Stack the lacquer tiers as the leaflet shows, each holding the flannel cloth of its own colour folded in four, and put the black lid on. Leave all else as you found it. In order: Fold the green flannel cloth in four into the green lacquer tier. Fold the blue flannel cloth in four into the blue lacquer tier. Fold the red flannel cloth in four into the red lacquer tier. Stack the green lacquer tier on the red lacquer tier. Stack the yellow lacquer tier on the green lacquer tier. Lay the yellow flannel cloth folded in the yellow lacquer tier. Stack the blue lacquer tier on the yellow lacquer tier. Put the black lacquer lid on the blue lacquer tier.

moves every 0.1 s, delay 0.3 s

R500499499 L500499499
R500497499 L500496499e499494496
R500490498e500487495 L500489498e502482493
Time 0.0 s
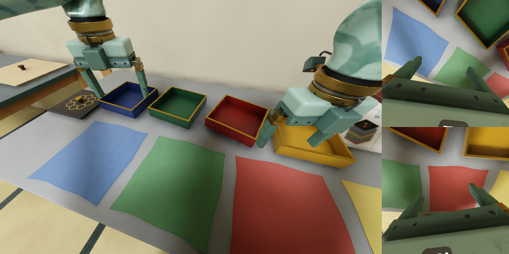C548 R554564291500600499600500502110e620529271 L454553323500600500600500502110e398514279

R500481497501500500500e500477491 L500480497501500500500e504471489
R500474497e499471489 L500473497e506466488
R500471498e498469490 L500470498e507466488
R500473500e498471491 L500474500e507470490
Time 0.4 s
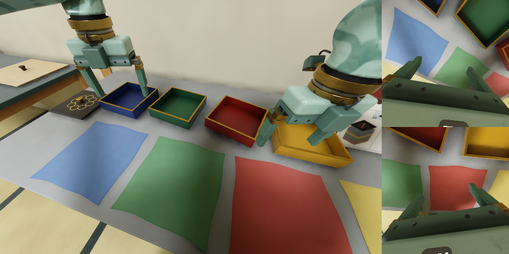C548 R554564291500600499600500502110e620529271 L454552324500600500600500502110e398513279

R500478500e498475492 L500479500e506475492
R500480500e498476493 L500480500e505478493
R500482500e498479493 L500482500e504481495
R500481500e498477493 L500481500e505479495
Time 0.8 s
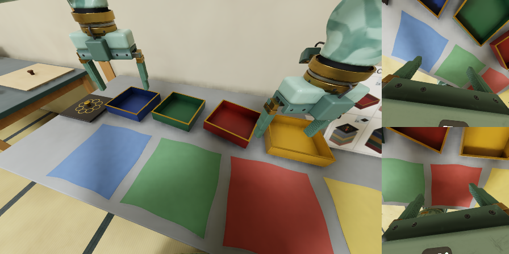C548 R554562297500600500600500502110e619526273 L454551329500600501600500502110e401508280

R500481500e498475493 L500481500e505478494
R500486500500500500500e498478494 L500487500500500500500e505481496
R500494501e499489497 L500496501
Re500496499
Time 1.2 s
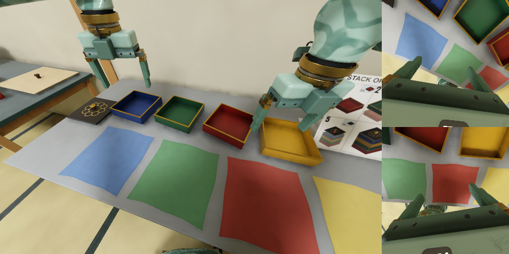C548 R554563302500600500600500502110e619526275 L454552334500600501600500502110e403508282

hold
R499498500500500500500 L500497500500500500500
hold
R500499499
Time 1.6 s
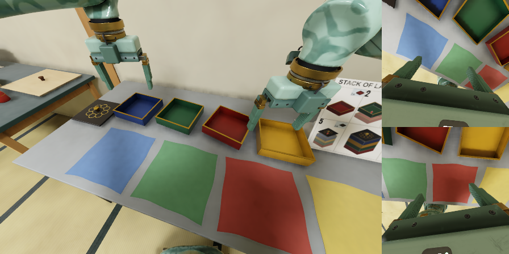C548 R554566305500600499600500502110e618524275 L454555337500600500600500502110e405508284

R500500499
R498500498499500502500
R495501497498500503500
R492502495497501505500e499502501
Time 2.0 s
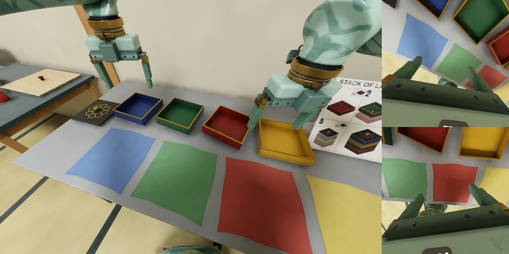C548 R554566305500600499600500502110e618524275 L454554337500600500600500502110e405508284

R488503493496501506500e499501501
R485503491495502508500e500504501
R482503490493502510500e501505501
R479503489492503512500e501507501
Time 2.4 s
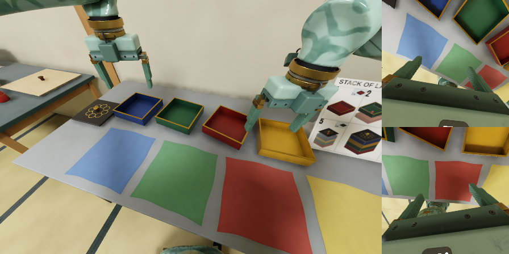C548 R551567303495600496600505501110e618525276 L454554337500600500600500502110e405508284

R475501486490504514500e501507501
R472498484489506516500e500508501
R469496483486508517500e501509501
R466492483484510518500e502511501
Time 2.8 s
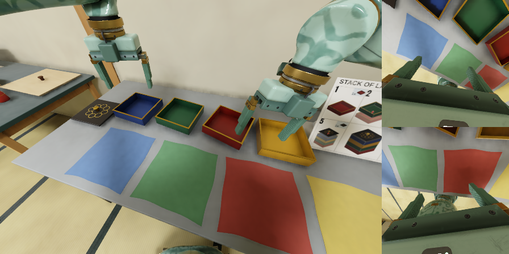C548 R543568299480597486598520496110e618527276 L454554337500600500600500502110e405508284

R464487483481511520500e500511502
R464481484479513521500e502512500
R464475487475516521500e502513500
R464470492472519521500e503513499
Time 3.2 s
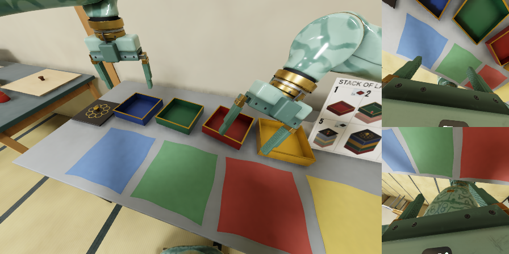C548 R529566292454584471589541478110e618531277 L454554337500600500600500502110e405508284

R466465499468521521500e502513499
R470462507465522520500e502514499
R474460517461524519500e502515499
R480462527458525518500e501516499
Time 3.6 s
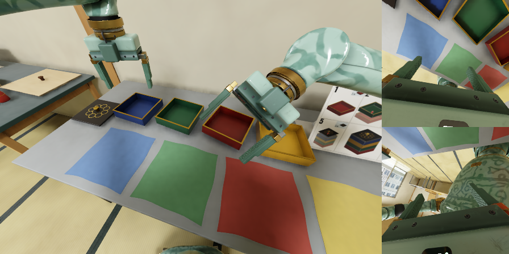C548 R514555288425553460565548441110e619535277 L454554337500600500600500502110e405508284

R486466537454526517500e503517497
R493474547451526516500e502517497
R499485555448526514500e502517497
R505498560445526512500e502517497
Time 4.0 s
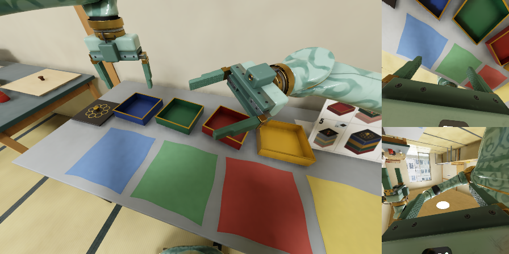C548 R503539297404510473528514405110e619541277 L454554337500600500600500502110e405508284

R510511561443526511500e501516497
R512521557443525509500
R511526549444524507500
R509528537448522506500
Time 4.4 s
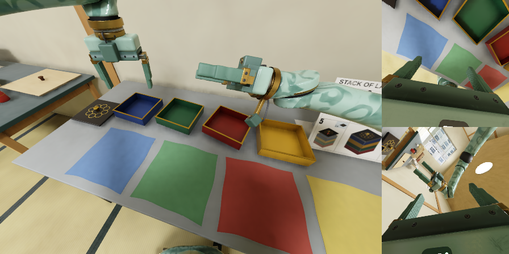C548 R504535320402486515496444417110e620547276 L454554337500600500600500502110e405508284

R507530526451520504500e494504506
R507532514453519502500e494501507
R507535503454518500500e493498508
R507536493457517498500e493497508
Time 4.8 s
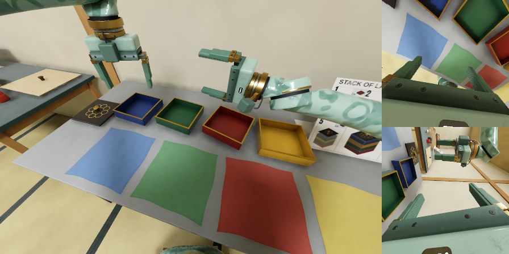C548 R508547339414504552487402486110e619550277 L454554337500600500600500502110e405508284

R509537485459515495500e493497508
R511536476462514493500e494497507
R513533470464513490500e493496508
R514528467468512488500e492495508
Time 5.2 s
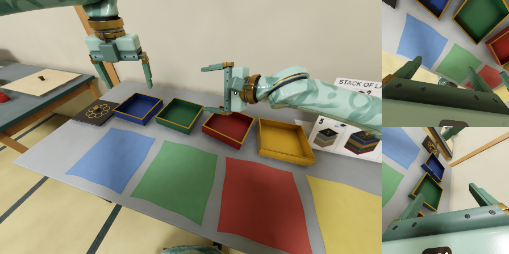C548 R511562339429541557492415552110e616550280 L454554337500600500600500502110e405508284

R516524464471511487500e491496508
R518519464475509486500e493496507
R519514465478507486500e494496506
R519509468481506485500e492496507
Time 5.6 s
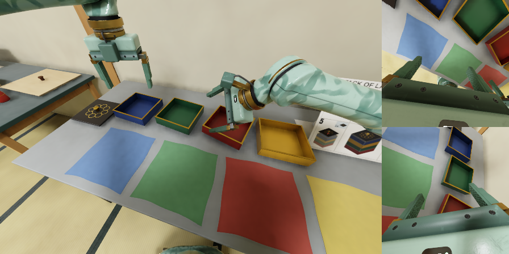C548 R517575327447575539496452587110e613549283 L454554337500600500600500502110e405508284

R520506470484505485500e493497506
R519504473487503486500e494497505
R518501477490502487500e494497505
R517499481492501487500e493497506
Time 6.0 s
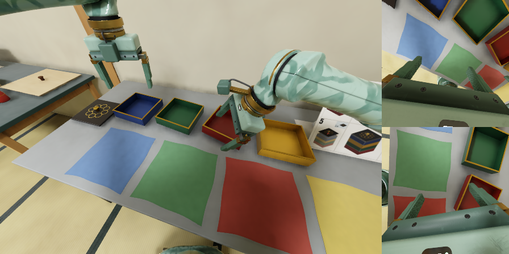C547 R526581311470594516500484599110e610547286 L454554337500600500600500502110e405508284

R515498484494500489500e495497504
R514497487496500490500e496497503
R512497490497500492500e496497503
R510497492498499493500e497498503
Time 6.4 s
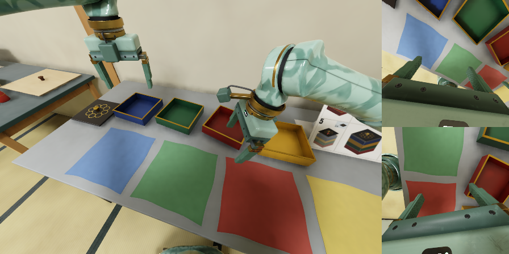C548 R532581303485599505500495600110e609547287 L454554337500600500600500502110e405508284

R507497494498499494500e497498503
R505497496499499496500e497498502
R504498497499499497500e499499501
Re498500501
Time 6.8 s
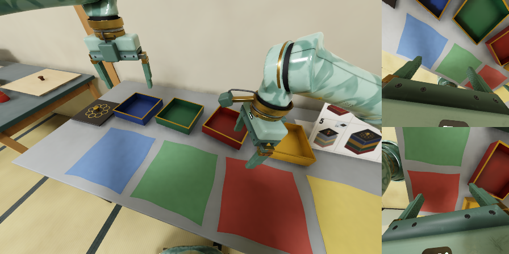C548 R537580299496600501498499600110e607546288 L454554337500600500600500502110e405508284

R501499499
hold
hold
hold
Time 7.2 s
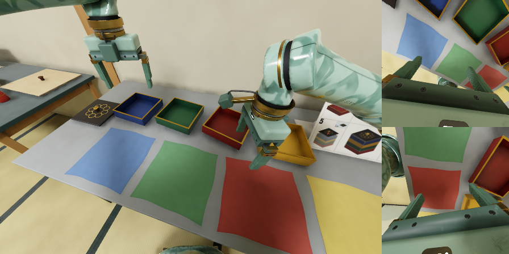C548 R538579298500600500497500600110e607545289 L454554337500600500600500502110e405508284

B500502496
B500510485
B501522468
L498500499 B502533451
B502541440
B503544436
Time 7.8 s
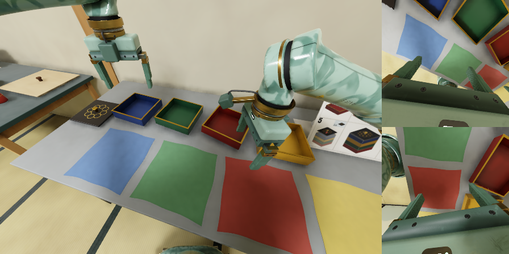C548 R538579298500600500498500600110e606545289 L454554337500600500600500502110e404508284

B503542438
B502536446
B501527460
B501515477
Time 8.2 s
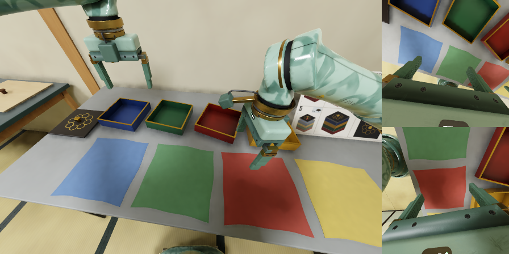C547 R538579298500600500498500600110e607545286 L454554337500600500600500502110e405508286

hold
hold
hold
hold
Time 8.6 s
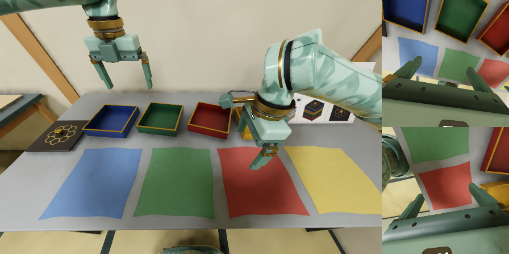C547 R538579298500600500498500600110e607545289 L454554337500600500600500502110e405508284

hold
hold
hold
R495505499500500500460e497500502 L501510492500509500460
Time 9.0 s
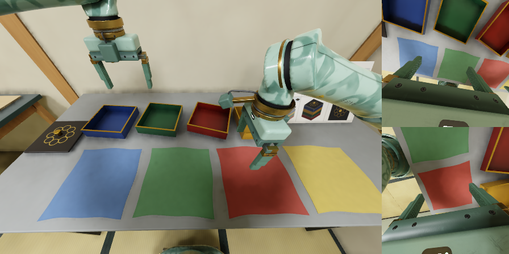C547 R538579298500600500498500600110e607545289 L454554337500600500600500502110e405508284

R490512499500501500460e494501504 L502522483500520500460
R485517499500501500460 L503533476500528500460
R482520499500501500474 L504538472500533500473
R481523498500501500500 L505541470500536500500
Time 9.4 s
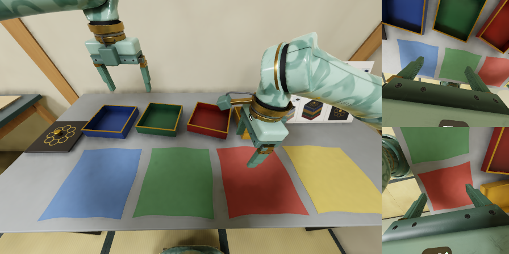C547 R537581298500600500498500600080e606545289 L454557335500600500600500493086e404509284

R481523498500502500500 L505541470499537500500
R481522498 L505542469499537500500
R481522499501501501500 L504542469499536500500
R481522499501501501500 L504542469500536500500
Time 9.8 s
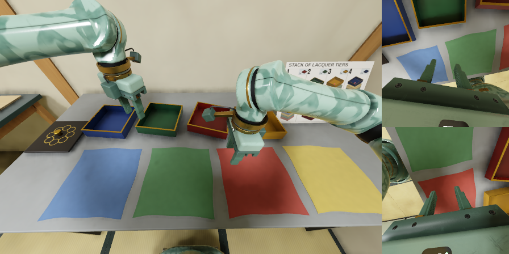C548 R530590298500600499500501600044e601550292 L456574323500600501584501446044e396520284

R482522498500502500500e482522503 L505541470500536500500
R482522498500502500500 L505541470499536500500
R483521499 L504538472499533500500
R486516499 L503531477500527500500
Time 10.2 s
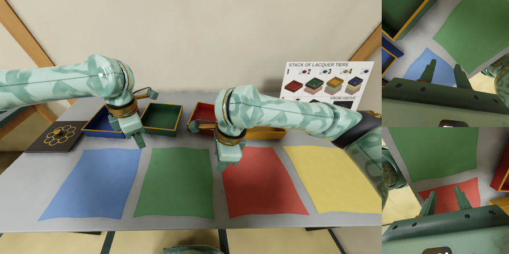C548 R522600297500600500502500600044e593557295 L458592310500600501544501410044e391534284

R490511499 L502521484500519500500
R495505499500501500500 L502510491500510500500
R498502499 L501503496
hold
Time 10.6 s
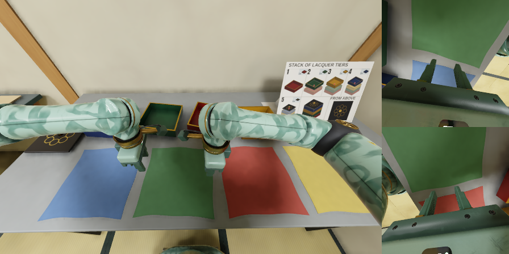C548 R515608297500600500503500600044e586565296 L460607300500600500502500400044e389547283

hold
R500501499 L500501500
R500510498501500501500 L501509500
R501520497 L501519499
R501528497500501500500 L502526498500501499500
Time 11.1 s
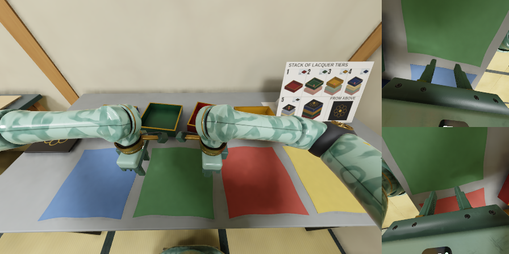C548 R514609297501600500504500600044e585567296 L460609299500600500496500400044e389550282

R500530498500501500500 L502528498500501499500
R500527498 L501525499
R500522499 L501521499
R500515499 L500514499
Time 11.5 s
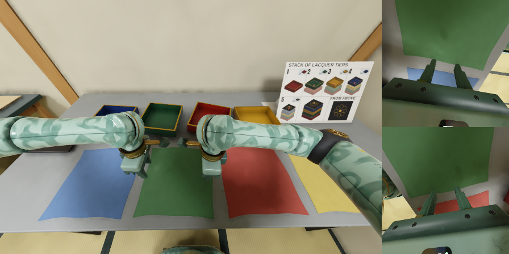C548 R514618296500600500505500600044e585575292 L460617298500600500496500400044e390557282

R500509499 L500509499500500500500
R500505499 L500505500
R500504500 L500503500
R500503500 L500502500
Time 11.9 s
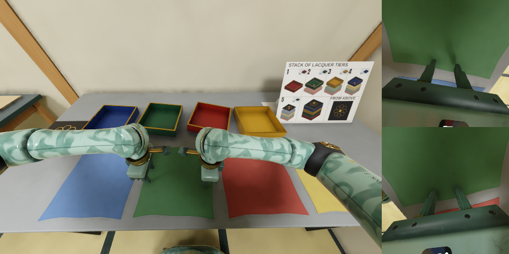C548 R514627295500600500505500600044e586581289 L461625298501600500496500400044e391561281

R500504500 L500503500
hold
hold
R500504500500500500500 L500503500500500500500
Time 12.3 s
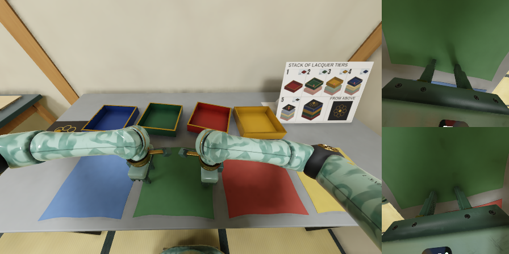C547 R514628296500600500505500600044e586581289 L461627298500600500495500400044e391562281

R500504499499500500490 L500503500501500500490
R500504499499500500490 L499503500501500500490
R499504500500500501490 L498503500500500500490
L498503500500500500490
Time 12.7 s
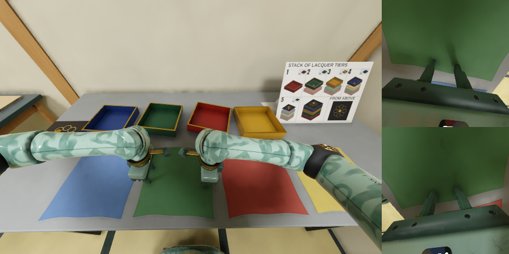C547 R514628296500600499505501600044e586581289 L461627299500600501496501400042e391562281

R498504499 L498503500500500500490
L498503500500500500490
R498504499499500500490 L497503500500500500490
R498504500499500500490 L497503500500500500492
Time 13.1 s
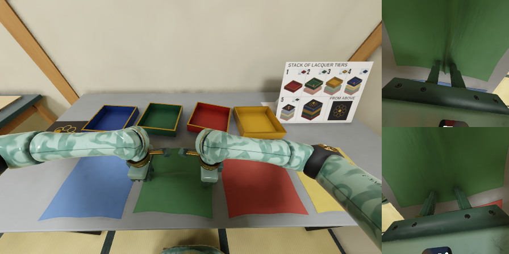C547 R514628296499600499505501600034e585582289 L460627298500600501495501400019e390562281

R498504500500500500490
R499504500500500500490 L499503500500500500495
R499504499499500500490
R500504499499500500493
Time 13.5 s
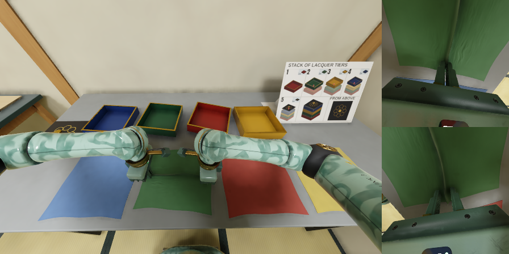C547 R513628296500600499505501600022e585581289 L460627299500600501495501400005e390562280

R500504499500500500494
hold
hold
R500504500499500501495
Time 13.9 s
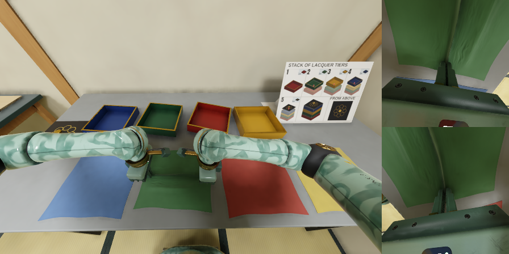C547 R513628296500600499505501600005e584581289 L460627298500600501495501400002e390562280

hold
hold
R500487496498501499500 L499486497498500500500
R500471492496501499500 L499469493495501500500
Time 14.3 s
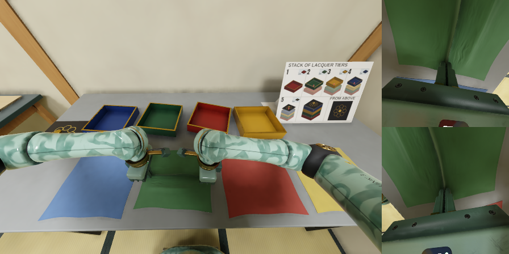C547 R513628296499600499505501600002e585582289 L460627299500600501495501400002e390562280

R499458484494500500500 L500457485492501501500
R499455474491500500500e498466516 L500455475489500501500
R498456466487500500500e497469513 L499456466486500501500
R498459461484500501500e497472510 L498459461484500501500
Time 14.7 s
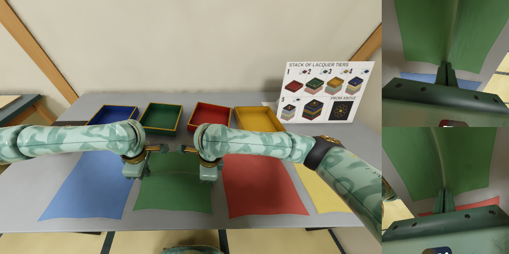C548 R513620293500600495506505600002e585576292 L460618296500600497495497400002e389558280

R498462460483500501500e497476508 L498462460484500501500
R499470466484500500500e497484505 L498469466484500501500
R500493491489500500500 L499493491488501501500
R501516519493500500500 L501517519493500501500
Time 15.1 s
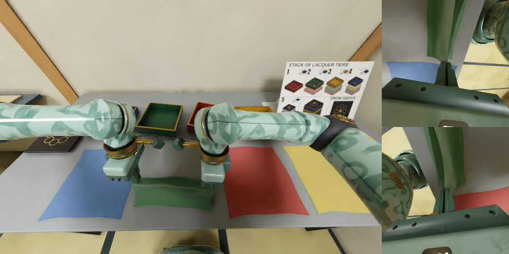C547 R512602279499597478506522597002e584563297 L459600282499598478495478403002e388544282

R502526537495500501500 L503526536495500500500
R502523543496500501500 L503523542496500500500
R502521543497500500500e496514497 L502522543496500500500
R502521543497500500500e491514498 L502522543496500500500
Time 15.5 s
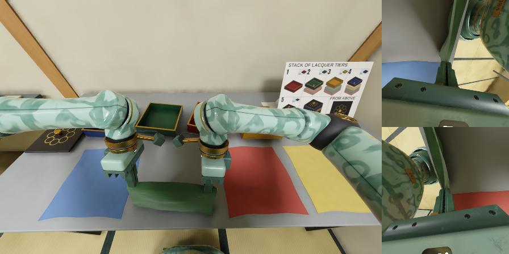C548 R512602279499593463506537593002e584562298 L459600282498593464495464407002e389542283

R502523542496500500500 L502523542497500500500
R502524541497500501500 L502525541497500500500
R502527537498500501500 L502527536
R502528533 L502528532500500501500
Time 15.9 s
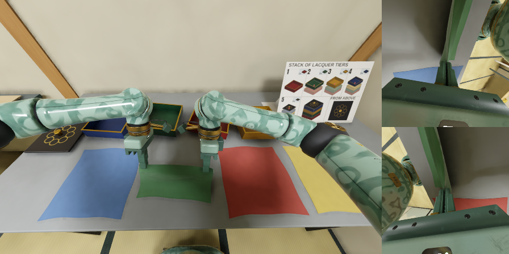C548 R513611297498590457505543590002e582568296 L460610300498590457495457410002e397549288

R501522528 L501522528
R501514523 L501514523501500500500
R500506513 L501507513
L501502504
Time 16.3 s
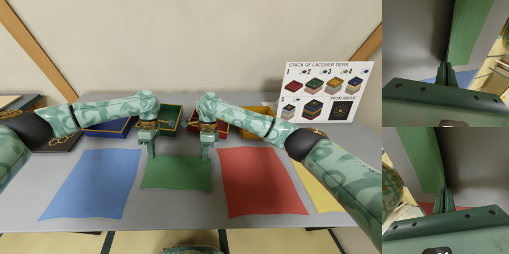C548 R514623312497588453505547588002e575573296 L461621315497589454495454411002e408556293

hold
R500499500
hold
hold
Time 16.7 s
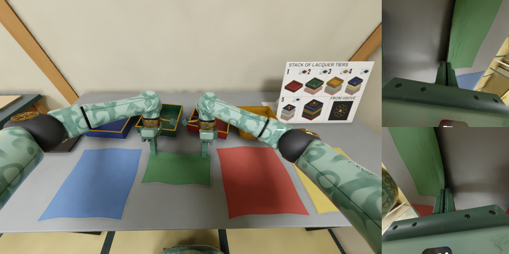C548 R514625317497589455505546589002e571574296 L461624320498589455495455411002e413559294

hold
R500499502500500500527 L500498502500500500526
R500497504 L500497504
R500496505 L501497505
R500496505 L501497505
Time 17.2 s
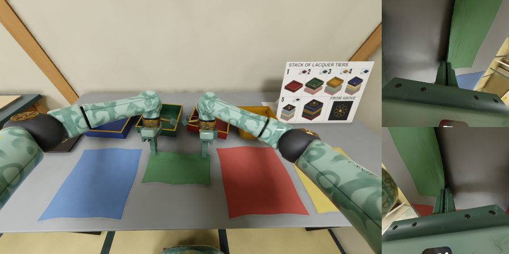C548 R514625317497589455505546589008e571574296 L461624320498589455495455411002e413559295

R500496505 L501496505
R500495504502500500500 L500495505502500500500
R500488504509500499500e508499500 L500488504509500500500
R500480501517502499520 L501481504517502498521
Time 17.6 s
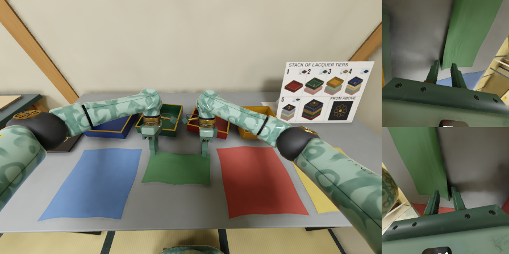C548 R514624319497589454505546589029e570573297 L461623322498589455495455411028e414558295

R495479485523513499500 L504479505522512495500
R490482468524524499500 L508482506522523492500
R486489456520533499500e522498494 L513488506518531490500
R481493454516538500500e507495499 L517493504512536489500
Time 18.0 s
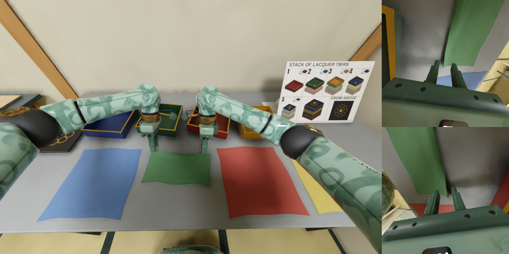C548 R514618320497596471509530595049e578571296 L462617325498596471491470405046e407554293

R475496459511540502500e490493506 L523496500505539489500
R470497467508541504500e476490511 L528497495499540491500
R468499476505541504500e467488512 L530498491496541494500
R469499484505542504511e462485511 L530499487495541495511
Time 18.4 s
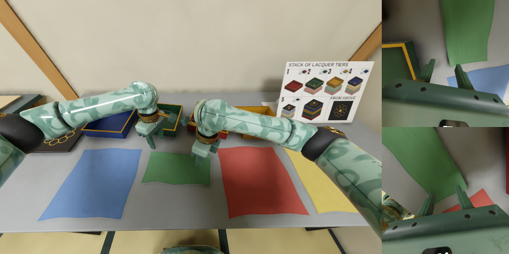C547 R508614305493600500548504588049e583570295 L466613327504600492452495413049e404557291

R471501492505542503500e460485509 L528502482494541497500
R475503498504540503500 L524504480495539498500
R481503502503533502500 L518503483496532499500
R487502501503524501500 L512502487497524500500
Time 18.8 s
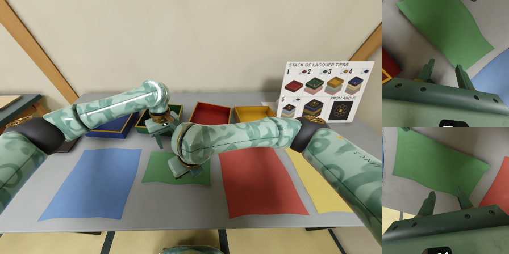C548 R495613295493598516589499545049e570565300 L479612324508598484411500455060e413561294

R493501500502513500500 L507501493498513500500
hold
hold
hold
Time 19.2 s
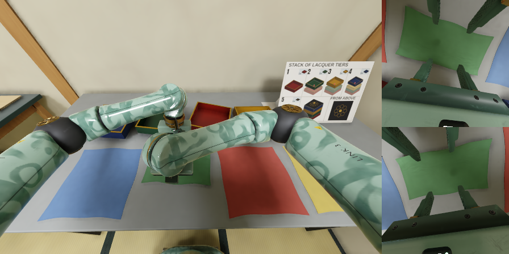C548 R487615295501597524600500495060e555558302 L487613316498597476400500505060e424564296

hold
hold
L500499499
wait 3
R500506501 L501506499
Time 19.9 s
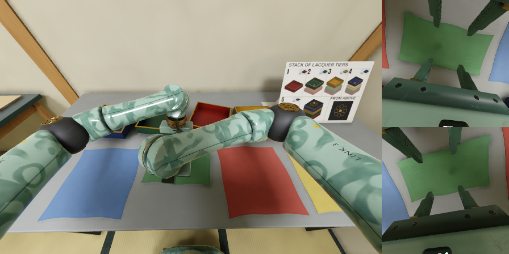C548 R486615295502597524600500494060e555558302 L487613316499597475400500505060e424564296

R500516502 L503517499501500500500
R501523503 L504524499
R501524503 L503524499
R500520502 L502520499500501500500
R500513501 L501514499
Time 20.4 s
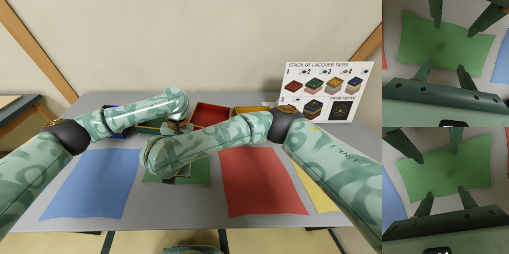C548 R486619296502597524600500494060e555562301 L488618316498597476400500505060e425568295

R500507500 L500509498
R500504500 L500505498
R500504500 L500505498
L500504499500500500500
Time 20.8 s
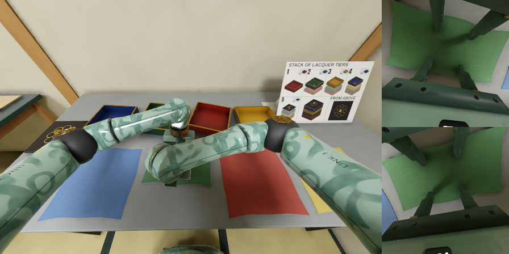C548 R487626297502597524600500494060e556567300 L489625316498597476400500506060e426572294

hold
L499504499
hold
hold
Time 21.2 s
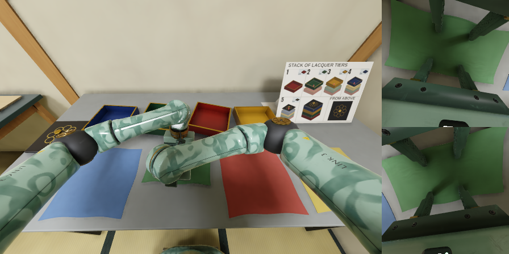C547 R487627297502597524600499494060e556567300 L489626316499597477400501506060e426573294

hold
R500503500500500500490 L500504499499500500490
R501503500500501500490 L500504498499500500490
R501504499500501500490 L499504498500500500490
R500504499499500500490 L499504497500500500490
R500503498499500500490 L499504497499499500490
R500503498500500500490 L499504497499500500490
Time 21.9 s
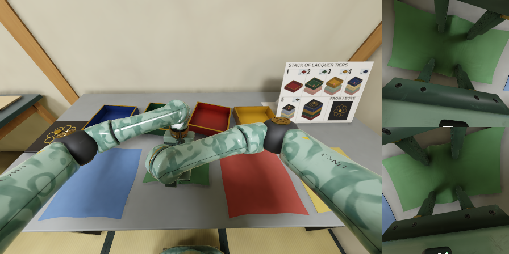C547 R487627297502597524600499493045e555567300 L489626316499597476400501506041e426573294

R500504498500500500490 L499504497500500500490
R500504498500500500490 L499504497500500500490
R501503498499500500490 L499504497499500500490
R501504498499500500490 L500504498499500501490
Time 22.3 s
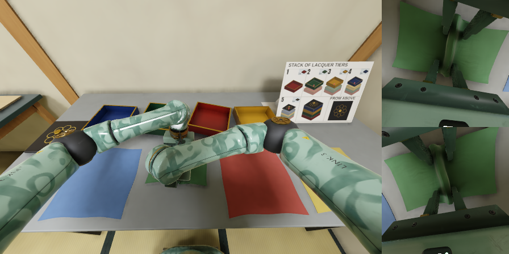C547 R487627297502597524600499494031e555567300 L489626315499597477400501506030e425573294

R500504499500500500492 L500504499499500501494
R500504499500500500494 L499504499499500500494
L499504499
hold
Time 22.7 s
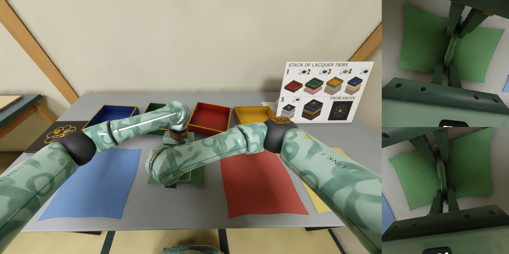C547 R487627296502597524600499494012e555567300 L489626315499597477400501506013e425573294

R500501499 L500501499
R500488499499501500500 L500488499500501500500
R500472499499502500500 L500473499500502501500
R500460499500502500500 L500460499499502501495
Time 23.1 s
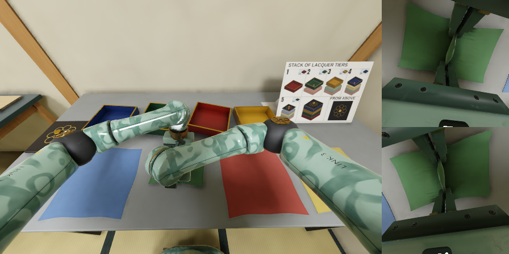C547 R487627296502597525600499494005e555567300 L489626315499597476400501506005e425573294

R500457499500502500500e498467506 L500455499499502500500
R500456499500503501500e499466505 L500455500499503500500
R500456500e499464504 L500455500499503501500
R501454503501502500500e499461502 L500452502
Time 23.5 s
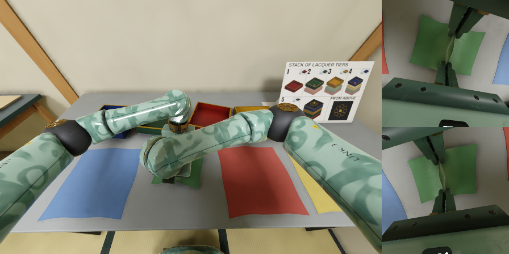C547 R487612296503597524600500491004e555555303 L489611314498597476400500509003e424562297

R501453507501500499500e501463500 L500451506499499500500
R503457516501492499500e508474499 L498456514498493499500
R507465525500484498500e516490500 L497464523498485499500
R511479534501477497500e521510501 L497479531500477498500
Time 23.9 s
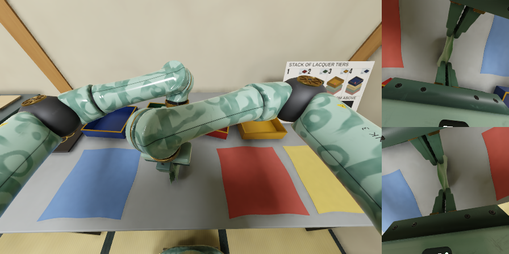C548 R487595297502597525599501488004e554543304 L489594315497597475401500511003e424551299

R513492539501472496500e521524501 L497492535501471497500
R514498544502470495500e518530500 L496498539502470495500
R514498548503470493500e512529499 L496499542503470493500
R514498550505472492500e505526498 L498499543504472492500
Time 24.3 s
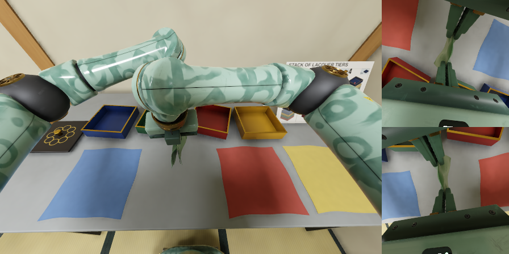C548 R490583309499597526599497514004e560538304 L488582325506596474401502486003e425540300

R512498551506473492500 L499498543505473492500
R512498552507475492500 L500498542507474493500
R511499552508476492500 L500499542508475493500
R511499553510476492500 L501499542510475492500
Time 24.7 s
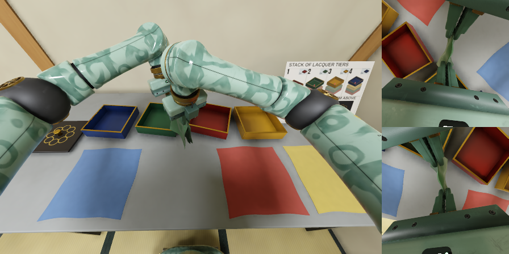C548 R496582329496596528583487554004e566549303 L486581343525595483416512447003e424541299

R510499553511477492500 L502499542511476492500
R509498553513478493500 L502499542512477493500
R508498553514478494500 L503499542513477493500
R508497553515478494500 L504499541515478494500
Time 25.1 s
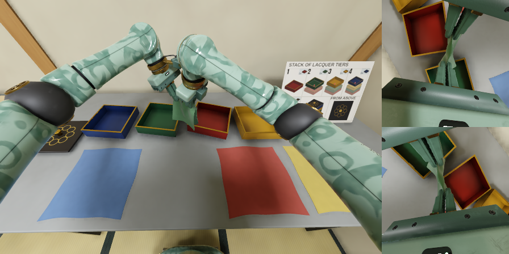C548 R501582351495593536557472577004e563558302 L487580361537593505443528423003e425543300

R507497552516479495500 L504498540515479495500
R506497544514482497500 L504498534513482497500
R505497534512486498500 L503499526511486498500
R502497519508492499500 L501499514507492499500
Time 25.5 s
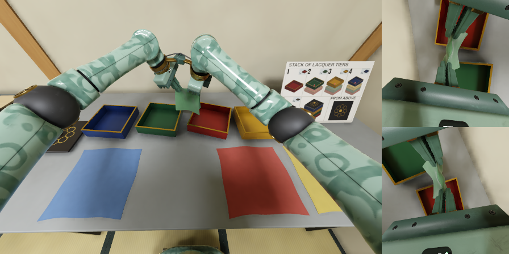C548 R505581374490586550527454585004e561560302 L488580379539585534473546416003e427545300

hold
R499498500
hold
R500499500
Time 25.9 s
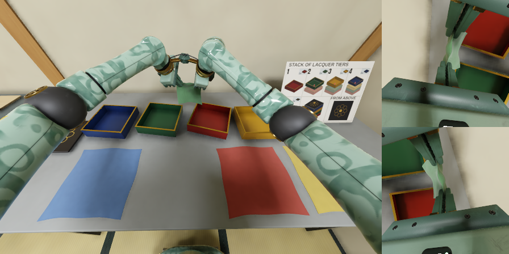C548 R506581386482579558511443581004e561559302 L489580388535579550488557419003e430546300

hold
hold
hold
hold
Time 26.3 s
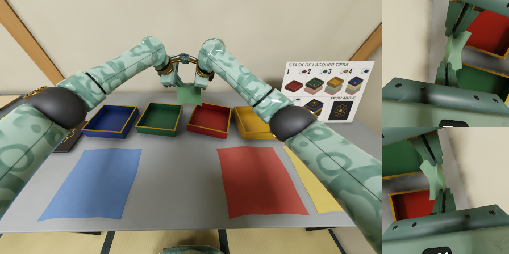C548 R506581386482579559512443581004e561559302 L488580388534579550488557419003e430546300

B502504500
B505510500
B508516499
R498500500 B511521499
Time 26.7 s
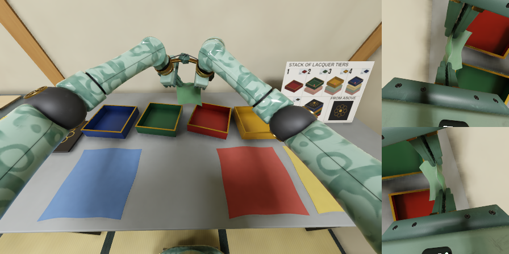C548 R506581386482579559512443581004e561559302 L488580388534579550488557419003e430546300

B513526499
B515530499
B516532499
B516533499
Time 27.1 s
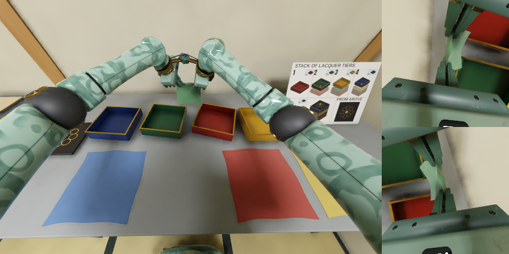C548 R506581386482579559512443581004e561559302 L488580388534579550488557419003e430546300

B516532499
B515529499
B513526499
B510521499
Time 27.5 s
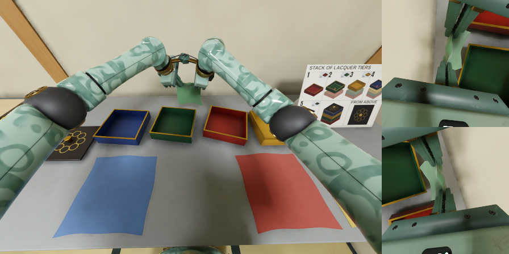C548 R506581386482579559512443581004e563559301 L489580388534579550488557419003e432546299

B508516499
B505510500
hold
L501499499
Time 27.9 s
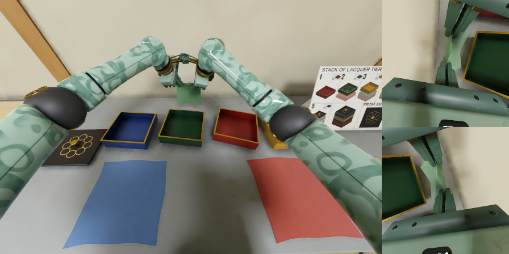C548 R506581386482579559512443581004e561559302 L489580388535579550488557419003e430546300

hold
hold
hold
hold
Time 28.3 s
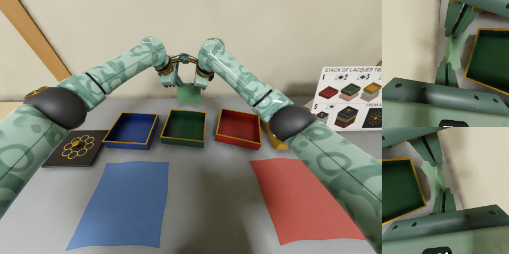C547 R506581386482579559512443581004e561559302 L489580388534579550488557419003e430546300

hold
hold
hold
hold
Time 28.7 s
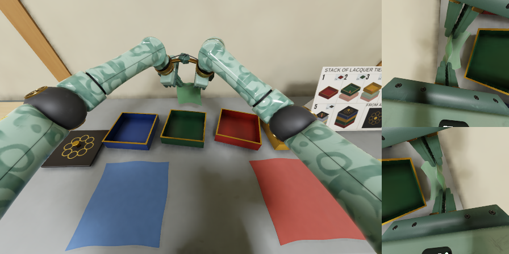C548 R506581386482579559512443581004e561559302 L489580388534579550488557419003e430546300

hold
hold
hold
hold
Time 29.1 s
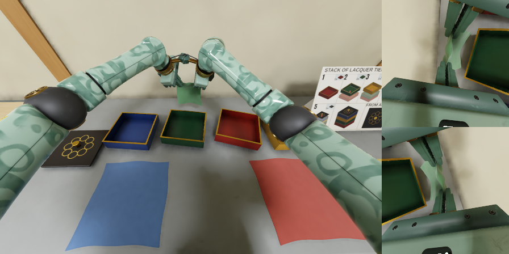C548 R506581386482579559512443581004e561559302 L489580388534579550488557419003e430546300

hold
hold
R501515495 L501514495
R501530489499499501500 L502530489500499500500
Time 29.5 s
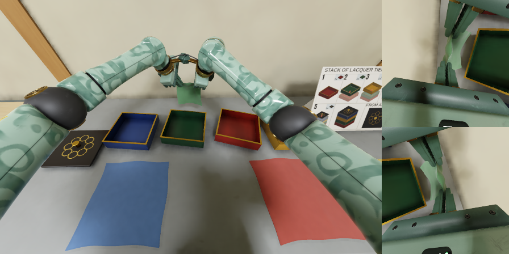C548 R506581386482579559512443581004e561559302 L489580388534579550488557419003e430546300

R500536479498499501500 L500535479499499500500
R497530470497499501500 L497530470497500500500
R495528464496500501500 L495528463495500500500
R495527463495500500500 L495527463495500500500
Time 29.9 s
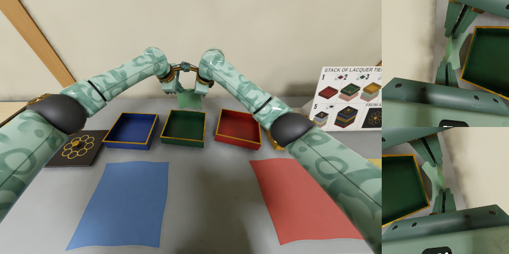C548 R506589383481579558512443582004e563564301 L489588385534579550489557418003e428550300

R495528464495500500500 L495527464495500501500
R496526465495500501500 L495526465495500501500
R495525466495500501500 L496525465495500501500
R496524469495500500500 L496524468495500500500e485507492
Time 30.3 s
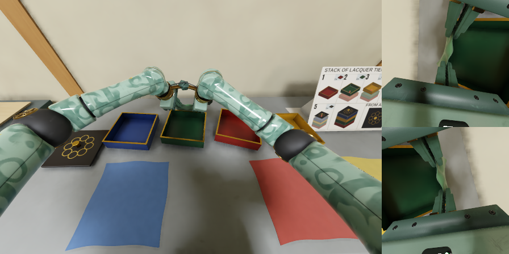C548 R505601368481582553512448585004e569575296 L487600370534582546489552415003e417557296

R496524471495499500500 L496523471495500500500
R496523472495499501500 L496522472495500501500
R497520475496500501500 L497521474496500501500
R497517479497500500500 L497517478496500500500
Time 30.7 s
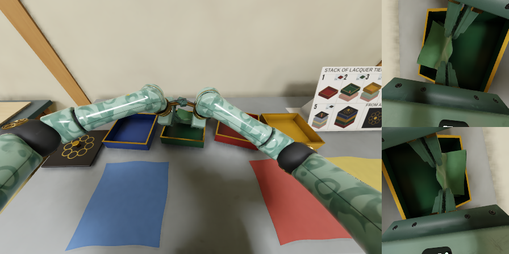C548 R503612354480586548512454588004e573583292 L485611357533585541488546412003e409562292

R498510487498500500500 L498510487
R499503495
R500500499499500500500
hold
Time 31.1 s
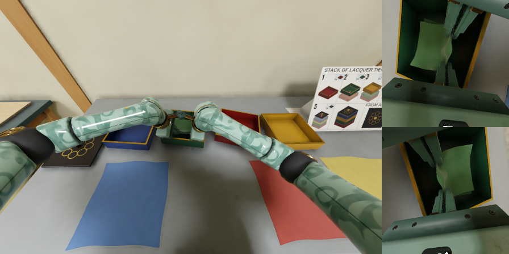C548 R501620344479588543512459590004e575588288 L484619347532588535488541410003e405565289

L500499499
hold
hold
R500499499500500500515 L500499499500500501517
R500499498 L500499498
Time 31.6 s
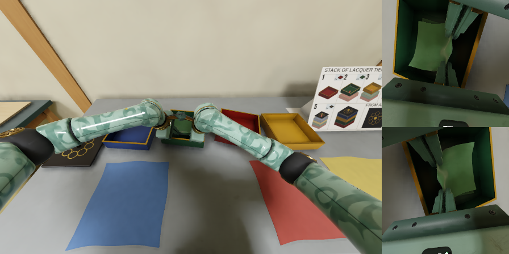C548 R501621344479588542513460591004e574589287 L484619346532588535488541409003e404566289

R500498498
R500499498 L500499498
R500499498 L500499498
R500498497 L500499497
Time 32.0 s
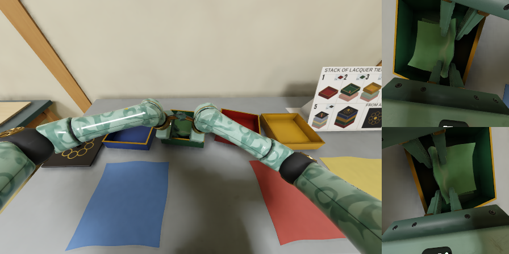C548 R501621344479588542513460591019e575589287 L484619346532588535487541409020e405565289

R500493496 L500494497
R500487495499500500500 L499487495499500501500
R501474493497500500500 L498474494496500501500
R503463492494500500500 L495463494494500502500
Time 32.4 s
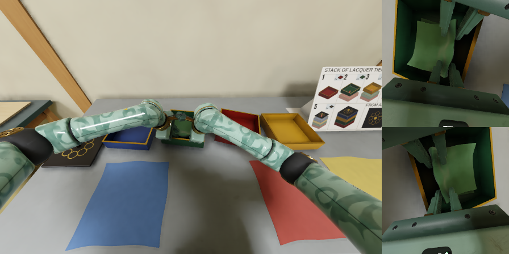C548 R501619342479588542513460591019e575588287 L484619345532588535488541409020e404565289

R509461497489501499500 L490460500490499504500
R515464503486501498500 L487463507487499506500
R515470505486500498500 L488470509487499505500
R512476504489500499500 L491477507490500504500
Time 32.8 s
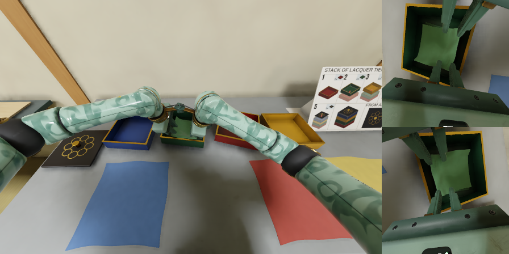C547 R503606341479592534513468594019e575581292 L481605344528592528487532406020e404556291

R507486501494501499500 L494486503495500502500
hold
R500500500500500500500
L500500500
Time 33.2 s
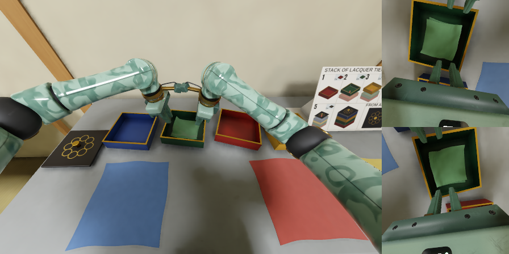C548 R508597342481596520513482597019e576571297 L478596346523596514486518403020e407548294

hold
R501500497500500500525 L500500497500500501524
R504503485498499498500 L497503485499499502500
R508507472497498496500 L494507470497497504500
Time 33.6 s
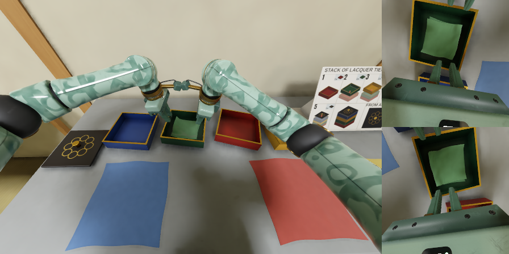C548 R508597342481596520513482598019e576570297 L477596347523596514486518403020e408547294

R512511459495496495500 L490510455496496506500
R515514451494496494500 L489512446495495507500
R516515446493496493500e521498494 L488514442494495507500
R516514445493496493500e518498494 L488514441494495508500
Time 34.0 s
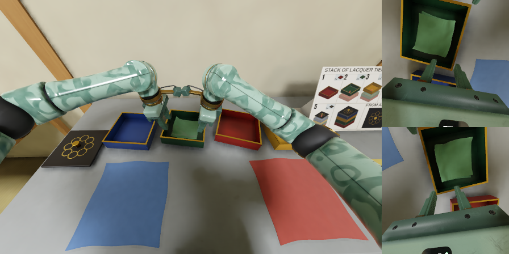C548 R510599335484597517511485598044e579570296 L476598338518598512488515402044e405546293

R516514447493496493500e516497495 L488513442494494508500
R515514450493496493500e513496496 L489512445494494507500
R512511459494497494500e508496498 L491510455495496505500
R508507471495498496500 L494507468496497504500
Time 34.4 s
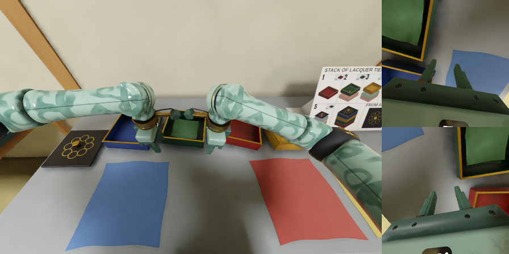C548 R517605313493599508504493600044e588569294 L471604314507600506494507400044e398544289

R505504484 L497504482
R502501494499499499500
L500500499499500500500
hold
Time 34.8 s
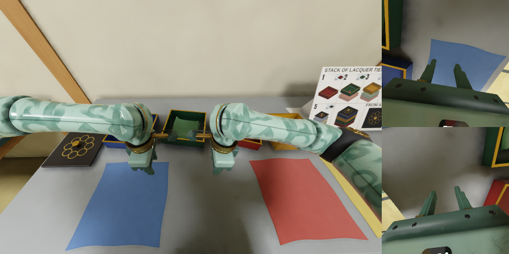C547 R521609298500600500500500600044e592568292 L467608298500600501500501400044e396543288

hold
B498505500
B495514500
B492524500
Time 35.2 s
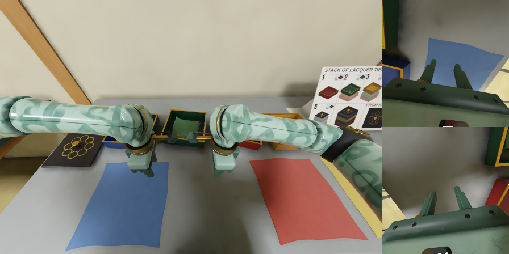C548 R521609297500600500499500600044e592568292 L467608297500600500500500400044e396543288

B489533501
B486540501
B484544500
B484548500
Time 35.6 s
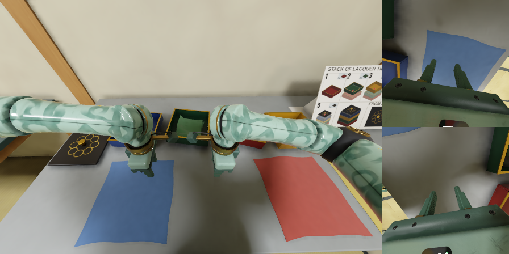C548 R521609297500600500499500600044e594568293 L467608297500600500500500400044e397543288

B483549501
B483548501
B485544501
L501499499 B487539501
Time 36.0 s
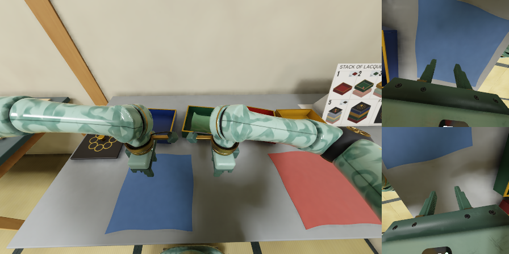C547 R521609297500600500499500600044e594568293 L467608297500600500500500400044e398543289

B489531501
B492523500
B496513500
hold
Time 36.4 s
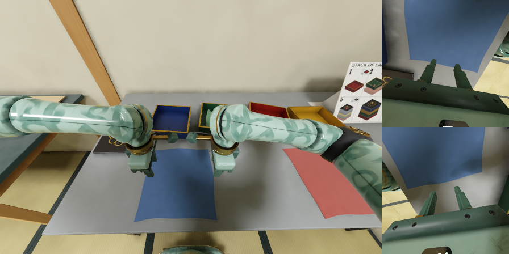C548 R522609297500600500499500600044e592568292 L467608297500600500500500400044e396543288

hold
hold
hold
hold
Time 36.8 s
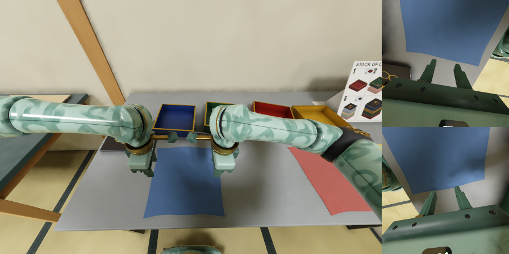C548 R521609297500600500499500600044e592568292 L467608297500600500500500400044e396543287

hold
hold
R500504499 L500504500
R500514500500501500500 L501514500
R500524500 L501524501500501500500
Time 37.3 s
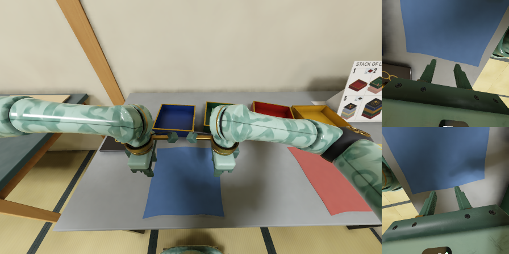C548 R521609297500600500499500600044e592568292 L467608297500600500500500400044e396543288

R500530500500501500500 L501530501
R500530500500501500500 L501530501
R500526500 L501526500501501500500
R500520499 L500519500
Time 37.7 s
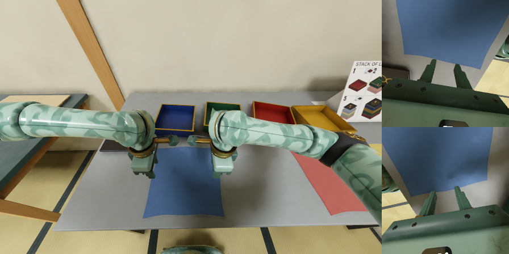C548 R521614297500600500500500600044e592572291 L467613297500600500500500400044e396547288

R500513499 L500512499
R500507499 L500507499
R500504500 L500505499
R500503500 L500504500
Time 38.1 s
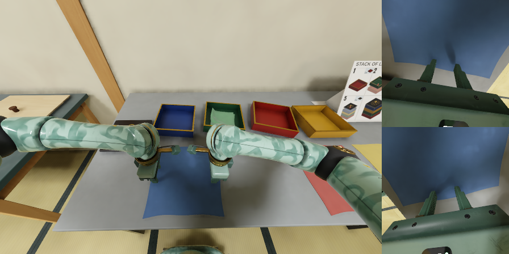C548 R521626297500600500501500600044e592581286 L468624298500600500499500400044e397554288

R500504500
hold
hold
L500504499499500500500
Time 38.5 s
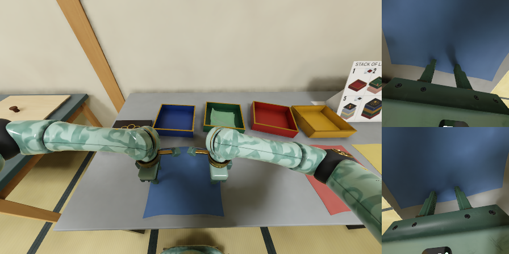C547 R521628298500600500501500600044e592582286 L468627298500600501499501400044e398556288

R500503499499500500490 L500504499498500500490
R500503499499500500490 L499504499499500500490
R499503499499500501490 L499504499499500500490
R499503499499500501490 L498504499499500500490
R499503499499500500490 L498504499499500500490
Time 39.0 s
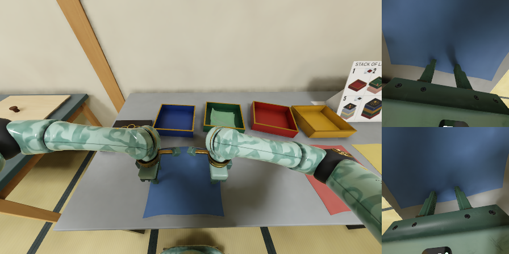C547 R521628297501600499501501600035e592582286 L468626298500600500499500400034e398556288

R498504499500500500490 L498504499499500500490
R498504499500500500490 L497504499499499500490
R499503499499500500493 L497504499499499500493
R499503499499500500493 L497504499499500500493
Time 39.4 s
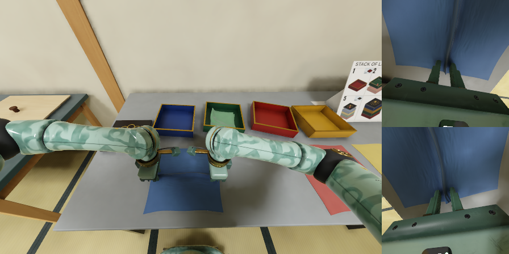C547 R521628297500600499501501600023e591582286 L467626298500600500498500400022e397556288

hold
hold
hold
R499487496498500500500 L498487497498499500500
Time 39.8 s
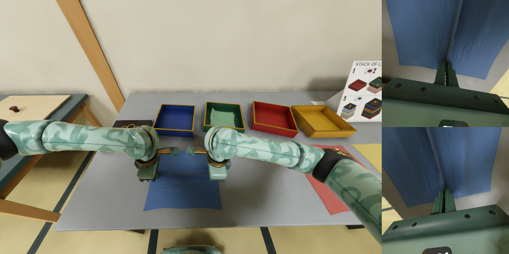C547 R520628297500600499501501600003e591582286 L467626298500600499499499400004e397556287

R499471492496500500500 L499471493496499501500
R500458484493500500495 L500458484493500501495
R500455474490500500500 L501455475490500500500
R500455466487500500500e500466513 L500456467487499500500
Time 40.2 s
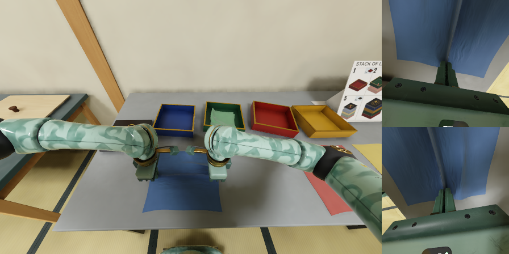C548 R520624296500600497501503600003e591580287 L467623297500600497499497400003e396554287

R500459461485500500500e499472510 L500459461485500500500
R500463460484500500500 L500462460484500500500
R500469465484500500500 L500469466484500501500
R500492491488500500500 L500493492488500501500
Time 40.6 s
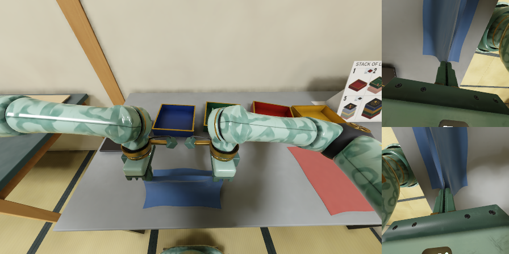C548 R520606285500599483501517598002e591566294 L467605286500599483500483401002e395542287

R500517520493500500500 L500517520493500500500
R501526538495500500500 L500526537495500500500
R500523543496500500500e495517497 L500523542496500500500
R500521542497500500500e490515499 L500521542496500500500
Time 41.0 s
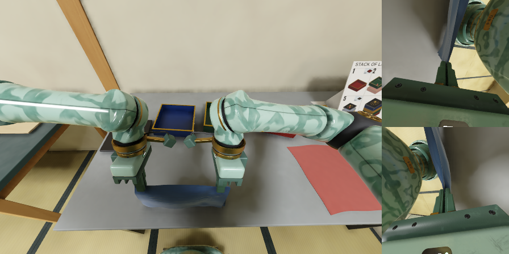C547 R520600279499593464501536593002e591561295 L467599280499593464500464407002e396538288

R500522542497500500500e487513500 L500523542496500500500
R500523543496500500500e484512502 L500525543497500500500
R500524541497500500500 L500525541497500500500
R500526537498500500500 L500527536498500500500
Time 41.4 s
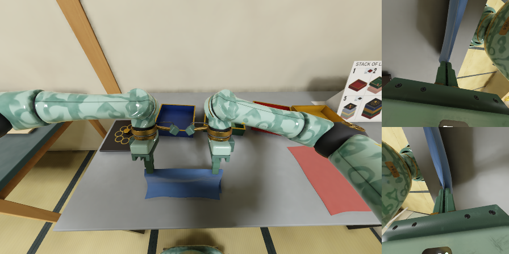C547 R520610297500591458501542591002e587567295 L467609298499590457500457410002e402545292

R500527533 L500528532
R500522528 L500522527
R500515522 L500514523
R500507513 L500507514
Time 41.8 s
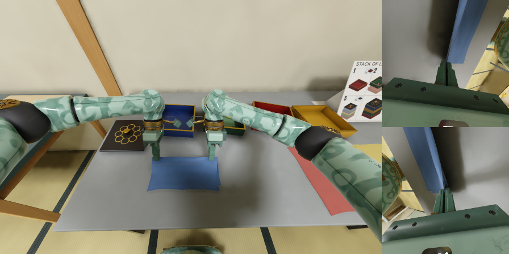C548 R520619311500588453501547588002e581570296 L467618312499588453500453412002e410551294

hold
R500499501
hold
hold
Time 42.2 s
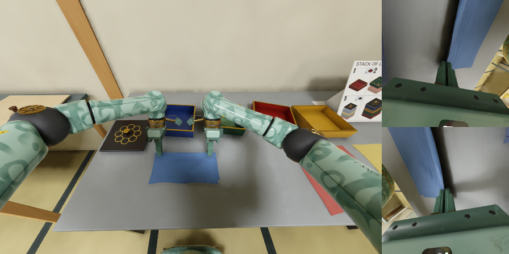C548 R520625319500589454501546589002e574573296 L467624320499589454500454411002e417556296

R500498501500500501526 L501499502500500500526
R500497503 L501497504
R500497505 L501496505
R500496505 L501496505
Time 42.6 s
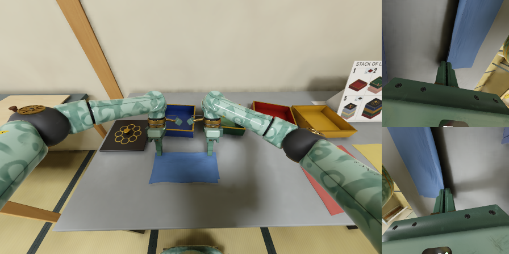C548 R520625319499589454501546589020e574573296 L467624320499589454500454411005e417556296

R500496505 L501496504
R500495505502499500500 L501495504502500500500
R500489505509499500500 L501489505508500500500
R500482501516502500521e519499496 L500482505516502499521
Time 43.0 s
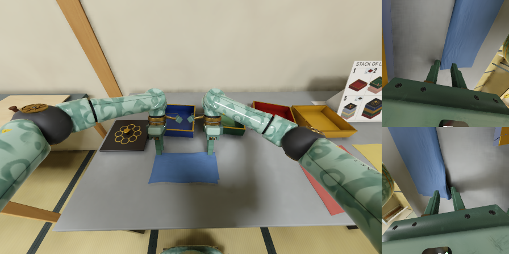C548 R520624321499589454501546589028e574572297 L467623322499589454500454411028e418555297

R496479486521512500500e532502491 L503479505521511496500
R492481470524523500500e537503487 L507481506523522494500
R488487458522532500500e531502488 L512487507520531491500
R484492453517537501500e517498494 L517492505514536489500
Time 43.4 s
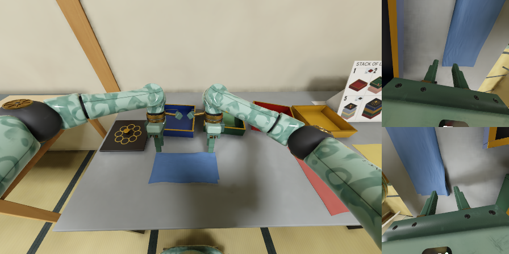C548 R520618322498595469503531595049e577571296 L468617324499595469497469405047e414552296

R477496456511540502500e500495503 L522496501506539489500
R472497464507542504500e484492510 L528497497500540491500
R469498474506543505500e473491514 L532498493496541493500
R470500482505542505511e466489514 L531500488494542495511
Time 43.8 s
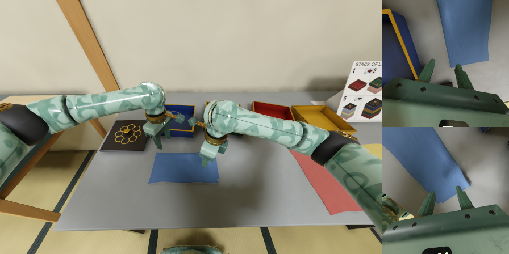C547 R514613306492600502548502588049e589572292 L473612327505600493451497413049e408552294

R471502490504542504500e462487514 L528501484494542497500
R474503497504540503500e461485512 L525503481495540498500
R481503500503533501500e467487508 L519503483496532498500
R486502501503524501500 L514502487497524499500
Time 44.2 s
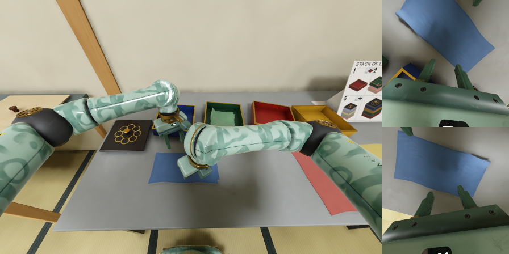C548 R501613296492598518590500543060e579567297 L486612323507598483409499458060e417557296

R493501500502513501500 L508501493499513500500
R498500500
R500499500500501500500
hold
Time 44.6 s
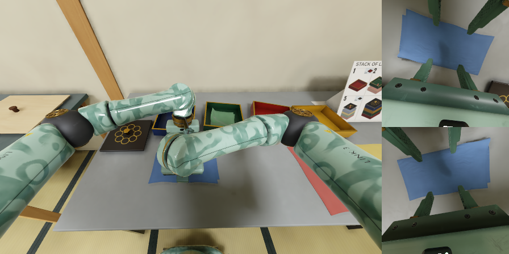C547 R494614296500597525600500500060e563561301 L494613317499597476400500501060e429560298

hold
R500502499 L500502499
R500511501499500500500 L501511499
R501521503 L502521500
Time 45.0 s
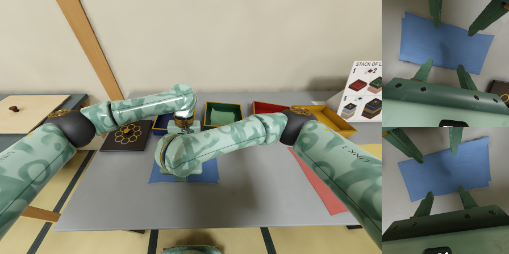C548 R494614296500597525600500499060e563561302 L494613317499597476400500501060e429560298

R501525504 L502525500
R500522503 L501523499
R500516502 L500517498
R500510500 L500511499
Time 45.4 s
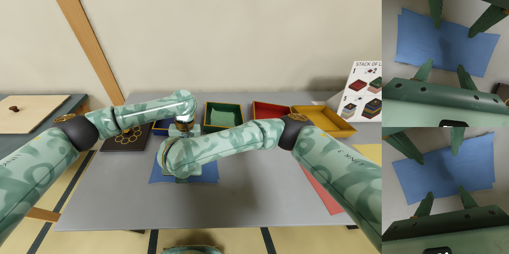C548 R494620297501597524600500499060e564565300 L495619317499597476400500501060e430563298

R500506500500500501500 L500506499
R500504500 L500505498500500500500
R500504501 L500504499
hold
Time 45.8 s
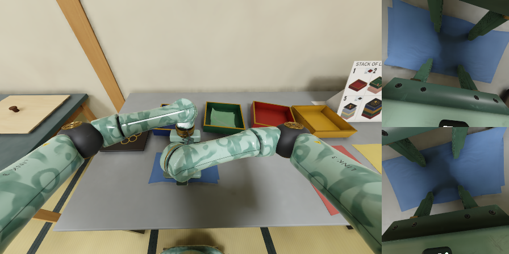C547 R494627298500597524600500499060e565571299 L495626317500597476400500501060e431568296

hold
R501503500500500500500 L500503499499500500500
R501503500500501499490 L500503499499500500490
R501503500500501499490 L500503498500500500490
R501503499500500500490 L500504498500500500490
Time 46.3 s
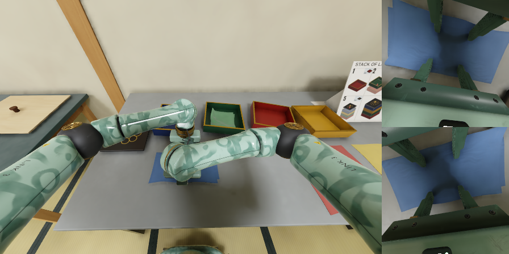C547 R494627298501597524600500499060e564571299 L495626317500597476400500501060e431568296

R500503498500499500490 L500504498500500500490
R500504498499500500490 L499503497499500500490
R500504498499500500490 L499503497499500500490
R501503498500500500490 L499504498500500500490
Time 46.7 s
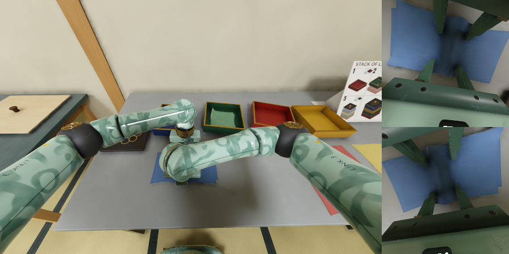C547 R494627298501597524600499498048e564570299 L495626317501597476400501501042e430568296

R501503498500500500490 L500504498500500500490
R501504498499500499490 L500503497499500500490
R500504498499500499490 L500503498499500500490
R500503498500500500491 L499504498500500500493
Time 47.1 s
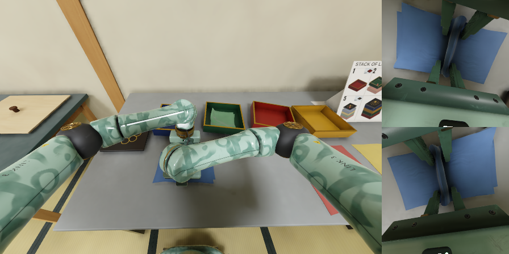C547 R494627297501597524600499499029e564571299 L495626316501597476400501501023e430569296

R500503499500500500493 L499504499500500500494
R501504499499500500494
hold
L500504499
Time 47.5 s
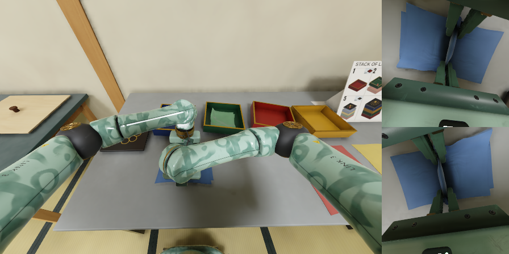C547 R494627297502597524600499499013e564570299 L495626316501597476400501501004e430569296

hold
hold
R501487499 L500487499
R501470499500501500500 L500470499499501501500
R500457499501502500500 L500457499499502501495
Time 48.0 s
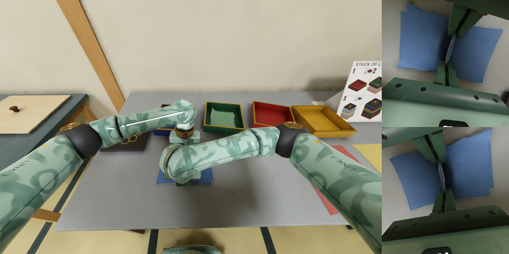C547 R494627297501597524600499499004e564571299 L495626316501597476400501501004e430569296

R500454498501502500500e496463509 L500454498
R500454499501502500500e497463507 L500453499499502500500
R500454501e498460505 L500452501
R500451504e499458503 L500450504498501501500
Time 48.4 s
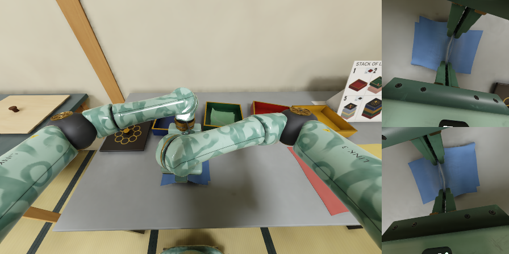C547 R494614297502597525600499497004e563561302 L495613315499597475400500503003e429561298

R500451509501499500500e503462501 L499450508498498501500
R502459520501489499500e508479499 L495459517499489499500
R503470530501478497500e513500499 L490470526500479498500
R503484538501472496500e512519499 L486485533500472496500
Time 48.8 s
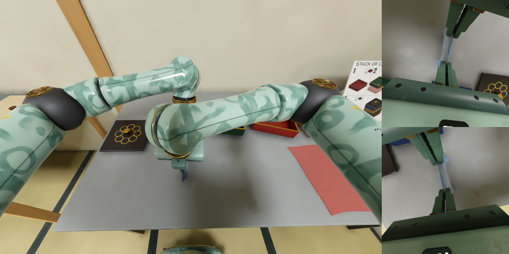C547 R494593298501597526600500495004e563544304 L495592316498596474400500504003e429547300

R502494543502470495500e508528499 L484494538501469495500
R501498547503469494500e501531499 L484499540503469494500
R501499551505469493500e494530498 L484498542505469493500
R500499554507470492500e488528498 L485498544506470492500
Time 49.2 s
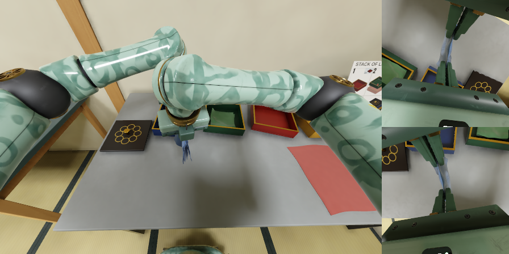C548 R495582314496596526594495533004e567545303 L489582330513596475406505467003e425538299

R499498556509472491500e482526497 L486498544507471492500
R498499557510473491500 L487499544509472492500
R497499556511473492500 L487498543512473492500
R497499556513474492500 L488499543513474493500
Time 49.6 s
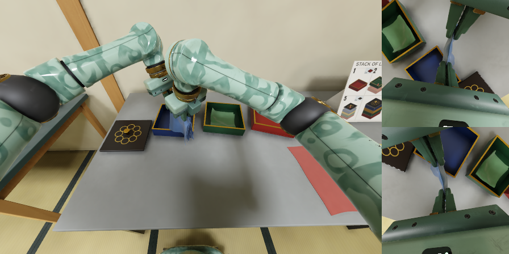C547 R495581333494595530574484566004e565554303 L484581346530595489426516434003e420539299

R496499557516475492500 L489499543514474493500
R495499557517476494500 L490499543516475494500
R494498556518477496500 L491498541517477495500
R495497548516480497500 L493498535515481497500e498502499
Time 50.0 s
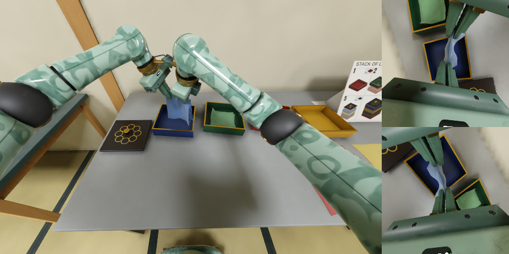C548 R494581360490590543536463586004e554562301 L478580367539590522464536414003e415543297

R496497537514484498500 L494498527512484498500
R497497521509491499500 L497498515508491499500
R499499507 L500499504
hold
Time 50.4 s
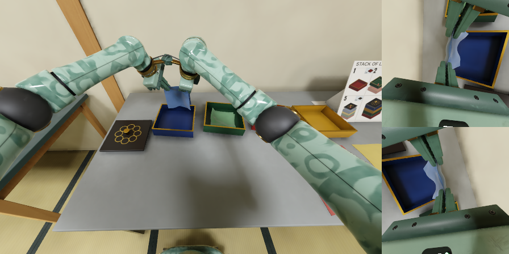C548 R492581379481582554511447584004e552559301 L474580381534581547489553416003e414545296

hold
hold
hold
R499499499
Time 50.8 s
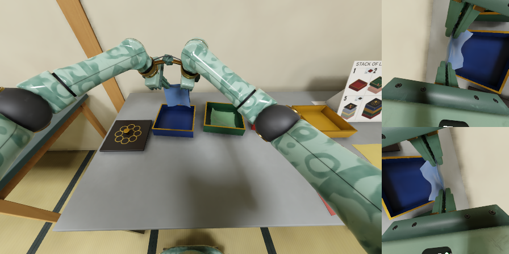C548 R491581382479579558507442581004e551559302 L474580384532579553493557418003e414545296

hold
hold
hold
hold
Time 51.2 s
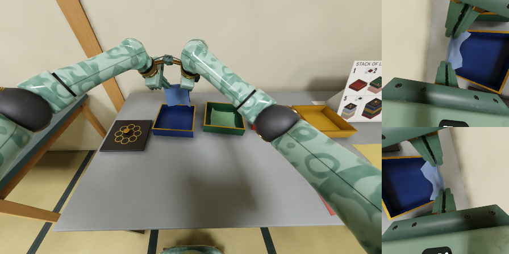C548 R491581382479579558507442581004e551559302 L474580384532579553493557418003e414545296

hold
hold
B502500500
B505500500
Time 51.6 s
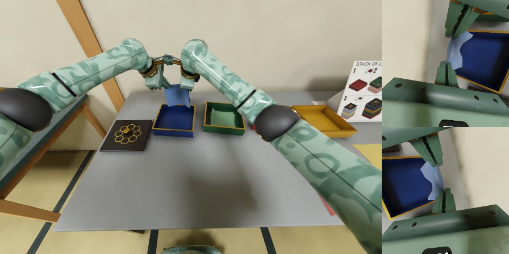C548 R491581382479579558507442581004e551559302 L474580384532579553493557418003e414545296

R500500499 B508499500
B511499500
B514499500
B516499500
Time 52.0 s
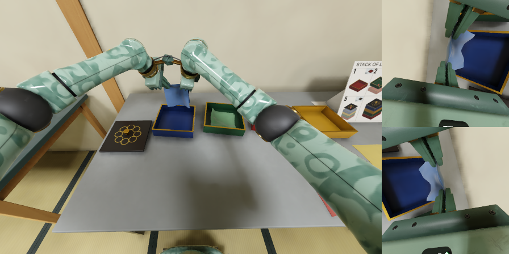C548 R491581382479579558507442581004e552559302 L474580384532579553493557418003e414545297

B516498500
B516498499
B516498499
B515499500
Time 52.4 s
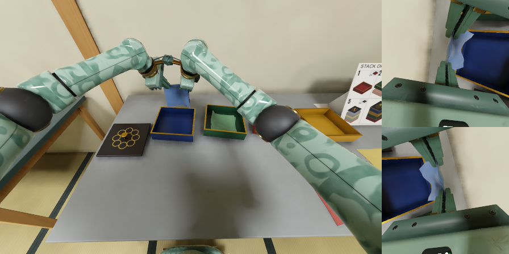C548 R491581382479579558507442581004e552559301 L474580384532579553493557418003e414545296

B514499500
B511499500
B508499500
B504500500
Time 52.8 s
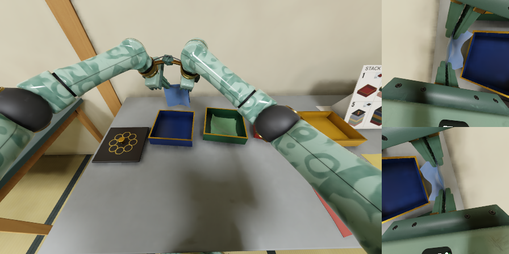C548 R491581382479579558507442581004e552559301 L474580384532579552493557418003e414545296

hold
hold
hold
hold
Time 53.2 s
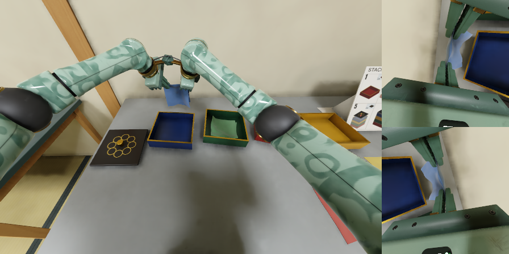C548 R491581382479579558507442581004e551559301 L474580384532579552493557418003e414545296

hold
hold
hold
hold
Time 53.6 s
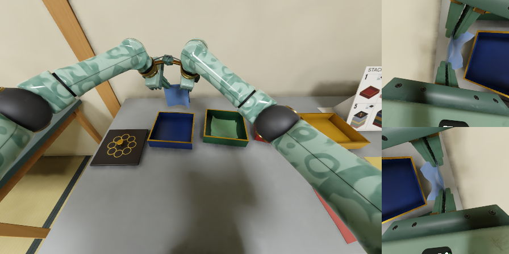C548 R491581382479579558507442581004e551559301 L474580384532579553493557418003e414545296

hold
hold
hold
hold
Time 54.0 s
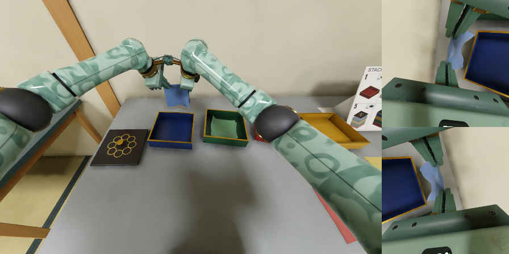C548 R491581382479579558507442581004e551559301 L474580384532579553493557418003e414545296

hold
hold
hold
hold
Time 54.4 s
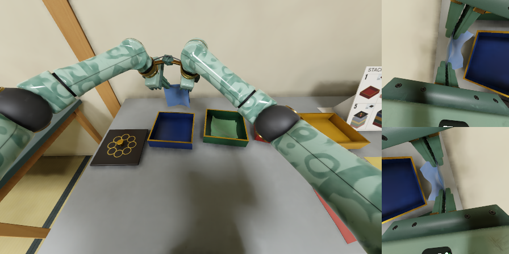C548 R491581382479579558507442581004e551559301 L474580384532579553493557418003e414545296

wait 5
R499515496 L499515496
R499530491499499501500 L499530490499499501500
R498535481497499501500 L498536480498499501500
R498530471496500500500 L497531470497500501500
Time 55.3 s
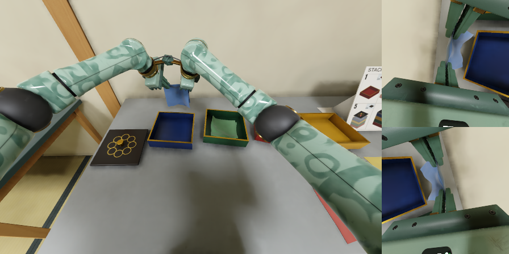C547 R491583382479579558507442581004e552560301 L474582383532579553493557418003e413546296

R497528464496500500500 L497528464496500500500
R497527463496500500500 L497526463495500500500
R498527465495500500500 L498527464495500500500
R497526465495500500500 L498526464495500500500
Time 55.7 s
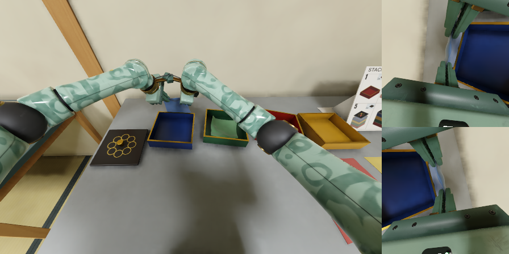C548 R490595373478581554507446584004e555569299 L473594374531581550493555417003e408551294

R497525467495500500500 L497524466495500500500
R497524468495500501500 L497524468495500501500
R498523471495500501500 L498523471495500501500e491505493
R498523473495500500500 L498522472495500500500
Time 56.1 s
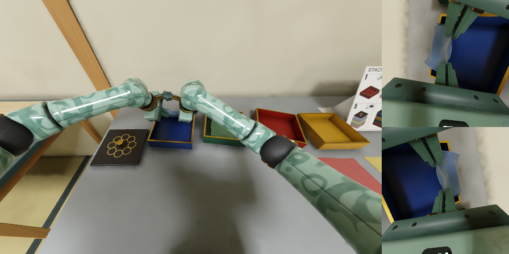C548 R489608356477584549507452587004e561581294 L472607357530584544493548413003e398557288

R498521475496499500500 L498519475496500500500
R498517478497499500500 L498517478496500500500
R499510487498500500500 L499511486
hold
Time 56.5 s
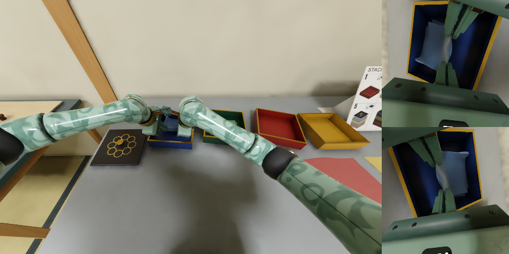C548 R488617346477587544508457590004e562587290 L471615347530587539493543410003e395559285

R500500499
hold
R500499499500500500515 L501499500500500500517
L500499499
R500499498 L500499498
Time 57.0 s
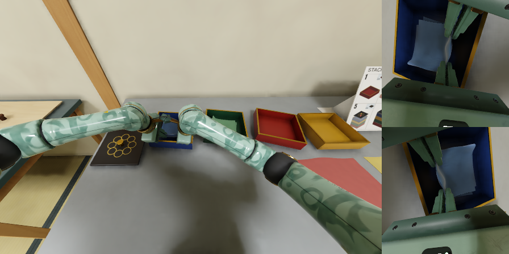C548 R488620341476588542507459591004e563590288 L470619342530588537493541409003e393561283

L500499497
R501499498499500500500 L500499497
R500497497 L500497497
R500492496499500500500 L500492497499501501500
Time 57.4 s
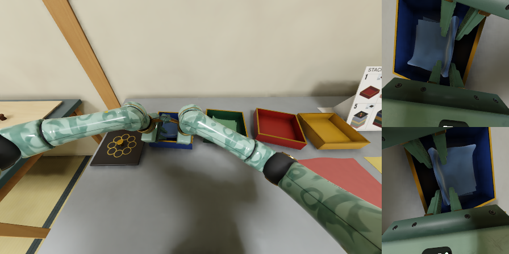C548 R487620341476588542507459591019e563590288 L470619342530588537493541409020e393561283

R500479492498500500500 L499478494498501501500
R502465491495500500500 L497464492495500501500
R508458496490500498500 L491458497490499503500
R515459502486501497500 L486460505486499505500
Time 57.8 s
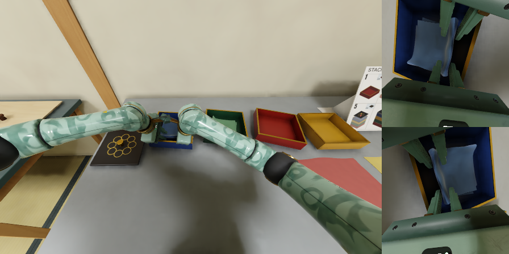C548 R488619340476588540507460591019e563590288 L470618341530588536492540409020e393560283

R516466506485501497500 L486466509486499505500
R513474505488501498500 L489473508489499504500
R507485502493501499500 L494485503494500502500
hold
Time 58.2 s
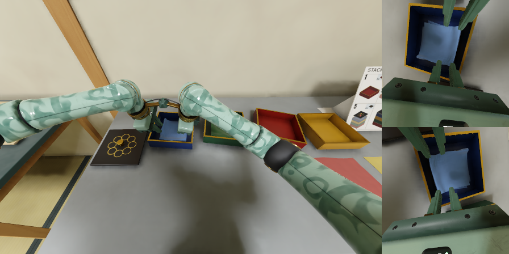C548 R492602339479594527508474596019e563576296 L466600341525594523492525404020e394546286

hold
hold
R511503487499499498525 L504503486498499502524
R522507473497498496500 L508507471497498504500
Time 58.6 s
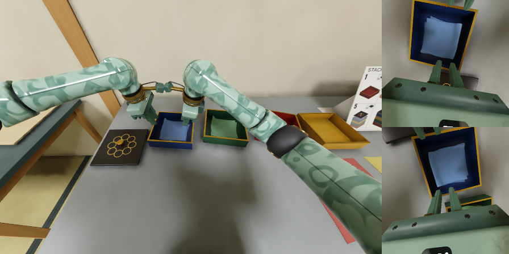C548 R494596340481596518508483598019e563572298 L464595342522596515491517402020e396544287

R533511461495497495500 L512510458496497506500
R539513454494497494500 L513513451495496507500
R542515451494497493500 L514514448495496508500
R542515450493497492500 L514513447494496508500
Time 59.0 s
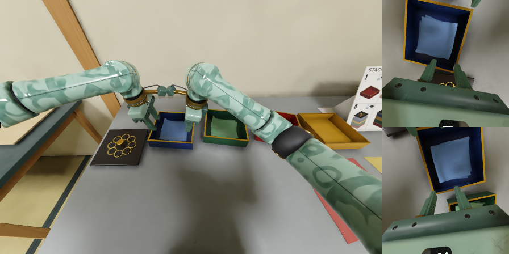C548 R500598333484597516506485599044e572573297 L466597335518597513493515401044e395542287

R541515451493497493500e538497486 L514513448494496507500e515490509
R539514453494498493500e535499484 L514512451494496506500
R532511461495498494500e528498486 L511510459495497505500
R524507472495499495500e519496491 L508507470496498504500
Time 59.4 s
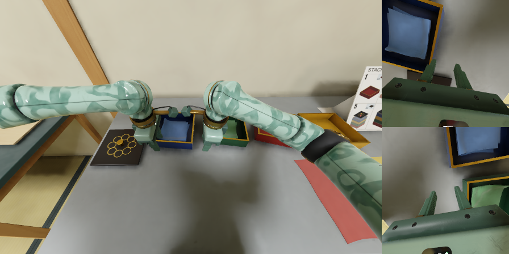C548 R515604315491599508501492600044e586571293 L471603316508599507497508400044e398540289

R513504485 L504504484
L501501495499499501500
hold
hold
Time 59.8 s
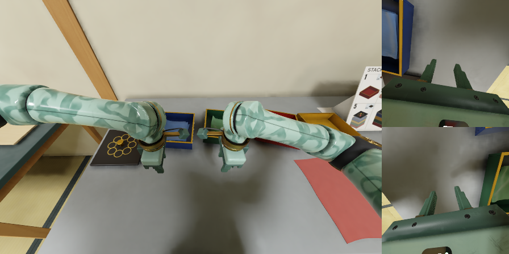C547 R529608299499600501498499600044e598571288 L475607299500600501501501400044e404538293

hold
B500497500
B499492500
B498486500
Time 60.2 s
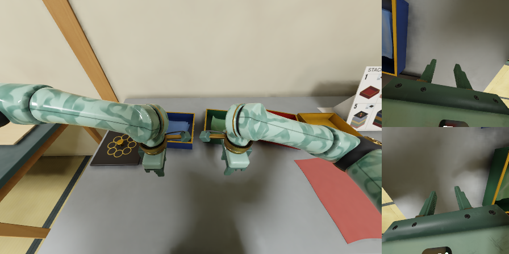C548 R530609298500600500498500600044e599571287 L476607297499600500502500400044e405537293

B498480500
B497474499
B496469499
B496464500
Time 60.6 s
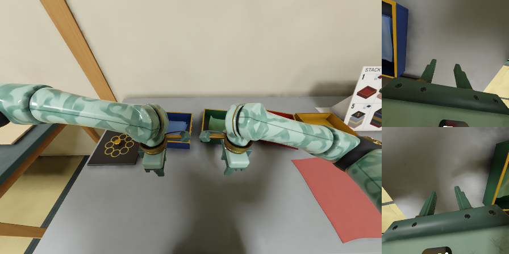C548 R530609298500600500498500600044e598571287 L476608297500600500502500400044e404537293

B496459500
B495454499
B494450499
B494447499
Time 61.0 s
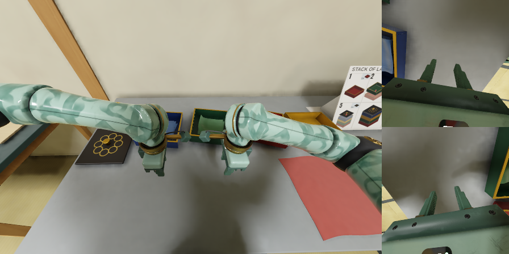C547 R530608298500600500498500600044e597571288 L476607297500600500502500400044e403537293

B494445499
B494442499
B493439500
B493438499
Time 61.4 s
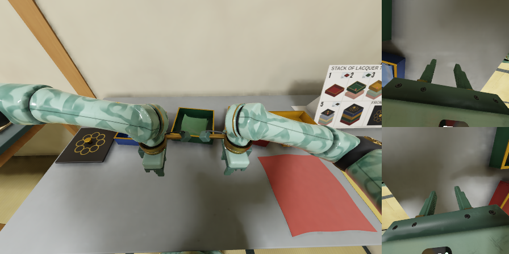C547 R530609298500600500498500600044e596571288 L476607297499600500502500400044e402537293

B493437499
B493437499
B493437499
B493438499
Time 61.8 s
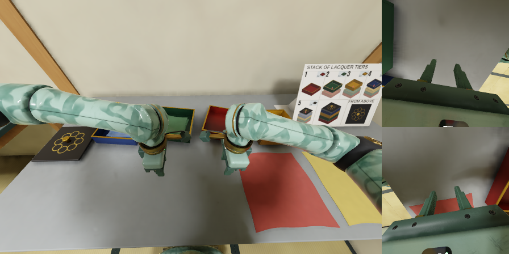C547 R530609298500600500498500600044e596571288 L476607297499600500502500400044e402537293

B493438499
B493440499
B493443499
B494446499
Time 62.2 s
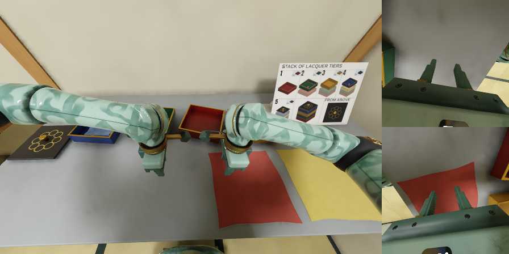C548 R530609298500600500498500600044e596571288 L476607297499600500502500400044e402537293

B494450500
B495454500
B495458499
B496463499
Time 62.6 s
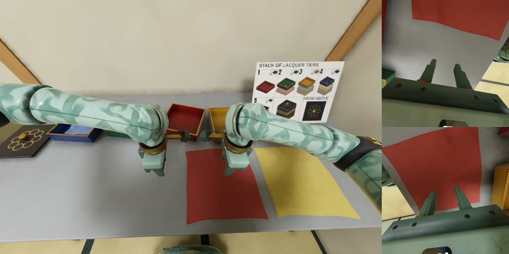C547 R530609298500600500498500600044e596571288 L476607297499600500502500400044e402537293

B496467500
B497473500
B498478499
B499484499
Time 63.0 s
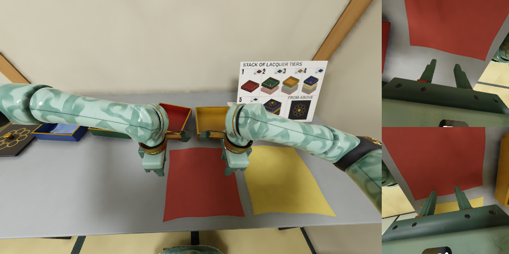C547 R530609298500600500498500600044e597571287 L476607297499600500502500400044e403537293

B499490500
hold
hold
hold
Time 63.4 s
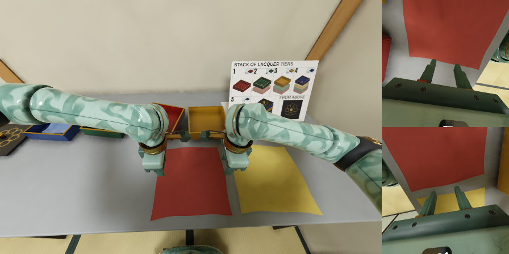C548 R530609298500600500498500600044e598571287 L476607297499600500502500400044e404537293

hold
hold
hold
hold
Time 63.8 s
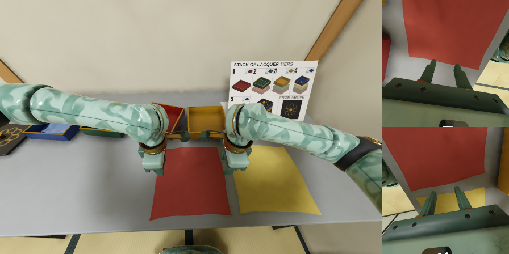C548 R530609298500600500498500600044e599571287 L476608297499600500502500400044e405537293

R498505499 L499505499
R495515499 L496515498
R492525498 L493525497
R491530498500499500500 L493530497
R493530498 L495530498
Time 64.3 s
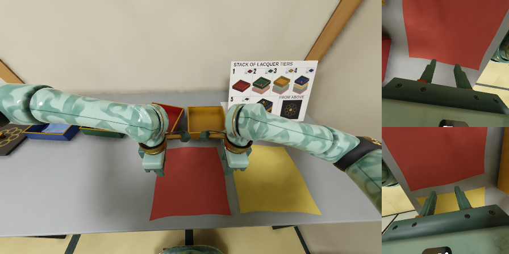C547 R529610298500600500498500600044e598573287 L475609297499600500502500400044e404540293

R496526499 L496526498500500499500
R498519499 L498519498
R499512499 L499511499
R500507500 L500505500
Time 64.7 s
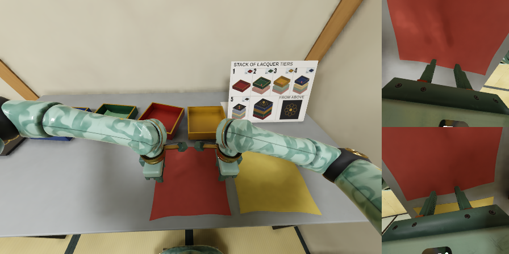C548 R527621297500600500497500600044e596581284 L473620296499600500502500400044e403546292

R500504500 L500502500
R500503500 L500502500
L500503500
hold
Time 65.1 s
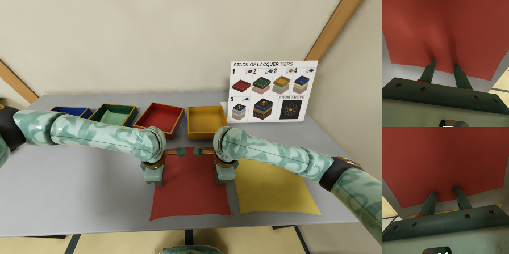C547 R526627297500600500497500600044e595585281 L472626296500600500502500400044e403551291

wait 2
R500503500500500500490 L500503500500500500490
R499503500500500500490 L499503500500500500490
R499503500500500500490 L499503500500500500490
R499503500500500500490 L498503500500500500490
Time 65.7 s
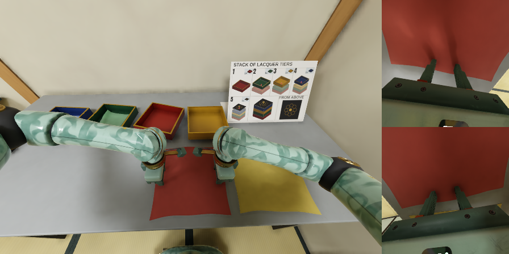C547 R526627297500600499497501600044e595585282 L473626297500600500502500400044e403551292

R499503500500500500490 L498503499500500500490
R498503499500500501490 L497503499500500500490
R498503499500500501492 L497503500500500500490
R498503499500500500493 L498503500500500500493
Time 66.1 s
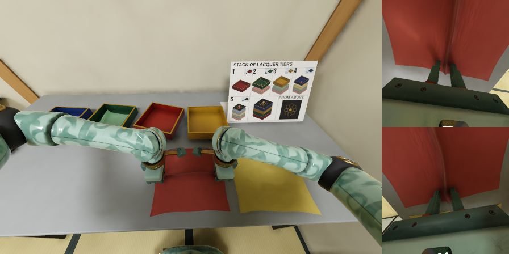C547 R526627297501600499497501600016e594585282 L472626297500600500502500400022e402551291

R498503500500500500495 L498503500500500500494
hold
L499503500500500501495
L499503500
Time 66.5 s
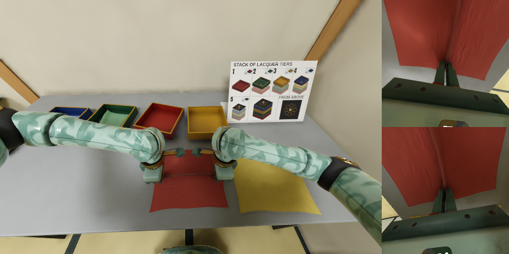C547 R525627297500600500497500600006e594585282 L472626297500600501502501400006e402551291

hold
hold
hold
R500487496498501500500 L499487497497500500500
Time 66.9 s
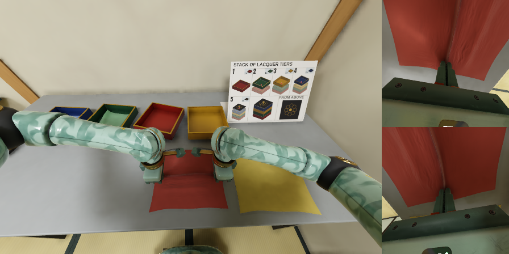C547 R525627297500600500497500600002e594585282 L471626297500600501502501400002e402551291

R500470492496501500500 L500470492495500499500
R500457483493501500500 L501457484492500499500
R500454474489500500500 L501454475489500500500
R501456466486500500500e501464516 L501456467487501500500
R501459461484500499500e500468512 L501459461485500500500
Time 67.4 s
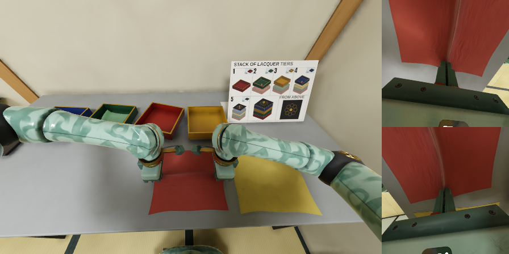C548 R525622296500600497498503600002e595580285 L471620295501600497502497400002e401547290

R501463459484500499500e499472509 L501463460483500500500
R501469466484500499500e500479506 L501470466484500500500
R501493491488500500500 L500493491488500500500
R500517520493500500500 L500517520493500500500
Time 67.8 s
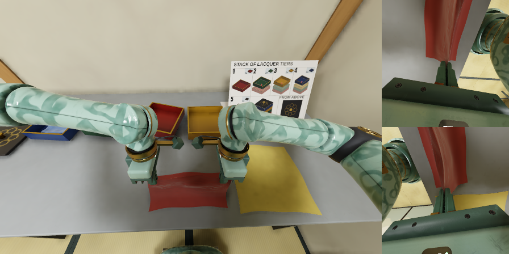C548 R525603283500598480499520598002e595565292 L472602282501598480502480402002e400534290

R500525537495500500500 L500526537495500500500
R499522542496500500500 L499523542496500500500
R499520542497500500500e488513502 L499521542497500500500
R499521542497500500500e484514503 L499522542497500500500
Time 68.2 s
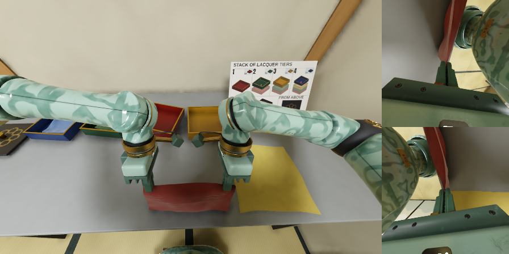C547 R525600280500593464499536593002e595563293 L472599279501593464502464407002e400534290

R499523542496500500500e481512503 L499524542496500500500
R499524541497500500500e479511504 L499525540497500500500
R499526537498500500500e477513503 L499528536498500500500
R499527533 L499528532
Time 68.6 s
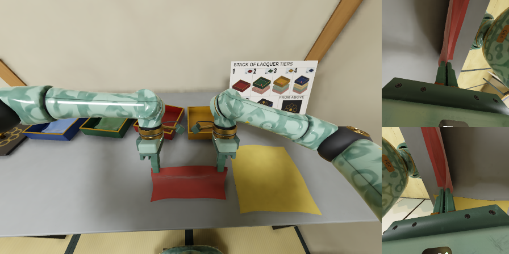C547 R525609297501591458499542591002e591568293 L472608296501591458502458409002e405542293

R499522528 L499522528
R499514523 L500515523
R500506513 L500507513
R500501505
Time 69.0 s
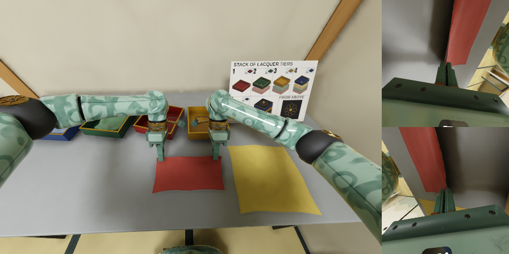C548 R524621313501588453499547588002e581574294 L471620312501588453502453412002e414550296

hold
hold
hold
hold
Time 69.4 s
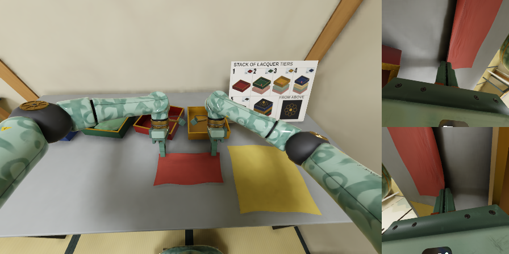C548 R524625319501589454499546589002e576575295 L471624318501589454502454411002e418553297

R500498501500500500527 L501498502500500500526
R500497503 L501497505
R500497505 L500497506
R499497505 L500497505
R499496505 L501496504
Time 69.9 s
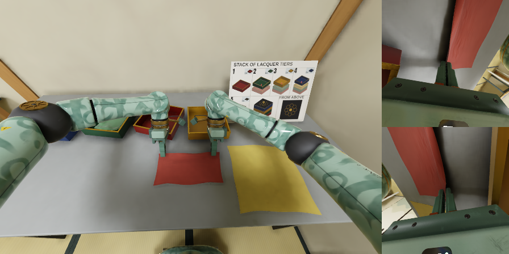C548 R524625319501589454499546589020e576575295 L471624318501589454502454411005e419553297

R500495504502500500500 L501495505502500500500
R501489504509500500500 L501489505509500500500
R500481501516502500520 L500482504516502500521
R496479486522512500500e532505489 L502479505522511497500
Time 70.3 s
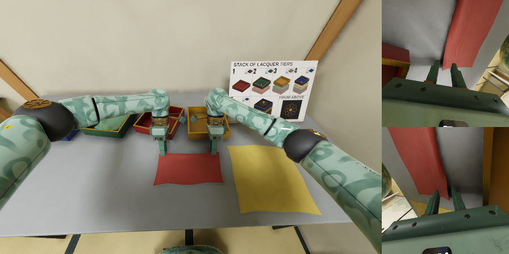C548 R524623322501589454499546589029e575573296 L471622321501589454502454411028e420553298

R492482469524523501500e537509483 L507482507523522494500
R489488457522532501500e532506484 L512487507520531491500
R486492452517537502500e519500491 L516492505514536490500
R478496456511541503500e503497500 L522496501506539490500
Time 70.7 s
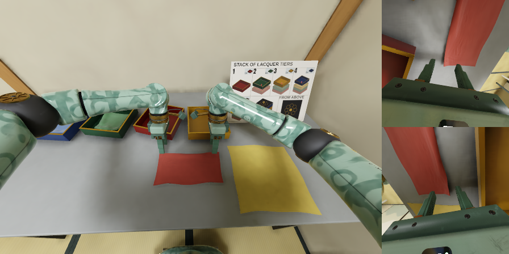C548 R523617321499597474505526596049e583573294 L472616323500596474495474404049e414547296

R473497465507542504500e487494509 L528497498500540491500
R470498473505542505500e476492514 L532498494496541493500
R470500480504542505511e469490516 L531500489495542495511
R471502490504542504500e464488516 L529501484494542496500
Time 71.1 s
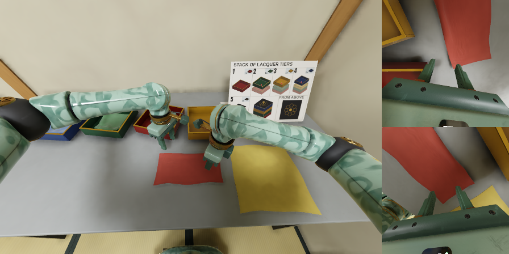C547 R517613303492600505553501585049e591574290 L479612326507600493446498416049e411550295

R475503497504540503500e463486514 L525503482495539497500
R480503500504533502500e469487511 L519503484496532499500
R486502501503524501500 L514502488497524500500
R493501500501513501500 L508501493499513500500
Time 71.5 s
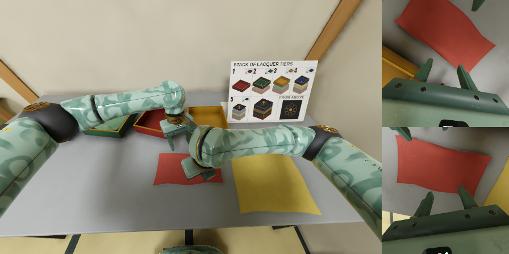C548 R504613295493598518593500538060e579570297 L492612321507598481407500463060e423555298

hold
hold
hold
R499506500 L501506499
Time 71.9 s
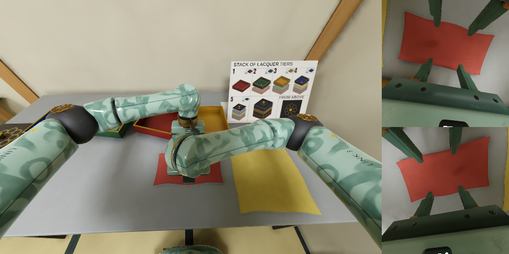C548 R498614295500597524600500502060e568565300 L498613316500597476400500498060e432557299

R499516501 L502517499
R499523502 L503524498
R500524502 L503524498500500499500
R500520501501501500500 L501520498
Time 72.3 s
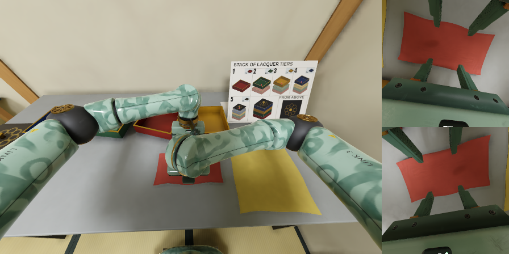C547 R498616295499597524600500502060e568568299 L498615316500597476400500498060e433559299

R500513501 L500513499
R499507500 L500508499
R500504500 L500505498
R500504500 L500505498
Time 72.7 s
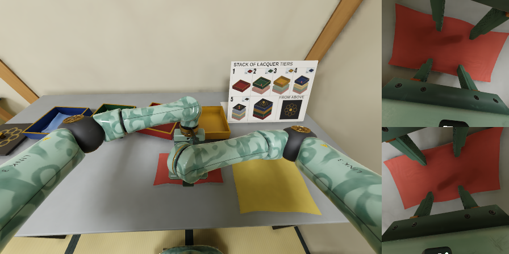C548 R498626296500597524600500501060e569574297 L499625316501597476400500498060e433565297

hold
L500504499
hold
hold
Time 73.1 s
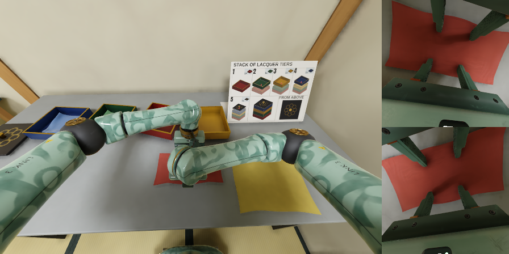C547 R498627297500597525600500501060e569575297 L499626316501597476400501498060e434566298

R500503500499500499500
R501503500499500499490 L499504499499501501490
R501503500500500499490 L499504498499501501490
R501503499500500500490 L499504498500500500490
R500503498500500500490 L499504498500500500490
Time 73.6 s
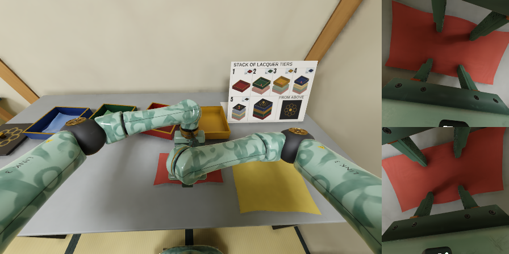C547 R498627297501597524600499501059e568574297 L499626316501597476400500498057e434566298

R500503498500500499490 L499504498499500501490
R501503498499500499490 L499504497499500501490
R501504498499500500490 L499504497500500500490
R501504498500500500490 L499504497500500500490
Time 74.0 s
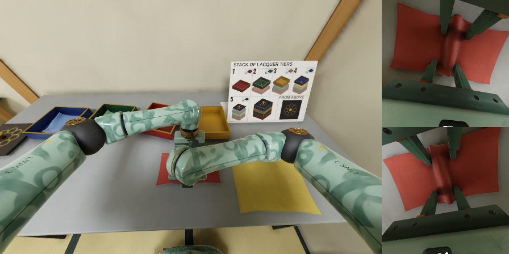C547 R498627296501597525600499501031e568574297 L499626315501597476400500499031e434566297

R501503498500500499490 L499504498499500501490
R501503498499500499490 L499504498499500501490
R500504499499500500494 L499504499500500500494
R500504499499500500494 L499504499500500500494
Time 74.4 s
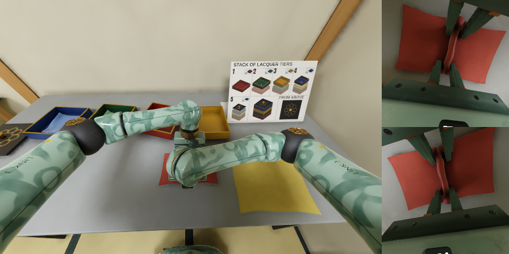C547 R498627296501597525600499501012e568574297 L499626315500597476400500499012e433566298

hold
hold
hold
R500488499499502500500 L500489499499501500490
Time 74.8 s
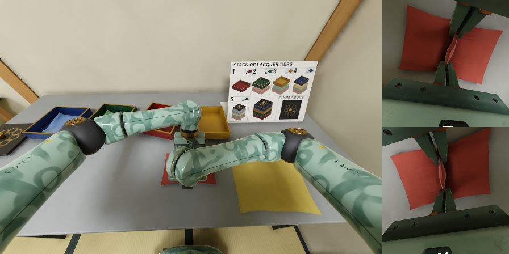C547 R498627296501597525600499501004e568574297 L499626315500597476400500499005e433566298

R501473499500503500500 L500473499499502500500
R500460499500503500500 L499460500500503501500
R500456498500503500500e496463511 L500456499499503501500
R500456499500504501500e497462509 L500454500499503500500
R500456500e497461507 L500454500499503500500
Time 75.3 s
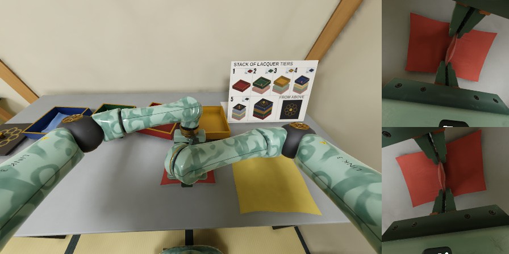C548 R498621295502597525600499499004e567569299 L499620314500597475400500500003e433562298

R500455502500502500500e498459505 L500453502499503500500
R500453507e499460502 L499452506499501500500
R498457515501493499500e500471500 L493456514499493500500
R495464523501485498500e502486500 L485463522499485499500
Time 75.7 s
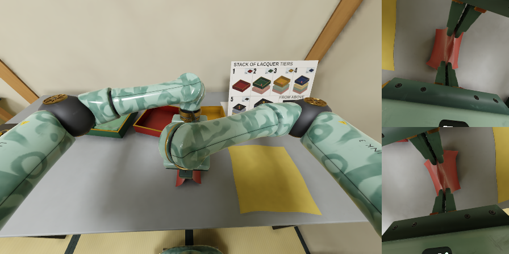C548 R498603296502597525600500494004e566553303 L499602314499597474400500505003e433549300

R492479532501477496500e499506500 L478478528500477497500
R489491537501472495500e495521500 L473491533501472495500
R486497541502471494500e488527500 L470497536502471493500
R484498545504472493500e481527499 L468498538503472493500
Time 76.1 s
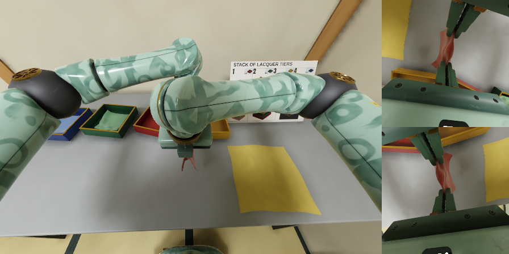C547 R497585302500597526600499504004e566540304 L496584320502596473400500495003e431537300

R483499548506473491500 L468498539505473492500
R482499549508473490500e473516497 L468499539507474491500
R481499550509475490500e470515496 L469499539508474490500
R480498550511476491500e468517494 L470498539509475490500
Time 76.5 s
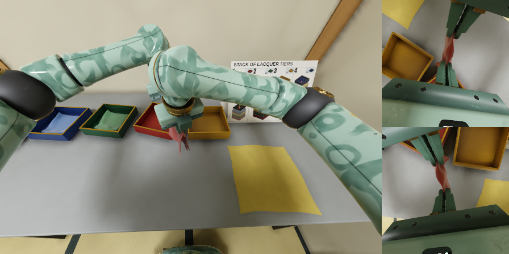C548 R491582319497596527590490543004e562550303 L484581335520596479411510456003e419537298

R480499550512476491500 L471499539511476491500
R480499549514477491500 L472498538513477492500
R479499549516478491500 L472498538515478492500
R479498549517479492500 L473498537515479493500
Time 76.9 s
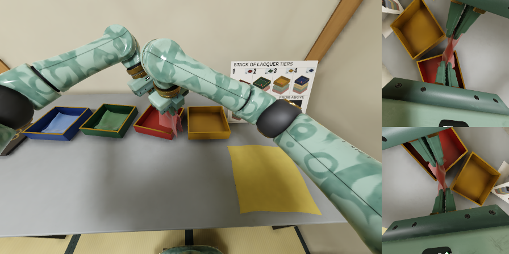C548 R483581340499593536565473571004e549556302 L471581352538593500436527428003e407542294

R481498543515482495500 L477498531514482494500
R486498533513486497500 L483498523511486496500
R493498518508492498500 L491499512506493498500
L497499504
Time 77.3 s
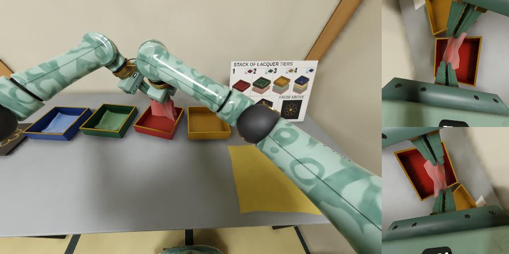C548 R475581361496585552536452580004e538556299 L458580368543585531465547419003e399546289

R499499501502499500500
hold
hold
hold
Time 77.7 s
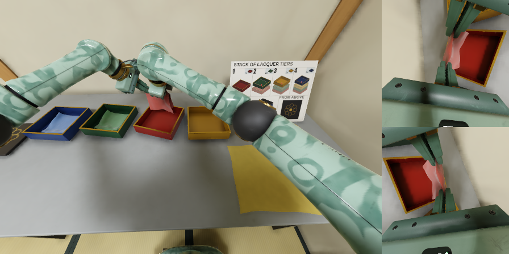C548 R471581370491579560523443579004e535553299 L453580375542579544477557421003e396548287

hold
hold
L501500499
hold
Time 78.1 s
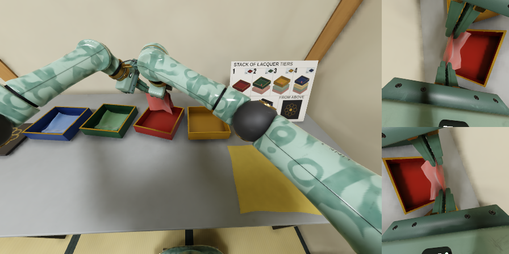C548 R471581370491579561523442578004e535554299 L454580375542579544477557421003e396548287

hold
hold
hold
hold
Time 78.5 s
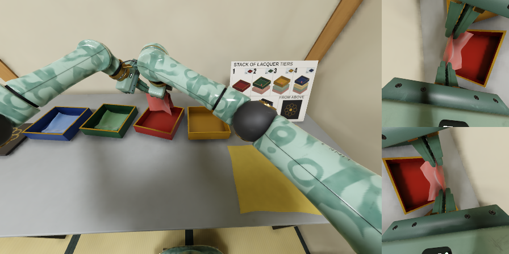C548 R471581370491579561523442578004e535554299 L454580375542579544477557421003e396548287

hold
B501500500
B503499500
B506498501
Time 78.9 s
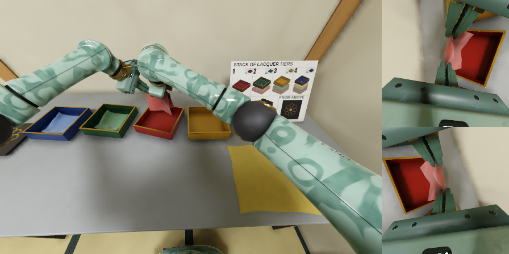C548 R471581370491579561523442578004e535554299 L454580375542579544477556421003e396548287

B509497501
B512497501
B514496502
B516495502
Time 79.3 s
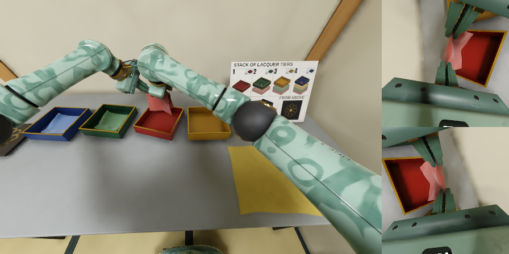C547 R471581370491579561523442578004e535554300 L454580375542579544477557421003e396548288

B517495502
L501499500 B518495502
B519495502
B519494502
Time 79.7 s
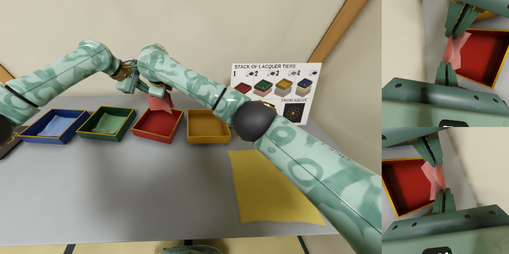C548 R471581370491579561523442578004e536554300 L454580375542579544477557421003e396548288

B518494502
B518495502
B517496502
B515496502
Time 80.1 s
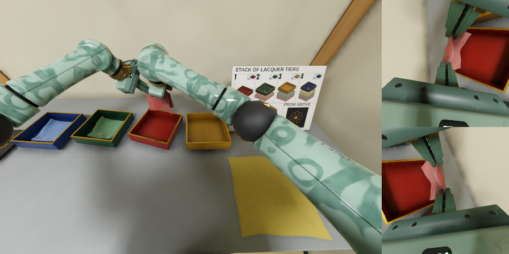C548 R471581370491579561523442578004e535554299 L454580375542579544477556421003e396548287

B512496501
B510497501
B508497501
B505498501
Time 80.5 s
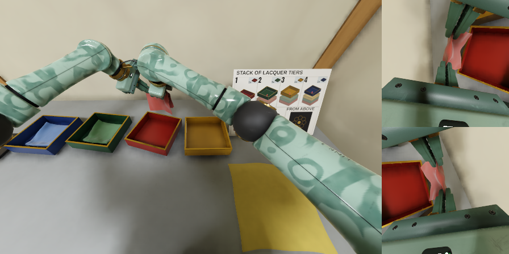C548 R471581370491579561523442578004e535554299 L454580375542579544477556421003e396548287

hold
hold
hold
hold
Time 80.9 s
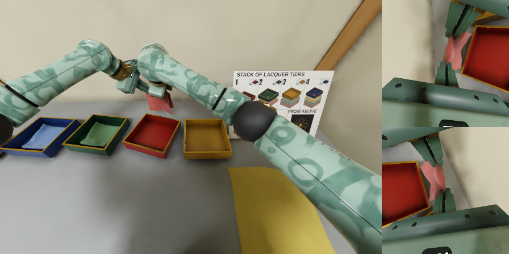C548 R471581370491579561523442578004e535554298 L454580375542579544477556421003e396548287

hold
hold
hold
hold
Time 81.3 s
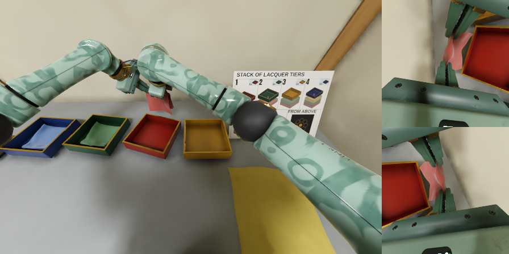C548 R471581370491579561523442578004e535554299 L454580375542579544477556421003e396548287

hold
hold
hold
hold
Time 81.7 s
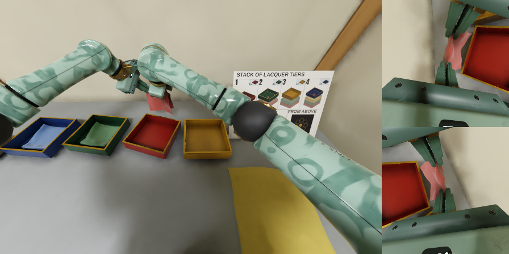C548 R471581370491579561523442578004e535554299 L454580375542579544477556421003e396548287

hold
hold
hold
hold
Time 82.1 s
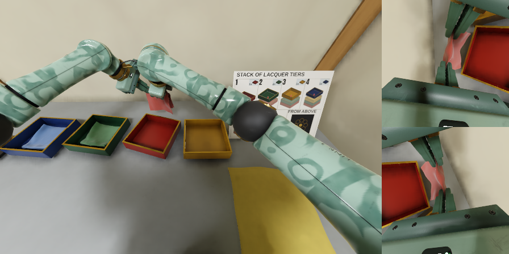C548 R471581370491579561523442578004e535554299 L454580375542579544477556421003e396548287

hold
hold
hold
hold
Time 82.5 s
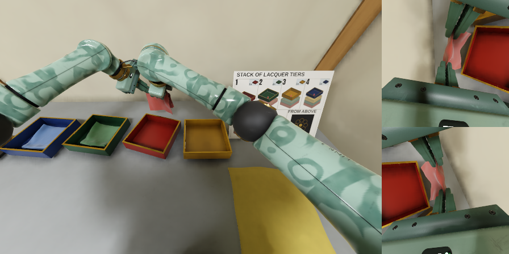C548 R471581370491579561523442578004e535554299 L454580375542579544477556421003e396548287

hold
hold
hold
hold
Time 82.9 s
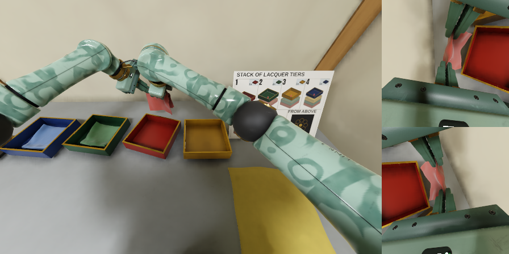C548 R471581370491579561523442578004e535554299 L454580375542579544477556421003e396548287

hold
R510506501500501500500 L510505502501501500500
R518514501 L518513503501502501500
R514525495499501501500 L513524495
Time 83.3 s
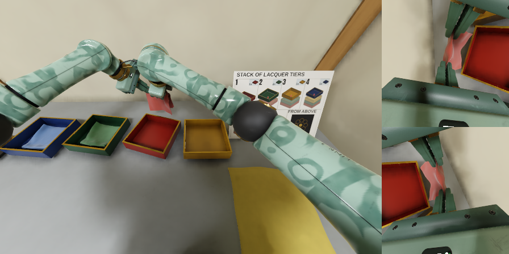C548 R471581370491579561523442578004e535554299 L454580375542579544477556421003e396548287

R501531484498501501500 L501532484499500501500
R491531474497500501500 L491531474497500501500
R490527469496500501500 L489527469496500501500
R491525469496500501500 L491524468496500501500
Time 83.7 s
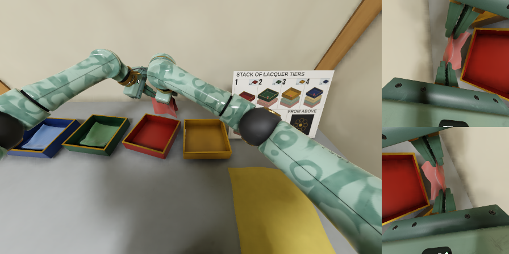C548 R475589368491579560525443579004e540559299 L458587374542580544475556421003e398551288

R491524469496500501500 L491524467496500501500
R490523469495500501500 L490524468496500501500
R490523469495500501500 L490524469495500501500
R491523471496500501500e500514494 L491523471495500501500
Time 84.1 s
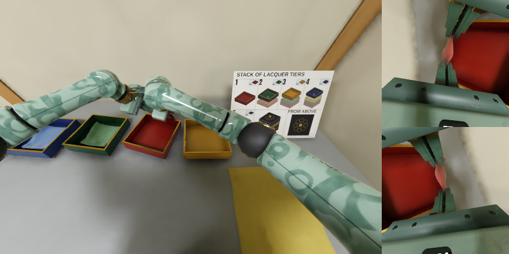C548 R471600356490582556525448581004e542568297 L454599361540582540474552419003e390556282

R492522473496500501500 L492521473496500501500
R493521475496500501500 L492520475496500501500e489501487
R493519476496500501500 L493519476496500501500
R493518478496500501500 L493518478496500501500
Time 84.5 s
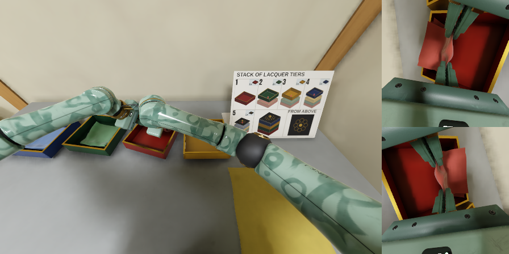C548 R467611342488585550527454585004e541577293 L450610347539585534473546415003e382560273

R494516481497500501500 L494516481497500501500
R497510488498500501500 L497509488498500501500
hold
hold
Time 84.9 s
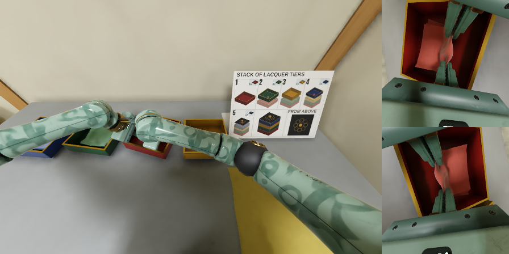C548 R464619334487588546527458587004e541581291 L447618339538587530473542413003e379561269

L500500500
hold
hold
hold
L499500500
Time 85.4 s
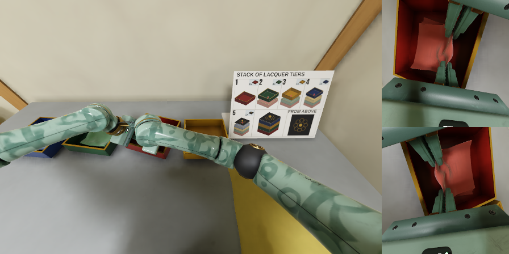C548 R464620332486588545528459587004e541582290 L447619337537588529473541413003e378561267

hold
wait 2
R500499499500500500516 L500499499500500500517
L500499498
R500499498 L500498498
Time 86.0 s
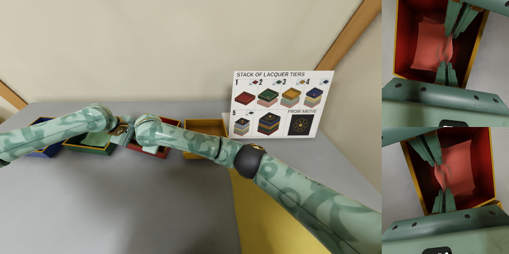C548 R464620332486588545528459587004e541582290 L447619337537588529473541413003e378561267

R499499497 L500498498
L500498498
R499499498 L500498497
R500495497500499500500 L500495497
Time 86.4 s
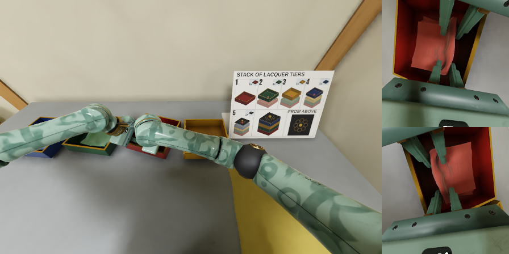C548 R464620331486588545528459587020e540583290 L446619337537588529473541413020e378561267

R499489495499499500500 L499489496499500500500
R500475493497500500500 L497475494497500501500
R501463491494501501500 L495463494495499503500
R508459495490501501500 L491460501491499506500
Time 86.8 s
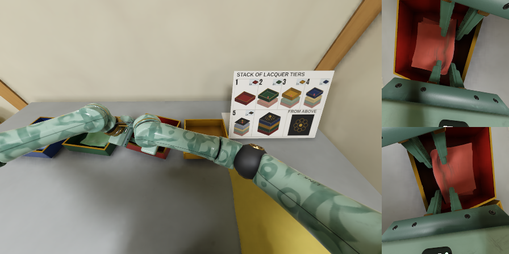C548 R463618330486588545527460588020e540582290 L446617335537588529472540413020e377560266

R515463500486501500500 L489463509488499508500
R517470503486500500500 L490469512488499507500
R513477502489500501500 L492476509490499506500
R507486501494501500500 L495486504
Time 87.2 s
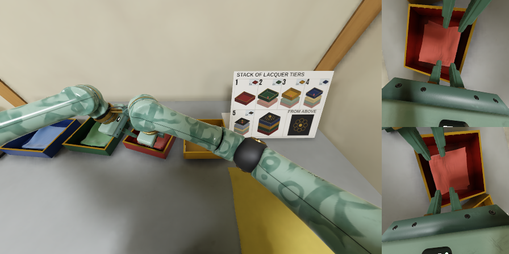C547 R466603328486593533529472592020e540576293 L442602336530594519471528408020e378551271

R503494500 L498494501498500501500
hold
R500500500500500500500
hold
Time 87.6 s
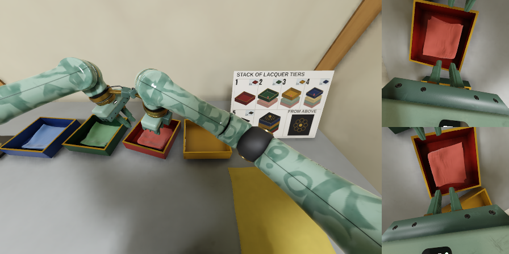C548 R470596329485596523529482594020e541571296 L440595338525596510471518406020e382547275

hold
R516500494499498499500 L492501497500499502513
R533500489498497499500 L482504494499498503500
R549500486497496498500 L474505491499498504500
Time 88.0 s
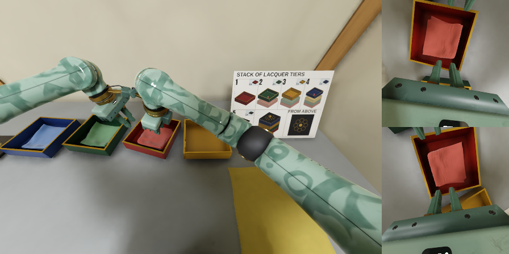C548 R470596329485596523529482594020e541571296 L440595338525596510471517406020e382547275

R557500483496495497500 L470507489498498504500
R560500482495494496500e557498501 L467507488498497505500
R561501481495493496500e557497496 L466507488498497505500
R562501481495494496500e557495492 L466507488498497505500
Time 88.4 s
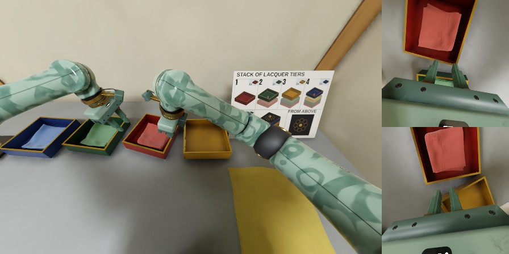C548 R485596325486597519525485596020e553572298 L432597336521597509472515405033e379547272

R562501481495494496500e557493488 L467507488497497505500
R562501481495494495500e555493484 L467507489497496505500
R562500482495494495500e553493479 L467507489498496505500
R561500482496494496500e552493474 L467507488498497505500
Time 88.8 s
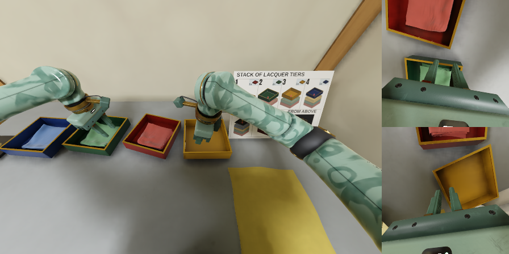C547 R513597316490599511514490599020e584571295 L416601330513599506476509403033e373547264

R562500481496494496500e552488470 L467507488497497505500
R561501481496495495500e550484467 L468507489497497505500
R558500483496495495500e544485465 L469506490498497505500
R547500486497496496500 L475505491498497504500
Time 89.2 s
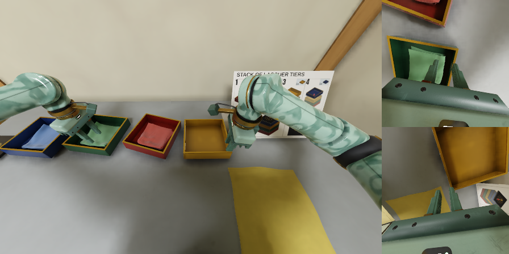C547 R536597310494600506506495600020e600569287 L403604326506600504480505402033e370547259

R535500489497497497500 L482504493
R519500494 L491502496499499501500
L496500499
hold
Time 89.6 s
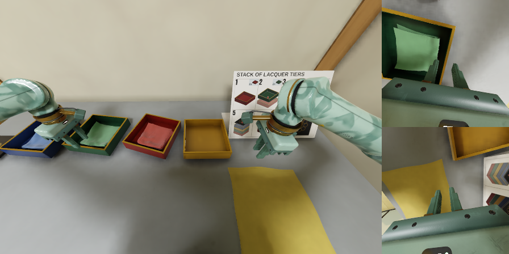C547 R559597303499600501499499600020e621563271 L391606322500600501484501401033e367547253

hold
hold
hold
L500508502
L499517503
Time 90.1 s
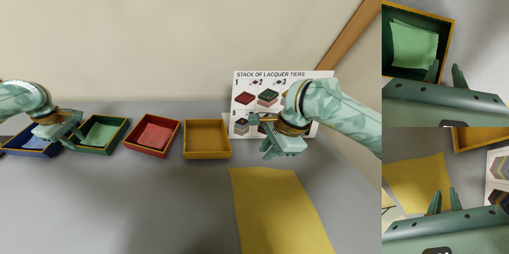C548 R561597303500600500499500600020e622563270 L390607322500600500485500401033e367547253

L499521502
L499520501
L500518500
L500516499
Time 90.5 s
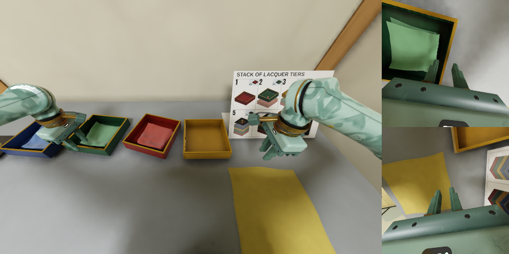C548 R561597303500600500499500600020e622563270 L390612323500600500485500401033e368549254

L500510499
hold
hold
L500499499500500500467
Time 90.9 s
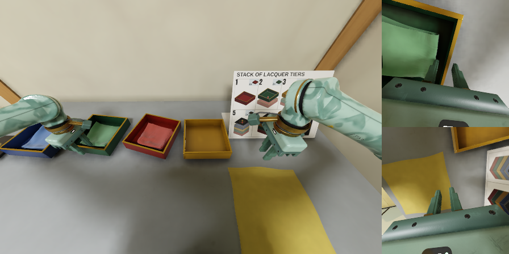C548 R561597303500600500499500600020e622563270 L390619323500600500485500401033e369551255

hold
hold
hold
hold
hold
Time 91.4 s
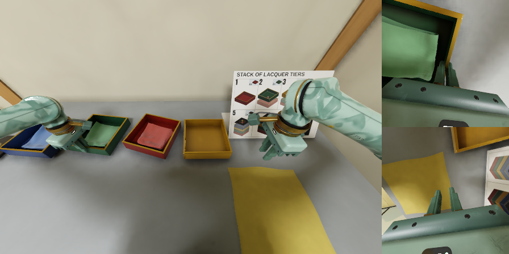C548 R561597303500600500499500600020e622563270 L390619323500600500485500401005e368551255

L500484500
L501468500e498486498
L505457501
L512456500501501500500
L528470500501503500500
L543485500501504500500
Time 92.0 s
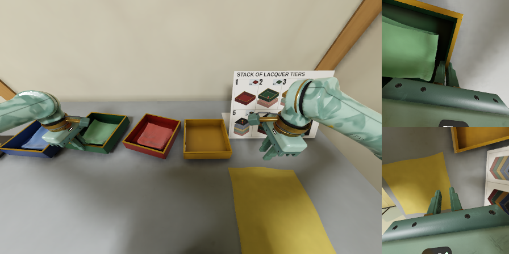C548 R561597303500600500499500600020e622562270 L390613323500600499485499401005e368548254

L550495499500503500500
L550497499500503500500
L550497499501504499500
L550497499501504499500
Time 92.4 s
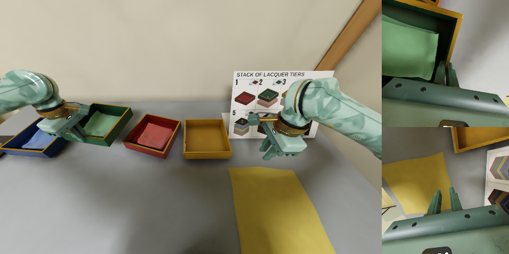C548 R561597303500600500499500600020e622563270 L403601323499600500481500402005e371545260

L550497499501504499500
L550497499501504499500
L550497498501504499500
L548497499500503500500e524494526
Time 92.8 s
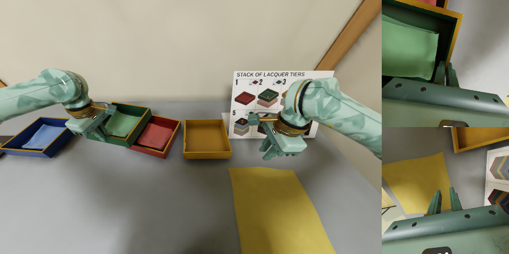C548 R561597303500600500499500600020e622563270 L422600323499600500477499403005e375544267

L541497499500503500500e524494523
L531498499e518497516
L517498499501501499500e508499507
hold
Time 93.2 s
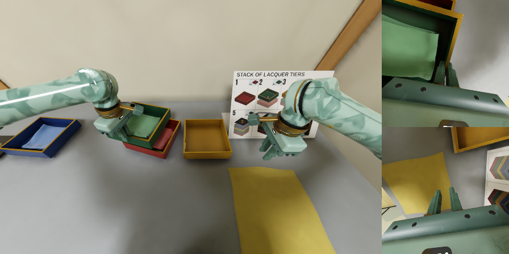C548 R561597303500600500499500600020e622563270 L443600322499600499472499404005e385543279

hold
hold
L500500500
L499505500
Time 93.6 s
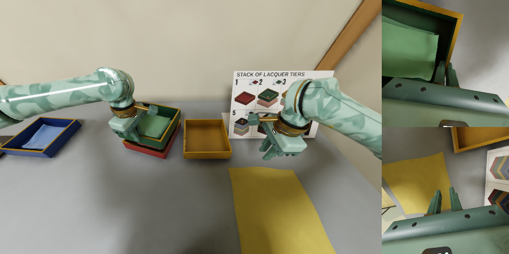C548 R561597303500600500499500600020e622563270 L451599322499600499470499405005e390542283

L497511501
L497516501
L499516500
L500512499502500500500
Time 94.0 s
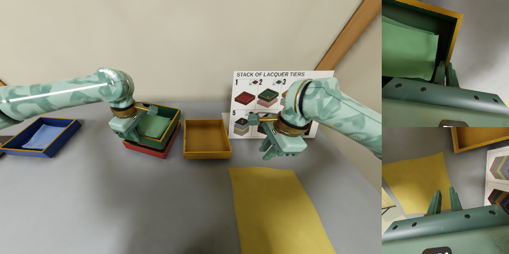C548 R561597303500600500499500600020e622563270 L451600322499600499470499405005e390543283

L500506499
hold
L500499500
hold
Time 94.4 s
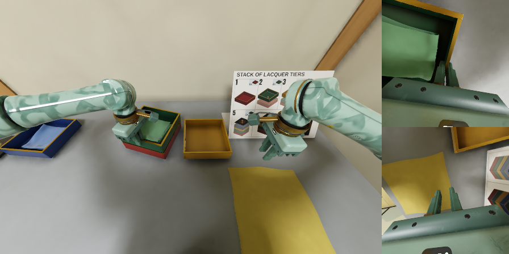C548 R561597303500600500499500600020e621563270 L450607322500600501470501405005e389547283

hold
hold
L500500499
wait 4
L499488499499500501500
L499480499
L500483500
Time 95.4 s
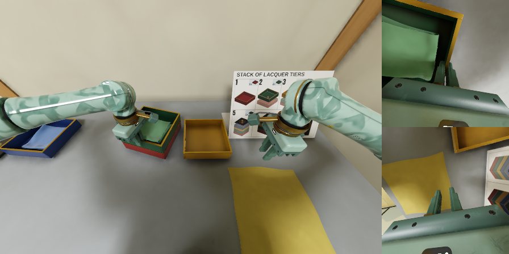C548 R561597303500600500499500600020e622563270 L450607322500600500470500405005e389547283

L500493500500500500500
hold
hold
hold
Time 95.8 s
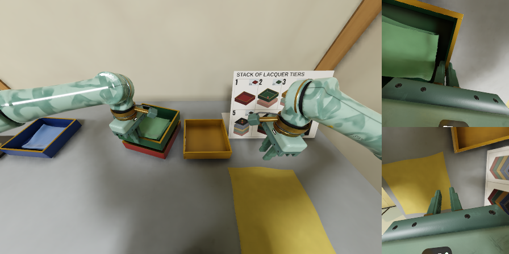C547 R561597303500600500499500600020e621563270 L450602322499600499470498405005e390544283

hold
L501503500502500499500
L501508500503500498500
L501510499503500499500
L501510499
L500508500
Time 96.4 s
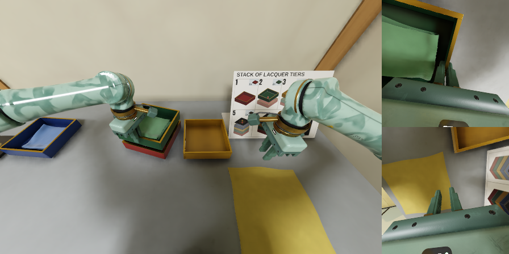C548 R561597303500600500499500600020e622563270 L450602322499600499470499405005e390544283

L500505500
L500502500
L500502499
hold
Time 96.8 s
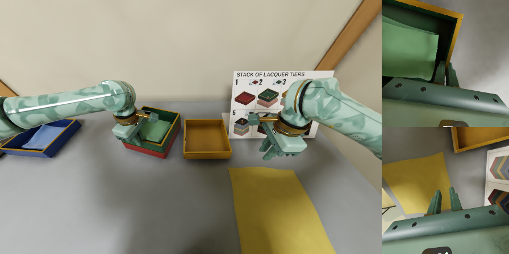C548 R561597303500600500499500600020e622563270 L450607322500600501470501405005e389547283

hold
L500499500
hold
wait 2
L500500499500500500525
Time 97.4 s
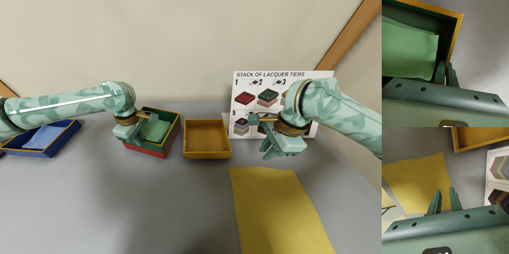C548 R561597303500600500499500600020e622563270 L450607322500600501470501405005e389547283

hold
hold
L500499500
hold
L500487500
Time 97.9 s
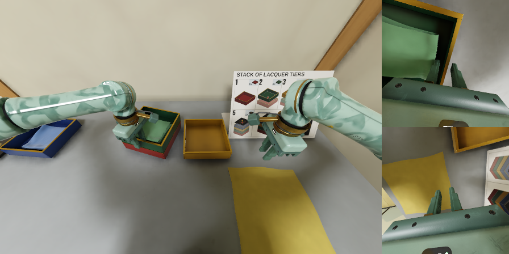C548 R561597303500600500499500600020e622563270 L450607322500600500470500405030e389547283

L501472499500500500503
R506499499 L515468497500498500500
R515500500 L536476495500496500500
R522500500 L554489494500493500500
R526500500 L563500493500492500500
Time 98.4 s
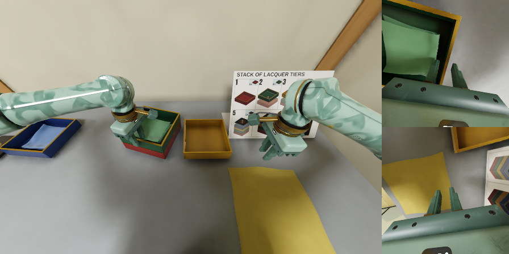C548 R561597303500600500499500600020e622562269 L451600322500600501471501404033e391542284

R527499500 L566506493500491500500
R527499500 L567507493500491500500
R527500500 L567506493500491500500
R527500500 L567507492500491499500
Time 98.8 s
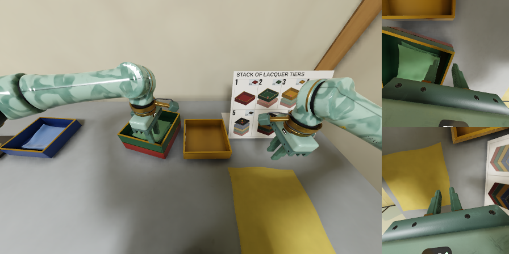C548 R569597303500600500499500600020e626561263 L470596320500600501479501402033e403538292

R529500500501499499500 L565509492500491499500
R532499501e510494477 L563511493501492499500
R533499501e509491478 L545515495501494499500
R533500500 L520519497
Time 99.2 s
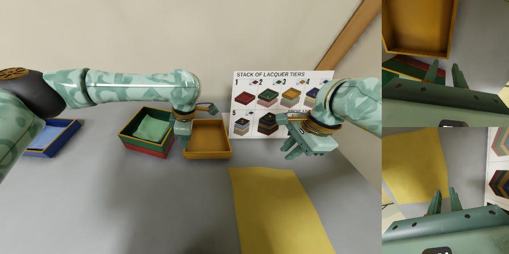C548 R580597303500600499499501600020e631559255 L499599317499600500492500400033e429537300

R522499500 L503516500
hold
L500501500
R500500499
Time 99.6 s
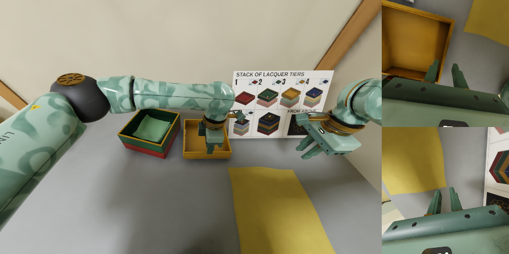C548 R595597303500600500498500600020e635553244 L517607315500600500501500400033e447542301

hold
hold
L500508500
L500520502
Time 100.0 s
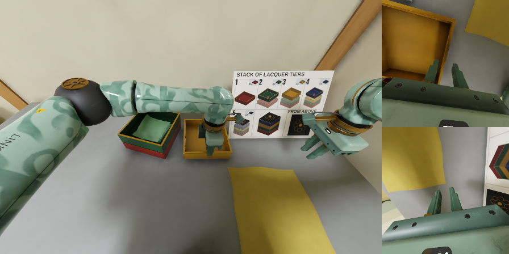C548 R596597303500600500498500600020e636553244 L517607315500600500501500400033e447542301

L499527502
L499526500
R500499500 L500518499
L500507500
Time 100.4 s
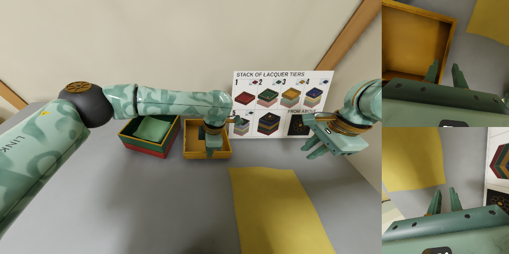C547 R596597303500600500498500600020e636553244 L517611316500600500501500400033e447545301

L500501500
L500499500500500500467
L500499499
hold
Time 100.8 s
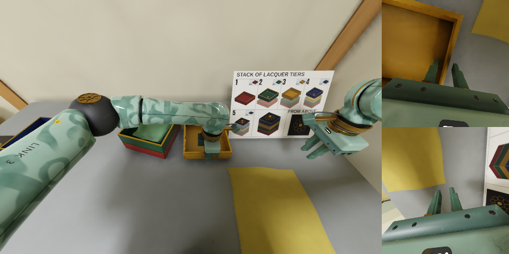C548 R596597303500600500498500600020e636553244 L517619316500600500501500400033e448550300

hold
hold
hold
L499483500
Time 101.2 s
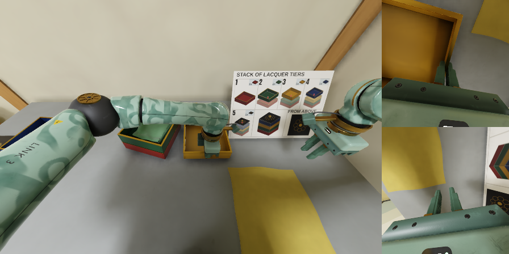C548 R596597303500600500498500600020e636553244 L517619316500600500501500400005e448550300

L499465500499501500500
L500451500
L499447499
L494446500
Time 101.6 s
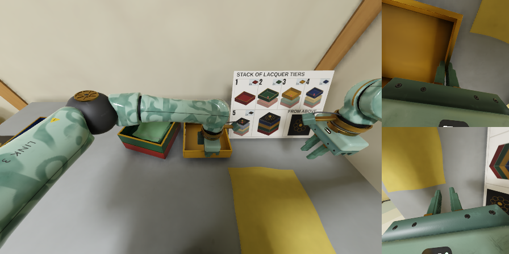C548 R596597303500600500498500600020e636553244 L517615316500600499501499400005e447549300

L485453502500502500500
L468469504500504500500
L454486505500506501500
L447496505500507501500
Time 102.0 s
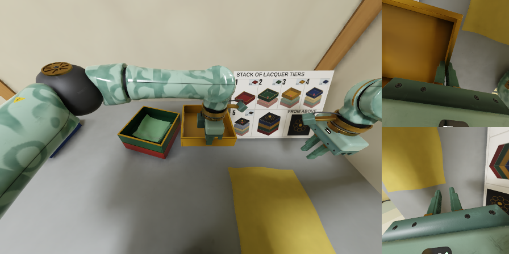C548 R596597303500600500498500600020e636553244 L515594316500600499500499400005e445535300

L445498505501507500500
L446498505501507500500
L445498505500507501500
L445498505500507501500
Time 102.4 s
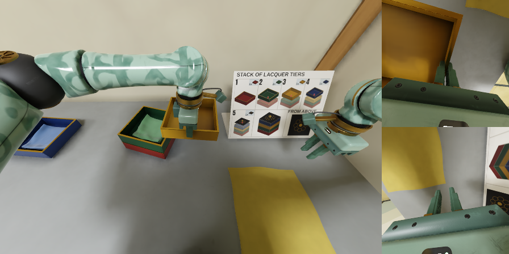C548 R596597303500600500498500600020e636553244 L497588318500600499491499400005e429531299

L445498505501507500500
L445498505501507500500
L447499505500507501500
L455499505500506501500
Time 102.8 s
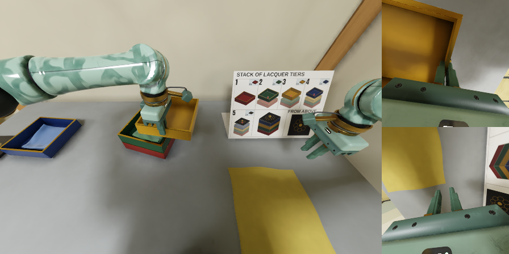C548 R596597303500600500498500600020e636553244 L471587320500600499479499402005e404534292

L466498504501504500500
L481498501501502500500
hold
L500499500
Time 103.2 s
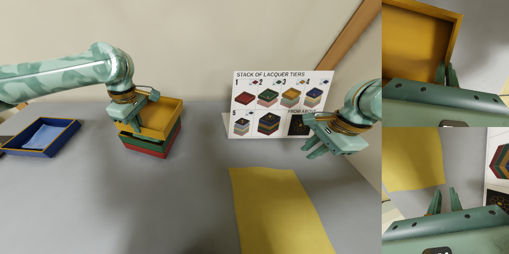C548 R597597303500600500498500600020e636553244 L452587323500600499470499405005e391536284

hold
L500500500
L501505499502500500500
L502512499503500499500
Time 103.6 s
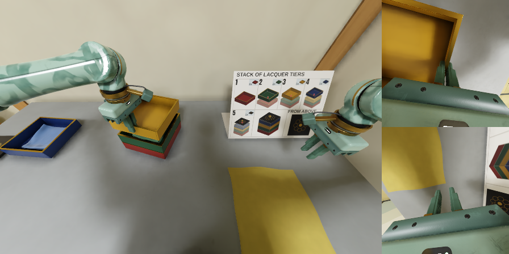C548 R596597303500600500498500600020e636553244 L450587323500600499470499405005e390536283

L502516499503500499500
L500517499
L500512499
L500507500
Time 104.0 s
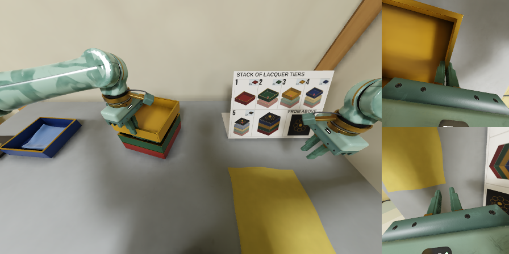C548 R596597303500600500498500600020e636553244 L451591323500600501470501405005e390538283

L500503500
hold
L500502499
hold
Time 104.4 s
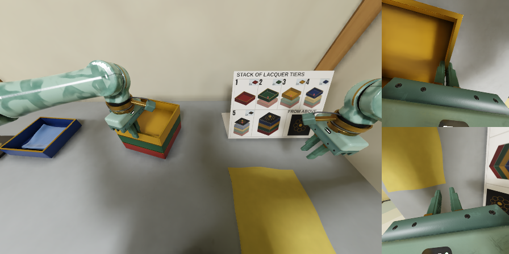C547 R596597304500600500498500600020e636553244 L451595323500600501470502405005e389541283

hold
L500499500
hold
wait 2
L500500499500500500525
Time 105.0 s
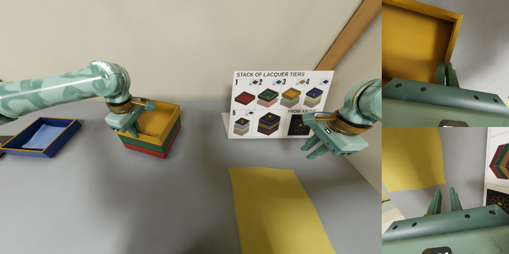C548 R596597303500600500498500600020e636553244 L451595323500600501470501405005e389541283

hold
hold
hold
L500499500
L500489500
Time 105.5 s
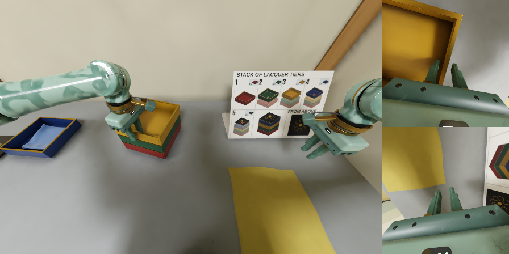C547 R596597303500600500498500600020e636553244 L451595323500600501470501405030e389541283

R499500499500500500524 L500476499501500500514
R490502499 L510469495501498500500
R477505500500501500500 L524470490500495500500
R463508501 L539480485499493500500
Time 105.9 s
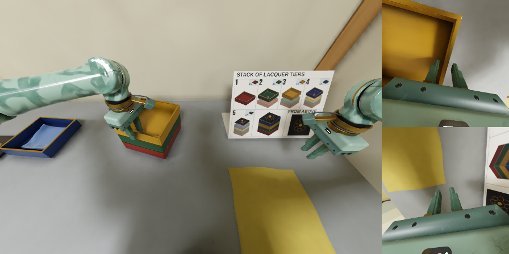C548 R596597303500600500498500600021e636553244 L451592323500600501470501405030e389540283

R454510501500502501500 L549493481499491500500
R448511500500502501500 L554500479499490500500
R447511500500502500500 L555502478499490500500
R445511501500502500500 L551511479500490500500
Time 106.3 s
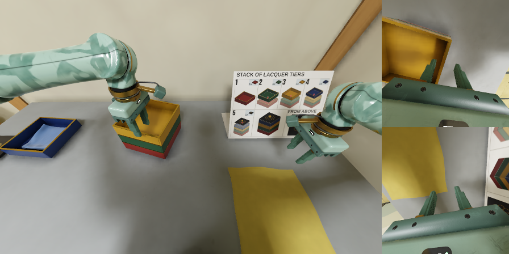C548 R585600304500600500499500600044e633558250 L463582318500600501477501403044e395532286

R445511501500502501500e468519538 L545525481500491500500
R451510500500502501500e469517531 L530539488499494499500
R461508500 L514549494
R472505500500501501500 L504546498
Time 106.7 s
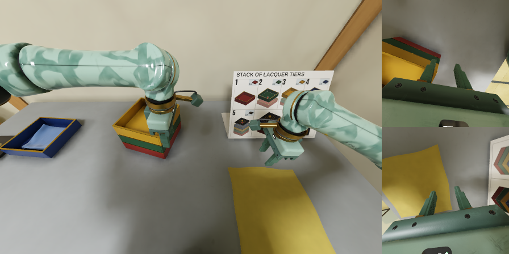C547 R559605304500600500503500600044e620568270 L487588308499600501494501400044e416528296

R481504499 L500537499
R489502500 L500522499
hold
hold
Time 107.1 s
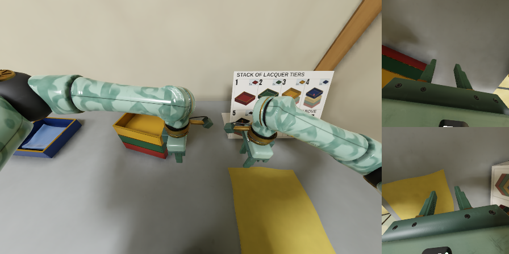C548 R547608304500600500504500600044e612572277 L491605307500600499496499400044e420538298

hold
L500500500
B498498500
B495492500
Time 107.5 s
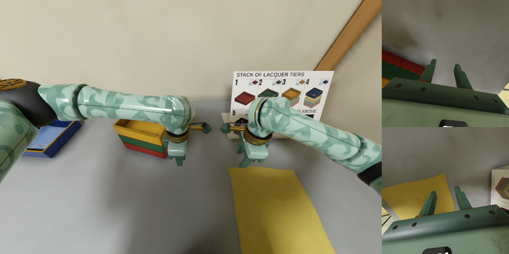C548 R545609305500600500504500600044e610572278 L491608307500600500496500400044e420542298

B490484500
B485477499
B481471499
B478465499
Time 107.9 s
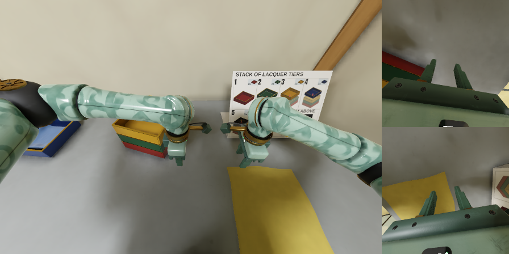C548 R545609304500600500504500600044e610572278 L491608307500600500496500400044e419542299

B475461500
B473459499
B472457499
B472456499
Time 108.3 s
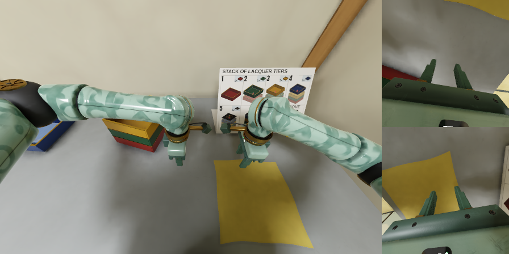C548 R545609304500600500504500600044e608572279 L491608307500600500496500400044e418542299

B473458499
B475461499
B478465499
B481470499
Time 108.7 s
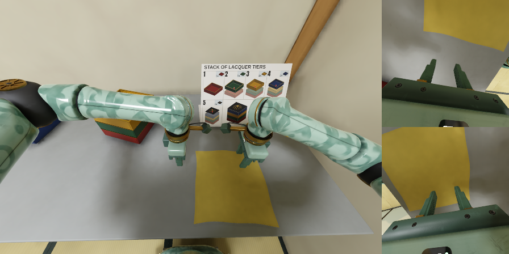C547 R545609305499600500504500600044e607572280 L491608307500600500496500400044e417542300

B485477499
B489484500
B494491500
hold
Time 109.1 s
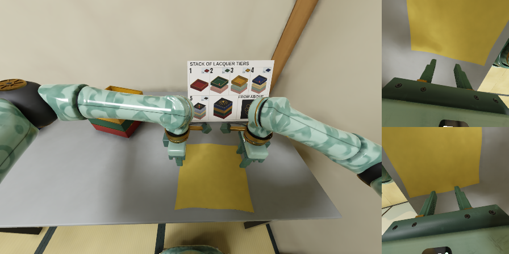C547 R545609305499600500504500600044e608572279 L491608307500600500496500400044e418542299

hold
hold
R500499499
hold
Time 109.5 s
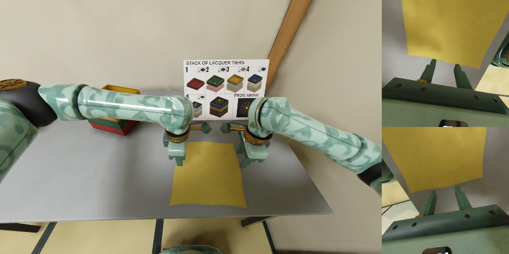C548 R545609305499600500504500600044e610572278 L491608307500600500496500400044e419542298

hold
hold
R499505499 L499505499
R498515497 L498515498
R496525496500501500500 L498524497500501500500
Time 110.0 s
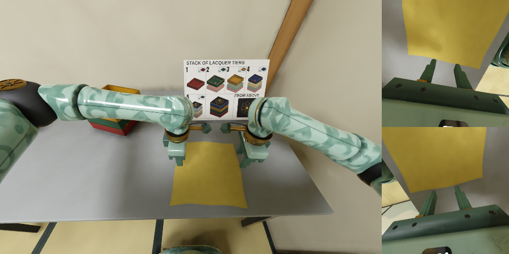C548 R545609304499600500504500600044e610572278 L491608307500600500496500400044e420542298

R496530495 L498528498
R497529496500501500500 L498528498
R498526497 L498525498
R499519499 L499518499
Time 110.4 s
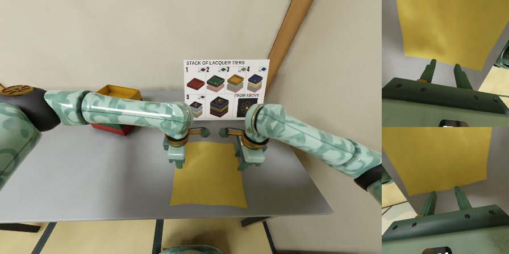C548 R544615304499600500505500600044e609577276 L490614306500600500495500400044e419546298

R500512499 L500512499
R500507499 L500507499
R500504500 L500504499
R500504500 L500504499
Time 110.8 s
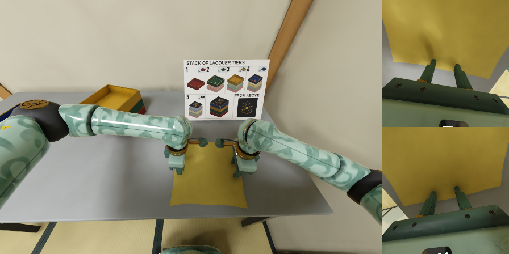C548 R543626302500600499506501600044e607584272 L490625306500600500495500400044e419553297

R500503500
L500503499
hold
hold
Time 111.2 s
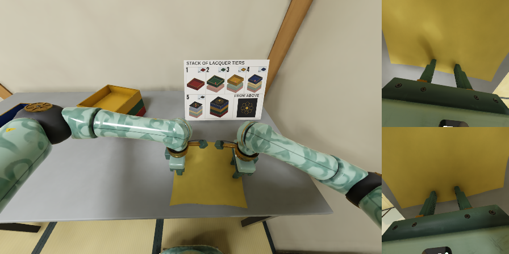C547 R543628303500600500506500600044e607585272 L490626306500600500495500400044e420555298

L500503499500501500500
R500503500500500500490 L499503499500501500490
R499503500500500500490 L499503499500500500490
R499503500500500500490 L498503500500500500490
R498503500500500500490 L498503500500500500490
R498503500500500500490 L498503500500500500490
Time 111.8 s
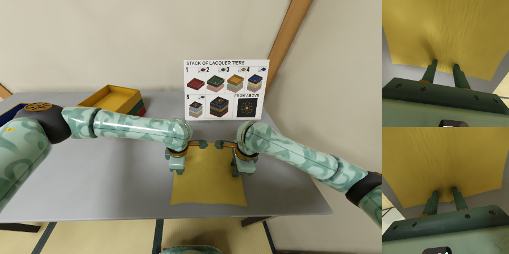C547 R543628303500600499506501600035e607585272 L490626306500600500494500400035e420555298

R498503499500500500490 L498503500500500500490
R498503499500500500492 L498503500500500500490
R498503500500500501493 L497503500500500500492
hold
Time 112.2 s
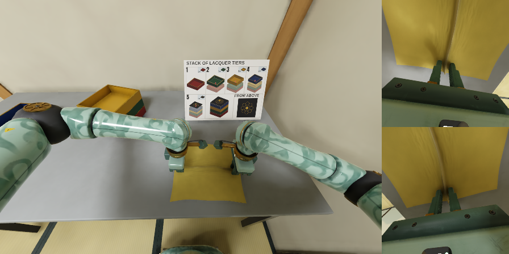C547 R543628303500600499505501600015e607585273 L489626306500600500494500400015e419555298

R499503500500500500495 L498503501500500500495
hold
hold
hold
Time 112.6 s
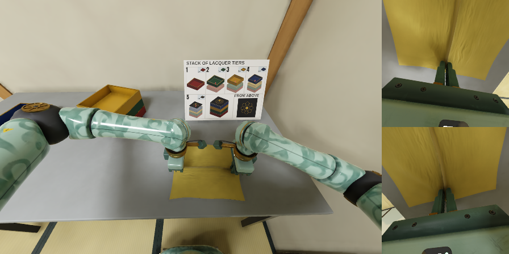C547 R542628303500600500505500600002e606585272 L489626306500600501494501400002e418555297

R499487496498501501500 L499487497498500501500
R498470492495501501500 L499471493495500501500
R499458484492500501500 L499458485492500501500
R499454474490500501500 L499454475490500501500
R498456466487500501500 L499456467487500501500
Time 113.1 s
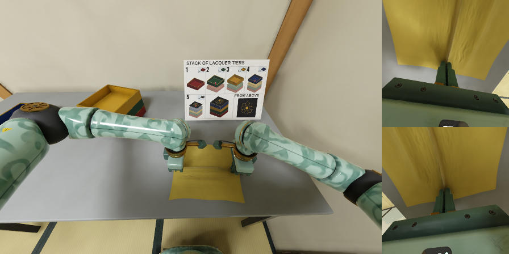C548 R542626302500600499506501600002e607584273 L489625305500600499494499400002e418553297

R498459461485500500500e504467512 L498459462485500501500
R498462459483500500500e502472509 L498462460483500501500
R498468464484500500500 L498468465484501501500
R500492490489500500500 L500492491489500501500
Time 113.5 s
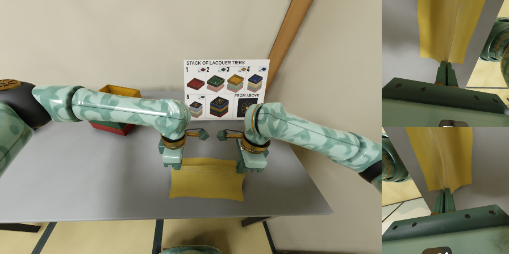C547 R541608293498599486506514599002e610569280 L488607296499599486494486401002e417540298

R501516519494500501500 L501517519494500501500
R502525537 L502526537
R503523543499500500500 L502524542
R503520543e486515506 L502521542
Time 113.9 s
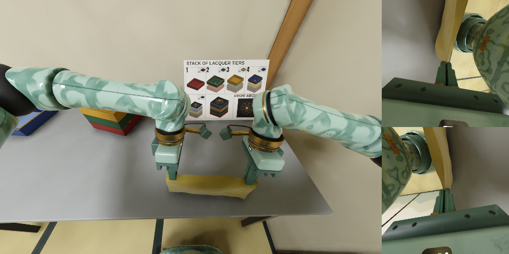C547 R541597282498594467506533594002e610561284 L487596285498594467494467406002e417534298

R502522542 L502522542
R502523542 L503524543500500500500
R502524542500500500500e482508508 L503525542
R502526538e481509508 L502527537
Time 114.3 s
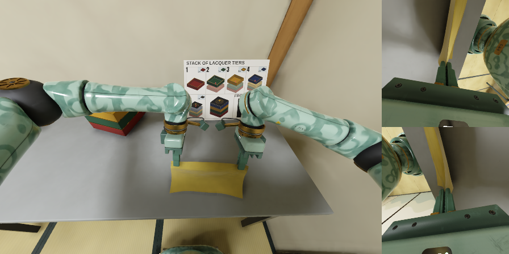C547 R542608300497593463506537593002e604569285 L488607303497593464494464407002e424544299

R502527533 L502528532
R502522528 L502523528
R501514523 L502514523
R500506513 L501506513
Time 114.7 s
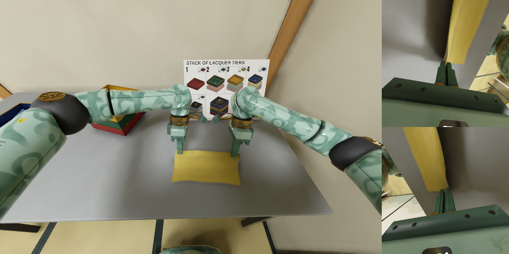C548 R543618315497593462506538592002e598571288 L489617318497593463494463407002e431551300

hold
L500500500
hold
R500499500500500500527 L500500500500500500526
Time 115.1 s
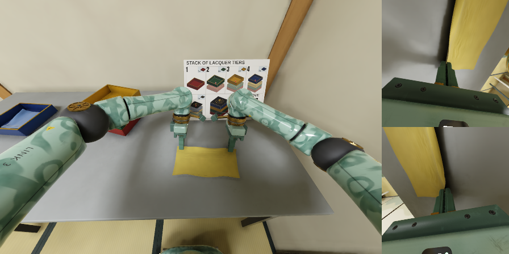C548 R543625324497593463506537593002e591575289 L490624328497593464494464407002e439556300

R500498502 L501498501
R501497504501500500500 L501497503
R501496505 L501496504500500499500
R501496505 L501496504
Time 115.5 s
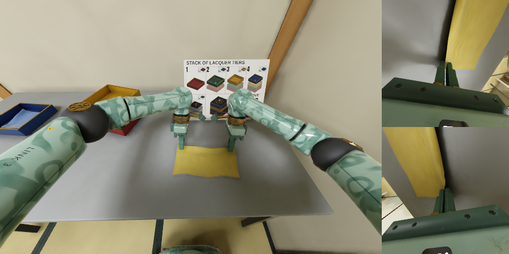C548 R543625324498593463506537593005e591575289 L490624328497593464494464407020e439556300

R500496505 L501496505
R500495505502500500500 L501495505501500500500
R500487504508500500500 L501488504507499499500
R500480504514498500520 L501480501513497499521
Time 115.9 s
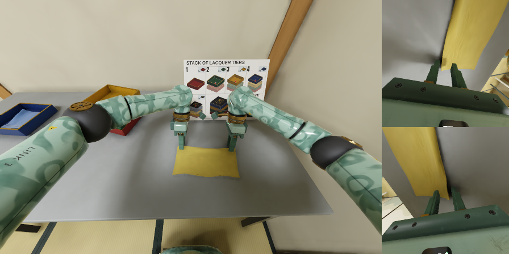C548 R544624326497593464506536593029e591574290 L490623329498593464494464407028e441556300

R497479505517489501500 L502479487517489499500
R494483507517479503500e503509494 L505483471518479498500
R490488507514471506500 L509488459516470497500
R485492506511465508500 L513492453513464497500
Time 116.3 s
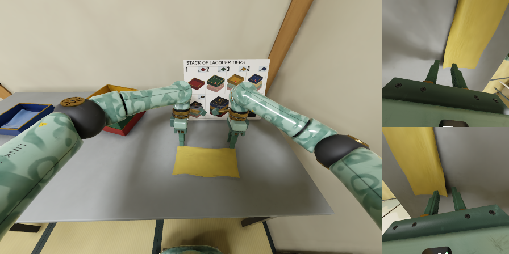C548 R544619328498597474505526596044e593572290 L491618331499596473496473404043e436552300

R479495503506462509500 L519495455510460497500
R472497499501460508500 L525496462507459496500
R469498495497459507500 L529498471505459495500
R469499492496459505511e478492513 L529499480505459495511
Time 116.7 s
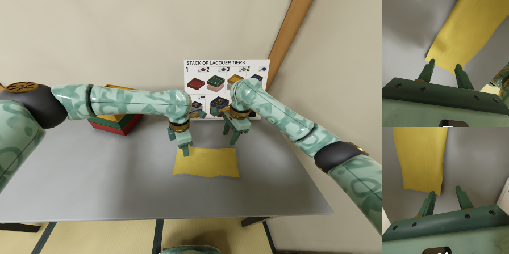C548 R540613332495600494465504594049e593577288 L495612316507600499534496406049e422542299

R471501487495459503500e480489513 L527501488505459496500
R474503483496460502500e481489511 L525503495505460497500
R478503484496466502500e482493508 L521503499504465498500
R484502488497475501500e487492507 L516502500504473499500
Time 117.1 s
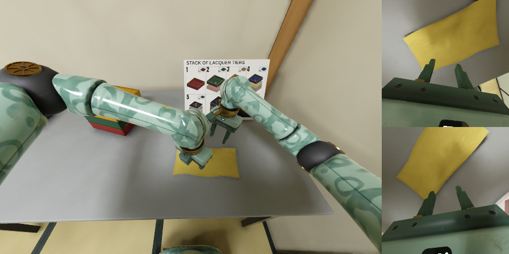C548 R527613330490598486418500558060e584578291 L506612303510599514581500442059e432534300

R490501492498485500500e493493505 L508501500502484499500
R496500496499494500500e498496502 L503500500501494499500
hold
hold
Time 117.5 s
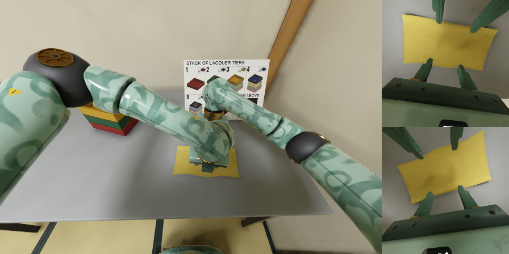C548 R517614324498597476400500509060e576574296 L515613302502597524600500491060e449529299

R501500500
R503508500 L501507501
R507520499501501500500 L502518502
R508526498 L502524502499501501500
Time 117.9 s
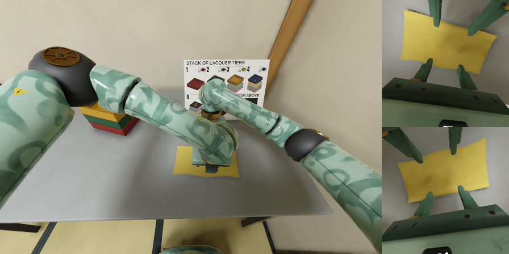C548 R517614323498597475400500506060e575573296 L516613302502597525600500494060e449529299

R506525498501501500500 L501524501
R502519498 L500517500
R500513498 L500511500
R500507498 L500506500
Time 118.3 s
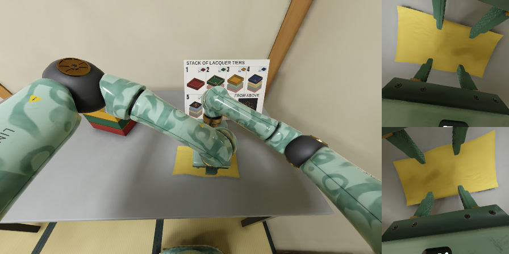C548 R519622323498597476400500507060e577580292 L516621303501597524600500493060e451536300

R500504499 L500504501
R500505499 L500503501
R500504499 L500504501
hold
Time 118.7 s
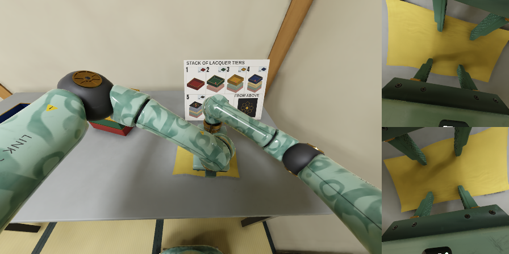C547 R520627323498597477400500507060e576583291 L516625304501597524600500493060e452538300

hold
R500504499499500500500
R501504499499500499490 L500504500500500500490
R501504498499500500490 L500504500500500500490
R501504498499500500490 L499504499500500500490
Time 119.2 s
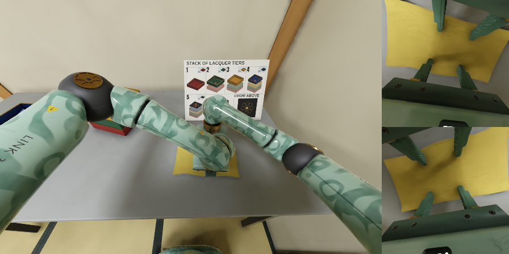C547 R520627323499597477400501507060e576583291 L517626304502597524600500493060e452539300

R500504497500500500490 L499504499500500500490
R500504497500500500490 L499504498500500500490
R500504497499500500490 L499504498500500501490
R500504497499500500490 L500504498500500501490
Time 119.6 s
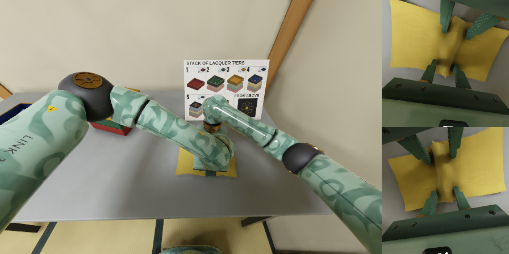C547 R520627323499597476400501507041e576582291 L517626304502597524600500493041e452539300

R500504497499500500490 L499504498499500500490
R500504497499500500490 L499504498499500500490
R500504498499500499490 L499504498499500500490
R501504498500500499494 L500504498500500500494
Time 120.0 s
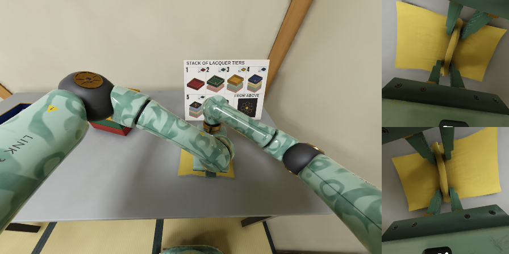C547 R520627322499597477400501507021e577583291 L517626303502597524600500493021e452539300

R501504499500500500494 L499504499500500500494
R501504499499500500495
R501504499499500500495
hold
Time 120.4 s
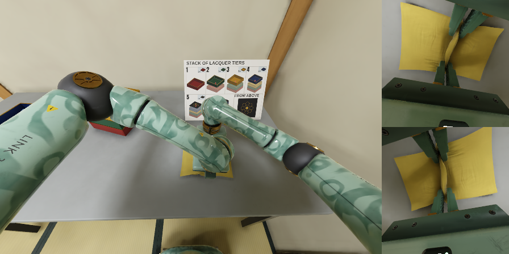C547 R520627322500597477400501507010e577583291 L516626303502597524600499493006e452539300

L500504499499500501490
R501501499 L500501499
R501488499499502499500 L500488499499502500500
R501473499499503499500 L500473499500503500500
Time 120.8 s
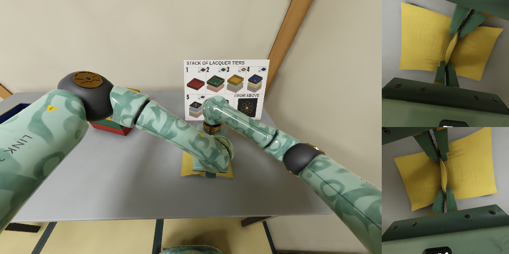C547 R519627322499597477400500507007e577583291 L516626303502597525600500493004e452539300

R500459499499504500500 L499460499500504500500
R500455498499504501500 L500457499500504500500
R500454499499504501500 L500456500500504500500
R501454500498504500500 L500455501500504501500
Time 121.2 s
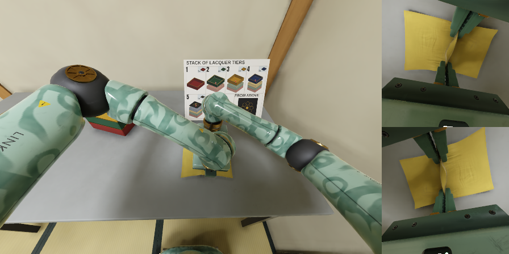C548 R520622321499597476400501509003e578578292 L516620303502597524600500491004e451534299

R500452501498503500500 L500453503500503500500
R500451504499503500500 L500453507501503500500
R502452508499509501500 L498453512501508501500
R505456510499516502500 L496457515501516501500
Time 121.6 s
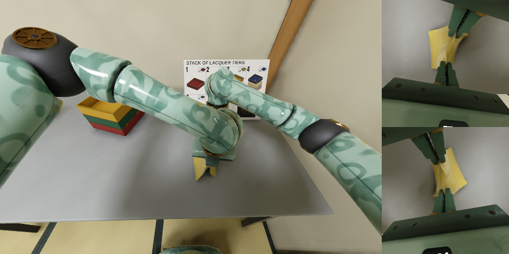C548 R520603321497597475401500515003e582564298 L516602303504597524599500485004e447522298

R508467510500524502500 L495468517501524502500
R509476511501529503500 L493477519502529503500e479511504
R509482511502530504500 L493483521503530504500e483515505
R509483513503531505500 L494484524504531505500e488513504
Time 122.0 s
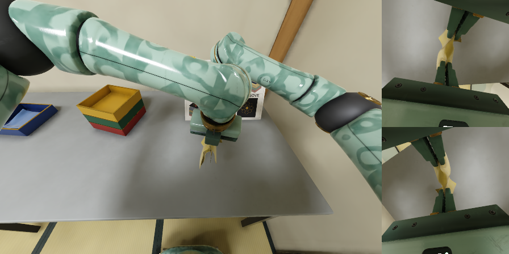C548 R521581325490596475405499532003e585545300 L515580309507597525595501468004e439513295

R508484512504530506500 L495484524505530506500e493513504
R508483513506529506500 L496484526506530506500e494511503
R507484513508528506500 L497484527508529505500e496511503
R505484513509528506500 L498484527510528505500
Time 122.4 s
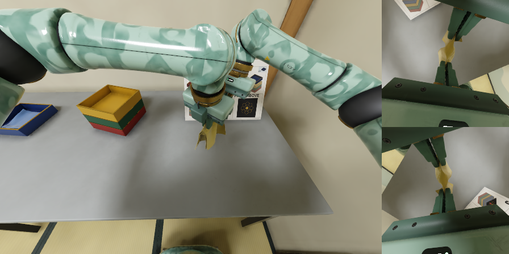C548 R525574330476596486429492570003e594543296 L512573318512596525571509430004e433519297

R504485512510527505500 L498485527511528505500
R504485513512526504500 L499486528512527504500
R503485513513526503500 L500486529514526503500
R503485513514526502500e503495498 L501485529515526501500
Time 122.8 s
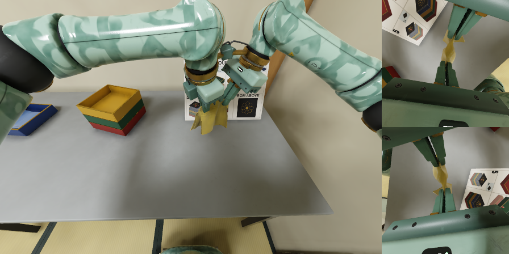C547 R527568335467594507460480589003e600542293 L511567328515594529541521411004e432522298

R502486513515525500500 L501486528515526500500
R501487513515524499500 L502487527515524499500
R500488511513520499500 L502489523514520498500
R501490508510515499500 L502491518511516498500
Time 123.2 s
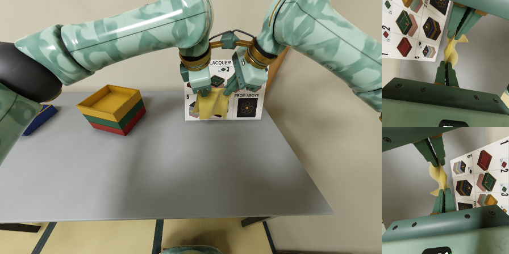C547 R529561342473588540502459591003e603539291 L511560342526588540499542409004e429530299

R501494504506509499500 L501495510507510499500
hold
hold
L500499499500500500500
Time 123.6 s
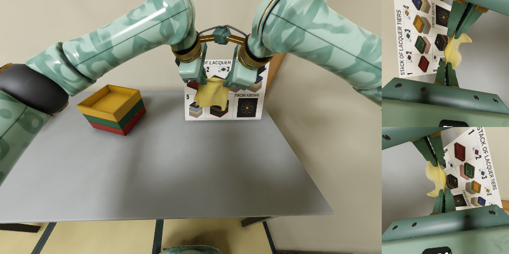C548 R529556346488579560523443579003e601535292 L512555351540580545477557421004e427537300

hold
hold
hold
hold
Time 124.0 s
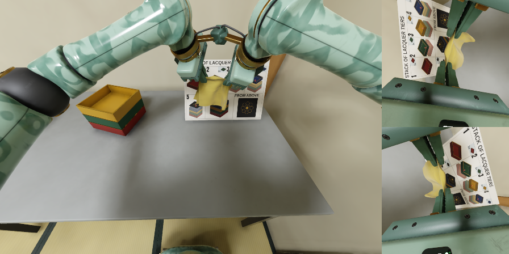C548 R529556346489579561524443578003e601535292 L512555352541579546476558422004e427537300

hold
B501503500
B503508500
B506514500
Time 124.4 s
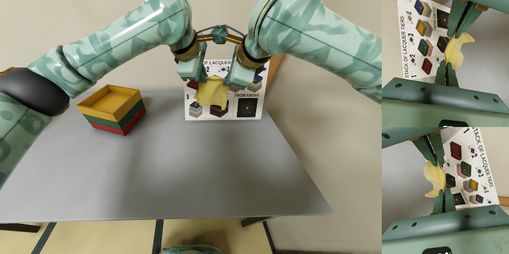C548 R529556346489579561524443578003e601535292 L512555352541579546476558422004e427537300

B508519500
B510524500
B512529500
B514534500
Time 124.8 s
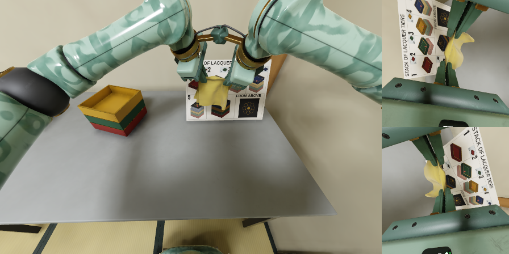C547 R529556346489579561524443578003e599535293 L512555352541579546476558422004e425537300

B516538500
B517542499
B518545499
B519547500
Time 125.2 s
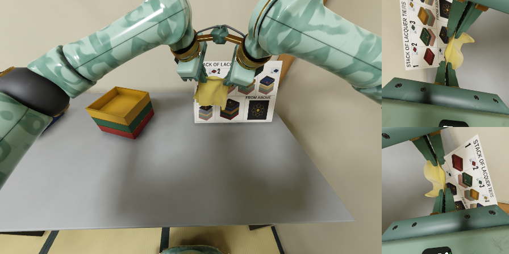C547 R529556346489579561524443578003e601535292 L512555352541579546476558422004e427537300

B521549500
B521551500
B522553500
B522552500
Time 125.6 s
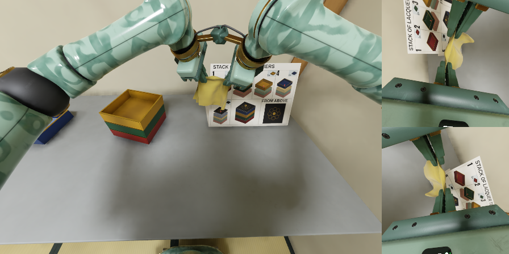C547 R529556346489579561524443578003e600535292 L512555352541579546476558422004e427537300

B522552500
B521552500
B520550499
B520548499
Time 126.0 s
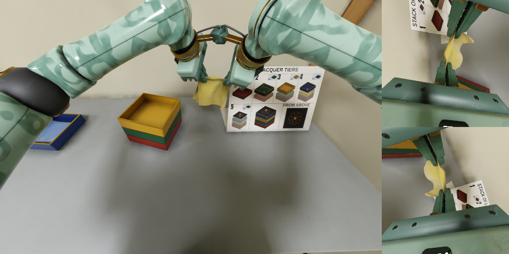C547 R529556346489579561524443578003e601535292 L512555352541579546476558422004e427537300

B519546500
B517543500
B516539500
B515535500
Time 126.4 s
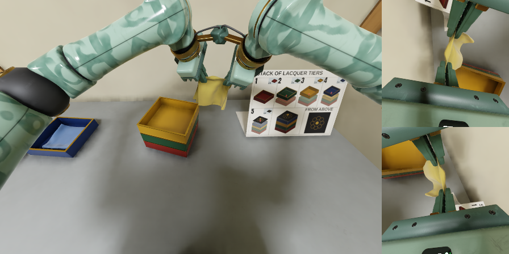C548 R529556346489579561524443578003e598535293 L512555352541579546476558422004e425537301

B513531500
B510526500
B508521500
B507516500
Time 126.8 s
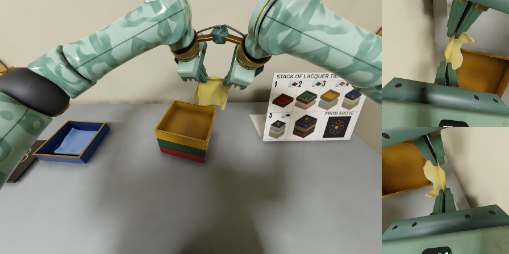C548 R529556346489579561524443578003e599535293 L512555352541579546476558422004e425537300

B505510500
hold
hold
hold
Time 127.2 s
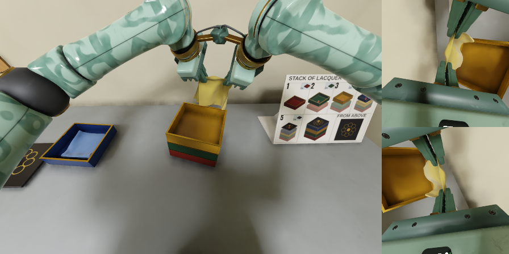C548 R529556346489579561524443578003e601535292 L512555352541579546476558422004e427537300

hold
hold
hold
hold
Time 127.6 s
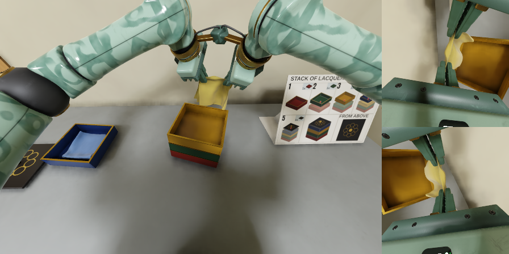C547 R529556346489579561524443578003e600535292 L512555352541579546476558422004e427537300

L500499499
R499499505 L499499504
R497498520 L497498520500500500500
R494497533500500499500 L495497533
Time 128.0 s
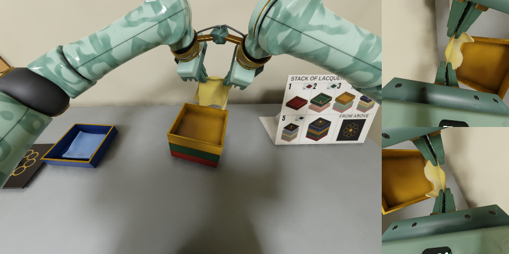C548 R529556346489579561524443578003e601535292 L512555352541579546476558422004e427537300

R493497537 L494498536500500499500
R494497531 L495497530
R497497515 L497497516
R500498504
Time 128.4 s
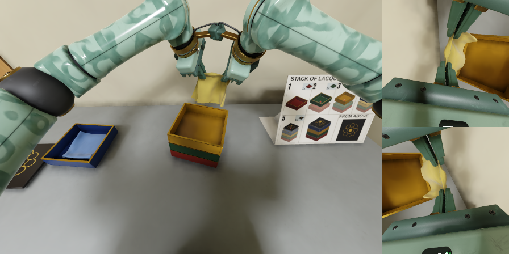C548 R528556356490579560523443579003e594536296 L511555361541579545476557421004e432537300

hold
hold
hold
hold
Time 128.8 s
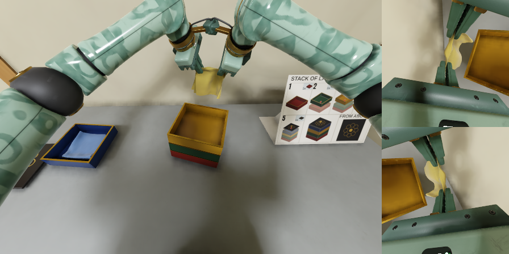C548 R527555362490579560523443579003e592536297 L510554367541579545477557422004e434537300

hold
hold
R500499499
hold
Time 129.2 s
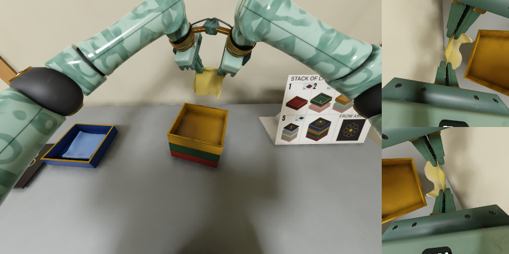C548 R527555362490579560523443579003e592536297 L510554367541579546477558422004e434537300

hold
hold
hold
hold
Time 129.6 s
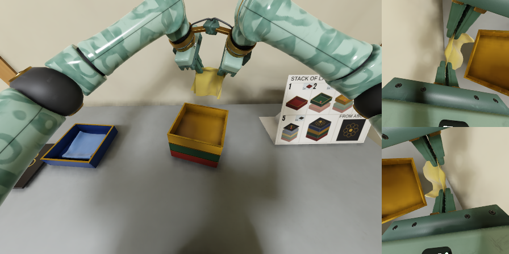C548 R527555362490579561523443579003e592536297 L510554367541579546477558422004e434537300

hold
hold
hold
hold
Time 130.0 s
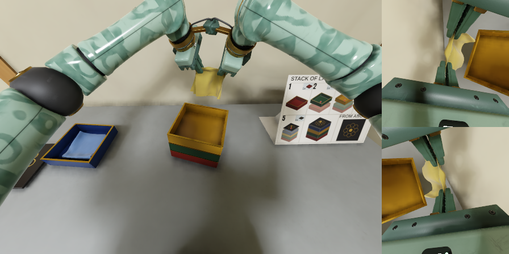C548 R527555362490579561523443579003e592536297 L510554367541579546477558422004e434537300

hold
hold
hold
hold
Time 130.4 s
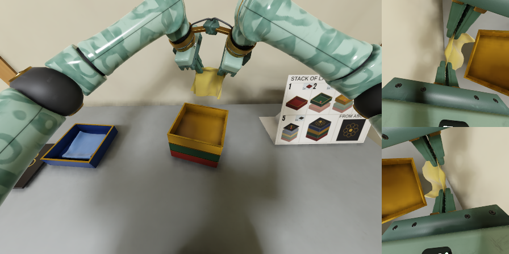C548 R527555362490579561523443579003e592536297 L510554367541579546477558422004e434537300

R502515496500501500500 L502516497500501500500
R503531492 L503532492499501500500
R499537482498501500500 L500537482498501501500
R494532472497500501500 L494532472496501501500
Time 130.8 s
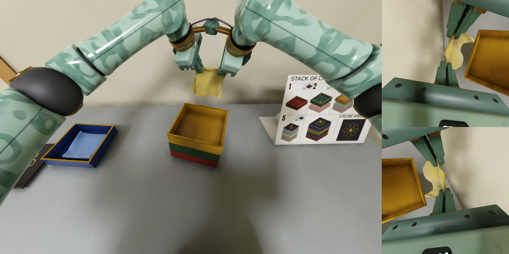C548 R527555362490579561523443579003e592536297 L510554367541579546477558422004e434537300

R490528466496500501500 L490529466496500502500
R490527465495500501500 L489528464495500502500
R490528466495500501500 L490527465495501502500
R490527466495500501500 L490527465495501502500
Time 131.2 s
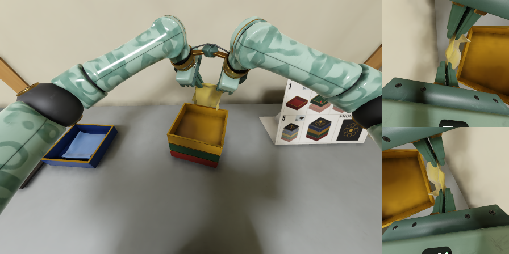C548 R525571353490581558525445580003e596544295 L509569359541581543476555420004e425547299

R490525467495500501500 L490526467495500502500
R491524469495500502500 L490525468495500502500
R491523472496500502500 L491523471495501501500
R492522473496500501500 L492522473495501501500
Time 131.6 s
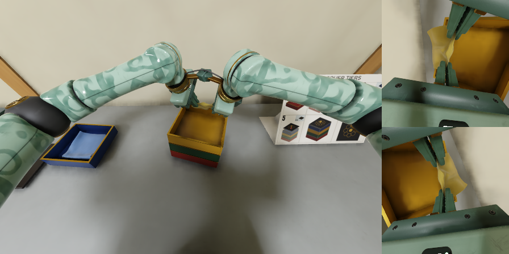C548 R522581341489584554525450583003e597547294 L505580346540584538475550417004e418551297

R492520475496500501500 L492520475496500502500
R494518478496500501500 L494518478496500502500
R497511487 L497510487
L499504495
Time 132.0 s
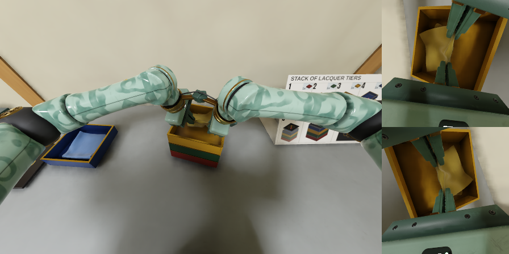C548 R518591328487586549526456586003e597551294 L501590334538586532474544414004e412556295

hold
hold
hold
R499499499500500500516 L500499499500500500516
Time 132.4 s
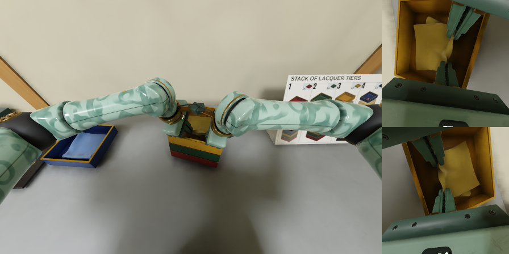C548 R516596323486588546527459587003e596553294 L500595328537588529473540413004e410558293

R499499498 L499499498
L499498498
R500499498 L499498498
R500499498499499500500 L500499498
R499499498 L499498498
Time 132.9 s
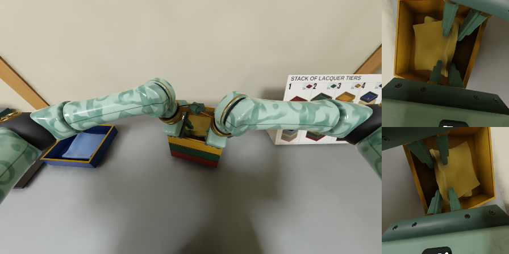C548 R516596322486588546527459587019e596553295 L500595327537588529473540412020e410558293

R499495497 L499494497
R499488495499500501500 L498488496499499500500
R500475492497500501500 L497475494497499501500
R502464491494500501500 L495463494495500503500
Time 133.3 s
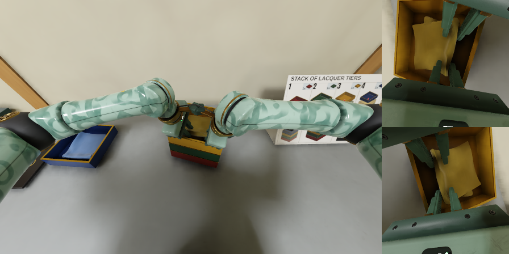C548 R516596322486588545526460588019e596553295 L499594327537588529473540412020e409557293

R509460495489501500500 L491460501491500506500
R515463500486501500500e508474495 L488463508488499507500
R515470503486501500500 L489470511488499507500
R512478503489501500500 L492477509491499506500
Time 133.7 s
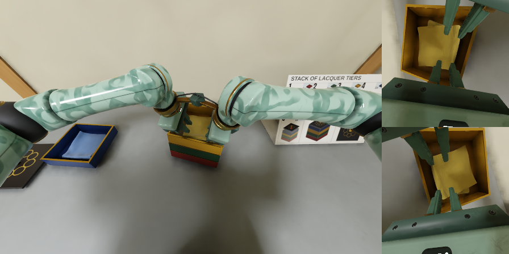C548 R516586319485590541527464589019e596545295 L498585325535590526473536411020e409549294

R507487501494501500500 L495487505495499503500
L498495501
R500499499500500500500
hold
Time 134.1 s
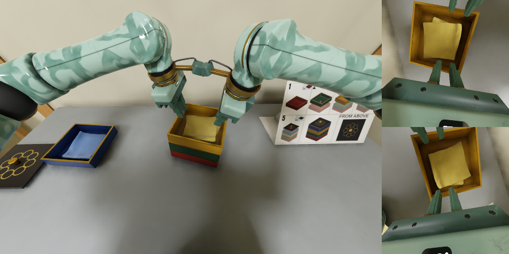C548 R522572320485596522528482594019e599535293 L493571329525596511472518406020e414535296

hold
hold
R506503497499498499500 L483505496500499501513
R512508494498497499500 L464511492499498503500
R517512492497496498500 L447516488498497504500
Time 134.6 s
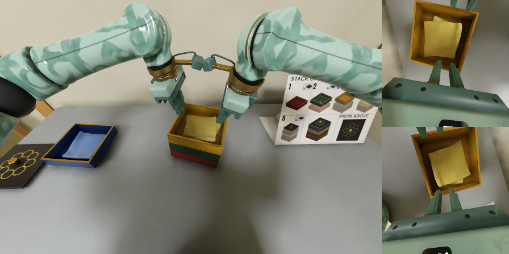C548 R522572320485596522528483594019e599535293 L493571329525596510472517406020e414535296

R520513490497495497500 L440519487498497504500
R521514490497495497500 L435521486498497504500
R521514490497495497500 L435521486498496504500
R522514490496495497500 L435520486497496505500
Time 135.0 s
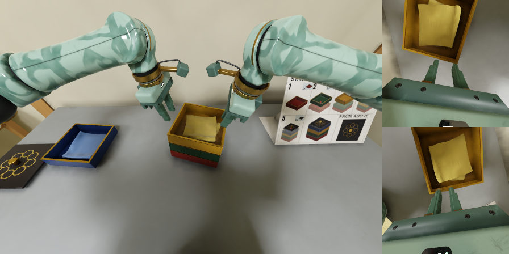C548 R527575318486597519525485596019e603537291 L480575327522597510474516405033e403536292

R522514489496495497500 L435520486497496505500
R522514490497495496500 L434521486497496505500
R522514490497495496500 L434521486497496504500
R522514490497495497500 L435520486497497504500
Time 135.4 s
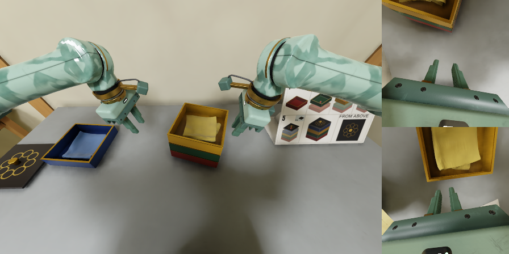C548 R536581314488598513517489598019e610540286 L453584321516598508478512403033e384541278

R522514490497495497500 L435520487498497505500
R522514490497495496500 L435520486498496505500
R522514490497496496500 L435520486497495505500
R522514490497496496500 L436520486497496504500
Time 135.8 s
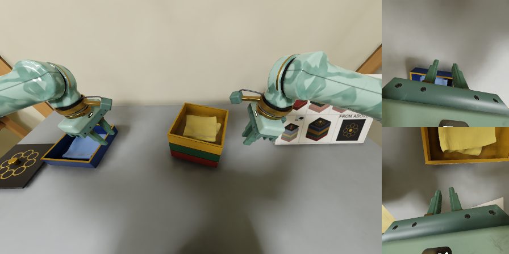C548 R545587310492599508509493599019e617544280 L425593316510599505483507402033e371545259

R521513491497496497500 L439519487498496504500
R517510492497496497500 L450515489498497504500
R512507494498497498500 L463511492498498503500
R507504497 L480506496
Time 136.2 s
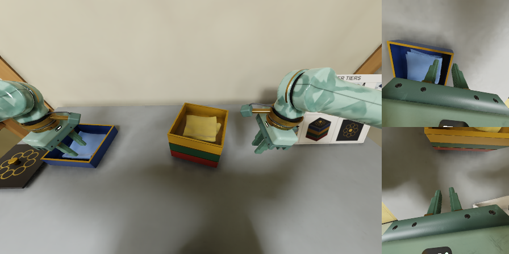C548 R555594305497600503502497600019e622546274 L397602310504600502489502401033e364546243

L494501499500499501500
hold
hold
hold
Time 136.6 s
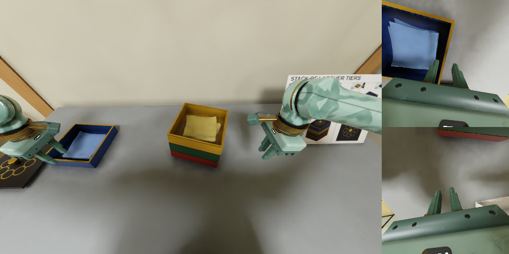C548 R560597303499600500497500600019e625548270 L381607307501600500492500400033e363546237

hold
hold
L501499500
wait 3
L500509502
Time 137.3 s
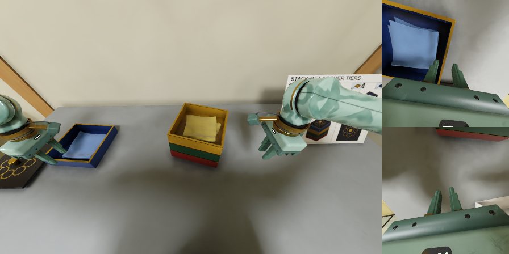C548 R560597303500600500497500600019e625548270 L381607307500600500492500400033e363546237

L499517503
L499521502
L499520500501500500500
L500519499
L500516500
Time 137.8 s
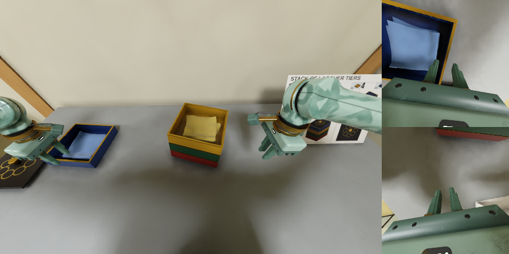C548 R560597303499600500497500600019e625548270 L381611308500600499492499400033e363547238

L500510500
hold
hold
L501499499500500500467
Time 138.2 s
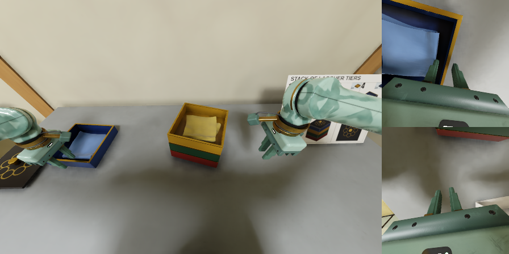C547 R560597303499600500497500600019e625548270 L381618308500600500492500400033e363548239

hold
hold
L500500500
hold
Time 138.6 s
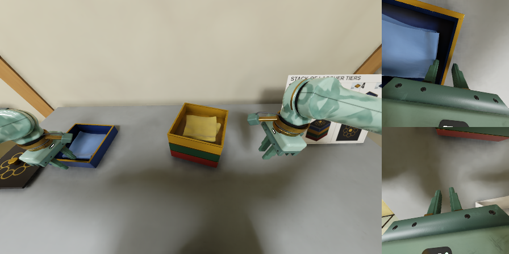C547 R560597303499600500497500600019e625548270 L381619308500600500492500400027e363549239

hold
L500482500
L500464500
R502500499 L500450501
R505500499 L500444500
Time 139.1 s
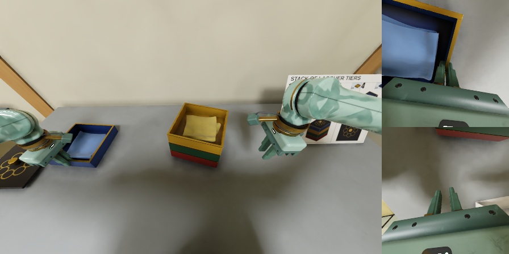C547 R560597303499600500497500600019e625548270 L381619308500600500492500400005e363549239

R510500500 L501442500500501500500
R514499500 L506445500
R515499500 L522455502501501500500
R514500500500500499500 L538468502501502500500e503492515
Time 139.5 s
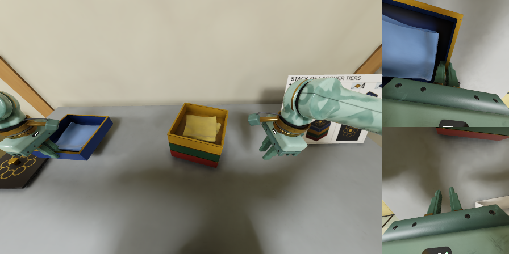C548 R561597303500600500497500600019e625548269 L381601308500600500492500400005e363545238

R511501500 L549482503501503500500
R509500500 L554490503501503499500
R508499500 L556495502501503499500
R508499500 L556496502500503499500
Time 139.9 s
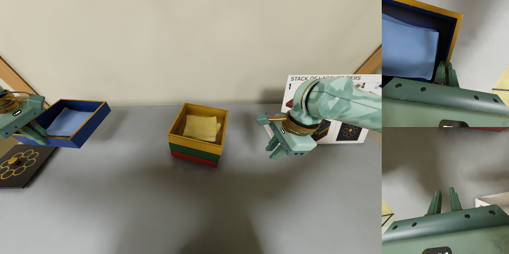C547 R567597303500600500497500600019e628547264 L392582308499600499490499401005e364541244

R508500500 L556495502500503499500
R507500500 L555495502501503500500
R507499499 L555495502501503500500
R508499499 L555495502501503499500
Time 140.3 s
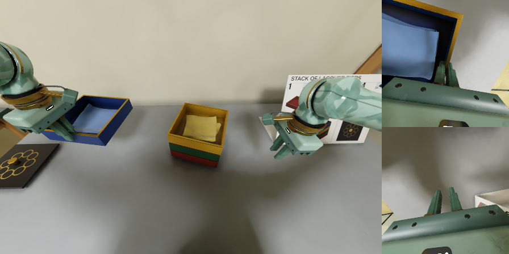C547 R571597303500600500497500600019e629547262 L413581309500600499486499401005e368540254

R508500500 L556495502501503499500
R508500500 L555496502501502499500
R508499500 L555496503501503499500
R507499499 L555495503501503499500
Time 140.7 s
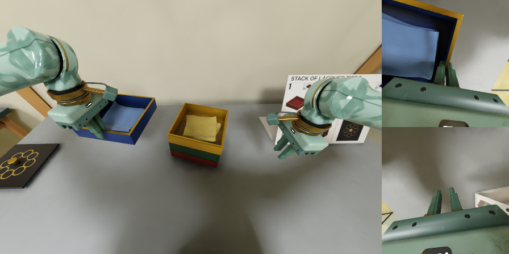C548 R574597303500600500497500600019e631547259 L436579310499600499482499402005e378538270

R507500499 L555495502501503499500
R508500499 L555495502501503499500
R508499500 L555495503
R508499500 L555495503501502499500
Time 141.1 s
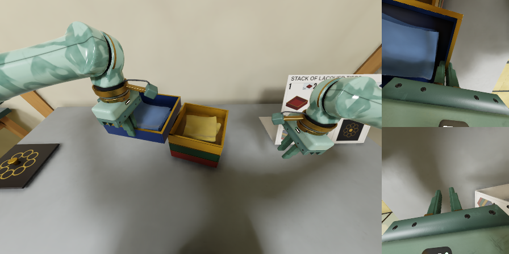C548 R577597304500600500497500600019e632547257 L459578311499600499478499402005e393534285

R507500500 L555495503502503499500
R507500499 L554495502502503499500
R506499499 L545496502501502499500e544501509
R505499500 L535496502501502499500
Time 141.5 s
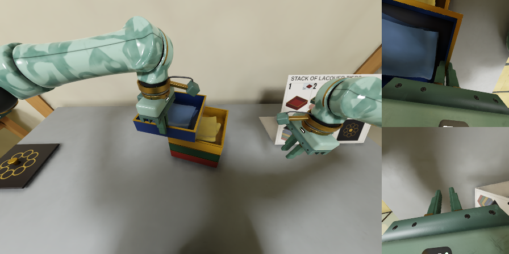C548 R580597304500600500497500600019e633546255 L483576312499600498475498403005e413530295

L519498502
L506498501
R500499499
hold
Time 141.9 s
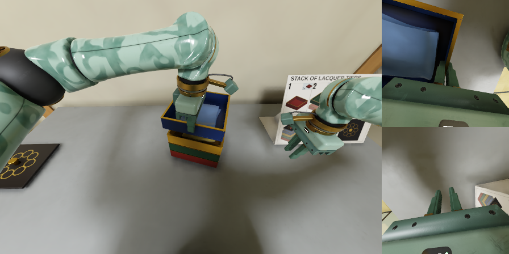C548 R583597304500600500497500600019e633546253 L502575312499600499471499404005e432529299

hold
hold
L499499500
hold
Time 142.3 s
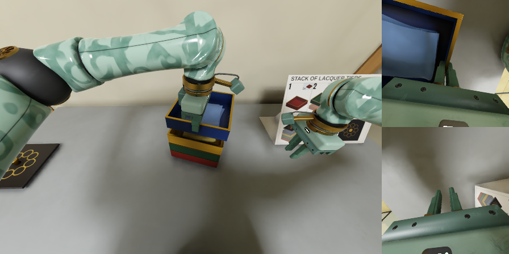C548 R583597304500600500497500600019e634546252 L504575313500600499471499404005e433529300

L499499500
hold
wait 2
L499501499
L497507499
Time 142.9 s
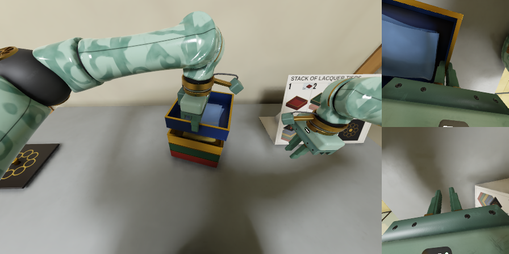C548 R583597304500600500497500600019e634546252 L504575313500600499471499404005e433529299

L497513499
L498516499501500500500
L499513499
L500509499
L500504499
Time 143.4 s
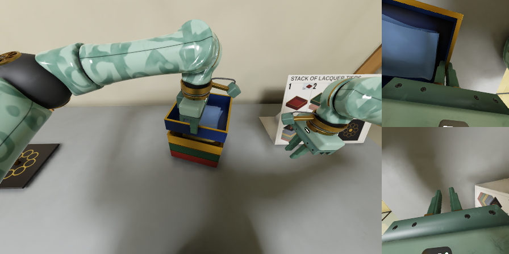C548 R583597304500600500497500600019e634546252 L503579313500600499471499404005e432533300

L500502499
hold
hold
L500500500500500500525
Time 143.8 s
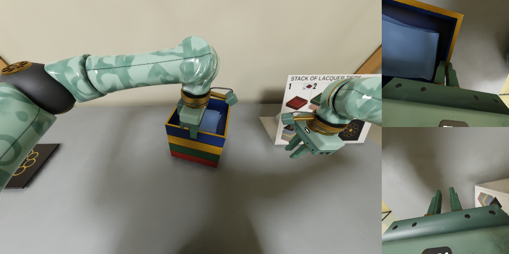C548 R583597304500600500497500600019e634546252 L503583313500600500471500404005e432535300

hold
L500500499
L500499499
L500496499
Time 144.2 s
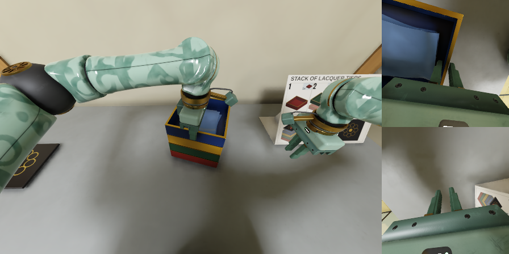C548 R583597304500600500497500600019e634546252 L503583313500600500471500404030e431535300

L500482500
L499466500500500500527
L495452500500498500500
L487450501499494500500
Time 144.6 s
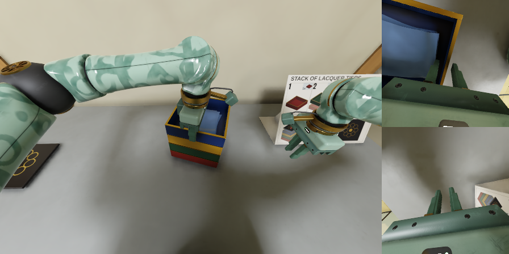C548 R583597304500600500497500600019e634546252 L503582312500600500471500404030e432535300

L468474506499486498500
L449505510500478497500
L439523512499474497500e443518489
L439525511499474498500e445522485
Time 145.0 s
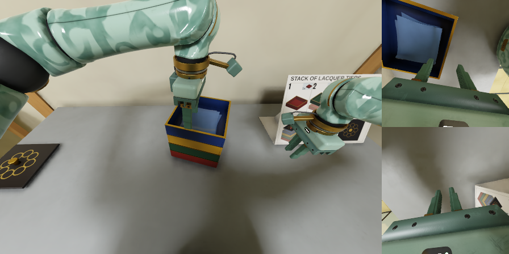C547 R583597304500600500497500600019e633546253 L499564313501600500477500403057e430522298

L440524511500474498500
L440524512501473498500
L439525512501473498500
L440524512501474498500
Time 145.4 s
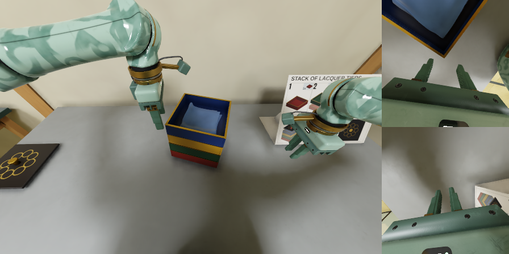C548 R583597304500600500497500600019e634546252 L474572318505600500514500401057e408526292

L440523512501474498500
L440524512501474498500
L440524512502474498500
L439524513503473498500
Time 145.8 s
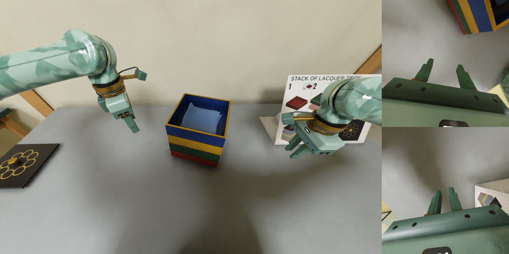C548 R583597304500600500497500600019e634546252 L446584325508600505555500416057e384536277

L439523512503473499500
L439523512502474499500
L440523513502474499500
L439523513503474500500
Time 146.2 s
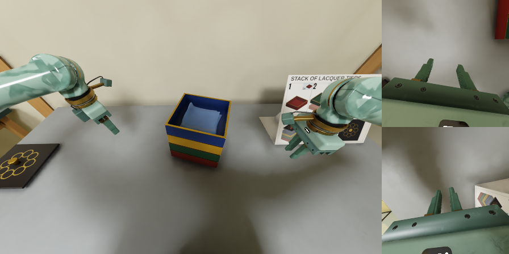C548 R583597304500600500497500600019e634546252 L420595330509599511583499444057e373542264

L440523512504474500500
L443522511503475500500
L453518510503480500500
L466512508502486500500
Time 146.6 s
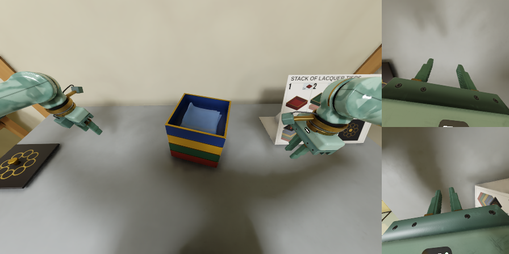C548 R583597304500600500497500600019e634546252 L394605336504598517598499479057e369546257

L482505505502492501500
L495501502
hold
hold
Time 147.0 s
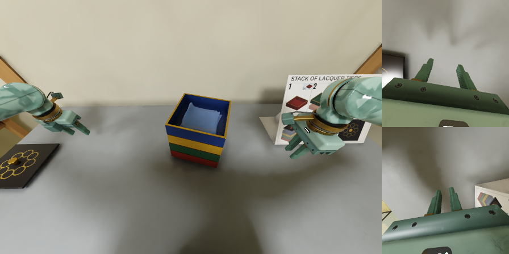C548 R583597304500600500497500600019e634546252 L378611339501598520600499501057e369548256

hold
hold
B498504500
B494511500
B490519500
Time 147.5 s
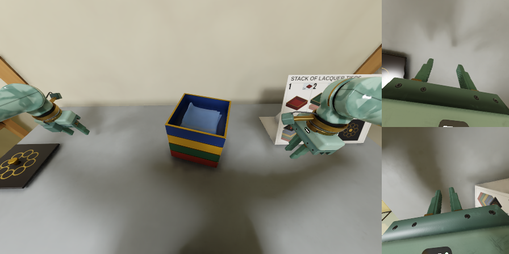C548 R583597304500600500497500600019e634546252 L378611339500598521600500502057e369548256

B486527500
B482533500
B479538500
B477542500
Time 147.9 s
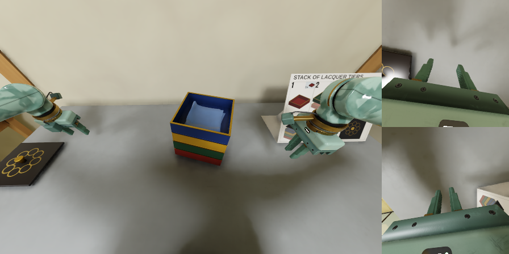C548 R583597304500600500497500600019e635546253 L378611339500598521600500502057e370548257

B476545500
B476546500
B476545500
B477543500
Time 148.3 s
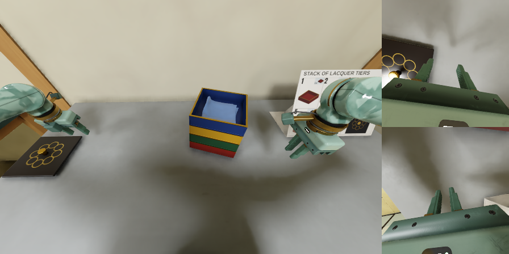C548 R583597304500600500497500600019e634546252 L378611339500598521600500502057e369548256

B479539500
B482534500
B485528500
B488521500
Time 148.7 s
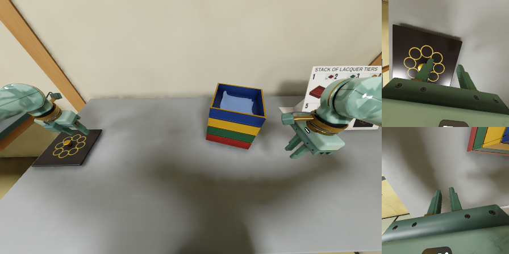C547 R583597304500600500497500600019e636546254 L378611339500598521600500502057e371548257

B492514500
hold
hold
hold
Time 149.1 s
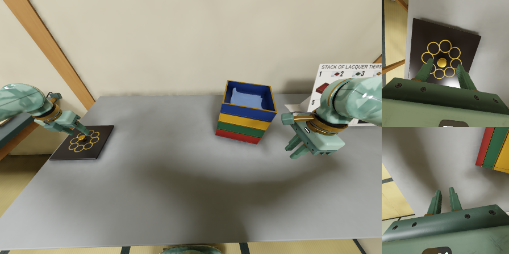C547 R583597304500600500497500600019e635546253 L378611339500598521600500502057e370548257

hold
hold
hold
hold
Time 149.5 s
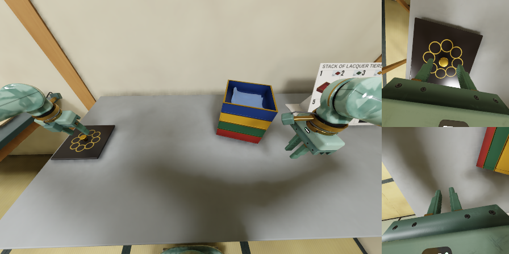C548 R583597304500600500497500600019e633546252 L378611339500598521600500502057e369548256

L500510502
L499522503
L499527503
L499523501
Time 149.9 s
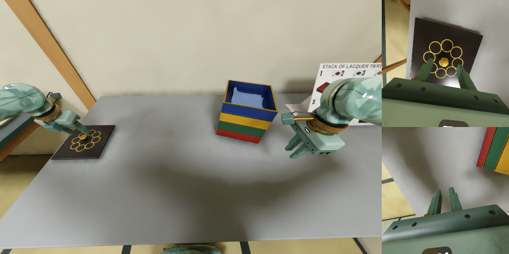C548 R583597304500600500497500600019e634546252 L378611339500598521600500502057e369548256

L500513499
L500504499
hold
L500499500500501500460
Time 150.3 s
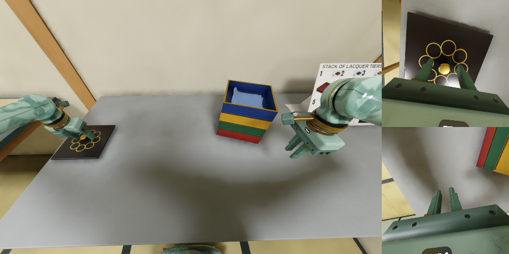C548 R583597304500600500497500600019e634546252 L378621340500598521600500502057e370552258

L500499500500501500460
L500499499500500500460
L500499499500499500473
hold
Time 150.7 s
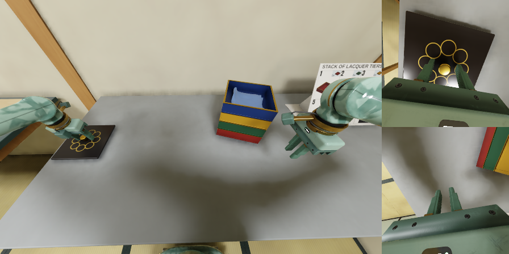C548 R583597304500600500497500600019e634546252 L378622340500598521600500501027e370552258

hold
L500483500
L501466500
L505454501500501500500
L513452503500502501500
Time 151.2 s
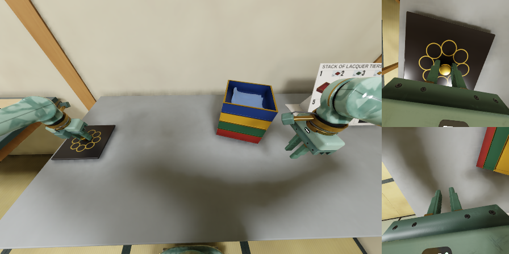C548 R583597304500600500497500600019e634546252 L378621340500598520600500502027e370552258

L527460507500503500500
L540470511500504500500
L547477513500505500500e512490522
L548478512500505500500
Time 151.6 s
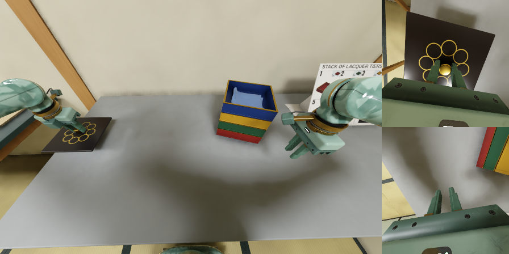C548 R583597304500600500497500600019e634546253 L381603341499598521600501500027e370546259

L547478512500505500500
L548478512500505500500
L547479512500505499500
L547478512501505499500
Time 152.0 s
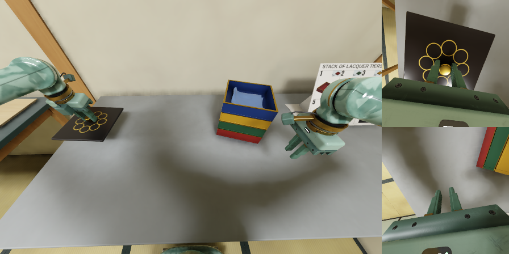C548 R583597304500600500497500600019e634546252 L398595345500598520600501494027e374543265

L547478512501505500500
L547478512500505500500
L547479512500505500500
L547479512501505500500
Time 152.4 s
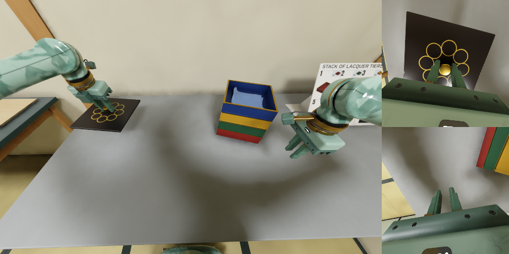C548 R583597304500600500497500600019e634546252 L418586351503598520599500487027e382539276

L547478512501504500500
L548478512500505500500
L548478512500505500500
L546478511501505500500
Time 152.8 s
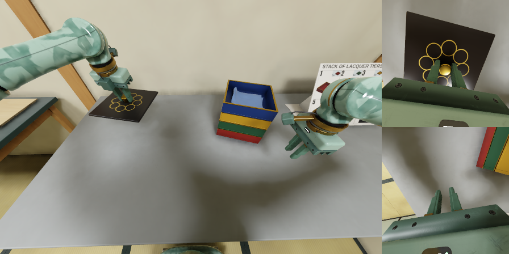C548 R583597304500600500497500600019e634546252 L438577356504598520598501480027e395534286

L538481509501504499500
L529486507501503499500
L515492504
hold
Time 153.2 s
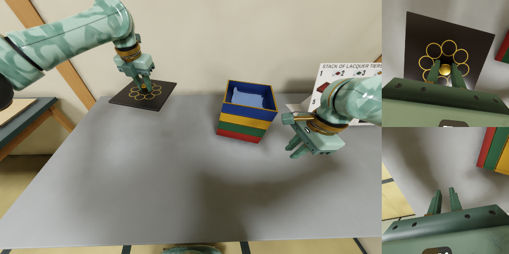C548 R583597304500600500497500600019e634546252 L458569361505598520596501473027e411529294

L500498499500500500500
hold
hold
hold
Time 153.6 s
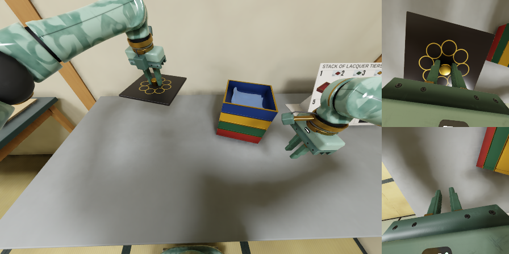C548 R583597304500600500497500600019e634546252 L466565364506598520596500471027e419527296

B500496500
B500489500
B500480500
L502498499 B500472499
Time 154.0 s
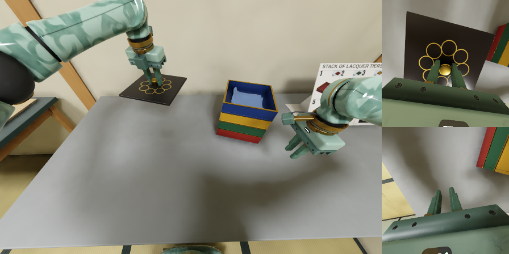C548 R583597304500600500497500600019e634546252 L466565363506598520596500471027e419527297

B500465499
B500459499
B500453499
B500448499
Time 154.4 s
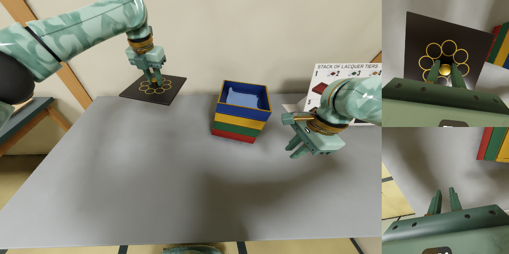C548 R583597304500600500497500600019e636546252 L466565363506598520596500471027e422527297

B500444498
B500442498
B500440499
B500439499
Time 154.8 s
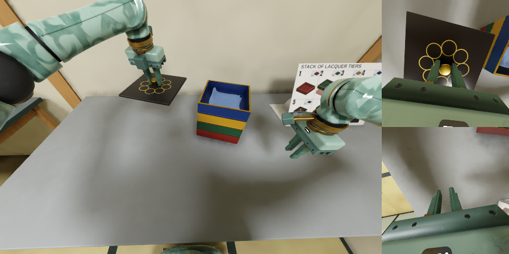C548 R583597304500600500497500600019e634546252 L466565363506598520596500471027e419527297

B500440498
B500441498
B500444499
B500449499
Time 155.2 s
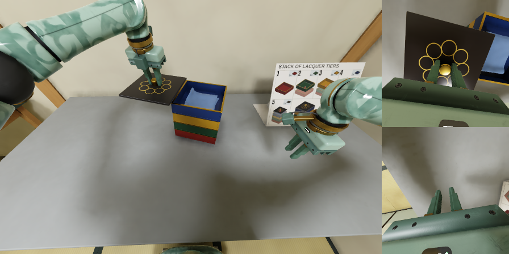C548 R583597304500600500497500600019e634546252 L466565363506598520596500471027e419527297

B500454499
B500459499
B500466499
B500474499
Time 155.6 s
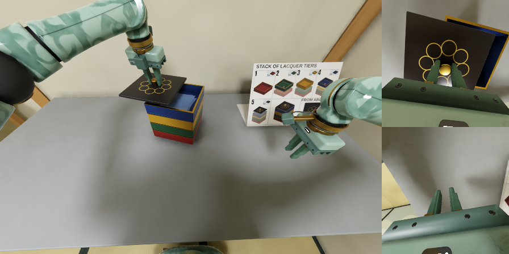C548 R583597304500600500497500600019e633546252 L466565363506598520596500471027e419527297

L498499499 B500481499
B500489500
hold
hold
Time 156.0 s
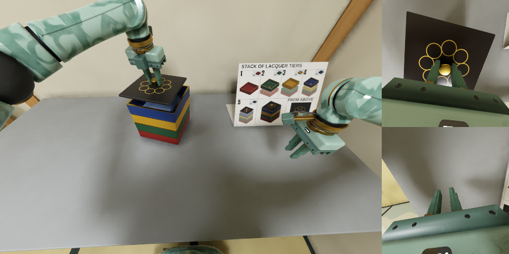C548 R583597304500600500497500600019e633546252 L466565363506598520596500471027e419527297

hold
hold
hold
L499502499
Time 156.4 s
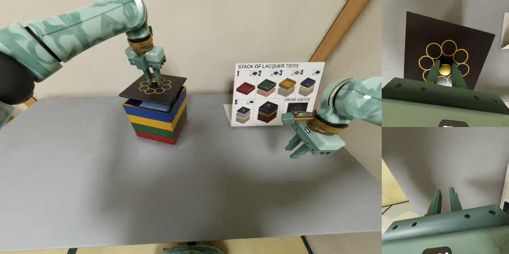C548 R583597304500600500497500600019e634546252 L466565363506598520596500471027e419527297

L497508500
L497514501
L499517501
L500515500
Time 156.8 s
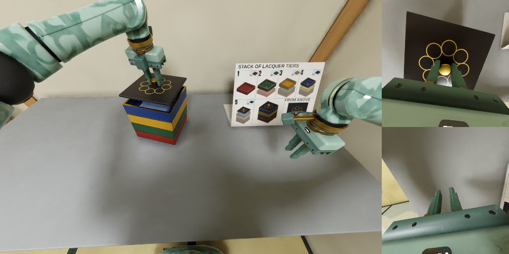C548 R583597304500600500497500600019e634546252 L466566364506598520596500471027e419528297

L500510499
L500505499
L500502499
hold
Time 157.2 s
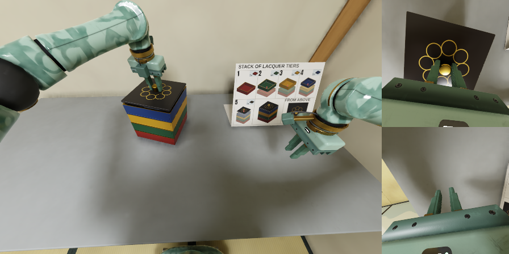C548 R583597304500600500497500600019e634546252 L466573364506598520596500471027e418531297

hold
L500500500500500500523
hold
hold
L500499499
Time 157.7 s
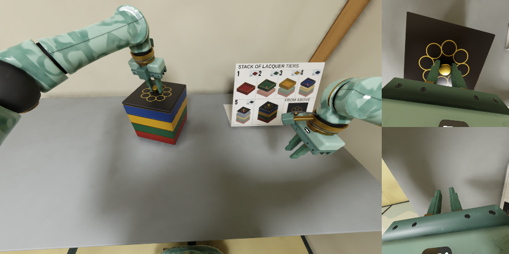C547 R583597304500600500497500600019e634546253 L465574364506598520596500471027e418532297

L500491499
L500475499
L498466490499500500500
L494469470497500501500
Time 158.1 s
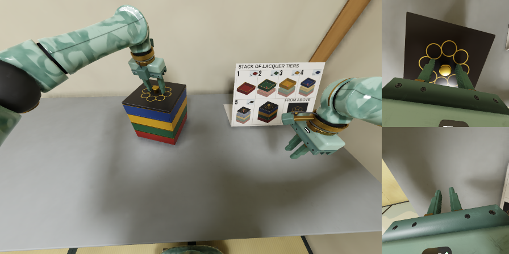C548 R583597304500600500497500600019e634546252 L466574364506598520596500471050e418532297

L489478451495500502500
L486487438494500502500
L485494433493500502500
L485497431492500502500
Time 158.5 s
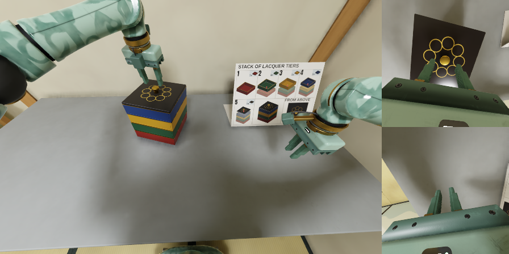C548 R583597304500600500497500600019e634546252 L464561356505598518596500471050e411523293

L485497431492500502500
L486497432492500502500
L487497438492499502500
L489498450493499502500
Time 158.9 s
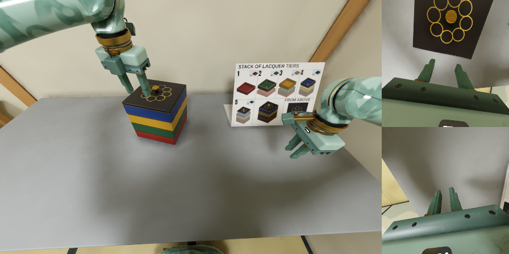C548 R583597304500600500497500600019e634546252 L458559329503599510596500471050e396517282

L493499467495500501500
L497500484
L499500495
hold
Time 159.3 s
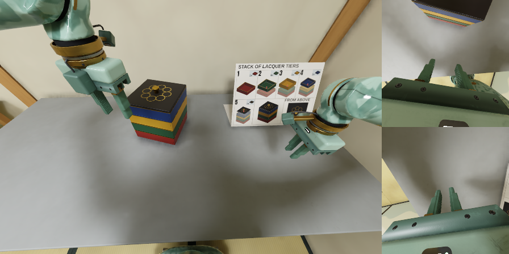C547 R583597304500600500497500600019e634546253 L453558308500600502596501471050e389514275

hold
hold
hold
hold
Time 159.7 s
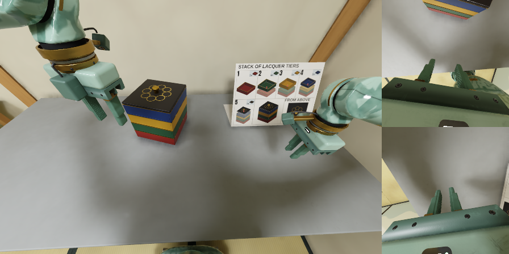C548 R583597304500600500497500600019e634546252 L453558304500600500596500471050e387513273

hold
hold
hold
hold
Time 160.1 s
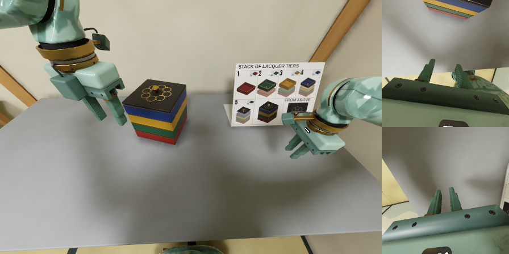C548 R583597304500600500497500600019e634546252 L453558304500600500596500471050e387513273

hold
hold
hold
hold
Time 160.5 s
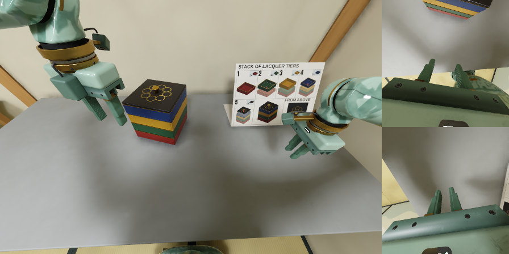C548 R583597304500600500497500600019e634546252 L453558304500600500596500471050e387513273

done
